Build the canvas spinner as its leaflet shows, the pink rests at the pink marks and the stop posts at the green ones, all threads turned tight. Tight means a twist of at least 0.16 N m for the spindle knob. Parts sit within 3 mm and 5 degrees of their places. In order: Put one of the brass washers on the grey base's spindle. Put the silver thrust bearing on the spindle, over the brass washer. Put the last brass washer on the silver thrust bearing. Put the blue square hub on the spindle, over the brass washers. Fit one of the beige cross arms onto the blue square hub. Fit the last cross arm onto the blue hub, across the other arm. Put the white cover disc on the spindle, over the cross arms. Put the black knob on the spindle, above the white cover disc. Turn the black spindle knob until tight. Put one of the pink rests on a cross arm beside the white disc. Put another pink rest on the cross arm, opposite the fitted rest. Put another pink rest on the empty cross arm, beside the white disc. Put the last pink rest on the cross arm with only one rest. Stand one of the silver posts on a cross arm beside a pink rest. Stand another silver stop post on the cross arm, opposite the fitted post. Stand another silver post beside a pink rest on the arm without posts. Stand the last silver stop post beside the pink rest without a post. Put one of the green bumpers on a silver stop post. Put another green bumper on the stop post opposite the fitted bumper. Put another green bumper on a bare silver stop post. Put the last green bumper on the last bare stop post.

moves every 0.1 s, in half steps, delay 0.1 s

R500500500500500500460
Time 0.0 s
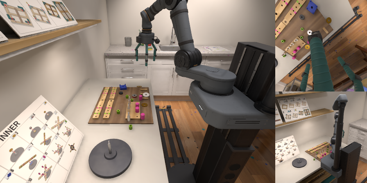C529 R518578501500600501501499600128e549485454

R497500494500496500460
R494500484500490500460
R487500469500482500460
R480500456500472500460
R475500448500466500460
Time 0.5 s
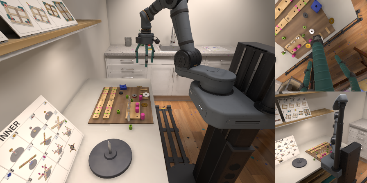C529 R515578495500600501487499599100e549484450

R474500444500464500460
R474498444500464500500
R474498442498462500500
R474500442498464498500
R474500444498464498500
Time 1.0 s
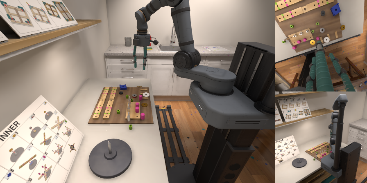C529 R508578479500600501454499589060e547482441

R475500446498464500500
R477500448498466500500
R482500458500472500500
R487500469500482500500
R492500483498490500500
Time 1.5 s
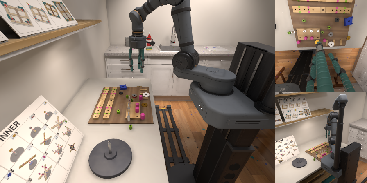C529 R503578467500600501431500572060e546481435

hold
hold
hold
hold
B500496500
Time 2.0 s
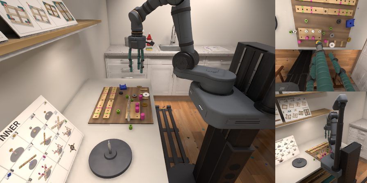C529 R502578466500600500430500571060e546481435

B500484500
B500469500
B500456501
B500447501
B500443500
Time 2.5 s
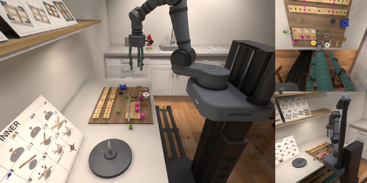C529 R502578484500600500430500571060e546481453

B500443500
B500448501
B500457501
B500470500
B500485500
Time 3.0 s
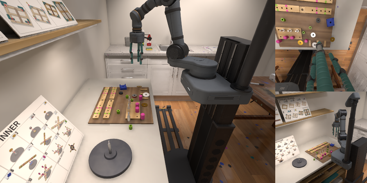C529 R502578510500600499430501571060e546481479

hold
hold
hold
hold
hold
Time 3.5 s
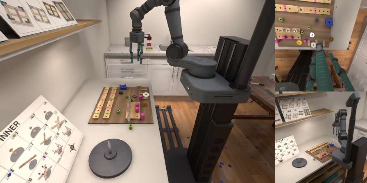C529 R502578510500600500430500571060e546481479

hold
hold
hold
hold
R503510492500506500494
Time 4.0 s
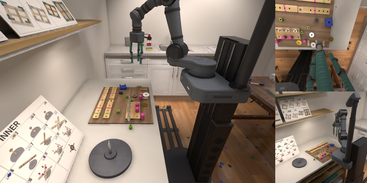C529 R502578510500600500430500571060e546481479

R506522479500514500500
R509536467500524500500
R512548457500530500500
R515554452500534500500
R515556450500538500500
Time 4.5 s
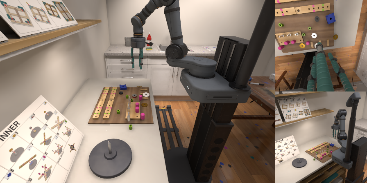C529 R505589501500600499448500585054e545481475

R515556448500538500500
R515556448502536498500
R515556450502536498500
R515556450500536500500
R514550456500532500500
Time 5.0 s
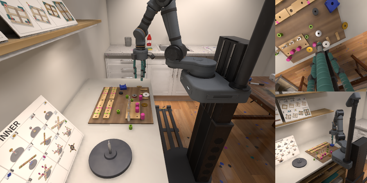C529 R509605487500600500481500598054e537482471

R510542463500528500500
R508540463500526500500e466516479
R512544459500530500500e463524469
R513550452500532500500e465530471
R515554450502534500500e466534477
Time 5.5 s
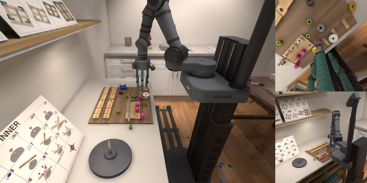C529 R512618476500600499509501600054e527488466

R517556452502536500500e468538481
R512556459500536500500
R509554465500532500500
R506544477500524500500
R503530492500518500500
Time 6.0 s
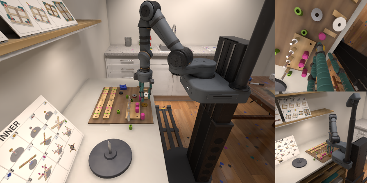C529 R515632465500600500539500592054e518500464

R500516500
hold
hold
hold
R502500500
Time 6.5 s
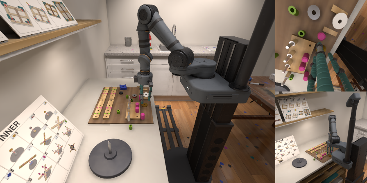C529 R515634465500600500543500590054e517502465

hold
R500504500
R502512498500494500500
R502520498500490500500
R502528498500488500500
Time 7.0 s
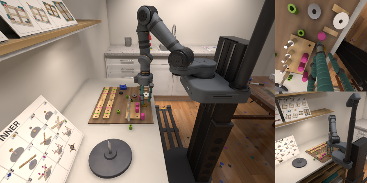C529 R516637465500600500539500592054e516504466

R502530498500490500500
R500526498
R500516500
hold
hold
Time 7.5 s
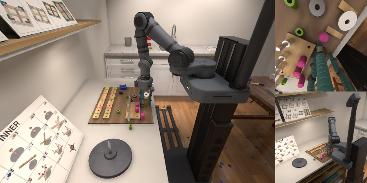C529 R516643465500600500535500594054e512510468

R500502500
Re526498483
Re526498483
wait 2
R500500500500500500460
R500500500500500500460
R500500500500500500460
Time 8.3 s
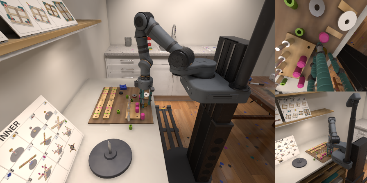C529 R516643465500600500535500594050e512510468

R500500500500500500460
R500500500500500500490
R500500500500500500490
R500492500500500500490
R500476500e519476486
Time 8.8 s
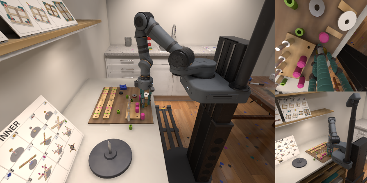C529 R516642465500600500535500594043e513509468

R498454498e539452466
R498428496e557432448
R492418481e559430428
R479430452e549448407
R468450425e536470396
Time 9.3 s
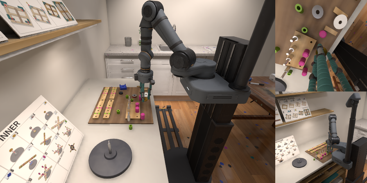C529 R515626462499600500535500594043e526494452

R461470409e522490399
R458482404e511498410
R456486404e502504421
R457488406
R459490406
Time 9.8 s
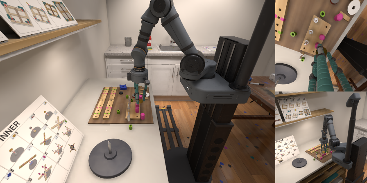C529 R504619437500600501535499594043e529493427

R458488404
R458488404
R459488406
R458488404
R457488406
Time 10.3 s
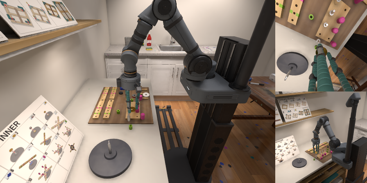C529 R493616411500600501535499594042e528495411

R457488406
R459488406
R459488406
R457488406
R456488404
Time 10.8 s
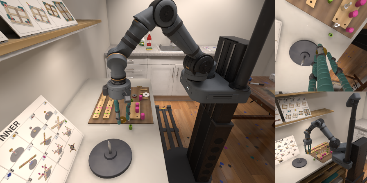C529 R482612384500600501535499594042e523502397

R459492410
R461496413
R469506431
R482520462
R491524487
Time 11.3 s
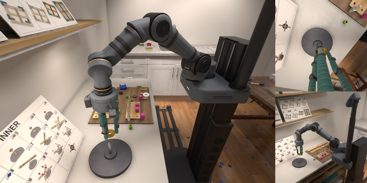C529 R472612362500600501535499594043e518512387

R496512498
hold
hold
hold
R502512496
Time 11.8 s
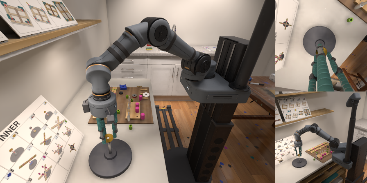C529 R472614361500600500535500594042e517513387

R503524494
R503530494
R502530498
R500532500
R500536502
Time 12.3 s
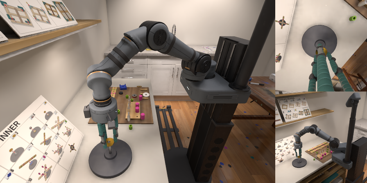C529 R472621360500600500535500594043e516517385

R500542500
R500546500
R500546500
R500544500
R500534500
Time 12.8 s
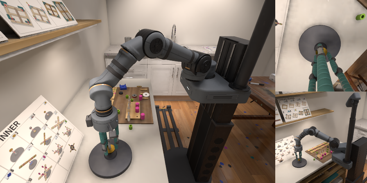C529 R472633361500600500535500594043e513525383

R500520500
R500508500
hold
hold
R500500500500500500516
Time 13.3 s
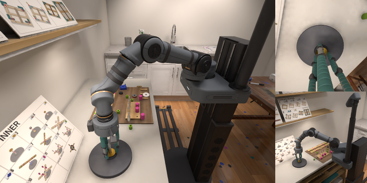C529 R472637361500600500535500594042e512526383

hold
hold
hold
hold
hold
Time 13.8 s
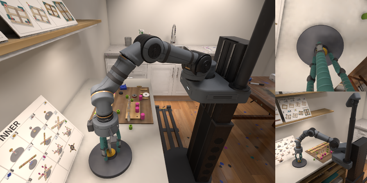C529 R472637361500600500535500594059e512526383

R500498500
R500482500
R500462500
R500434500
R500414502e523452510
R503406514e526448516
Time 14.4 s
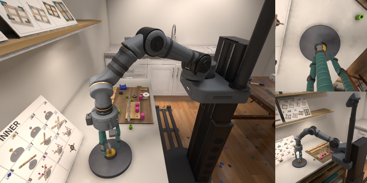C529 R472624361499600500535501594059e516518385

R507414531
R512446565
R517478593
R520498605
R520504605
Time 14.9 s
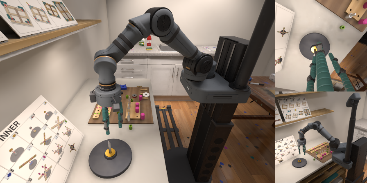C529 R476611379499600499535501594059e521504396

R520506605
R521506607
R521506607
R520506605
R520506603
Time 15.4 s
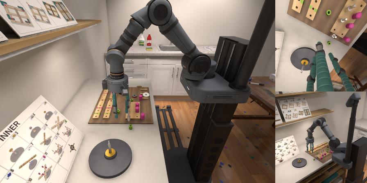C529 R481613408499600499535501594059e522497412

R520506605
R520506605
R520504605
R520504605
R520506605e502500562
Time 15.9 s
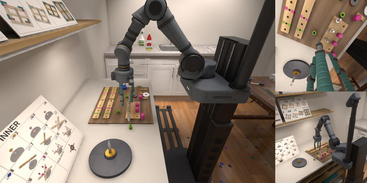C529 R487615437499600500535501594059e522494430

R520506605e502504562
R522506604
R520506605
R520506603
R520506605500500500500
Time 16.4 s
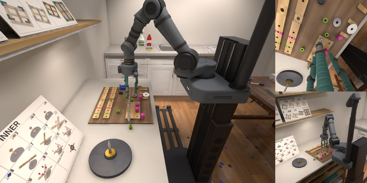C529 R492616465500600500535500594059e523495449

R520508605
R518518601
R517532595
R513554571
R509570547
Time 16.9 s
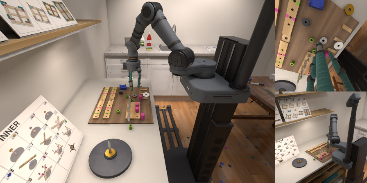C529 R497624491500600499535501594059e521501469

R504562522
R502542504
R500520498
R500506498
hold
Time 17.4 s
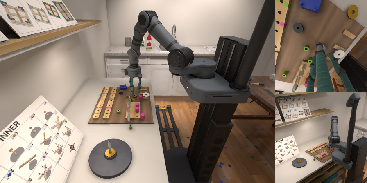C529 R497634494500600500535500594059e518508475

hold
R500518500500500500495
R500536500
R500540502
R500530502
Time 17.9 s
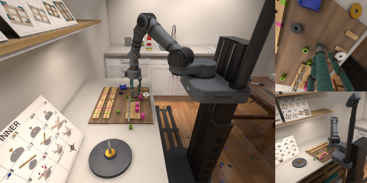C529 R497640494500600500535500594054e516513477

R500516500
hold
hold
hold
R500500500500500500460
R500500500500500500460
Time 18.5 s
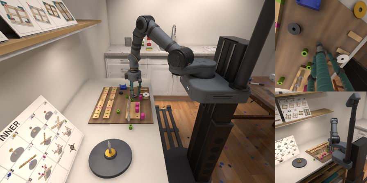C529 R497642494500600500535500594054e515514478

R500500500500500500460
R500500500500500500460
R500500500500500500460
hold
hold
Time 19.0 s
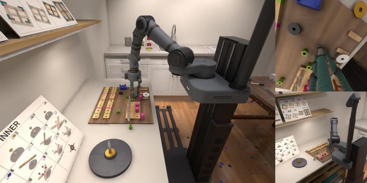C529 R497642494500600500535500594037e515514478

hold
R500490500
R500474500
R500450498
R500424496
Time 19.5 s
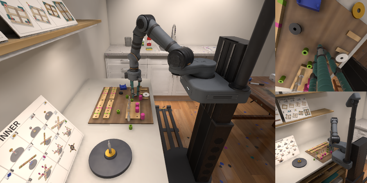C529 R497638494500600500535500594037e517510476

R496418476
R490432443
R484452415
R480474403
R480486397e500488422
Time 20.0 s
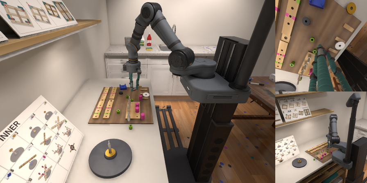C529 R495621480499600500535500594037e521498459

R480490397e502494421
R482488397
R482490397
R480490397
R480490397
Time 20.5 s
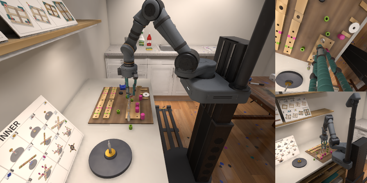C529 R490618452500600500535500594037e522496438

R480490397
R480490397500500500500
R480490399
R480490399
R480490397
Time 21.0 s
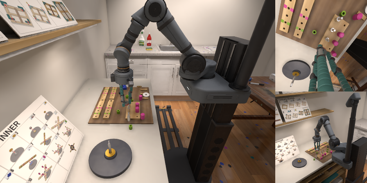C529 R484615424500600501535499594037e522497420

R480490397
R480490397
R480490397
R480490397
R480490397
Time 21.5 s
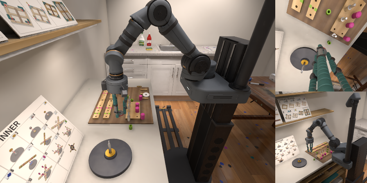C529 R479612396500600501535499594037e522500404

R480490399
R480490397
R480492401
R481496407
R485508429
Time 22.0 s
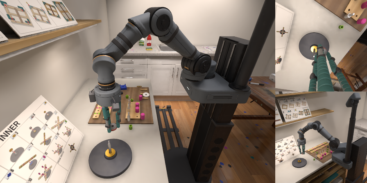C529 R474610368500600501535499594037e519509389

R490522463
R495524486
hold
hold
hold
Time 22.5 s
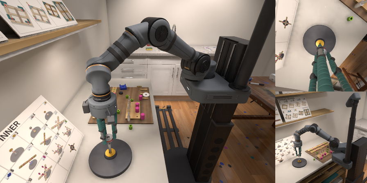C529 R472614360500600500535500594037e518513386

hold
R500512500
R500524500
R500530498
R500528500
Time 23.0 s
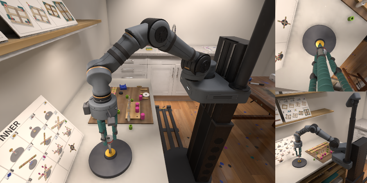C529 R472617360500600500535500594037e517515385

R500530500
R498532500
R500540500
R500544500
R500546500e495534490
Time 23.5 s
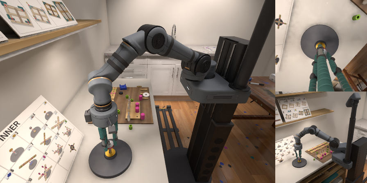C529 R472627360500600500535500594037e514521384

R500542500
R500530500
R500518500
R500508500
hold
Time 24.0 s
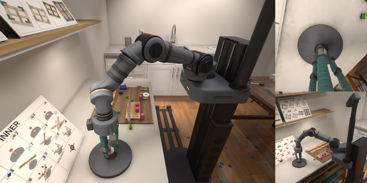C529 R472636360500600500535500594037e513526383

hold
R500502500502498500522
hold
R500502500500500500500
R500500502
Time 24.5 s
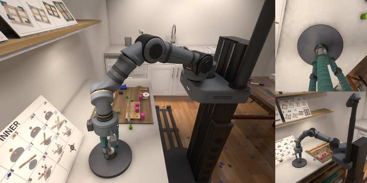C529 R472636360500600500534500594045e513527382

hold
hold
R500490498
R500470498
R500444500
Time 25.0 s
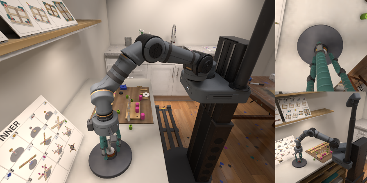C529 R472634360500600500535500594059e514524383

R500418500
R503404508498498498500
R504402520496494498500
R509422547496492500500
R516460581496494500500
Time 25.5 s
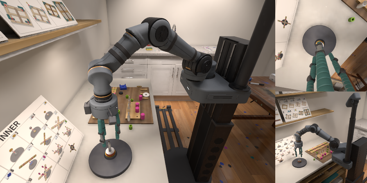C529 R472611363499600498532503595059e520508390

R522492602496496498500
R521508608496494498500
R521514608498494498500
R523516608498496500500
R523514608498496500500
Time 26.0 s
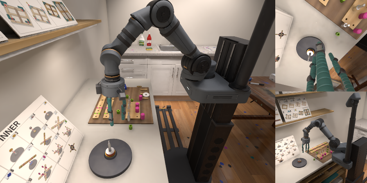C529 R478610391498600494527507596059e523498407

R523514608498494498500
R521514607496494498500
R521514607496496500500e498496566
R523514608498496500500
R525514606498494500500
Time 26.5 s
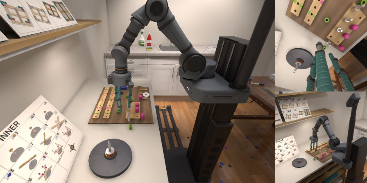C529 R484614420498599489522511597059e522495426

R521516607498494500500
R521516607498494500500
R523514606496496500500
R523514606496496500500
R521514607496494500500
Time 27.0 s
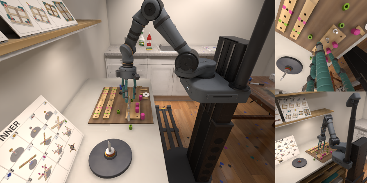C529 R490618450498599486517514597059e521497448

R521514607498494500500
R521514607498496500500
R522514604498496500500
R521514607498494500500
R521514607496494500500
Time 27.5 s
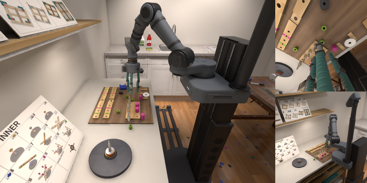C529 R496622479498598483512517598059e521501472

R521516608496494500500
R523516608498496502500
R523514606498496502500
R523514606496496502500
R521514607496496502500
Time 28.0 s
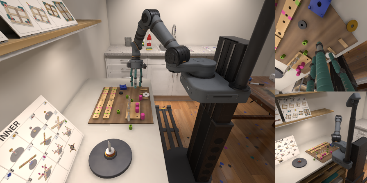C529 R502626508499598479507521597059e524510497

R521514608498494500500
R520516605498494500500
R520520597498496502500
R515526575498496502500
R508532541
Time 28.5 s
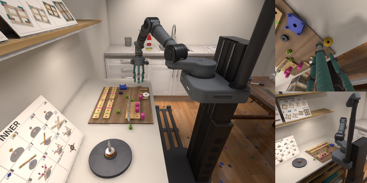C529 R507631536500597475502525597059e528522518

R501528514e499530512
R498514502502500502500
hold
hold
hold
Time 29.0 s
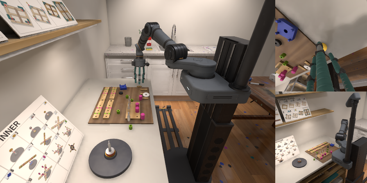C529 R508635540499597475500525597059e529525519

R500508500504502500500
R500518500506504499500
R502528498506506499500
R502532498506506499500
R500528496
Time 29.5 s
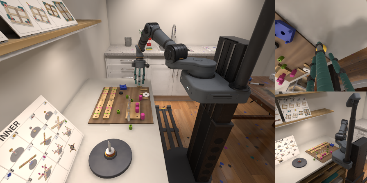C529 R508640540499598478504522598059e528527518

R500518496
R500510498
hold
R500500500
hold
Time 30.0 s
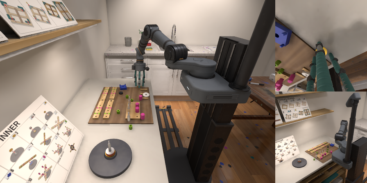C529 R508644539499598479505521598059e528529518

R500500500500500500460
R500500500500500500460
R500500500500500500460
R500500500500500500460
R500500500500500500460
R500500500500500500490
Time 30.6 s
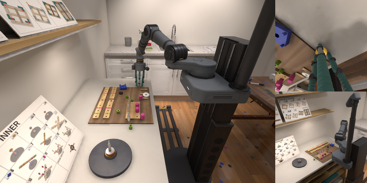C529 R508644539499598480505521598043e528529518

R500496500500500500490
R500482500502500500490
R500462498
R497438486
R495426466502500500500
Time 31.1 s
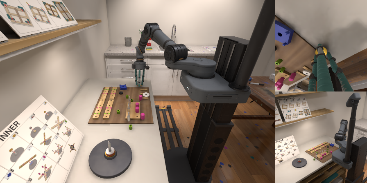C529 R508638539498598481505519598042e528522515

R488442435
R481466407502500498500
R477482394502500498500
R477486392502500498500
R479488393502500498500
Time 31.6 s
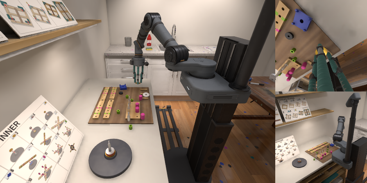C529 R503626517498599484505516599042e525508494

R479488393502500498500
R479488393502500500500
R477488394502498500500
R477488394502500498500e489484413
R479488393502500498500
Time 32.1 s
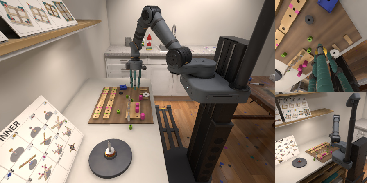C529 R498623488499599487505513599042e522501471

R479488393
R478488396502500500500
R480490395502500500500
R479490393502498500500
R479488393502498500500
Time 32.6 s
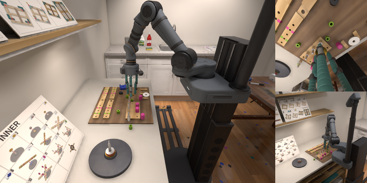C529 R492620459499599489505511599042e521497448

R478488396502500500500
R478488396502500500500
R477488394502500500500
R477488394502500500500
R479488393502500500500
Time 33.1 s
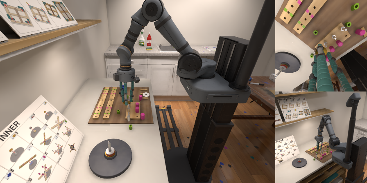C529 R486617430500600492505508600042e521496427

R479488393502500500500
R478490396502500502500
R478490396502500502500
R479488393502500500500
R477488394502500500500
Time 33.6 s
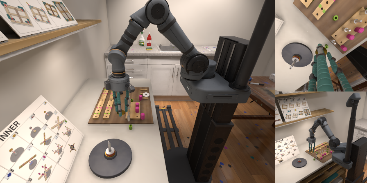C529 R480614401500600496505504600042e521499408

R477490394
R477488394502498502500
R478488396502498502500
R480494399502500502500
R481500409
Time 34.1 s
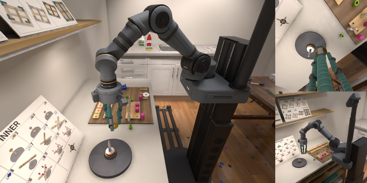C529 R474611372500600499505501600042e519507392

R486514439500500500500
R493526473
R497520494
hold
hold
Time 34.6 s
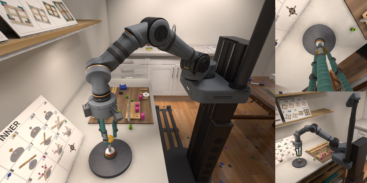C529 R472615360500600499505501600042e517513386

R500500500
R500502500502500500500
R500506500506500501500
R500510500510500503500
R500516498510500503500
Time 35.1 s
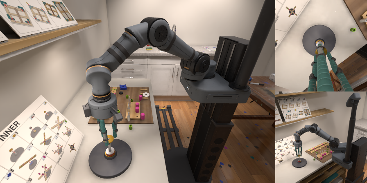C529 R472615360500600502505498600042e517514385

R502522498
R500526500502500502500
R500530502
R500534502
R500540500e499526492
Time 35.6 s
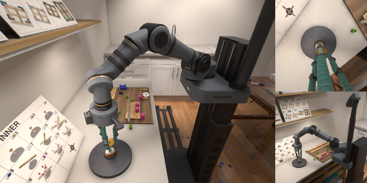C529 R472622360498600506505494600042e516519382

R500542500
R500540500
R500532500
R500520500
R500508500
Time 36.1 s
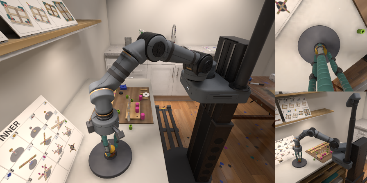C529 R472633360498600506505494600042e515525381

R500502500
hold
hold
R500500500502500500538
hold
R500500500500500500500
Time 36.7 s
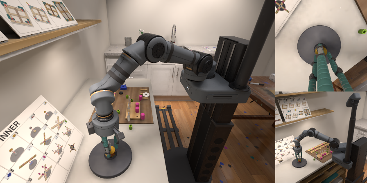C529 R472633360498600507505493600044e515526380

hold
R500500500
hold
hold
hold
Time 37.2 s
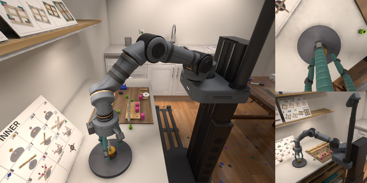C529 R472633360498600507505494600081e515526380

R500490500
R500472500
R500444500
R500418500500498498500
R500414520500496498500
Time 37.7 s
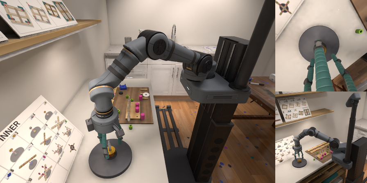C529 R472624360498600506505494600081e517518382

R501434554500494498500
R500462584500494498500
R500490602498496498500
R499508611500496498500
R499514611500496498500
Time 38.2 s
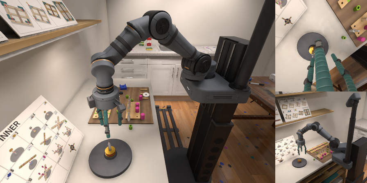C529 R472613379498600505500495600081e518506396

R501514610500496498500
R501514610500496500500
R501512610500494500500
R501512610500494498500
R501512610500496498500
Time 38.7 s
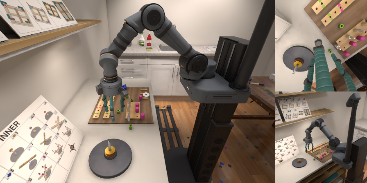C529 R472616409498600504495496600081e515502414

R501514608500496500500e490504563
R501514608500496500500
R501512608500496500500
R499512611500496498500
R499514609500496498500
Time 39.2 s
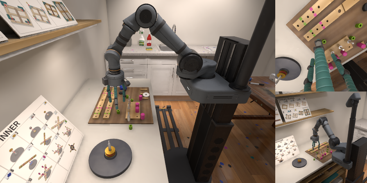C529 R472620439499600503490497600081e511503434

R501514608500496500500
R501512608500494500500
R501512608500494500500
R499514611500496500500
R501514608500496500500
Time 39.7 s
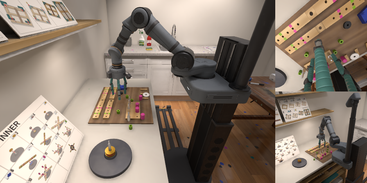C529 R472624470499600502485498599081e508506456

R501512608500496500500
R501512608500496500500
R499512609500496502500
R499514609500496502500
R501514608500494500500
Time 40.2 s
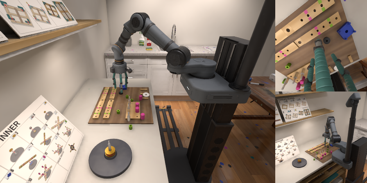C529 R472627500500600501481499598081e507513478

R500512606500494500500
R500512602500496502500
R500510586500498502500
R500508560500498500500
R499504534500498500500
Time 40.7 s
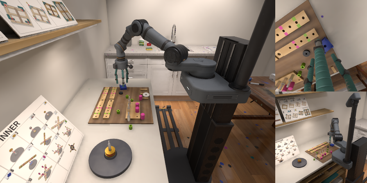C529 R472630526500600500477500597081e508522496

hold
R498500502
hold
hold
R500514500
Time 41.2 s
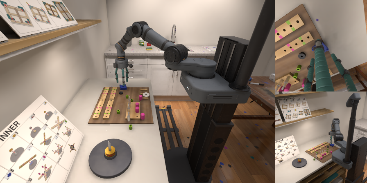C529 R472631529500600500477500597081e508523497

R498530500
R498542500
R500544500
R502536500
R500524500
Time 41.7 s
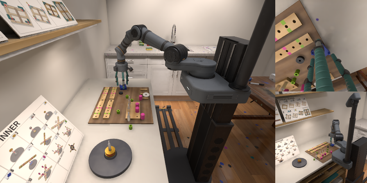C529 R472640529501600500477500597081e506530499

R500512500
hold
hold
R500500500500500502460
R500500500500500502460e502504496
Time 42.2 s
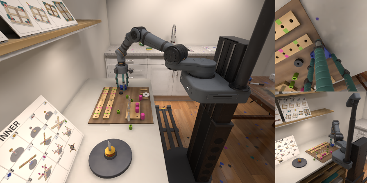C529 R472642529500600500477500597081e506531499

R500500500500500500460
R500500498500500500460
R500500500500500500460
R500500500500500500460
R500500500500500500460
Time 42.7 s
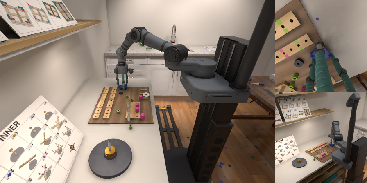C529 R472642529500600500477500597065e506531498

R500500500500500500490
R500498500500500500490
R500484500500500500490
R500464496500498500500
R501450474500494500500
R501448448500492498500
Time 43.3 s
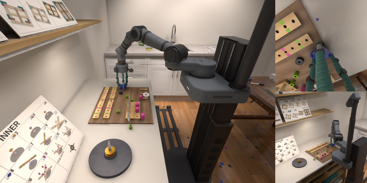C529 R472637528499600500475499597065e507525496

R498460420500492498500
R498476402500492498500
R500486396500490498500
R500486396500490498500
R500484396498492498500
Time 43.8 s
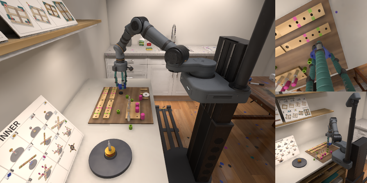C529 R472629504499600501467499594065e507513477

R500484394498492498500
R500486394500490498500
R500486396500490500500
R500486396498492500500
R500484398498492498500
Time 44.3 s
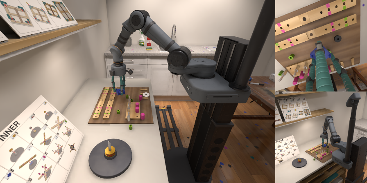C529 R471625475499600501459499591065e507506457

R500484396500490498500
R500486394500490500500e510490423
R500486396500490500500e513492424
R500484396498490498500
R500484396498490498500
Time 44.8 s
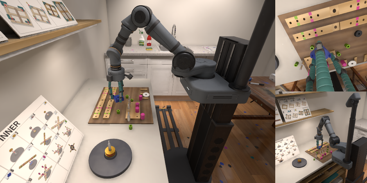C529 R471621446500600501451499587065e510502437

R498486396500492500500
R500486396500492500500
R500486396498490500500
R498486396498490500500
R498486396498492500500
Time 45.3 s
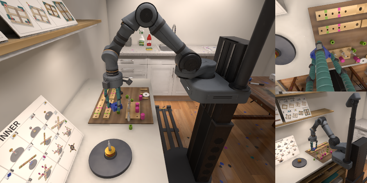C529 R471617418500600500444500583065e513501418

R500486396500492500500
R500486396500490500500
R500484396498490500500
R500484396498490500500
R500486396498490500500
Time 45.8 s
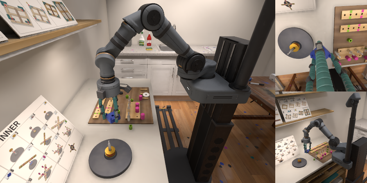C529 R471613389500600500437500578065e516504402

R498488398498492502500
R498490402498492502500
R499498412500490500500
R498514444498492500500
R497524474498496500500
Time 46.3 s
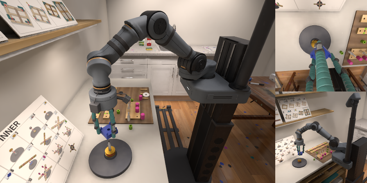C529 R471611363500600501431499572065e516511389

R499518494
hold
R500500502
hold
R498502500
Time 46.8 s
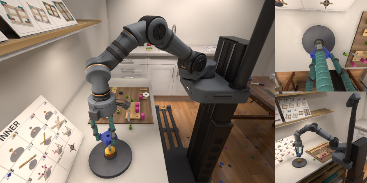C529 R471614361500600500430500571065e515512388

R500512500
R500522500
R500528500
R500530500
R500534500
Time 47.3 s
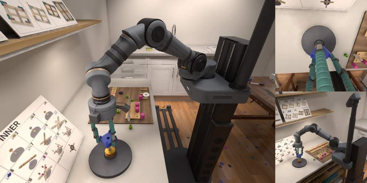C529 R471619361500600500430500571065e514515387

R500536500
R498540500500498502500
R498542500
R500534502
R500520500e499514494
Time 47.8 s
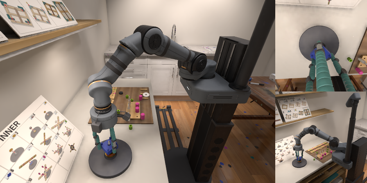C529 R471630361500600500429500571065e511521385

R500508502e504508496
hold
hold
R498500500
hold
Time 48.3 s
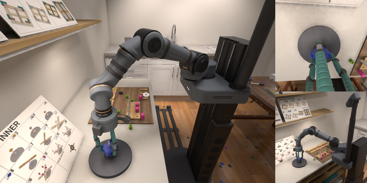C529 R471632361500600500429500571065e512522385

R498500500500500500515
hold
hold
hold
hold
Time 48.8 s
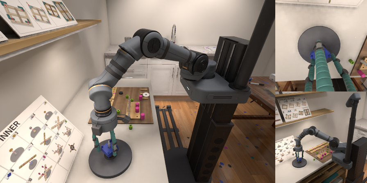C529 R471632361500600500429500571080e512522385

hold
R502498500
R502482500
R500460502
R499434506500490500500
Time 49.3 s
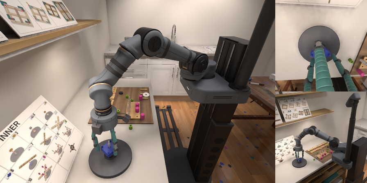C529 R471627361499600500429500571080e513519386

R496422517500480500500
R489446551500476498500
R483482590500476498500
R478508607500478498500
R478518607500480500500
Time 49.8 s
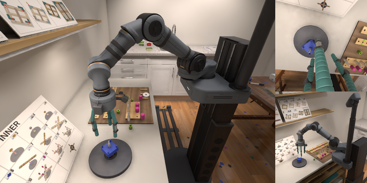C529 R468617378500600499416500555080e512509398

R480522604500478500500
R480522604502478500500
R478522607502478500500
R478522607500478500500
R480522604500480500500
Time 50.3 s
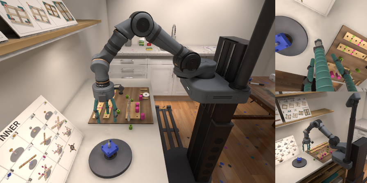C529 R462623407499600500407500536080e504509415

R480522604500480500500
R480522604500478500500
R478522607500478500500e479520568
R478522605502480500500
R480520602502480500500
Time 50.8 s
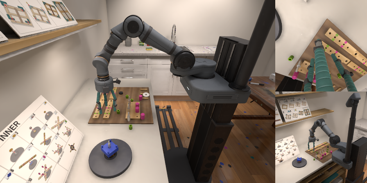C529 R456629436500600499401500516080e497514435

R480520598500478500500
R481520592500480502500
R487514570500486502500
R492508543500492502500
R496504519
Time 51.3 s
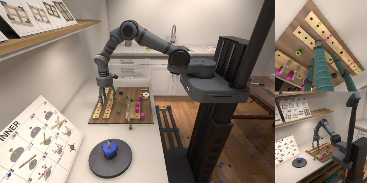C529 R452634457500600499400500501080e494519450

R499502506
R500500500502500500500
hold
hold
R498518498500500500489
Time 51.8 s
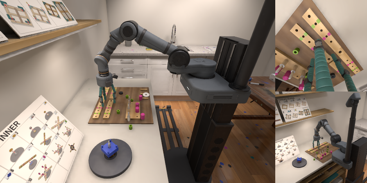C529 R452634458500600500400500500080e494519451

R498536498
R498540498
R498530498
R500516500
hold
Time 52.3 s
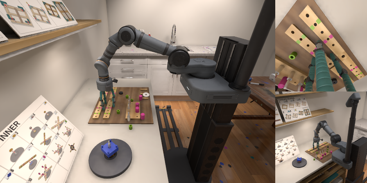C529 R451642457500600500400500500069e491525451

hold
hold
R500500500500500500460
R500500500500500500460
R500500500500500500460
R500500500500500500460
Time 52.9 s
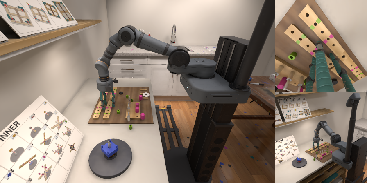C529 R451642458500600500400500500057e491525451

R500500500500500500460
R500500500500500500490
R500496500500500500490
R500480500500498500490
R501464494500496500500
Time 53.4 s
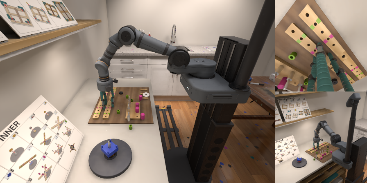C529 R451641458500600500400500500052e492524451

R512460461500490500500
R521464426500484500500
R525470405502480500500
R528474399502480498500
R530476399500482498500
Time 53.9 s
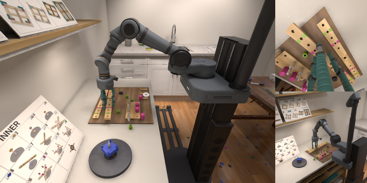C529 R456632441499600500401499487052e497514437

R528474399500482498500
R528474397500480500500
R530476395500480500500
R528476397500480500500
R528474397500480498500
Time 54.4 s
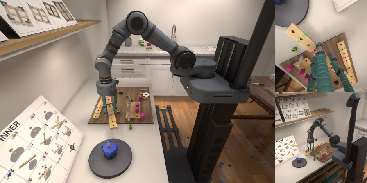C529 R464625413499600500405499469052e504507418

R528474399500482498500e533492430
R528476397500482500500
R530476395500480500500
R528476397500480500500
R526476399498480500500
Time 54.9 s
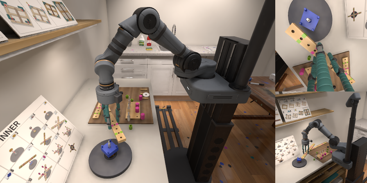C529 R472618384500600500412500452052e513505400

R526476399498480500500
R528474397500480500500
R530476397500480500500
R528480401498482500500
R523488411498482500500
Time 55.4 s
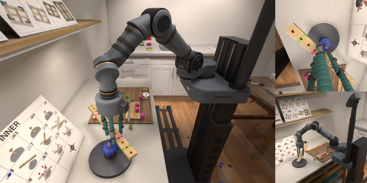C529 R480612356500600500422500437052e520508385

R514506442500486502500
R507522473500490502500
R501518492498494500500
R500506500
hold
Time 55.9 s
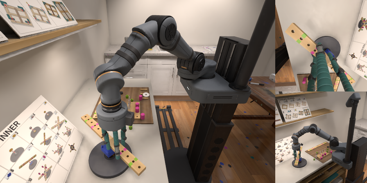C529 R483614345500600499429500429052e521511380

hold
R502510502
R504522504502498502500
R504528504
R502526502
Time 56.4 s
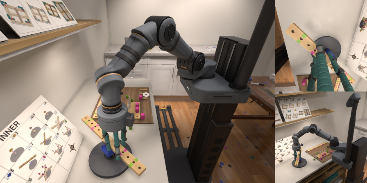C529 R483617346500600500430499429052e521513379

R500526502
R498524500
R498522500
R498520500
R498518500
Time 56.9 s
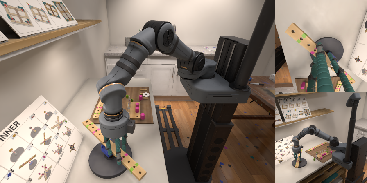C529 R484624346500600500430500429052e519516378

R498516500
hold
R498502500
hold
hold
R498500500500500500511
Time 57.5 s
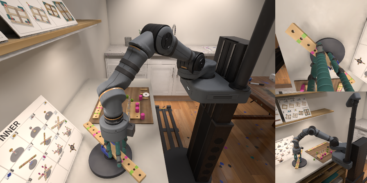C529 R484627346500600500430500429052e519518377

hold
hold
hold
hold
R502500500
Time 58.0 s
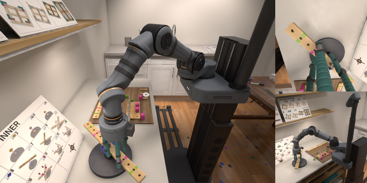C529 R483627346500600500429500429063e519518378

R502490500
R500472500
R498446502500504500500
R499422506500512500500
R489428529500516500500
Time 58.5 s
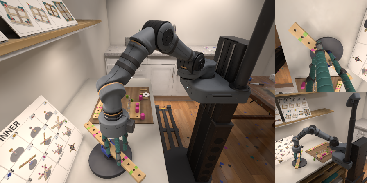C529 R483618346499600500428499431063e521511380

R472462567500518498500
R459496594500520498500
R454516601500520498500e471494551
R459522598502520500500
R463522596502518500500
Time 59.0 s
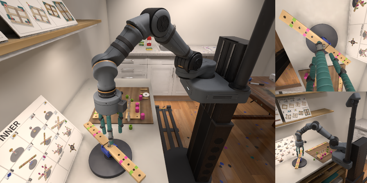C529 R474613367500600499417499445063e516506394

R459522598500518500500
R456524601500518500500
R456524601502518500500
R459524598502518500500
R459522596500518500500
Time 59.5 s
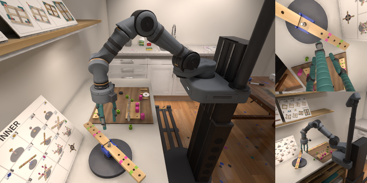C529 R463619394500600500408500460063e505509410

R459522598500518500500
R457522599500518502500
R459522596500518502500
R459522596500518500500
R457522599500518500500
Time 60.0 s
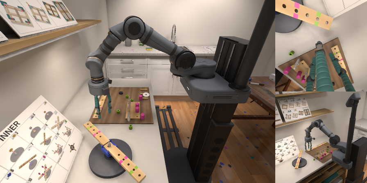C529 R451625421500600500403500476063e496516428

R456524601500518502500
R457524599500518502500
R459522596502518502500
R461520590502518502500
R467518576500514502500
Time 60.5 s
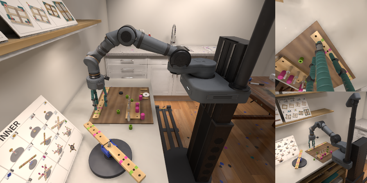C529 R440632448500600500400500493063e489528446

R475514555500510502500
R485506532500506502500
R495502511
hold
hold
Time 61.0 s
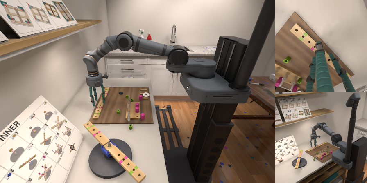C529 R435634458500600500400500500063e487533452

hold
R500518498500500500506
R498536496
R498538496
R498530500
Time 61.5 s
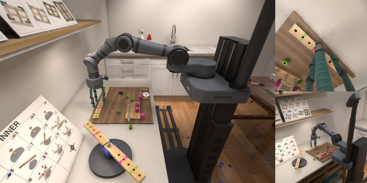C529 R435639457500600500400500500069e486537452

R500516502
hold
hold
hold
R500500500500500500460
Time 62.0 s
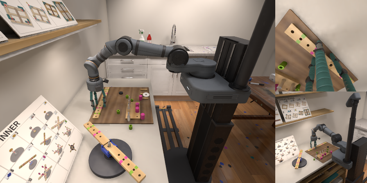C529 R435642458500600500400500500069e486539452

R500500500500500500460
R500500500500500500460
R500500500500500500460
R500500500500500500460
R500500500500500500490
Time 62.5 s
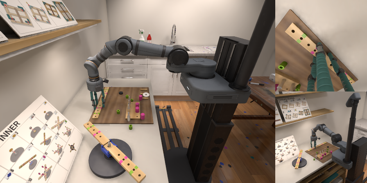C529 R435642458500600500400500500053e486538452

R500498500500500500490
R500484500500500500490
R500464500
R500438500
R500418500
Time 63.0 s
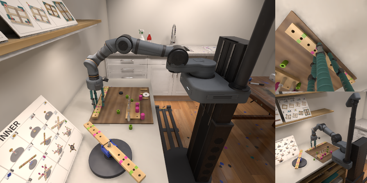C529 R435637458499600500400499500052e487533452

R502410500
R502416500
R500436500
R500458498
R500480500
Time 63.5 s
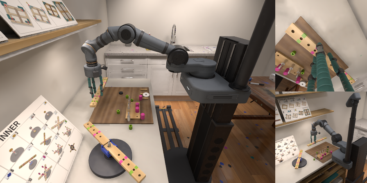C529 R435616458499600500400499500052e491522452

R500494500
hold
hold
B500504500
B500514500
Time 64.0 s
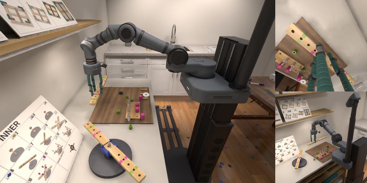C529 R435614457500600499400500500052e491522451

R500498498502500500500 B500528500
B500541500
B500551500
B500557499
B500560499
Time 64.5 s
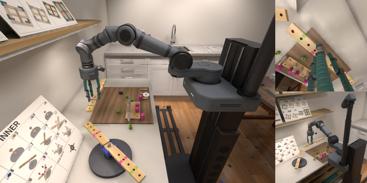C529 R435614434500600500400500500052e491522428

B500558500
B500551500
B500541500
B500529500
B500515500
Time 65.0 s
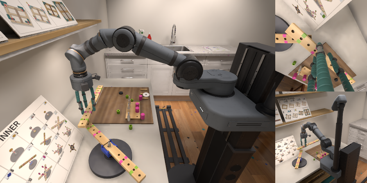C529 R435614408500600501400500500052e491522403

R501500506
hold
hold
hold
hold
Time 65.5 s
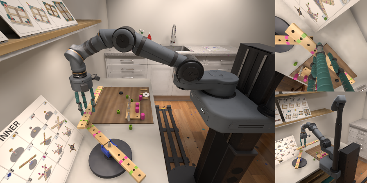C529 R435614409500600500400500501052e491522403

hold
hold
R502500498
R506500483500506500500
R513498465500514500500
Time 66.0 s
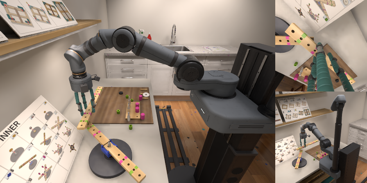C529 R435615407500600500400500502052e491521401

R522496440502522500500
R530498419502530500500
R535498406502534500500
R537498404502534498500
R537498406500534498500
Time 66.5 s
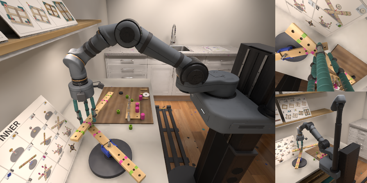C529 R443614385499600501405499530052e496513386

R537498406500536500500
R537498404500536500500
R537498404502536500500
R535500408502534498500
R532500416500530498500
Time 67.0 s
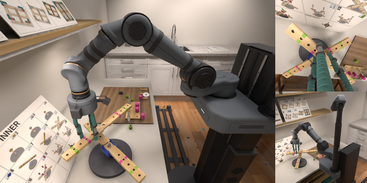C529 R453614359499600501420499560052e503509368

R524498437498522500500
R516498458500514500500
R508498481500508498500
R501500494
hold
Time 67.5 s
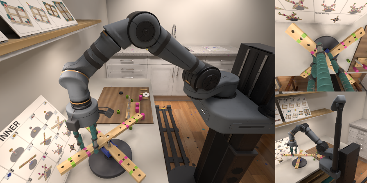C529 R457614349500600501429499570052e505509362

R500500500500500500500
hold
R502500500
R500510500500502500500
R500520500500504500500
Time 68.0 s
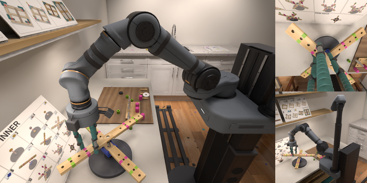C529 R457615349500600500429499571052e505509362

R500526500
R500526500
R500524500
R500520500
R500510502
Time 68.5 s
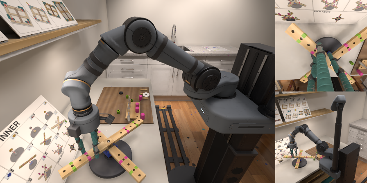C529 R457622349499600500430499571052e503513361

hold
R502500500
hold
hold
R500504500
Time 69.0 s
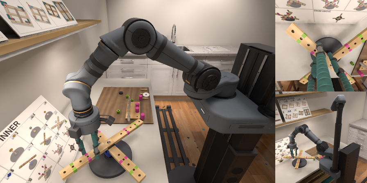C529 R457622349499600500430499571052e503513361

R500510500
R500514500
R498514500
R500512500
R500512500
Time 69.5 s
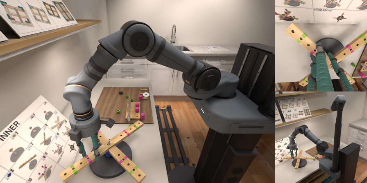C529 R457626349500600500430500571052e502515361

hold
R500502500
hold
hold
R500500500500500500514
hold
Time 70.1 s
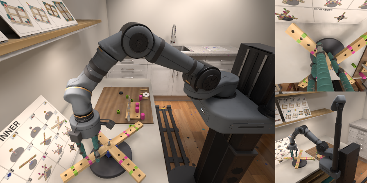C529 R457627349499600500430499571053e501515360

hold
hold
hold
hold
R500490500
R500472500
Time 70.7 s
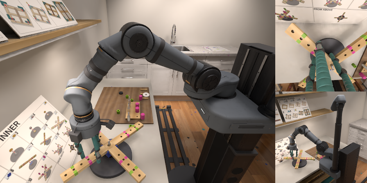C529 R457627349500600500430500571066e502515361

R500450502500506502500
R502428504502516502500
R510428521502524502500e535458507
R523450552502530502500
R536476579502532502500
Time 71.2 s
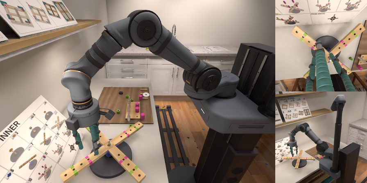C529 R458611352497600501440497580066e510504363

R541496592504530502500
R542508600504530502500
R544512598504530502500
R544510598504530502500
R544510598502530502500
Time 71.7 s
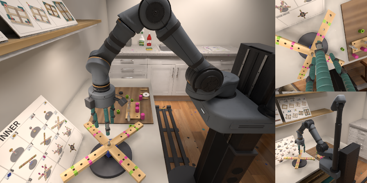C529 R470611378495600504466494594066e516496376

R544510600502530502500
R544510598504528502500
R544510598504528502500
R544510596504530502500
R544510598504530502500
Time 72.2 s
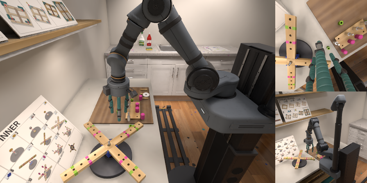C529 R481614405494600508493492599066e520494391

R544510598504530502500
R544510600502530502500
R544510598502530502500
R544510598504530502500e515512555
R544510596504528502500
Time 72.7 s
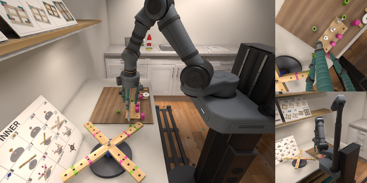C529 R493617432494599511522490597066e524494408

R544508596504528502500
R542508600504530502500
R542510598502530502500
R544510598502530504500
R544510598504530504500
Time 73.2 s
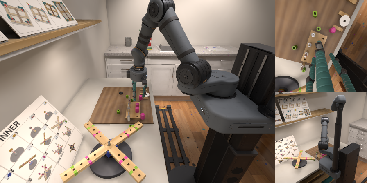C529 R505620459496599514548489587066e529497426

R544510598504528502500
R544510596504528502500
R542510598504530504500
R539522589502530504500
R533540573502530504500
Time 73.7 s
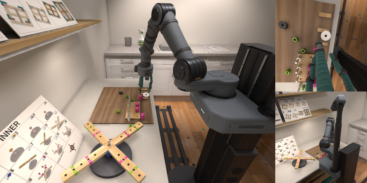C529 R517623486497598518571489570066e534503444

R521548548504526502500
R510544521504520502500
R500530504504510502500
R500512500
hold
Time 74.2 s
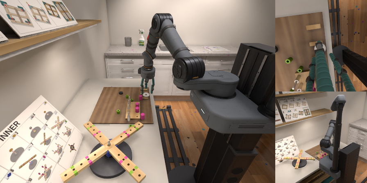C529 R521633495499598520582490556066e534512450

R500500500500500500500
hold
hold
R498518504500506500500
R497536508498510500500
R497538508
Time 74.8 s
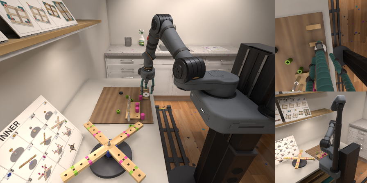C529 R521636496500598520584490553066e533515452

R499528506
R500516502
hold
hold
hold
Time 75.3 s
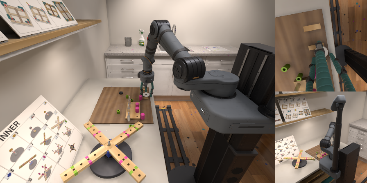C529 R520641497500598519585490552066e533519454

R500500500500500500460
R502500500500500500460
R500500500500500500460
R500500500500500500460
R500500500500500500460
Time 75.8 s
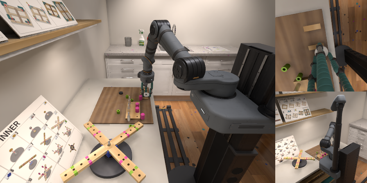C529 R520641497500598519585490552049e533519454

R500500500500500500490
R500490500500500500490
R500472500500500500490
R500446498498500500500
R497422492
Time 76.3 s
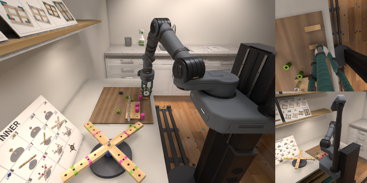C529 R520635497500598519585490552048e534514452

R489418471496500500500
R478434438494500499500
R467458411494500499500
R462478399
R462488397496500498500
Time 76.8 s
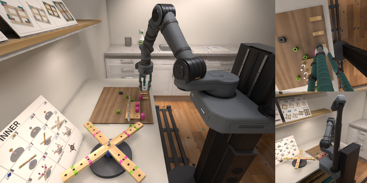C529 R514620479499599516585492552048e532500436

R464490397494500499500
R464492397
R464492397496500500500
R462492395494500501500
R462492395
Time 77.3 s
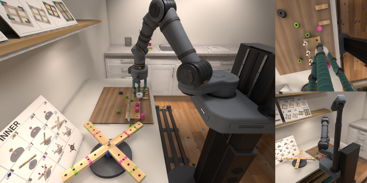C529 R504617450500599512585494553048e528496417

R464492399496500498500
R464490397496500498500
R462490395494500501500
R462492397
R464492399494500501500
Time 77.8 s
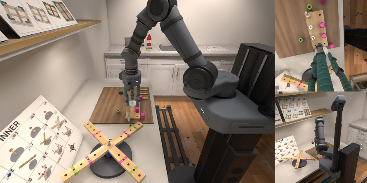C529 R494615422500600509585495552048e525494398

R462490397e496504434
R462492397496500500500
R464492397496500500500
R462490397494498501500
R462490397
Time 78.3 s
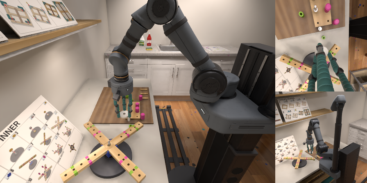C529 R484612394501600505585497553048e522495381

R462492399496500500500
R462492397494500503500
R462494399494500503500
R467498405
R473508426496500500500
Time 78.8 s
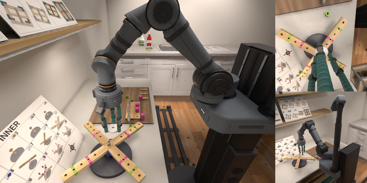C529 R474610366500600502585499553048e519499366

R484524459
R493524487
R498512498
hold
R502500502498500500500
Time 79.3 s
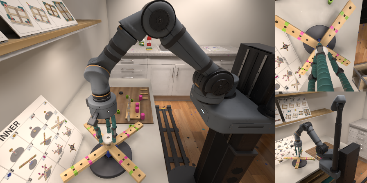C529 R472614360500600501585500553048e516502364

hold
hold
R500514500
R500528498
R500532498
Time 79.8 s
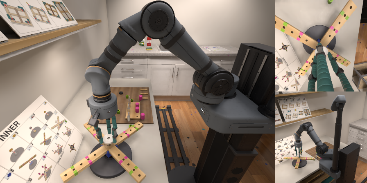C529 R472617360500600500585500553048e515504364

R500532500
R500526500
R500520500
R500512502
hold
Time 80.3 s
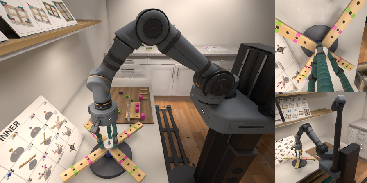C529 R472623360500600500585500553048e512507364

hold
R500502500502500500517
hold
R500500500
hold
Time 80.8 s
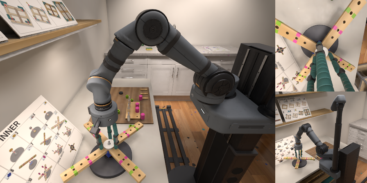C529 R472624360500600500585500553064e512507363

R500496500
R500480500500498500500
R501464506
R501460532500494500500
R500466564500488500500
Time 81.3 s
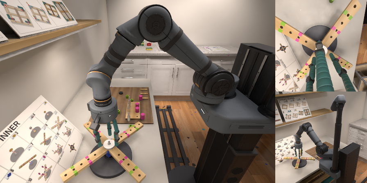C529 R472617363500600501584500555065e515503365

R497486591498486498500
R496506605498488498500
R497516611500490500500
R499516609500490500500
R501514608500488500500
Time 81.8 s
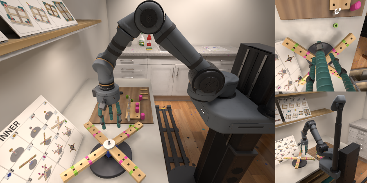C529 R471618391500600500577500564065e512502384

R499514611500488500500e491516569
R497516611502488500500
R498516607502488500500
R499514609500488502500
R499514611500488502500
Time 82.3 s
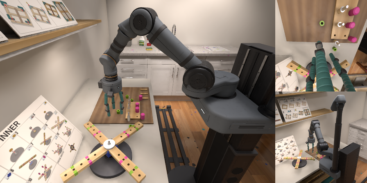C529 R471622421500600500568500573065e509507404

R499514611502490500500
R499516609502490500500
R496516607500488502500
R497514611500488502500
R499514611500488500500
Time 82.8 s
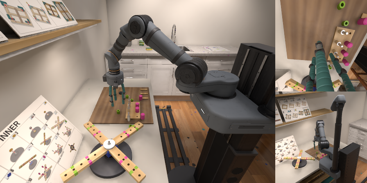C529 R470626451500600500560500580065e507514426

R499516609500490502500
R499516609500490502500
R499514609502488502500
R499514609502488502500
R497514609500488502500
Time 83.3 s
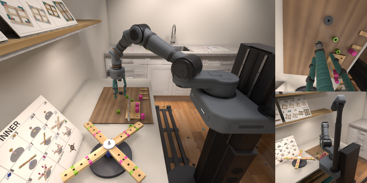C529 R470630481501600500550500586065e507526448

R498514605500490502500
R500514599502490502500
R497512575502492502500
R497508547500496502500
R496502522500498502500
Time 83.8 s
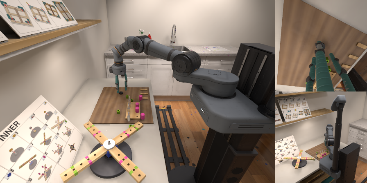C529 R470633503501600500543500590065e510541465

R499500508
hold
hold
hold
hold
R498500502
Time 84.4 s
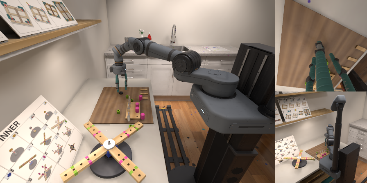C529 R470633504500600500543500590065e510542466

hold
hold
hold
R500520500500500500483
R500538500
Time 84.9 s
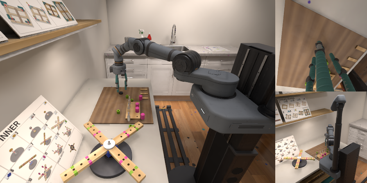C529 R469634505500600500543500590065e510544466

R500540500
R500530500
R500516500
hold
hold
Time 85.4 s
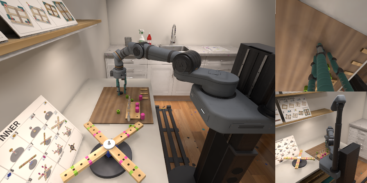C529 R469641505500600500543500590048e510549467

R500500500500500500460
R500500500500500500460
R500500500500500500460
R500500500500500500460
R500500500500500500465
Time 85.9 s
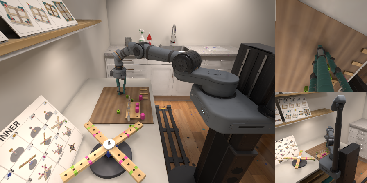C529 R469642505500600500543500590032e510549467

hold
R500496500
R500482500500496500500
R499466494500492500500
R500462464500482500500
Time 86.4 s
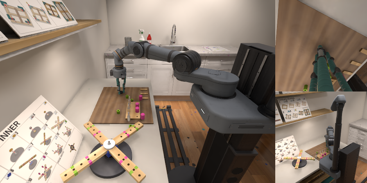C529 R469638504500600500541500591031e510545466

R503468427500472500500
R502476401502468500500
R501480391500466498500e488432419
R503484389498466496500
R503484389498466496500
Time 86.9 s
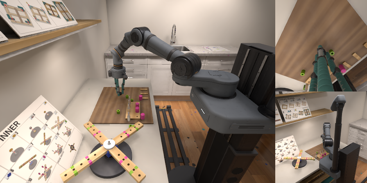C529 R469631479499600501512500599031e507524447

R503484391500464498500
R503484389500464498500
R503484391498466498500
R503484391498466498500
R501484391498466498500
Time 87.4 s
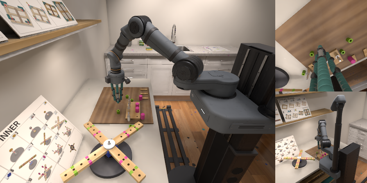C529 R470627449499600500478499598031e506511427

R501484391500464498500
R502484393500464498500
R501484391500466498500
R502484393498466498500
R501484391498464498500
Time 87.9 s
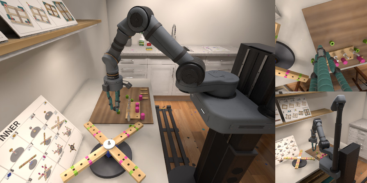C529 R471622420500600501447499585031e507503407

R501484391498466500500
R501484391500466500500
R501484391500466498500
R501484391500464498500
R500484394498464500500
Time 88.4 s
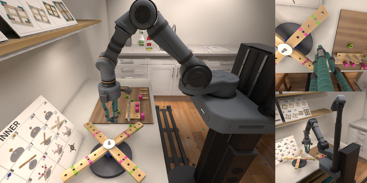C529 R471618390500600501422500563031e509499386

R502484395498466500500
R502484397498468500500
R501486403500470500500
R501490426500476500500
R499494454498484500500
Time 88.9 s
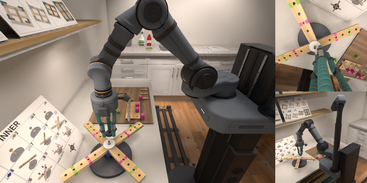C529 R472614364500600501408499538031e512498370

R500496478
hold
hold
hold
R498510500
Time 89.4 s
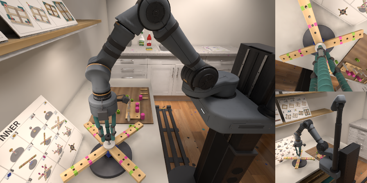C529 R472613361500600500406500535031e513498369

R498520500
R498520500
R500518500
R500516500
R500522500
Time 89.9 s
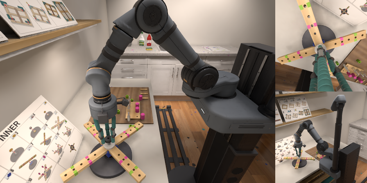C529 R471617361499600499406499535031e511500369

hold
hold
hold
R500508500
R500498500
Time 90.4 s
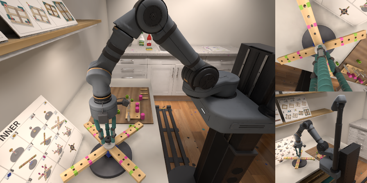C529 R471617361499600499406499535031e511500369

R500494498
hold
R502504500
R500514500
R498516500
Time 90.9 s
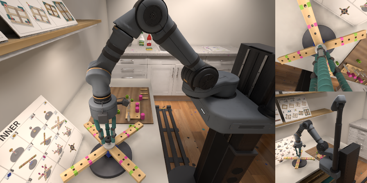C529 R472617360500600500406500535031e511500369

R498516500
R498510502
hold
hold
R498502502500546500500
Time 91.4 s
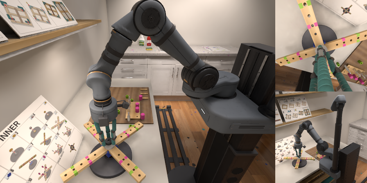C529 R472619360500600500406500535031e510501368

R498502502500590500500e507508489
R498500502500606500500
R498500502502610500500
R498500502502610500500
R498500502500608500500
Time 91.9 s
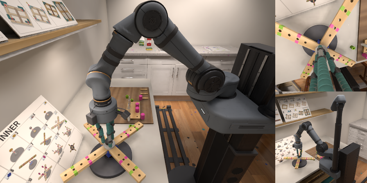C529 R472620360500600500474500597031e511503366

R498500500500608500500
R498500500502608500500
R498500500502608500500
R498500500500608500500
R498500500500610500500
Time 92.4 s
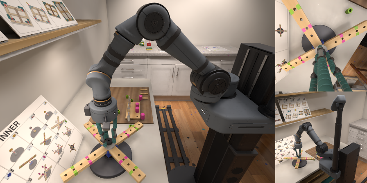C529 R472620361500600500569500572031e513504365

R496500500502608500500
R496500498502608500500
R496500498500608500500
R496500498500608500500
R496500498502608500500
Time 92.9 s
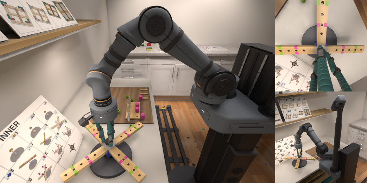C529 R472620361500600500598500478031e514506364

R496500498502608500500
R496500498502608500500e511514491
R496500500502608500500
R494500501502600500500
R494500501502562500500
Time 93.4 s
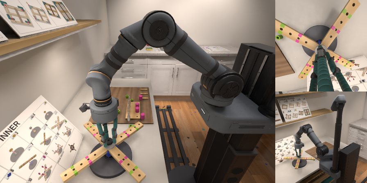C529 R472620360500600499534499406031e517508362

R494500501502522500500
hold
hold
R494500501500500502512
hold
hold
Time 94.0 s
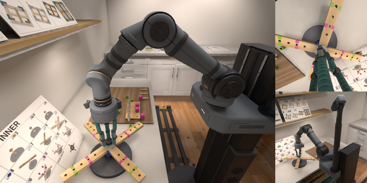C529 R472620361500600500523500403035e517509362

hold
R502500498500490500500
R502500500500454500500
R502500500500416500500
R500500500500398500500
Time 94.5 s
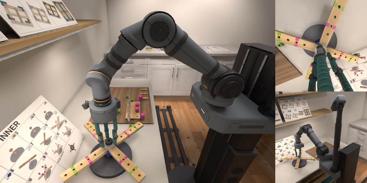C529 R472620361500600500546500411043e516508362

R500500500500394500500
R500500500500394500500
R500500500500396500500
R500500500498396500500
R500500500498396498500
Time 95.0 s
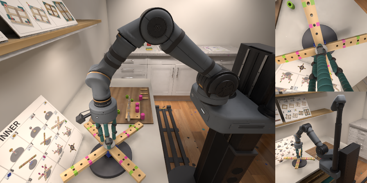C529 R471620360500600500600500490043e514506363

R500500500500394500500
R500500500500394500500
R500500500498396500500
R500500500498396500500
R500500500500396500500
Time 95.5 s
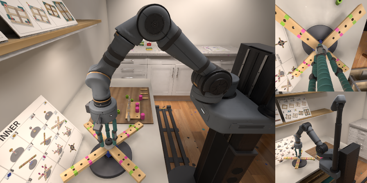C529 R471620360500600500562500579043e513504365

R500500500500394500500
R500500500498394498500
R500500502498396498500
R500500502500396500500
R500500500500396500500
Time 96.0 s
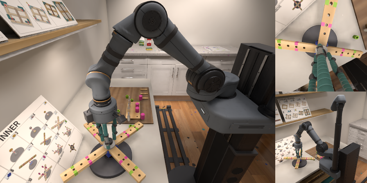C529 R471620361500600500467500594043e511502367

R500500498500396500500e498500500
R500500500498396500500
R500500500498394500500
R500500502500394500500
R500500500500396498500
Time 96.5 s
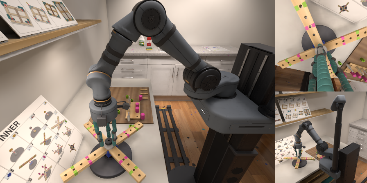C529 R471620361499600500403500523043e510501368

R500500500500396498500
R500500500500394500500
R500500500498394500500
R500500500498396500500
R500500500498402500500
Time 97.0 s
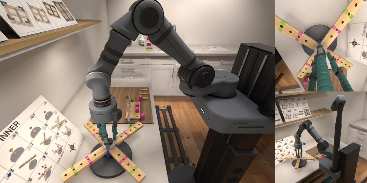C529 R471620360500600500428500431043e508501370

R500500500500438500500
hold
R500500500500498500500
hold
hold
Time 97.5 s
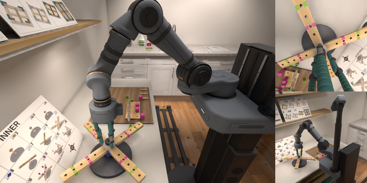C529 R472620360500600500458500409043e508501371

R500500500500502500460
R500500500500500500460
R500500500500500500460
R500500500500500500463
hold
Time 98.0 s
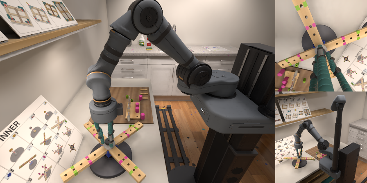C529 R472620360500600500458500409032e508501371

hold
R496498500500508500500
R496498500500544500500
R496498500500582502500
R496498500500602502500
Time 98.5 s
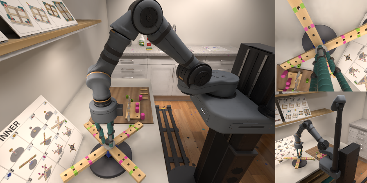C529 R472620360501600500439500421031e508501370

R496498500502606500500
R496498500502606500500
R496498500502606502500e509504485
R496498500502604502500
R496498502502604500500
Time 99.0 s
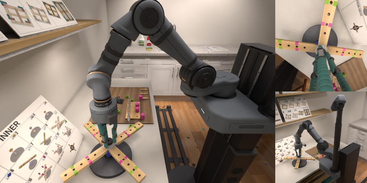C529 R472620360500600500400500507031e510501368

R494498503502604500500
R496498502502606500500
R496498502502606500500
R496498502502604500500
R496498502502604500500
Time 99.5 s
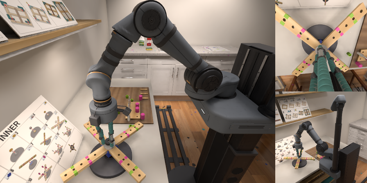C529 R472620360500600500451501587031e511503366

R496498502502604500500
R496498502502606502500
R496498502502606502500
R496498502502604500500
R496498502502604500500e511510491
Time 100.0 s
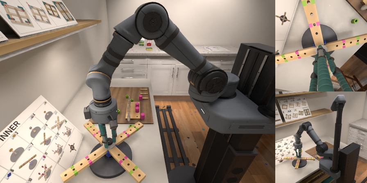C529 R472620360500600499545500589031e512504365

R498498502502606500500
R498498502502604500500
R498498500502604500500
R498498500502604500500
R498498500502604500500
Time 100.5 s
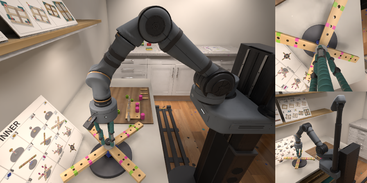C529 R472620360500600499599500511031e514506364

R498498500502604500500
R498498500502602498500
R498498500502604498500
R498498500502604500500
R498498498502596500500
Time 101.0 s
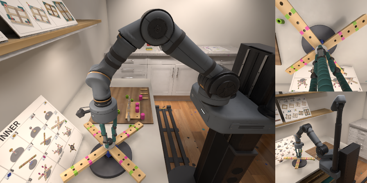C529 R472620361500600500564500423031e516508363

R496498498502560500500
hold
R496498498500502500500
R496498498500500500500
R496498498500500500512
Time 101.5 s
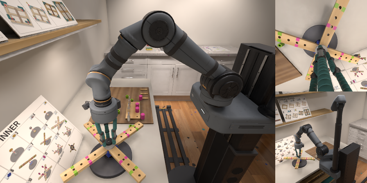C529 R472620361500600500532500405031e516508362

hold
hold
hold
R502500500500492500500
R502500500500456500500
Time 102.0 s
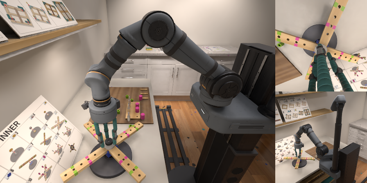C529 R471620360500600500532500405043e516508362

R500500500500416500500
R500500500500398500500
R500500500500396500500
R502500500498396500500
R500500500498396500500e498500502
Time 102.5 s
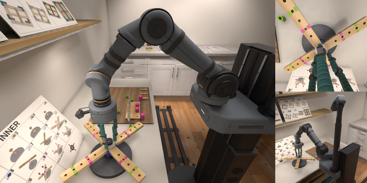C529 R471620360500600500591500459043e515506363

R498500502500396500500
R500500500500396500500
R500500500498396500500
R500500500498396500500
R502500500500396500500
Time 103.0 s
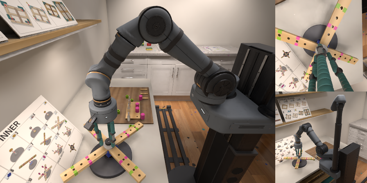C529 R471620360500600500585500553043e514505364

R500500500500396500500
R500500500500396498500
R500500500498396498500
R500500500498396500500
R500500502498396500500
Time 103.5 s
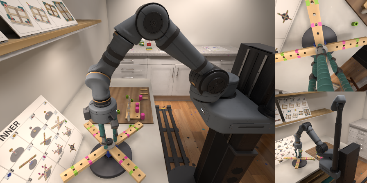C529 R471620360500600500502500600043e512503366

R502500500500398500500
R498500500500398500500
R500500500500396500500
R500500500498396498500
R500500500498396498500
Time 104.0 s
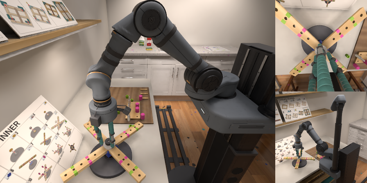C529 R471620360500600500418499557043e510502367

R500500502500396500500
R500500500500396500500
R500500500498396500500
R500500500498398500500
R500500502500398500500
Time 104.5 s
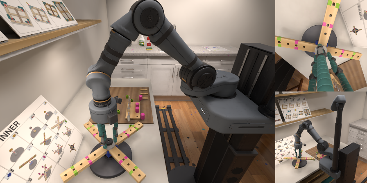C529 R471620360500600500407500462043e508501370

R500498500500396500500
R500500500500404500500
R500500500500440500500
hold
R500500500498498500500
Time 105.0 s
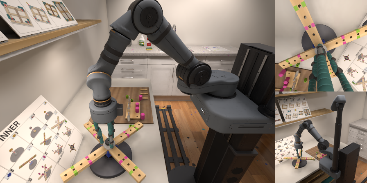C529 R472620361500600501459500409043e508501371

hold
R500500500
hold
hold
R500500498
hold
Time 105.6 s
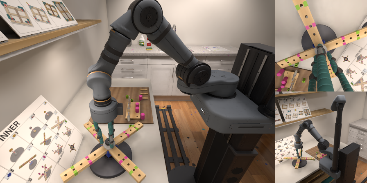C529 R472620360500600500459500409043e508501371

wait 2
R500500500500500500460
R500500500500500500460
R500500500500500500460
R500500500500500500463
hold
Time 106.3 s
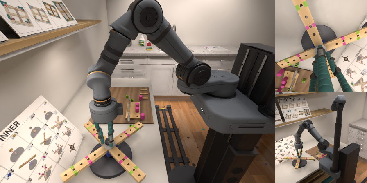C529 R472620360500600500459500409033e508501371

hold
R498498498500522500500
R498498498502564500500e505502487
R498498498502594500500
R498498498502604500500
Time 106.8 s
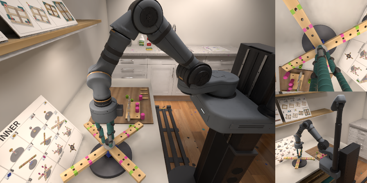C529 R472620360500600500433500426031e508501370

R496498498500606500500
R496498498500606500500
R496498498502606500500
R496498498502606500500
R496498498502604500500
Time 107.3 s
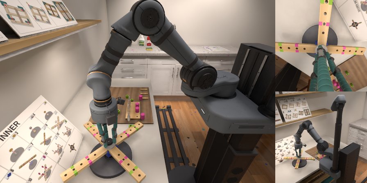C529 R472620360500600500401501516031e509501368

R496498498500604502500
R496498498502606502500
R496498500502606500500e511508487
R496498500500604502500
R496498500502604502500
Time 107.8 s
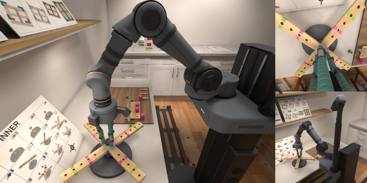C529 R472620360501600500459500591031e511503366

R496498500502606500500
R496498500502606500500
R496498500502604502500
R498498500502604502500
R498498500502604500500
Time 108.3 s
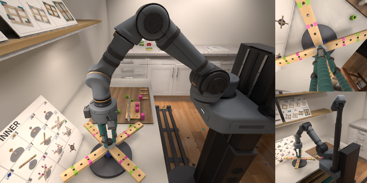C529 R472620360500600500553500585031e513504365

R498498500502604500500
R498498500502604500500
R498498500502606500500
R498498500502604500500
R498498498502602500500
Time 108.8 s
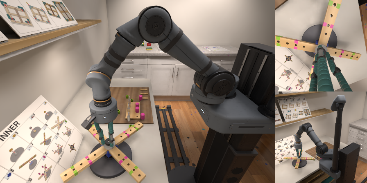C529 R472620360500600499600500502031e514506364

R498498498502604500500
R498498498502604500500
R498498498502604500500
R498498498502604498500
R498498498500580500500
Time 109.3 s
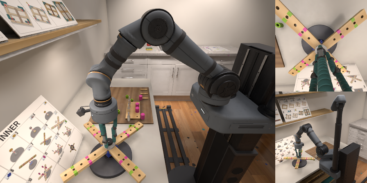C529 R472620361500600500557500418031e516508362

R498498498500538500500
hold
hold
R498498498500498500512
hold
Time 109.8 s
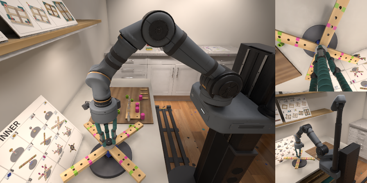C529 R472620361500600500532500405031e516508362

hold
hold
R502500500500492500500
R502500500500456500500
R500500498500418500500e502500498
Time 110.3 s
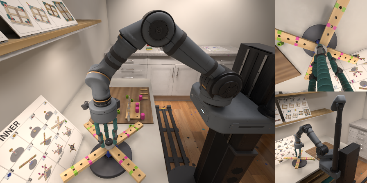C529 R472620360500600500539500408043e516507362

R500500500500398500500
R500500500500396500500
R500500500498396500500
R500500502498396500500
R500500502500396500500
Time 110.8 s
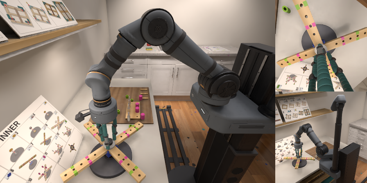C529 R472620360500600500598500479043e515506363

R500500500500396500500
R500500500500396500500
R500500500500398498500
R500500500498396498500
R500500500498396500500
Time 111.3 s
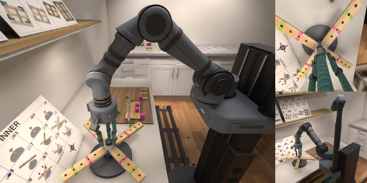C529 R472620360500600501572500570043e513504364

R500500500498396500500
R500500500500398500500
R500500500500396500500
R500500500498396498500
R500500500498396498500
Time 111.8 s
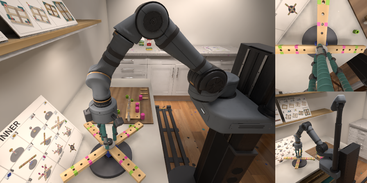C529 R472620360500600500481500598043e511503366

R500500502500396500500
R500500500500396500500
R500500500498396500500
R500500500498396500500
R500500500500396500500
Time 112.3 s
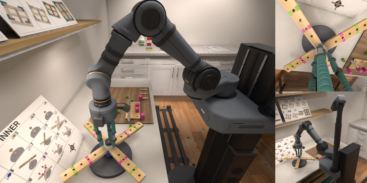C529 R472620360500600500408500539043e510501368

R500500500500396500500
R500500500500396498500e498500504
R500500500500396498500
R500500500498396500500
R500500502498396500500
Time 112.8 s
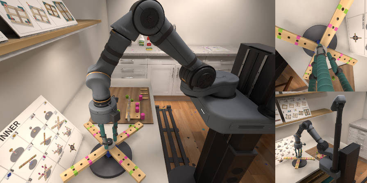C529 R472620360500600500417500444043e509501370

R500500502500404500500
R500500500500440500500
hold
R500500498500498500500
hold
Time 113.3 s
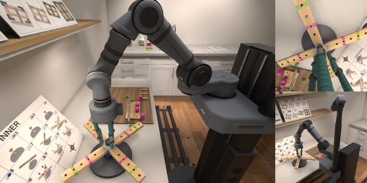C529 R472620360500600500460500408043e508501371

R500500500500500500460
R500500500500500500460
R500500500500500500460
R500500500500500500465
hold
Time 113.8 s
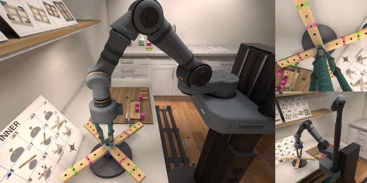C529 R472620360500600500460500408032e508501371

hold
R498498500500508500500
R498498500500544500500
R498498498500584500500
R498498498500602500500
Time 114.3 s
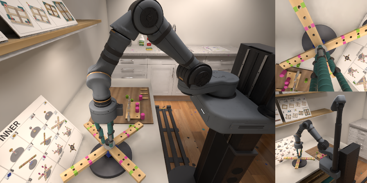C529 R472620360500600500440500420031e508501370

R498498498500604500500
R498498498500604500500
R498498498500606500500
R498498498502606500500e509504485
R498498498502604500500
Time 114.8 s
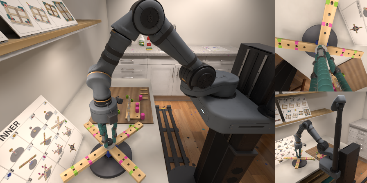C529 R472620360500600500400500506031e510501368

R498498498500604500500
R496498498500606500500
R496498498500606500500
R496498498500606500500
R496498498500606500500
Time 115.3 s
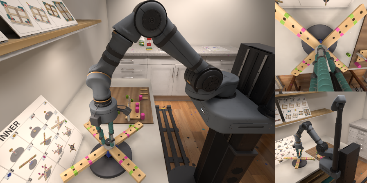C529 R472620360500600500449500586031e511503366

R496498498500606500500
R496498498502604500500
R496498498502604500500
R496498498502606502500
R496498500502606502500
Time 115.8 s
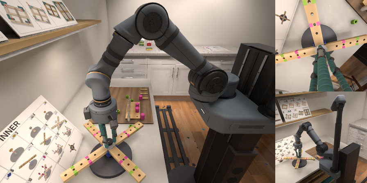C529 R472620360501600500544500590031e512504365

R496498500502606502500
R496498500502604502500e513508491
R496498500502604500500
R498498500502606500500
R498498500502606500500
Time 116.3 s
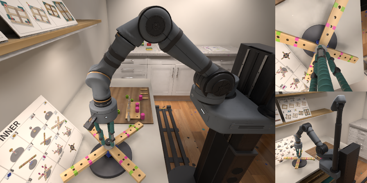C529 R472620360500600500599500512031e514506363

R498498500502604500500
R498498500502606500500
R498498500502604500500
R498498498502604500500
R498498498502598500500
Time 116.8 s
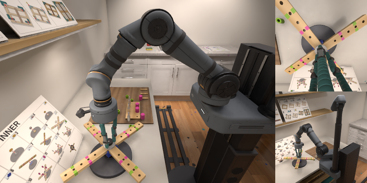C529 R472620360500600499565500424031e516508363

R498498498502562500500
hold
hold
R498496498500500500500
hold
R498496498500500500512
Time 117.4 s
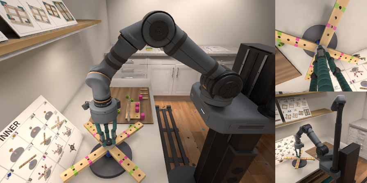C529 R472620360500600500532500405031e517508362

hold
hold
hold
R500502502500492500500
R502502502500456500500
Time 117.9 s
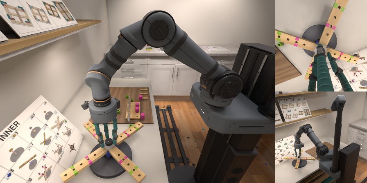C529 R471620360500600500535500406043e517508362

R502500500500418500500
R500500498500400500500
R500500500500398500500
R500500500498398500500
R500500500498398500500e498500502
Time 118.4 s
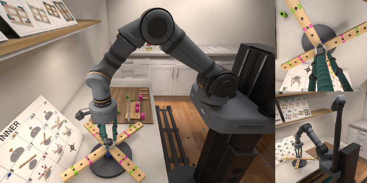C529 R472620360500600500594500467043e515506363

R500500502500398500500
R500500500500396500500
R500500500500398500500
R498500500500398500500
R500500500500398498500
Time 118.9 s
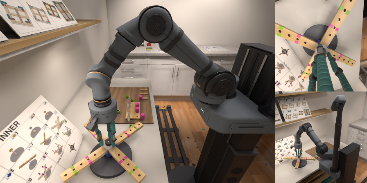C529 R471620360500600500580500560043e514505363

R500500500498398498500
R500500500498398500500
R500500502498398500500
R502500500500398500500
R500500500500398500500
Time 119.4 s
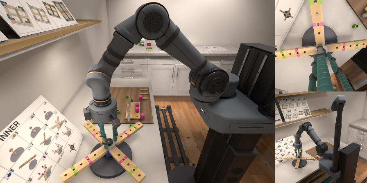C529 R471620360500600500496500600043e512503365

R500500500500398498500
R500500500498398498500
R500500500498398500500
R500500500498398500500
R500500500500398500500
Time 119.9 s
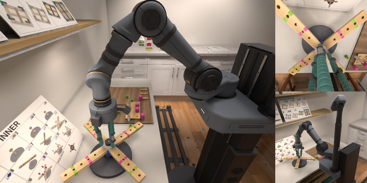C529 R472620360500600500415500553043e510502367

R500500500500396500500
R500500500500396500500
R500500500500398498500
R500500502498398498500
R500500500498406500500
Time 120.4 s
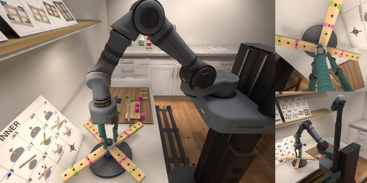C529 R471620360500600500409500459043e508501369

R500500500500442500500
R500500500500480500500
R500500500
hold
R500500500500500500460
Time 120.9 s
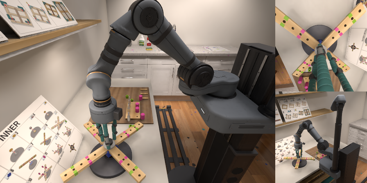C529 R472620360500600500423500437043e508501370

R500500500500500500460
R500500500500500500460
R500500500500500500463
hold
hold
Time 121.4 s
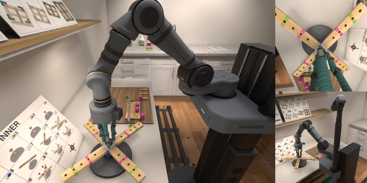C529 R472620360500600500423500437031e508501370

R498498500500508500500
R498498500500546500500
R498498500500586500500e507502489
R498498500500602500500
R498498500502606500500
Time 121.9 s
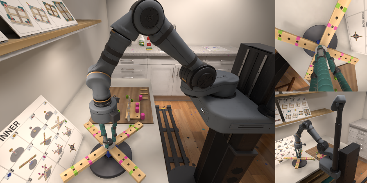C529 R472620360500600500401500485031e509501368

R498498500500608500500
R498498500500608500500
R498498500502606500500
R498498500502606500500
R498498498502606500500
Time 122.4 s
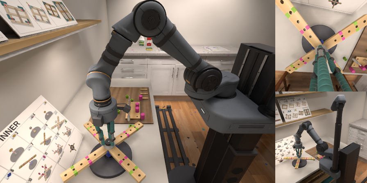C529 R472620360500600500435500576031e510502367

R498498498502606500500
R498498498500606500500
R498498498500606500500
R498498498502606500500
R498498498502608500500
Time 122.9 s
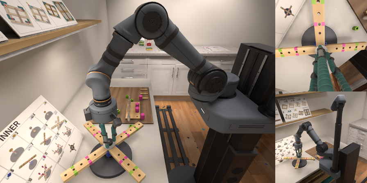C529 R472620360501600500530500595031e512504365

R498498498500606502500e513508491
R498498498500606502500
R498498498502606500500
R496498498502606500500
R496498498502608502500
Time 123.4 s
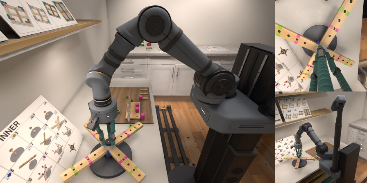C529 R472620361501600500597499525031e514506364

R496498498502606502500
R496498498502606500500
R496498498502600500500
R496498498502564500500
hold
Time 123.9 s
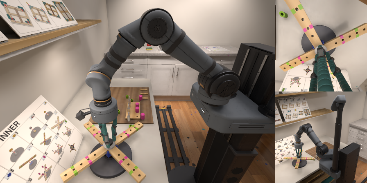C529 R472620360501600500583499445032e515507363

R496498498500510502500
hold
hold
R496498500500502500516
hold
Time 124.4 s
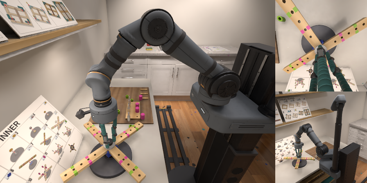C529 R472620360501600500581499442032e515507363

hold
R496498498500500502500
hold
hold
R502498500
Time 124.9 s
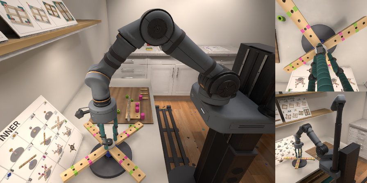C529 R471620360500600500581500441047e515507363

R500482500
R502464504
R514454521
R528458543
R541482570
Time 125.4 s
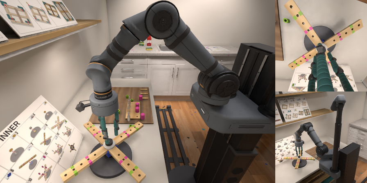C529 R474611365500600500581500441047e521500365

R551508585
R555518591
R555518591
R555518591
R557520589e515498553
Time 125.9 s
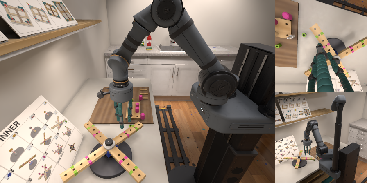C529 R489614389500600500581500441047e526496379

R555520591e515504555
R555518591
R555518591
R555520589
R553524585
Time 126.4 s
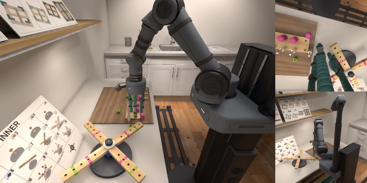C529 R504620414500600500581500441047e530497396

R545526574500498500500
R529530547
R512532521
R503520506
R500506500
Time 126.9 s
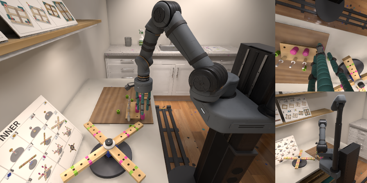C529 R511627426500600499582500442047e530501408

R500500500502500500500
hold
hold
R500514498500500500493
R502528498
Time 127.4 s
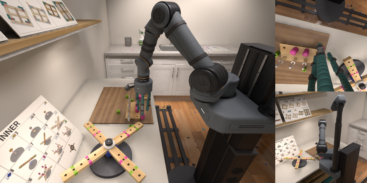C529 R511628425500600500582500442047e530502408

R502538498
R500540500
R500532500
R500522500
hold
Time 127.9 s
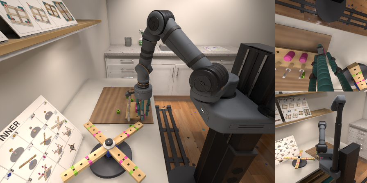C529 R511638425500600500582500442040e526508411

R500504500
R500500500
hold
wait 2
R500500500500500500460
hold
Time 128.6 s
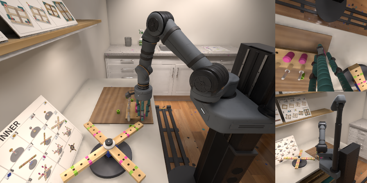C529 R511638425500600500582500442039e526509411

hold
hold
hold
hold
R500490500
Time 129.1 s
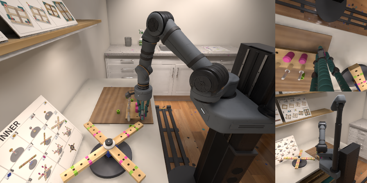C529 R511638425500600500582500442024e526509411

R500474500
R496452496500498500500
R487432489500496500500
R467434473500494498500
R443456451500494498500
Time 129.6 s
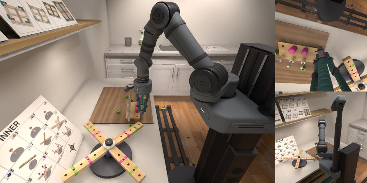C529 R508624422500600500583500444024e529499404

R424474439500494500500
R417486434498494500500
R417490432498492500500
R419490434498494502500
R419490434498494502500
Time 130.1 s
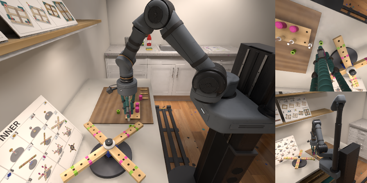C529 R486619405501600500586499449024e520500390

R419490434498494502500
R417490434500494502500
R417490436500494502500
R421490437498494502500
R426490439498494502500
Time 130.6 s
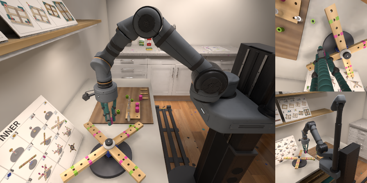C529 R464617387501600500589499454024e510507380

R439492450498494502500
R456494464
R474496480
hold
R498500500
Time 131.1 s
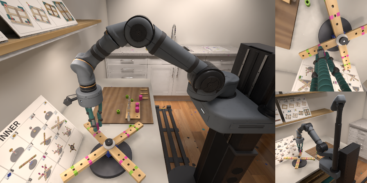C529 R454615378500600500590500457024e504511376

hold
hold
hold
R500512500
R498524500
R498526500
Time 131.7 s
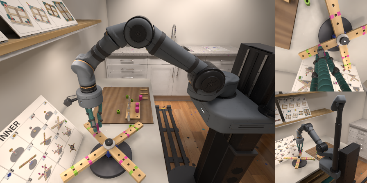C529 R454618378500600500590500457024e503513376

R498522500
R500518500500498502500
R502516500
R502510500500500500500
hold
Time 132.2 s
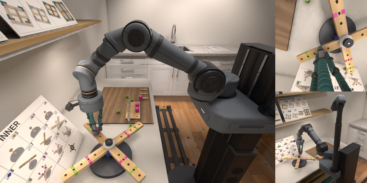C529 R454622378500600500590500457024e502515376

hold
R498500500500500500515
hold
hold
hold
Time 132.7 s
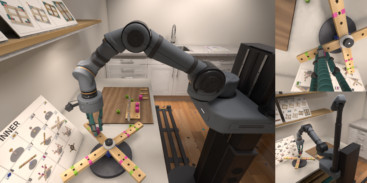C529 R454623378500600500590500457035e502515376

hold
hold
R500498500
R500482500
R502462500
R507440507
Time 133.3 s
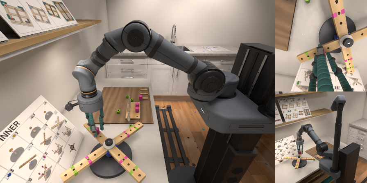C529 R454620378500600500590500457040e504513376

R516428519
R535454547e536462521
R555488573e537472532
R566508582
R567512584
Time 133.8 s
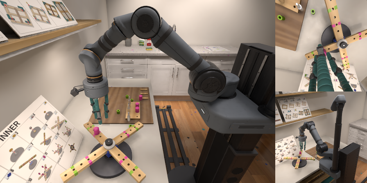C529 R463609390499600500590501457040e513503383

R565514584
R564512582
R566512582
R567512584
R565512584
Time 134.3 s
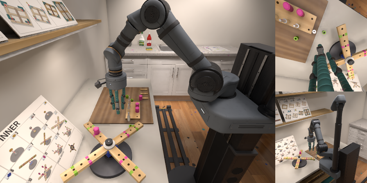C529 R481613413499600500590500457040e521499396

R564512582
R567512584
R564516580
R555532569
R541548552
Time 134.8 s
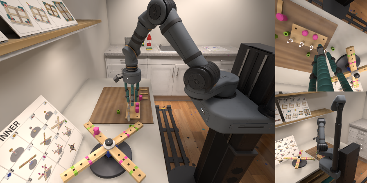C529 R498617435499600500590500457040e527499411

R525550530
R509540511
R502522502
hold
hold
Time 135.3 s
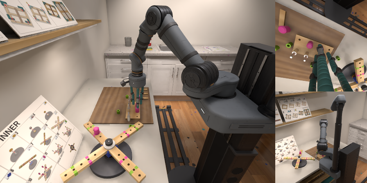C529 R503627441500600500590500457040e525504418

hold
hold
R498514500
R498528500
R500538500
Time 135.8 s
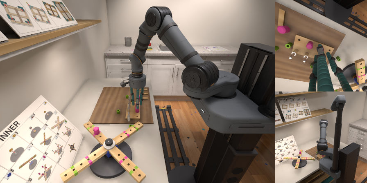C529 R503630441500600500590500457040e524506419

R500540500
R500534500
R500522500
R500510500
hold
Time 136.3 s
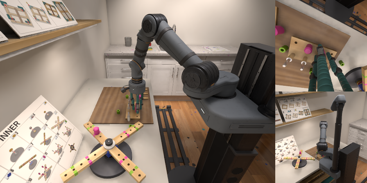C529 R503637441500600500590500457040e521511421

R500500500
hold
R500500500500500500460
hold
hold
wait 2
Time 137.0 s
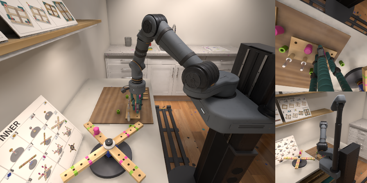C529 R503637441500600500590500457025e522511421

hold
R500498500
R500484500
R500466500
R500446500500498500500
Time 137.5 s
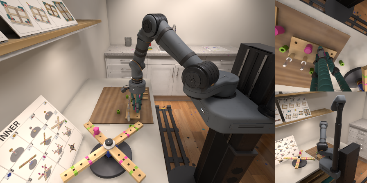C529 R503635441500600500590500457024e523509420

R500432496500494500500
R498426476500490500500
R493430452498490498500
R491452425498490498500
R487478405500490498500
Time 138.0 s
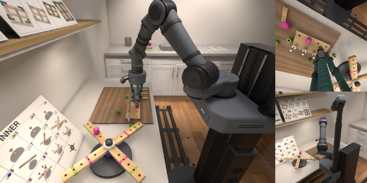C529 R502617434499600500593501463024e529496407

R484494395500490500500
R484498395500492500500
R486500397498492500500e505498431
R486500399498490500500
R486500399500490500500
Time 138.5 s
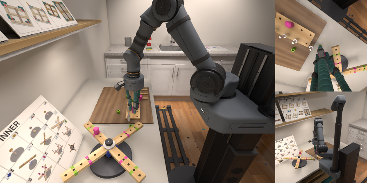C529 R498615406500600500596500472024e529494388

R484498399500492500500
R484500397498492500500
R486500397498490500500
R486500399498490500500
R486500399498492500500
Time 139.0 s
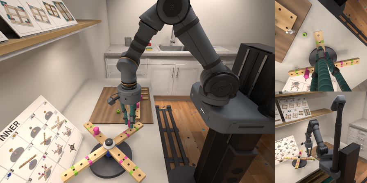C529 R494615378500600500598500480024e529495370

R484500399498492500500
R486498399500490500500
R487498405500490500500
R487500413498492500500
R489500433
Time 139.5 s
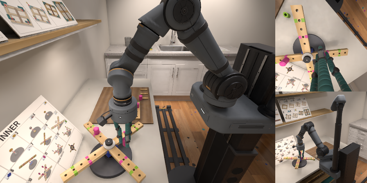C529 R490615351501600501599500488024e529498355

R494500456498496502500
R498500480
hold
hold
hold
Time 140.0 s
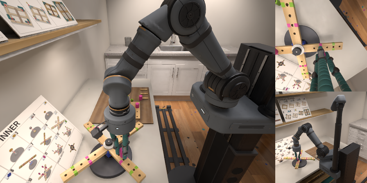C529 R489615342500600500600500491024e529499351

hold
hold
R500512500
R500526500
R500528500
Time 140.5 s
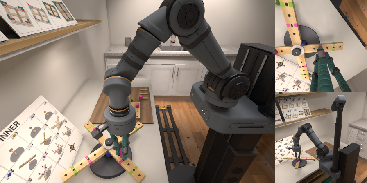C529 R489618343500600500600500491024e528500351

R502522502
R502518502
R500516500
R500510500
hold
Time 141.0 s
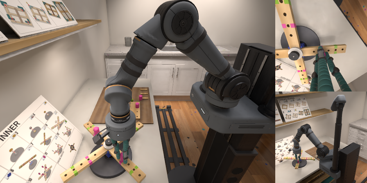C529 R489622343500600500600500491024e526503351

R500500500
hold
R500502500
R500502500500500498515
hold
hold
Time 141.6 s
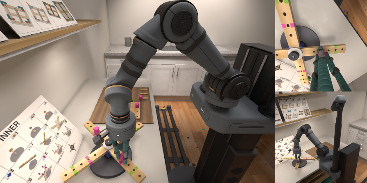C529 R489622343500600500600500491028e525503351

hold
R500496500
R500482500
R500464500
R501440506
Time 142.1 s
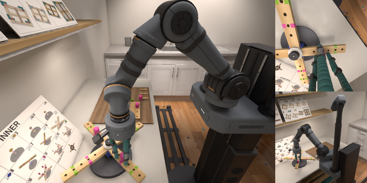C529 R489620343500600500600500491040e527501351

R502428520
R507452556
R513486587
R512504603
R512508605e501494554
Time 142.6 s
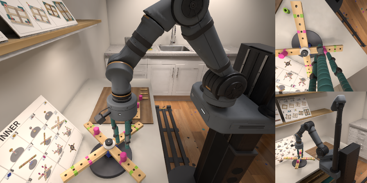C529 R491609356500600500600500491040e532493362

R514508605
R516508603
R512508603
R512510603
R512508603
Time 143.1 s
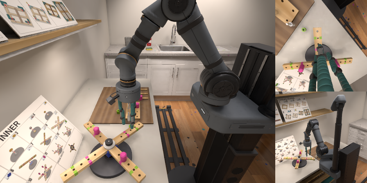C529 R494611385500600500600500491040e531492378

R514508601
R514508603
R514508603
R512508603
R512508603
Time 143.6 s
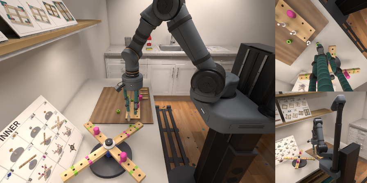C529 R498613413501600500600499491040e529494396

R514508603
R514510603500500502500
R512510603
R512512599
R510530585
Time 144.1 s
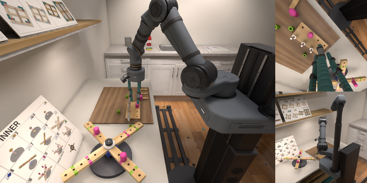C529 R501616442500600499600500491040e528498417

R508548565
R504548538
R501538514
R500520500
hold
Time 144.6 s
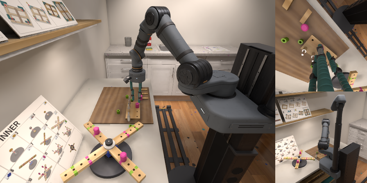C529 R503627454500600499600500491040e525505427

hold
hold
R500514500
R500530500
R500540500e493534507
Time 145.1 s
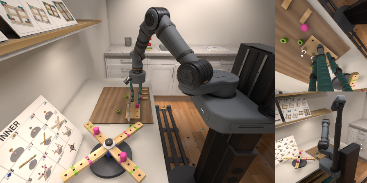C529 R503629454500600500600500491040e524507428

R498540500e491534509
R500532498
R500524500
R500512500
hold
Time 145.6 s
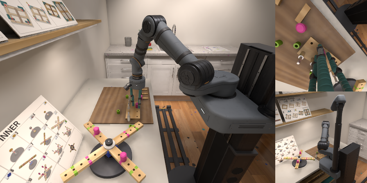C529 R503638454500600500600500491040e522513430

hold
hold
R500500500500502500460
hold
hold
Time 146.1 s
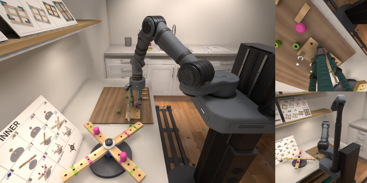C529 R503638454500600500600500490038e522513430

hold
hold
hold
R500496500
R500482500
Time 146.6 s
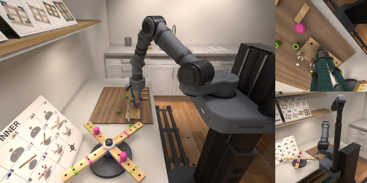C529 R503637454500600500600500490024e522513430

R500464500
R500442498
R495428488
R480436456
R464454421
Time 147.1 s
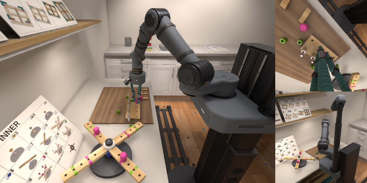C529 R502624452499600500599501490024e525502422

R458474402
R456486398
R456490400
R454490400
R454490400
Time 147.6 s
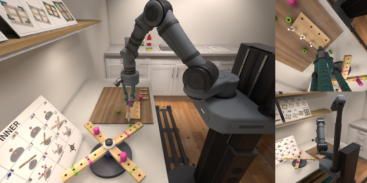C529 R490618425500600500599500490024e521499402

R456490398
R456490400
R456490400
R454492400
R454492398500498500500
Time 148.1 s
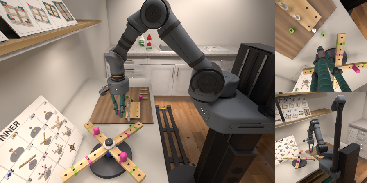C529 R478615398500600500599500490024e517500384

R454490400
R456490400
R456490400
R456492400
R454490400
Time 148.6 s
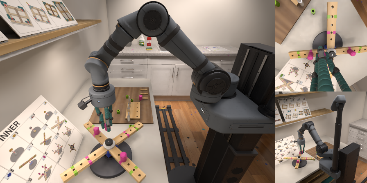C529 R466612370501600501600499491024e512504368

R454492400
R456494404
R461500413
R474516444
R486528475
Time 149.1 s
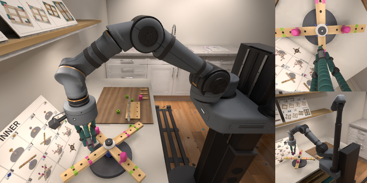C529 R455611344501600501600499491024e506514356

R493520495
hold
hold
R502500500
R500502500
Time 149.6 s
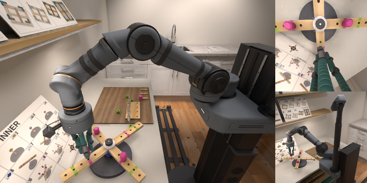C529 R454615343500600500600500491024e505515356

R500514500
R500526500
R500528500
R500522500
R500518500
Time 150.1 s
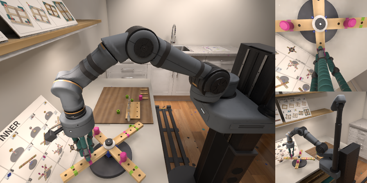C529 R454620343500600500600500491024e504518355

R500518500
hold
hold
R500500500
hold
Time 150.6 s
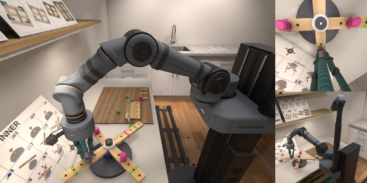C529 R454622343500600500600500491024e504520355

R500502500500500500515
hold
hold
hold
hold
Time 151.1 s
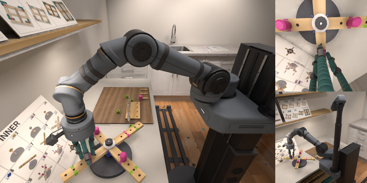C529 R454623343500600500600500491040e504520355

hold
R500496500
R500482500
R500462502
R503440508
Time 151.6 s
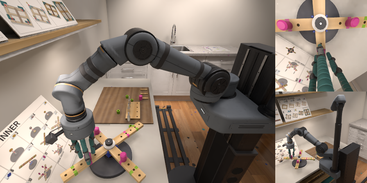C529 R454618343500600500600500491040e505517355

R510428519e525460512
R521450550
R534484581
R540502599
R540506601
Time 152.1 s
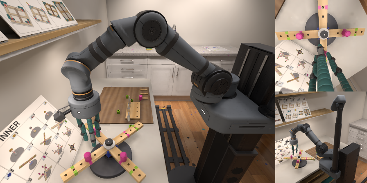C529 R460609359499600500600501491040e512506364

R540508597
R540508597
R540506597
R540506597
R542506598
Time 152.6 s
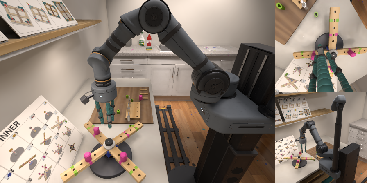C529 R471611385499600500600501491040e517500379

R540506597
R540506597
R540508597
R540508599
R540506597
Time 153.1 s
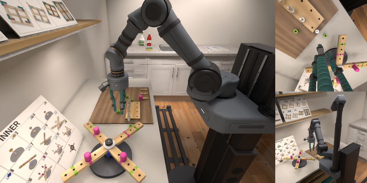C529 R482613412500600500600500491040e520497395

R540506597
R539506595
R538508597
R538508597e514512559
R540506599
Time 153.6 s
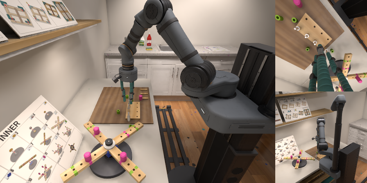C529 R493614439500600500600500491040e524498412

R542506596
R540506597
R538508597
R540508597
R537510595
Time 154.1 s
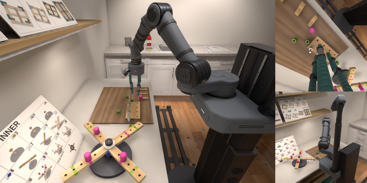C529 R503616466500600500600500491040e528502431

R532528581
R524546564
R514548537
R505540514
R502522500
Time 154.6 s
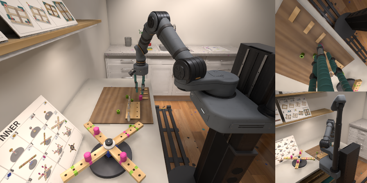C529 R509626480501600500600499491040e529510445

R500506498
hold
hold
R500514500
R500528498
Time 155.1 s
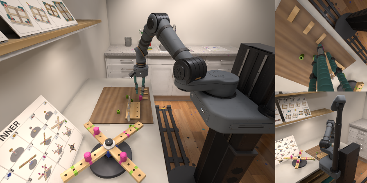C529 R509628480500600500600500491040e528511445

R500538500
R500540500
R500532500500500502500
R500522500
R500512500
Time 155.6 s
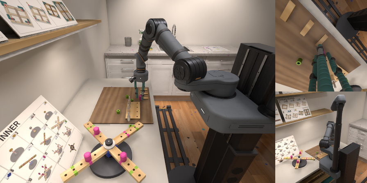C529 R509637480500600500600500491040e527517448

hold
hold
hold
R500500500500500500460
hold
hold
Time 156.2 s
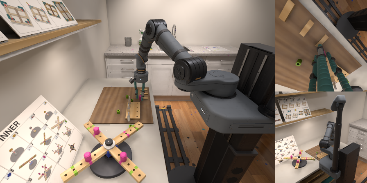C529 R509638480500600500600500491034e527518448

hold
hold
hold
R500496500
R500480500
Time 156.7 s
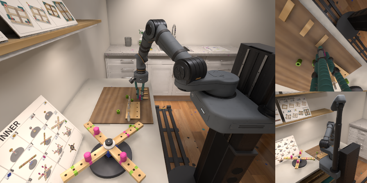C529 R509638480500600500600500491024e527517448

R499464494
R494462460
R487468425
R480472403
R480476397
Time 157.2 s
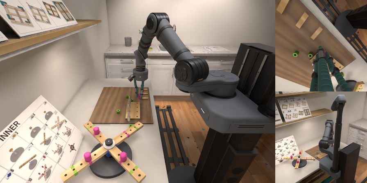C529 R506629466499600501600501491024e527508436

R480480397
R480480397
R480478395
R479478393
R479478393
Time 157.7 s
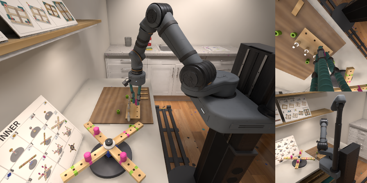C529 R501623437499600501600501491024e525500414

R480478397
R478480398
R480480395e508486421
R479478393e510490421
R480478395
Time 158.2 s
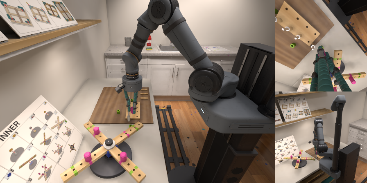C529 R495617409499600501600501491024e527496392

R480480397
R478480400
R478482402
R483490409
R490510441
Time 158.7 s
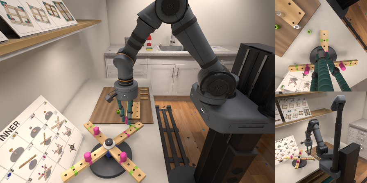C529 R490612381500600501600500491024e528494374

R493524473
R497520492
hold
R502500502500502500500
hold
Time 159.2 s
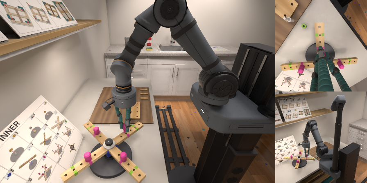C529 R490616378499600500600501490024e526496372

hold
R498500500
hold
R500506500
R500516502
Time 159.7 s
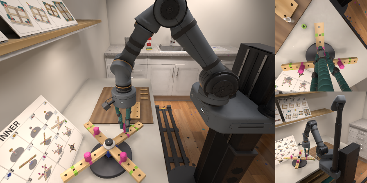C529 R489616378500600500599500490024e526496372

R498524502500498500500
R498524502
R500520502
R500518500
R500512500
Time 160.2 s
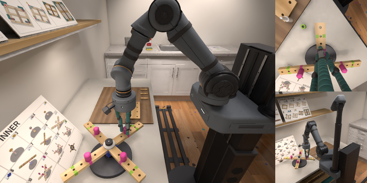C529 R489622378500600500600500491024e522500373

R500506500
hold
hold
hold
R500500500500500500514
hold
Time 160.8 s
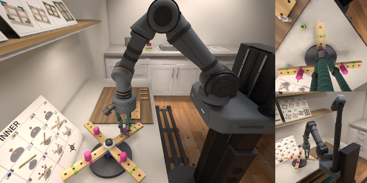C529 R489623378500600500600500491025e522500373

hold
hold
hold
hold
R500490500
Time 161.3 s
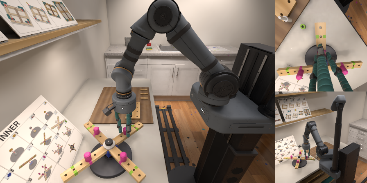C529 R489623378499600500600501491039e522500373

R500472500
R500448500
R500422502
R500430524
R500468564500500498500
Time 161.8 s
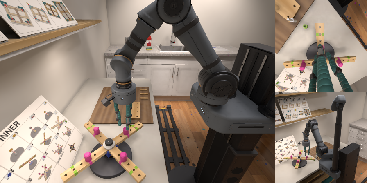C529 R489608380499600500600501491039e530492373

R501506594
R500532602
R502542602
R502544598
R503544594
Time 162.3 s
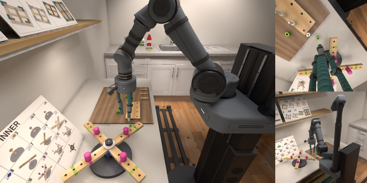C529 R490615407500600500600500491039e523496391

R503546588
R500544566
R501540534e487534527
R499528512
R500512500
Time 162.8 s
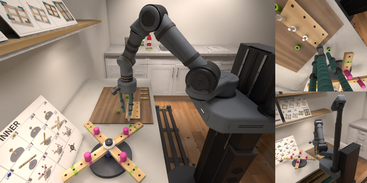C529 R490627421500600500600499491039e518505403

hold
hold
R502516500500500500493
R502532498
R500542498
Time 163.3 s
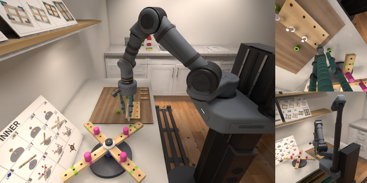C529 R490630421500600500600500491032e517507404

R498542500
R500534500
R500524500
R500512500
hold
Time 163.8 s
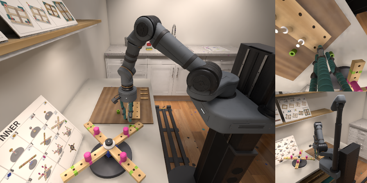C529 R490638421500600500600500491032e513513406

hold
hold
R500500500500500500468
hold
hold
hold
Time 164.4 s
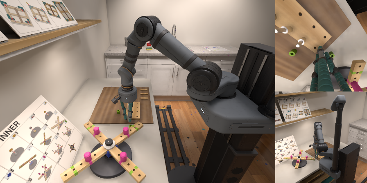C529 R490638421500600500600500491018e513513406

hold
hold
R500490500
R500472500
R483458488
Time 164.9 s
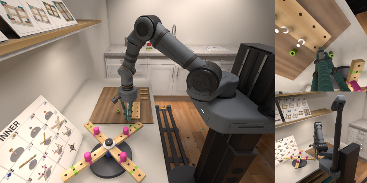C529 R490636421500600500600500491016e515510405

R455454468
R429454453
R416458444
R414460440
R416462442
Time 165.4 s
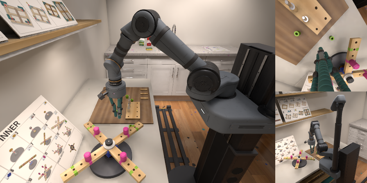C529 R472623408501600501600499491016e510508394

R414460442
R414462442
R416464442
R418466444
R435484456
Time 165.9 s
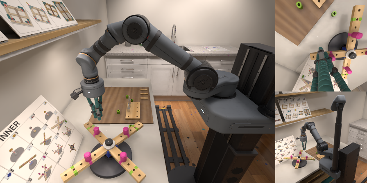C529 R449613392501600501600499491016e500513386

R461512476
R483522492
R496512498
R500502500
hold
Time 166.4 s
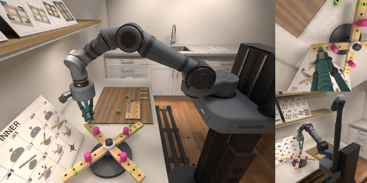C529 R444615389500600500600500491016e497517385

hold
hold
hold
R500500502
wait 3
R500512500
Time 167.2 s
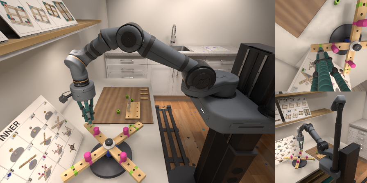C529 R443615389500600500600500491016e497517385

R498524500
R498528500
R498524500
R500518500
R500516500
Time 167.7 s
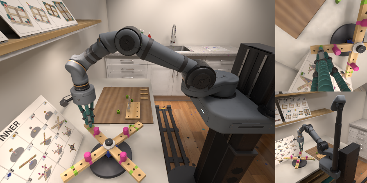C529 R443621389500600500600500491016e495521385

R500512500
hold
hold
hold
R498500502500500500515
hold
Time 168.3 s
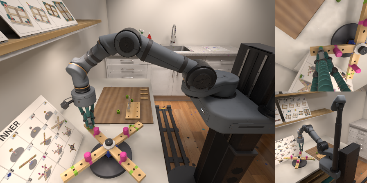C529 R443623389500600500600500491016e495522385

hold
hold
R502500498
hold
R500490500
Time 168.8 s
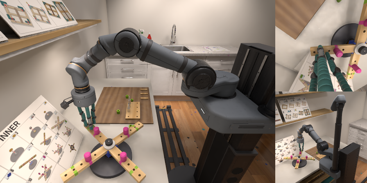C529 R443623389500600500600500491032e495522385

R500472500500500502500
R500446500500500504500
R502420500501500506500
R518430516501500506500
R545470548
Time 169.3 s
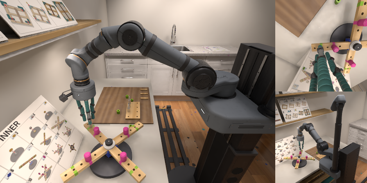C529 R443609390496600500599504491032e501511385

R563504572
R568520580
R570524580500500496500
R572524579
R570524580500500496500
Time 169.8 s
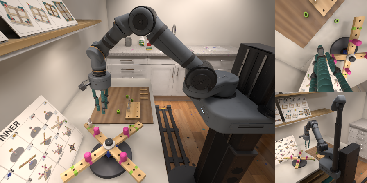C529 R461612409496600500599504491032e510504396

R570524580e525498546
R570524582500500496500
R572524579502500496500
R568526578
R563528572
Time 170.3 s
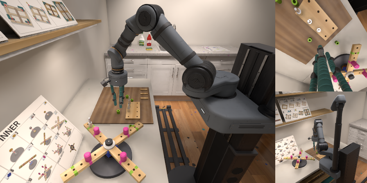C529 R480618431498600500600502491032e517503410

R549532553500500496500
R527534529
R507528511
R502514502
hold
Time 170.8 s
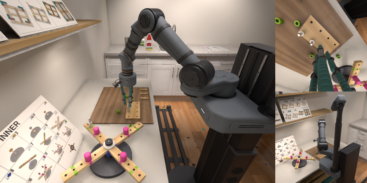C529 R489626441500600499600500491032e517507418

hold
hold
R498516500
R498530498
R500540498
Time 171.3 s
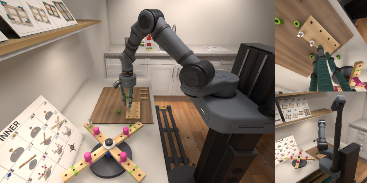C529 R489629441500600500600500491032e516509419

R500544500
R500536500
R500524500
R500512500
hold
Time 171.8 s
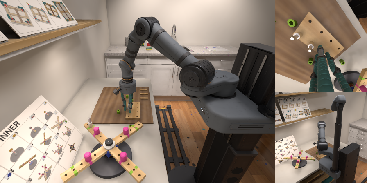C529 R489638441500600499600500491032e513515421

hold
hold
hold
R500500500500500500468
hold
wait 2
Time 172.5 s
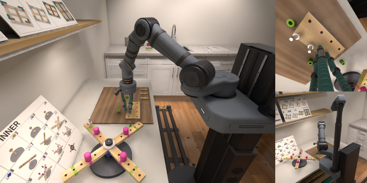C529 R489638441500600500600500491023e513515421

hold
hold
hold
hold
R500490500
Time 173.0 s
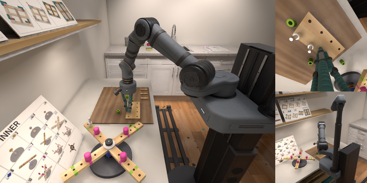C529 R489638441500600500600500491017e513515421

R500474500
R500454498
R502434496500498500500
R504428476500496500500
R506438439500496498500
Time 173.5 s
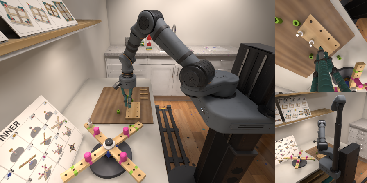C529 R489624439499600500600501492016e518505415

R507452411500496498500
R510468397500496498500
R510478393500496498500
R510480395498494498500
R510480395
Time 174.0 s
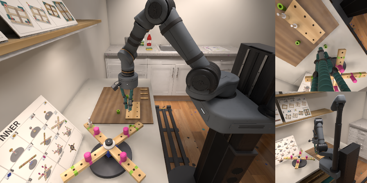C529 R492615412500600500600500497016e524495395

R510480395498496500500
R512480392500496500500
R512480392500496498500
R510480395500496498500
R510480395498494500500
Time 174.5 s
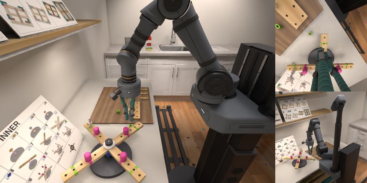C529 R495609383500600501600500500016e532491375

R510480395498494500500
R510478395
R508478395500496500500
R508480395498494500500e531504443
R510486395498494500500e523508446
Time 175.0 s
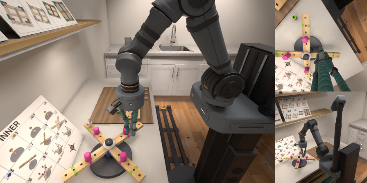C529 R497604354500600500600500505016e540489358

R512494396498496500500e513508448
R507516409498496500500
R503550431
R502564458498498500500
R500554484
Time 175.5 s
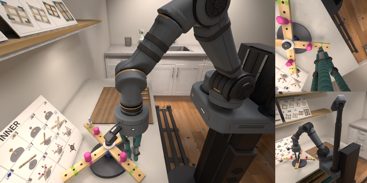C529 R499611332501600500600499508016e538495346

R500532498
R500512502
hold
hold
R502512500
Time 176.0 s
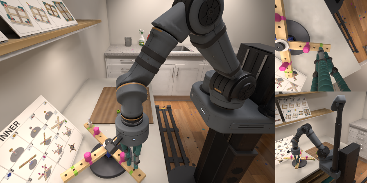C529 R499616332500600499600500508016e536497345

R502524502
R502526502
R500522500
R500518500
R500516500
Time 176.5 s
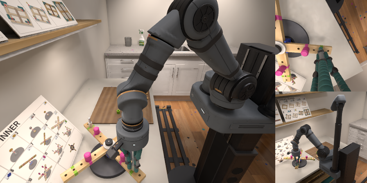C529 R500622332500600499600500508016e533501344

R500510500
hold
hold
R500500500500500500515
hold
hold
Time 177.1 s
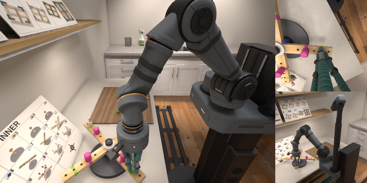C529 R500623332500600499600500508018e532501344

hold
hold
hold
R500498500
R500482500
R500460500
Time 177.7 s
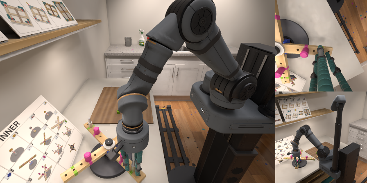C529 R500622332500600499600500508032e533500344

R500432500
R500414504
R498412520
R496424543
R493460573
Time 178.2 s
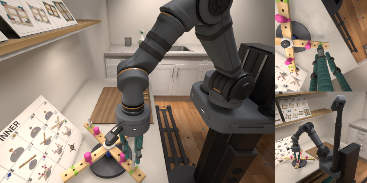C529 R500602335499600499600501508032e543489350

R491498597
R490518607
R491522609
R492522607
R492522605
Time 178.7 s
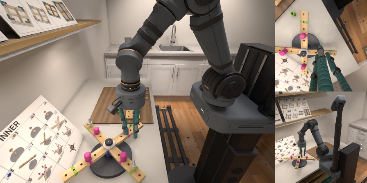C529 R497603362500600499600500508032e538488365

R490522605
R490522607
R490520607e478514558
R492520607
R492520605
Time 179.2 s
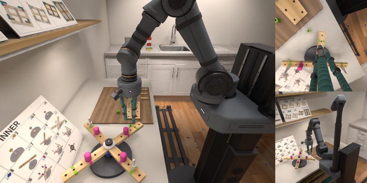C529 R495609391500600499600500508032e531491382

R490522607
R490522607
R490522605
R492520603
R490520603502500502500
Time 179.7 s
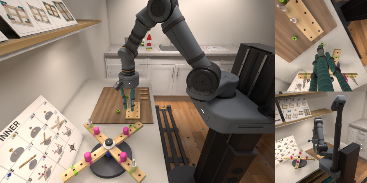C529 R492615420501600499600499508032e523497402

R490522605
R492522607
R492524599
R492528587
R495532555
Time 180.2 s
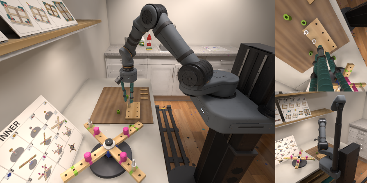C529 R490621448501600500600499508032e518505423

R496532524
R499520506
hold
hold
hold
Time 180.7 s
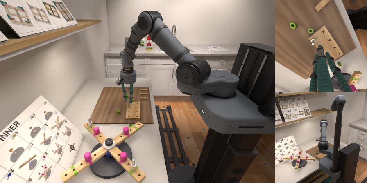C529 R489627454500600500600500508032e517509426

R498514500
R498530500
R500542500
R500544500
R500536500
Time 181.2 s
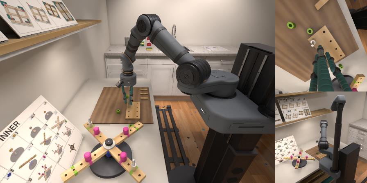C529 R489633454500600500600500508032e515514429

R500524500
R500512500
hold
hold
R500498500500500500468
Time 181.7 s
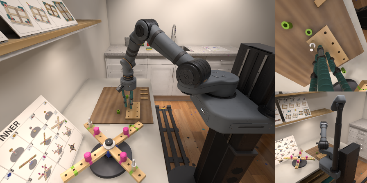C529 R489638454500600500600500508032e514516430

hold
R500500500
hold
hold
hold
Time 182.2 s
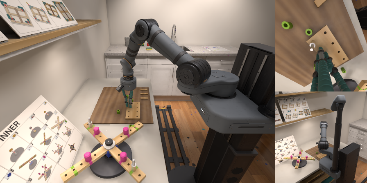C529 R489638454500600500600500508017e514516430

R500498500
R500484500
R500466500
R500444498
R497430492
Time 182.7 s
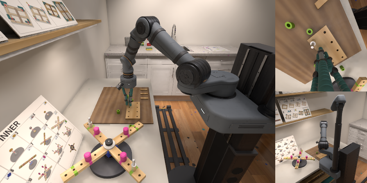C529 R489631454500600501600500508016e516511427

R486434463
R473446432
R465462409
R462476401
R462482401
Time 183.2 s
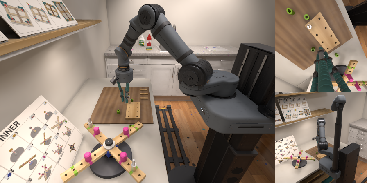C529 R482618435500600501600500508016e516502411

R464482403
R464484403
R462482403
R462482403
R462482401
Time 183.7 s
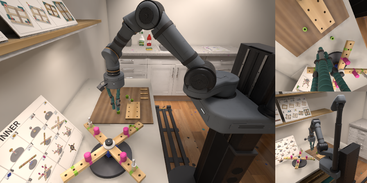C529 R472613409500600501600500508016e514500393

R462484403
R462482403
R462482403
R462482403
R462484403
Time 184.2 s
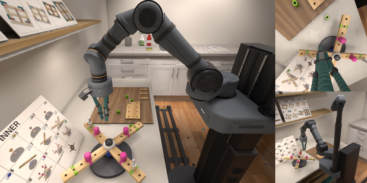C529 R462608382500600501600500508016e511502378

R462484401
R462482401
R462482403
R463484405
R463486405
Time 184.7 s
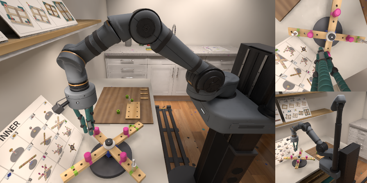C529 R452603355500600501600500508016e506509364

R462494403
R463508407
R471538427
R479562452
R486560477498500502500
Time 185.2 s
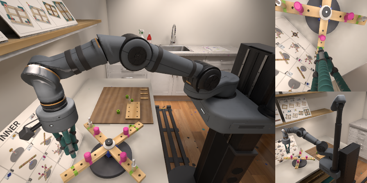C529 R444609333501600501600499508017e498526353

R493542495
R498522500
hold
hold
hold
R500514500
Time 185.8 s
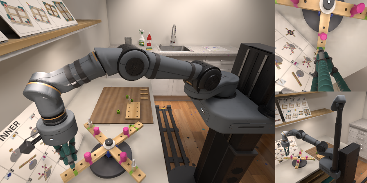C529 R443615332500600500600500508016e498529352

R500526500
R498528498
R498520500
R500518500
R500516500
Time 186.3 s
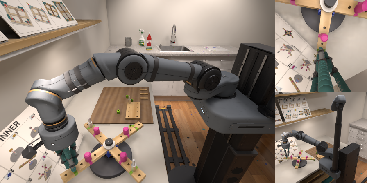C529 R443621332500600500600500508017e497533352

R500512500
hold
hold
hold
R500500500500500500515
hold
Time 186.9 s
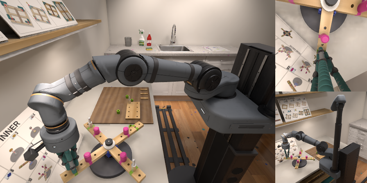C529 R443623332500600500600500508017e497533352

hold
hold
hold
hold
R500490500
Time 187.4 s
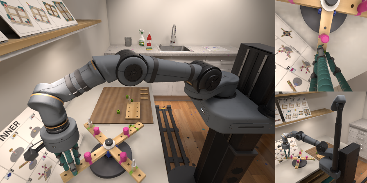C529 R443623332500600500600500508032e497533352

R500470500500500502500
R502444500500500504500e518462496
R502418500501500508500e528444495
R510424523501502506500
R524460564500506502500
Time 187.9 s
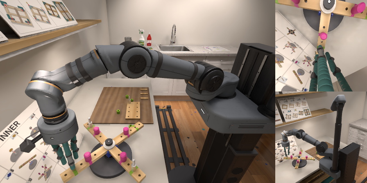C529 R443609332495600500600505508032e502521352

R532492597500510498500
R536504605500512498500
R536508605502512498500
R538508603502510498500
R536508603502510498500
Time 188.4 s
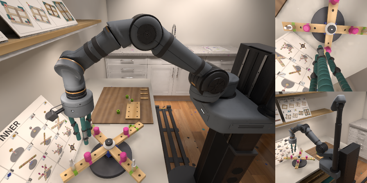C529 R452608359495600500600505498032e509507366

R536508605502512498500
R536508605500512496500
R536508603500510496500
R534508603500510498500
R536510605502512498500
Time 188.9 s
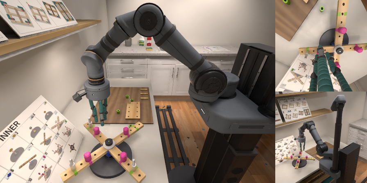C529 R462610387497600500599503488032e513502382

R536508605502512498500e511498555
R536508603500510498500e512502557
R536508601500510498500
R536508605502512498500
R536508605502512498500
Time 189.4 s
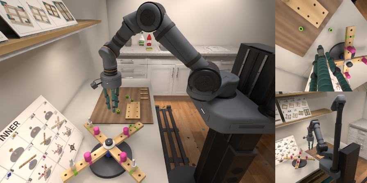C529 R472612416498600500597502478032e516502399

R536508605500510498500
R536508605500510500500
R534508605500512500500
R536510605502512498500
R536510603502510498500
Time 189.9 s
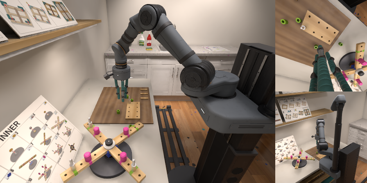C529 R482614445499600500594501467032e518504418

R531520595500512500500
R528538582500512500500
R520548556502510498500
R509546527502508498500
R501532506
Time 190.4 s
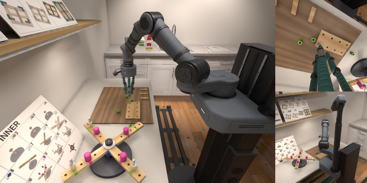C529 R489623466500600500591499458032e518512433

hold
hold
R500500500
hold
R500508500
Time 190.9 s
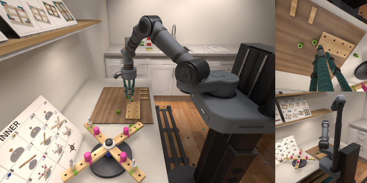C529 R489626466500600500590500457032e518513433

R500522500
R500536500
R498544500
R498540500
R500530500500500502500
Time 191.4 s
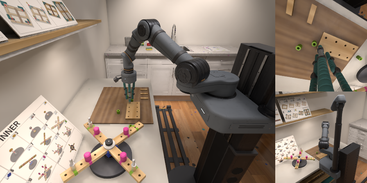C529 R489635466501600500590499457032e516519436

R500518500
hold
hold
hold
R502500500500500500468
hold
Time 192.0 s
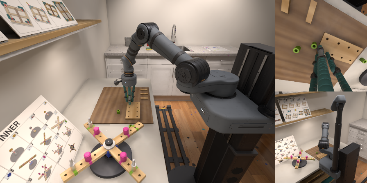C529 R489638466500600500590500457032e516521436

R500500500
hold
hold
hold
hold
hold
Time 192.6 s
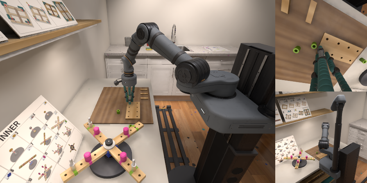C529 R489638466500600500590500457019e516521436

hold
hold
R500490500
R500474500
R501456492
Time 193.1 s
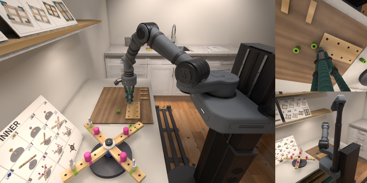C529 R489636466500600500590500457017e516519436

R502440480
R507444453
R512464418
R514480394
R513484390
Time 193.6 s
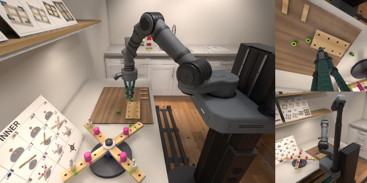C529 R491624453499600500590501457016e520507421

R516486392e516476420
R516486392
R516486392
R516486392
R516486392
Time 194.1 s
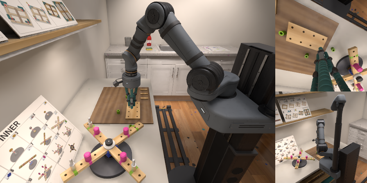C529 R495620423499600500590501457016e526499400

R516486392
R514486394
R512488398
R512490416
R508492441
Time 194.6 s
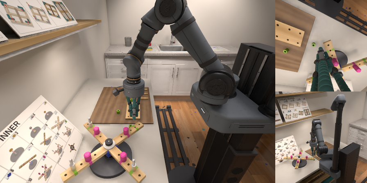C529 R499616395499600501590501457016e531494381

R505496465
hold
R500500498
hold
hold
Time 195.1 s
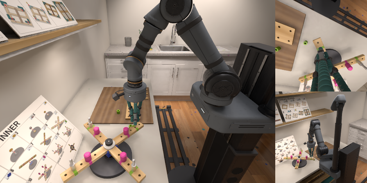C529 R500616388500600500590500457016e532493378

R500512502
R498524504
R498524502
R498520500
R500518500
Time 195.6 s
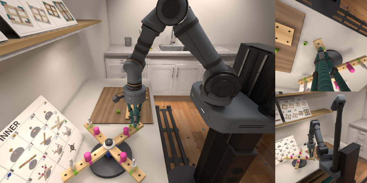C529 R500620389500600500590500457016e529496379

R500516500
R500510500
hold
hold
hold
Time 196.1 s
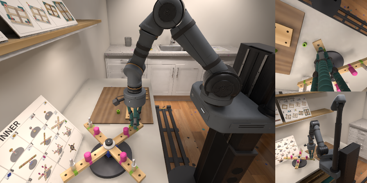C529 R500623389499600500590501457016e528498380

hold
hold
R500500500500500500518
hold
hold
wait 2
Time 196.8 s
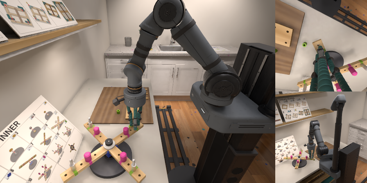C529 R500623389499600500590500457034e528498380

hold
R500490500
R500474500
R500452500
R500428500
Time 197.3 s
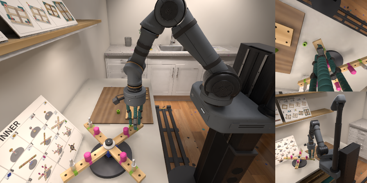C529 R500619389499600500590501457035e531494379

R499414506
R496412517
R486440540
R475484571
R470532579
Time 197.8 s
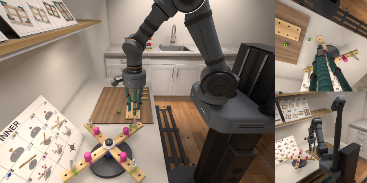C529 R498600395499600500590501457035e538487381

R475566569500500498500
R484584546e446552545
R494594521
R499598506
R498594502
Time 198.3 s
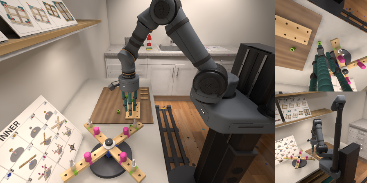C529 R493620408501600499590499457035e523501393

R498578502
R500554500
R502530498
hold
hold
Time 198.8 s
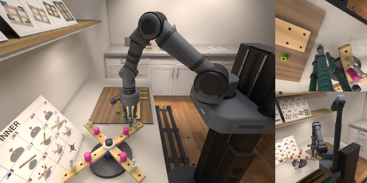C529 R493636408500600500590500457035e517509396

hold
hold
R500512500
R500524498
R498530498
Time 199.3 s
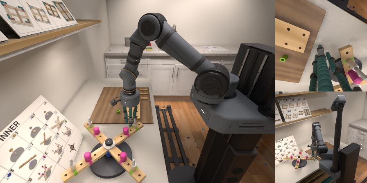C529 R493638408500600500590500457035e516511396

R500532500
R500526500
R500518500
R500510500
hold
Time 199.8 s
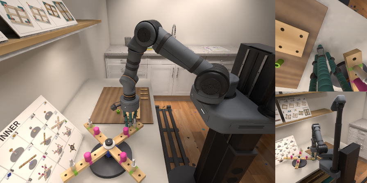C529 R493644408500600500590500457035e514516398

hold
hold
R500500500500500500465
hold
hold
hold
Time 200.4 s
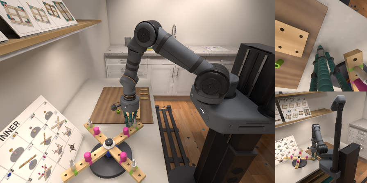C529 R493644408500600500590500457022e514516398

hold
hold
hold
hold
R500490500
R500476500
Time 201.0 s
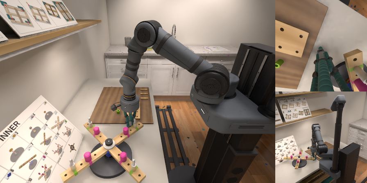C529 R493644408500600500590500457019e514515397

R487460495
R467448487500500500500
R444442479500500502500
R429442473
R425442471
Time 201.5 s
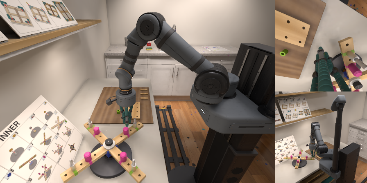C529 R484631405499600501590501457019e515508391

R423442471498500502500
R423444471498500504500
R421444472
R423444471498500504500
R423444471
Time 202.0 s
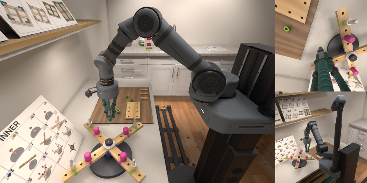C529 R463615397497600500590503457019e510506385

R425446473
R431450475500500504500
R442460480
R458470484
R477484492
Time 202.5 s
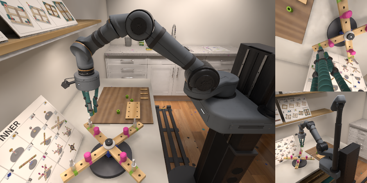C529 R446602390495600501590505457019e504508383

R490494497
hold
hold
hold
R500516502500500498500
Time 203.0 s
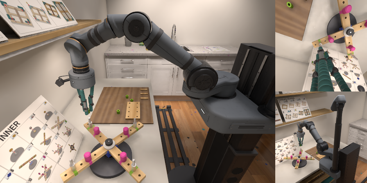C529 R443600389495600500590505457019e503509384

R500532502499500494500
R498538502499500492500
R498534502499500494500
R500528500
R500520500
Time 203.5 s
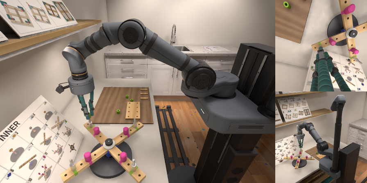C529 R443609389500600500590500457019e499515385

R500522500
R498526500
R498528500
R500524500
R502512500
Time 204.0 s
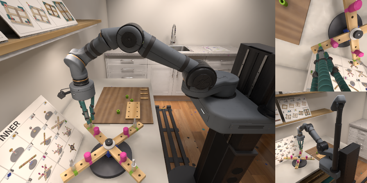C529 R443616389500600500590500457019e497518385

hold
R500500500
hold
hold
hold
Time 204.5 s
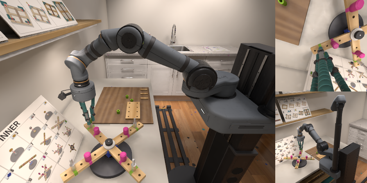C529 R443616389500600500590500457019e497518385

hold
R500500500500500500516
hold
hold
hold
hold
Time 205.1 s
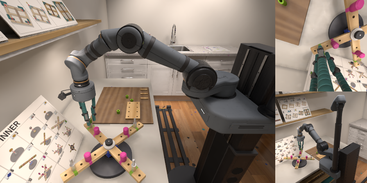C529 R443616389500600500590500457035e497518385

hold
R500490500
R500472500500500504500
R505448506501500508500
R511426513499500512500
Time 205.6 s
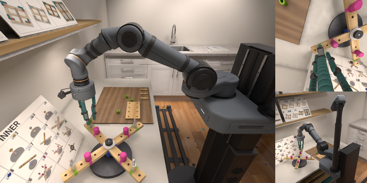C529 R443612389497600500590502457035e500513384

R521446534499500510500
R537498565500500502500e525482528
R544540584500500496500
R545556588499500494500
R547558586501500494500
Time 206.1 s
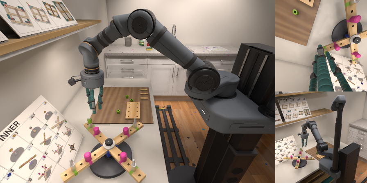C529 R452608404493600499590506457035e507508393

R549556586502500496500
R548556584502500496500
R544556584500502496500
R544558584500502496500
R544554580502500496500
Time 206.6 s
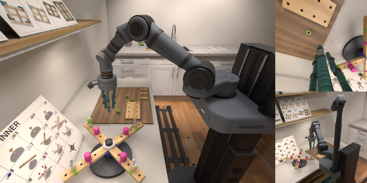C529 R464624428497600499590502457035e507514409

R537542565502500496500
R527530546
R513518527
R505508510
hold
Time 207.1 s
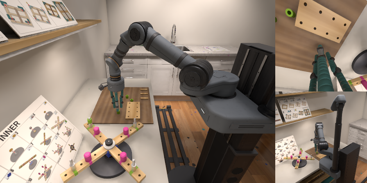C529 R471633441500600500590500457035e507519418

hold
R500498500
hold
R500502500
R500512500
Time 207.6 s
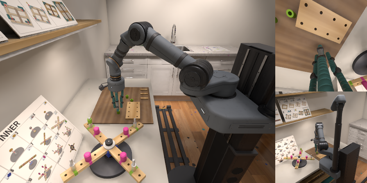C529 R472633441500600500590500457035e507519418

R500522500
R500528500
R500532500
R500526500
R500518500
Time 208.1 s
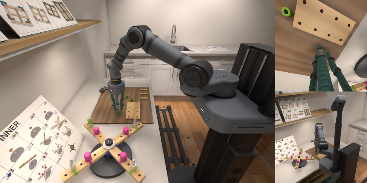C529 R472640441500600500590500457035e505524419

R498510502500498500500
R500504500
hold
hold
R500500500500500500465
hold
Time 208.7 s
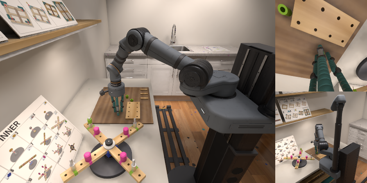C529 R472642441500600500590500457035e505525419

hold
hold
hold
hold
R500496500
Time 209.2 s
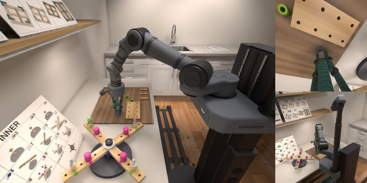C529 R471642441500600500590500457019e505525419

R500482500
R500464500500498500500
R502438498500494500500
R503420490500490498500
R508420463500488498500
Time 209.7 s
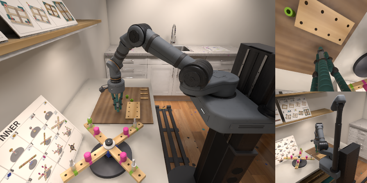C529 R472632441499600500592501460019e508515416

R516434434500486498500
R524454413500486498500
R525470403500488498500
R524480401498488498500
R526482401498488498500e527478431
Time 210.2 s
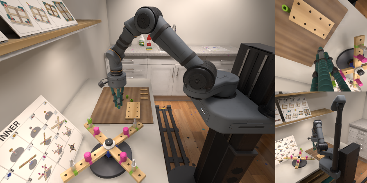C529 R477617420499600501596501472019e516502399

R524482401500488498500
R526480399500488498500
R524480399500488498500
R524482401498490498500
R525482403498490498500
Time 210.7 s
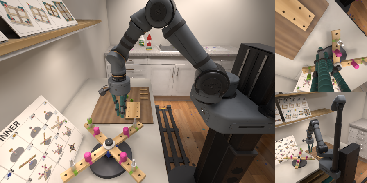C529 R484612393500600501599500483019e524496380

R524482401498488500500
R524480401500488500500
R524480401500488498500
R524480401500488498500
R524482401498488500500
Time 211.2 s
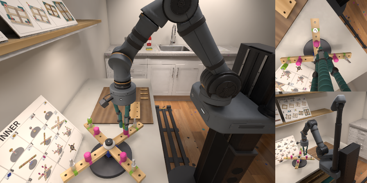C529 R491607366500600500600500494019e534492363

R526482401498488500500
R527482403500488500500
R523482407500488500500
R520484414498490498500
R514488436498492498500
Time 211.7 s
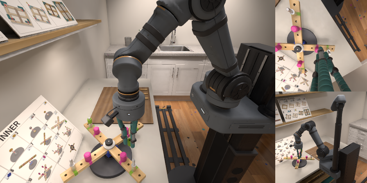C529 R498602340500600501600500505019e542491350

R510492459
R504496481498498500500
R501498494
hold
hold
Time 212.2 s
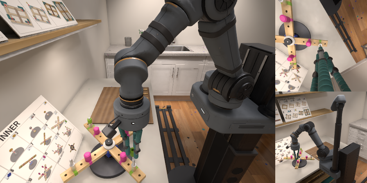C529 R500600332500600500600500508019e543491347

R500516502
R500532502
R502536502
R502534502
R500526500
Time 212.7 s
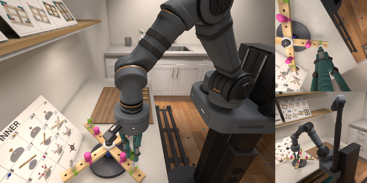C529 R500607332500600500600500508019e540493346

R500522500
R500522500
R500526500
R500526500
R500524500
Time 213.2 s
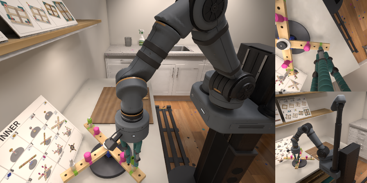C529 R500614332500600500600500508019e536497345

R500512500
R500504500
hold
hold
hold
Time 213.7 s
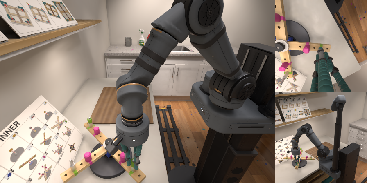C529 R500616332500600499600500508019e536497345

R500500500500500500516
hold
hold
hold
hold
hold
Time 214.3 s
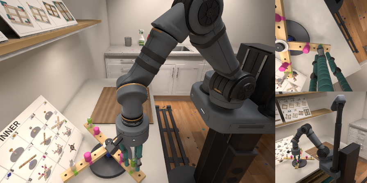C529 R500616332500600499600500508035e536497345

R500490500
R500472500
R500448504
R499424510
R495430535
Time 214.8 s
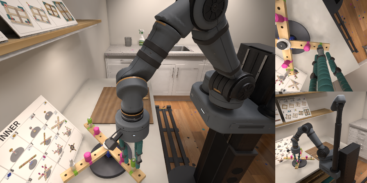C529 R500608333500600499600500508035e541492347

R493460573e516480541
R490490599
R488506608
R488512608
R488514608
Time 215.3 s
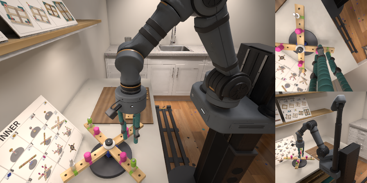C529 R497601355500600499600500508035e541488361

R488512606
R490512607
R490512605
R490514605
R488514608
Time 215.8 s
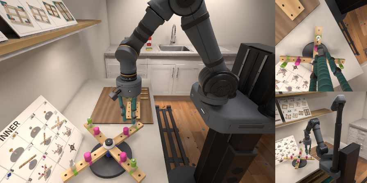C529 R494604384500600499600500508035e534489377

R488512608
R488512606
R488512606
R488512606
R488512606
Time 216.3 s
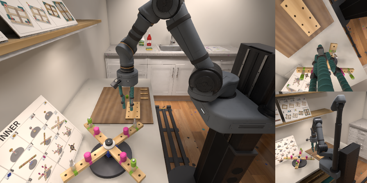C529 R491608414501600499600499508035e526493396

R490512607
R490514607e485528568
R488514606
R488512606
R488512606
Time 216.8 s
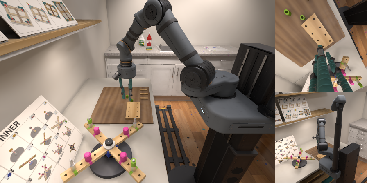C529 R488612443501600499600499508035e521501416

R490514607
R490512607
R488512608
R488520606
R490532601
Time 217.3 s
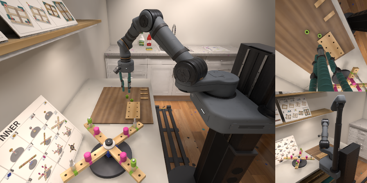C529 R485615472501600499600499508035e517511438

R490548583
R494568559
R495572533502500504500
R495556513
R498534502
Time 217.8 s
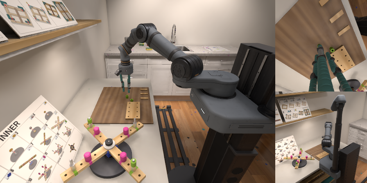C529 R483630489501600499600499508035e514525452

hold
R500502498
hold
hold
hold
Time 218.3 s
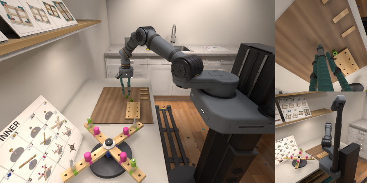C529 R483633489500600500600500508035e514526452

R498512500
R498522500
R498530500
R500532500
R500526500
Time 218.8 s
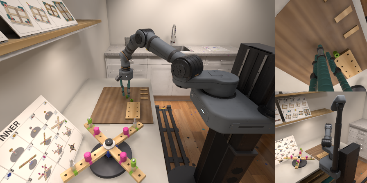C529 R483639489500600500600500508035e513530453

R500518500500500500500
R500510500
hold
hold
hold
hold
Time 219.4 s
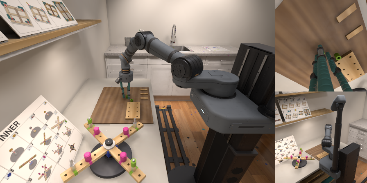C529 R483642489500600500600500508035e513532454

R500500500500500500465
hold
hold
hold
hold
hold
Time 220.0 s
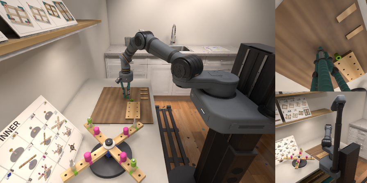C529 R483642489500600500600500508019e513532454

R500496500
R500482500
R500464496
R495450472
R487444447
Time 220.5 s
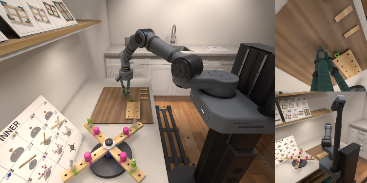C529 R482635487500600500600500508019e513526451

R478456420500500500500
R474472404
R474480398
R474480396
R474480396498500500500
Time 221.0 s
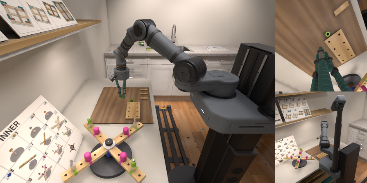C529 R476626462499600500600501508019e511515431

R474478396e494480422
R474478398
R474478396
R474480396500500500500
R474480398
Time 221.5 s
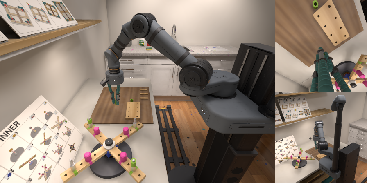C529 R469620433498600500600502508019e510509410

R474480398
R474480396
R474480398498498502500
R474478398
R474478398
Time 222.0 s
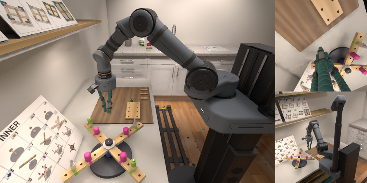C529 R462614405497600500600503508019e509506392

R472480398
R472480396
R474480398500500502500
R474478398
R474478398
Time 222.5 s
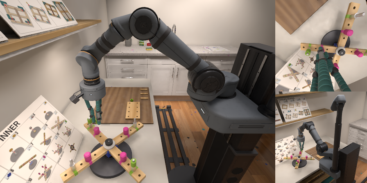C529 R454608377496600500600504508019e508506375

R472480396
R472482396
R474480398498500502500
R474480400
R474480402
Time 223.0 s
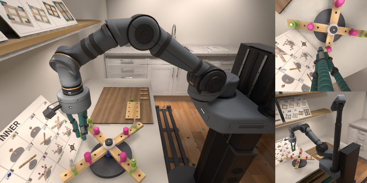C529 R447603348496600500600504508019e505512360

R475482412500500502500
R481486432
R488492455
R494496480
R497498494
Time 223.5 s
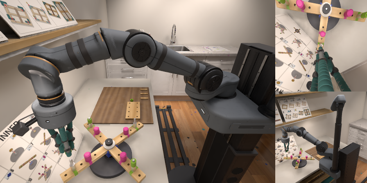C529 R443600332495600500600505508019e502520352

hold
hold
R500518500500500498500
R498534500499500494500
R498540500499500492500
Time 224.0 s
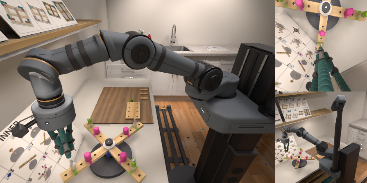C529 R443603332497600500600503508019e500523353

R498536502499500494500
R500528500
R500522498
R500522498
R498526500
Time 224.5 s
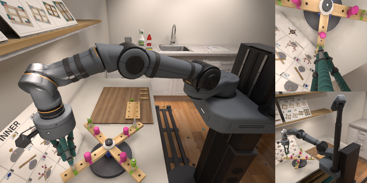C529 R443611332500600500600500508019e498529353

R498528500
R500526500
R500514500
hold
hold
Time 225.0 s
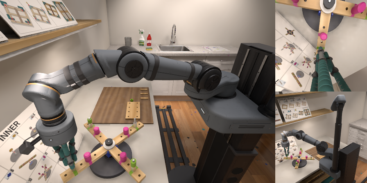C529 R443616332500600500600500508019e497531352

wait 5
R500500498500500500515
hold
hold
hold
hold
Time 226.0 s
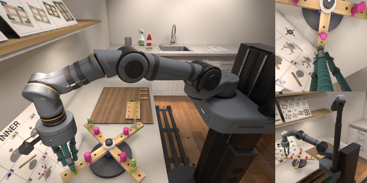C529 R443616332500600500600500508034e497531352

hold
R500492500
R500474500500500502500
R500448504500500504500
R505424510499500508500
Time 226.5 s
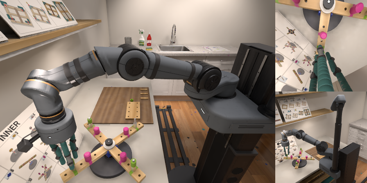C529 R443610332498600500600502508034e499526352

R513432533499498506500e535434513
R525466568500494502500e535440529
R533500591502494500500e528444541
R534516601502494498500e523456548
R534522599502494498500
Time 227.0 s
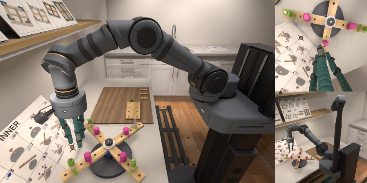C529 R449603351495600499599505512034e508510361

R536524597502492498500
R536524597502492498500
R534524599500494498500
R534524601500494498500
R534524599502494498500
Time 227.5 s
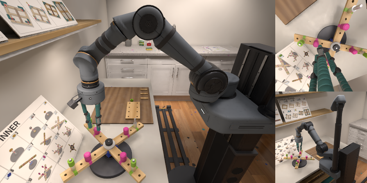C529 R459609378496600499598504519034e511504375

R534522597502494498500
R534524597502494498500
R534524599502492498500
R534524599500492498500
R536522597500494498500
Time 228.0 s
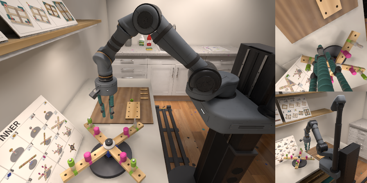C529 R468616405497600499597503526034e512503392

R536524597502494498500
R534524597502494498500
R534524597500494498500
R534522599500494500500
R534524599500494500500
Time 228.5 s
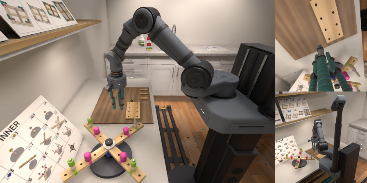C529 R477622432499600499595502532034e513506411

R534524597502494500500e508524565
R534524597502492500500
R534522597502492500500
R534522599502494500500
R533524595500494498500
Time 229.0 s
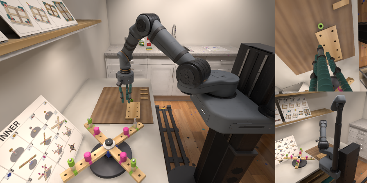C529 R486629459499600499593501538034e515512431

R531522591500494498500
R524518576502494500500
R517512553
R511506529
hold
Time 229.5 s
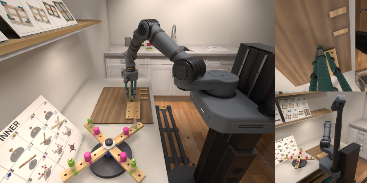C529 R492633476500600499591500541034e518518444

R500500502
hold
hold
R500502500500492500500
R500508500500486500500
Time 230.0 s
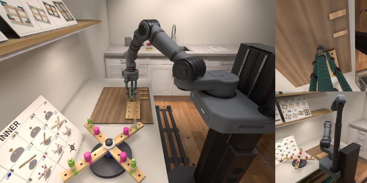C529 R492633477500600500590500543034e518518444

R500524500500488500500
R500536502500492500500
R498536502
R498528500
R500516498
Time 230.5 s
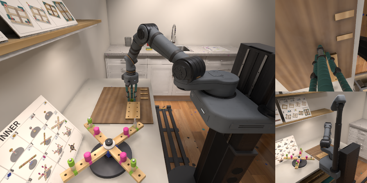C529 R492641477500600499587500549034e516523447

hold
hold
hold
R500500502500500500466
hold
hold
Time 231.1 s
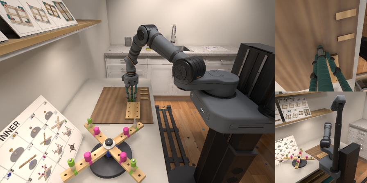C529 R492642477500600500587500549031e516524447

hold
hold
hold
R500490500
R500472500
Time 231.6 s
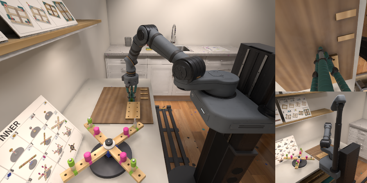C529 R492642477500600500587500549019e516523447

R502458480
R505454447
R506456421
R507458405
R508460401
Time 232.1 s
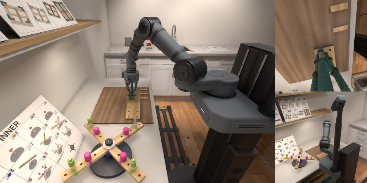C529 R493630465499600500587501549019e519510433

R508460401
R508462401
R508462401
R508462401
R508460401
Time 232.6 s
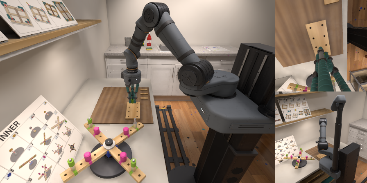C529 R496620437499600500587501549019e524498411

R508460401
R508460401
R508462401
R508462401e537478422
R509462403
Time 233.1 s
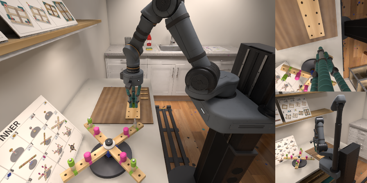C529 R498609410499600500587500549019e533489389

R509464409
R506470423
R503478447
R501488470
hold
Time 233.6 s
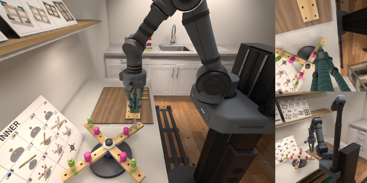C529 R500600390500600500587500549019e540485377

hold
hold
R500500500
R500502500
R500516498
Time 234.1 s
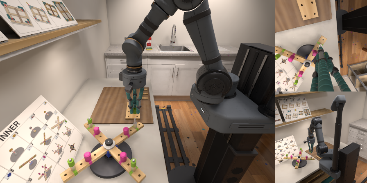C529 R500600389500600499587500549019e540485377

R500530496
R498536496
R498532496
R500526498500500500500
R502520500
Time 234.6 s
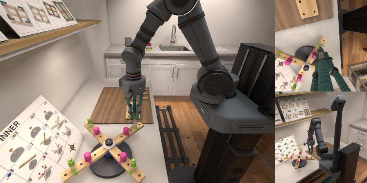C529 R500609388500600499587500549019e534489378

R500522500
R500526500
R500526498
R500522498
R500514500
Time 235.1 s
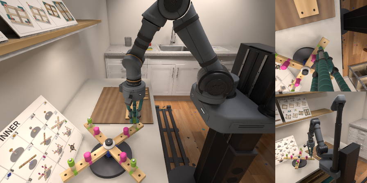C529 R500615388500600499587500549019e530492379

hold
hold
hold
hold
R500500500500500500540
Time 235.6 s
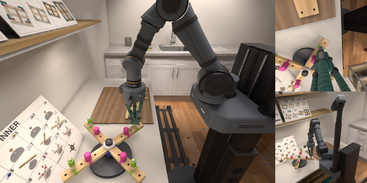C529 R500616388500600499587500549019e530492380

R500500500500500500540
R500500500500500500540
R500500500500500500540
R500500500500500500540
R500500500500500500540
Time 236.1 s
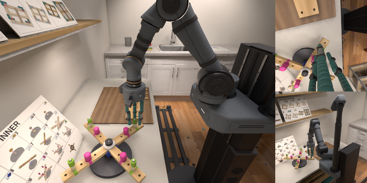C529 R500616388500600499587500549050e530492380

R500500500500500500540
R500500500500500500540
R500500500500500500540
R500500500500500500540
R500500500500500500540
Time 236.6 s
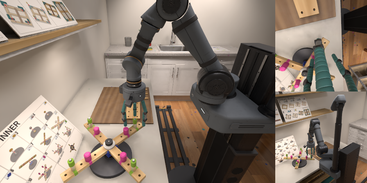C529 R500616388500600499587500549094e530492380

R500500500500500500534
hold
hold
hold
hold
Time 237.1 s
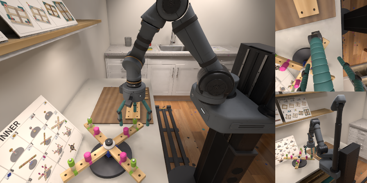C529 R500616388500600499587500549128e530492380

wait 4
R500490500
R500476500
R500454498
R498432496
R488428477
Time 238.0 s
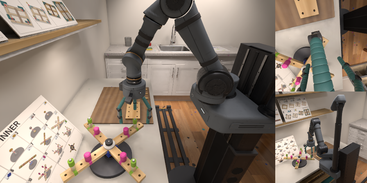C529 R500608388500600499587500549128e536488377

R473440448
R461454426
R456460416
R456460416
R456460418
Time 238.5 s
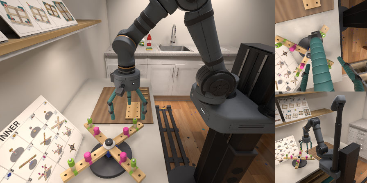C529 R491593372500600500587500549128e539486368

R458460420
R461466426
R468472439
R478480458
R486488475
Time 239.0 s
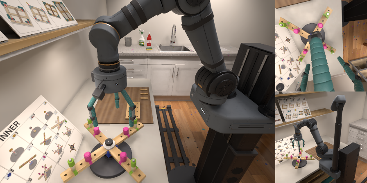C529 R481584352500600500587500549128e534488361

R495496490
hold
hold
hold
hold
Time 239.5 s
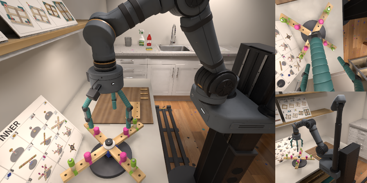C529 R480583350500600499587500549128e534489360

hold
hold
hold
hold
hold
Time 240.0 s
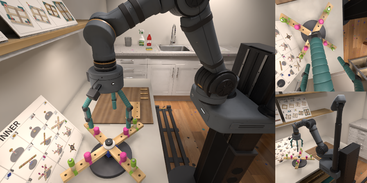C529 R480583350500600499587500549128e534489360

hold
hold
hold
hold
hold
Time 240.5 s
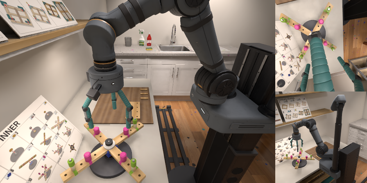C529 R480583350500600499587500549128e534489360

done
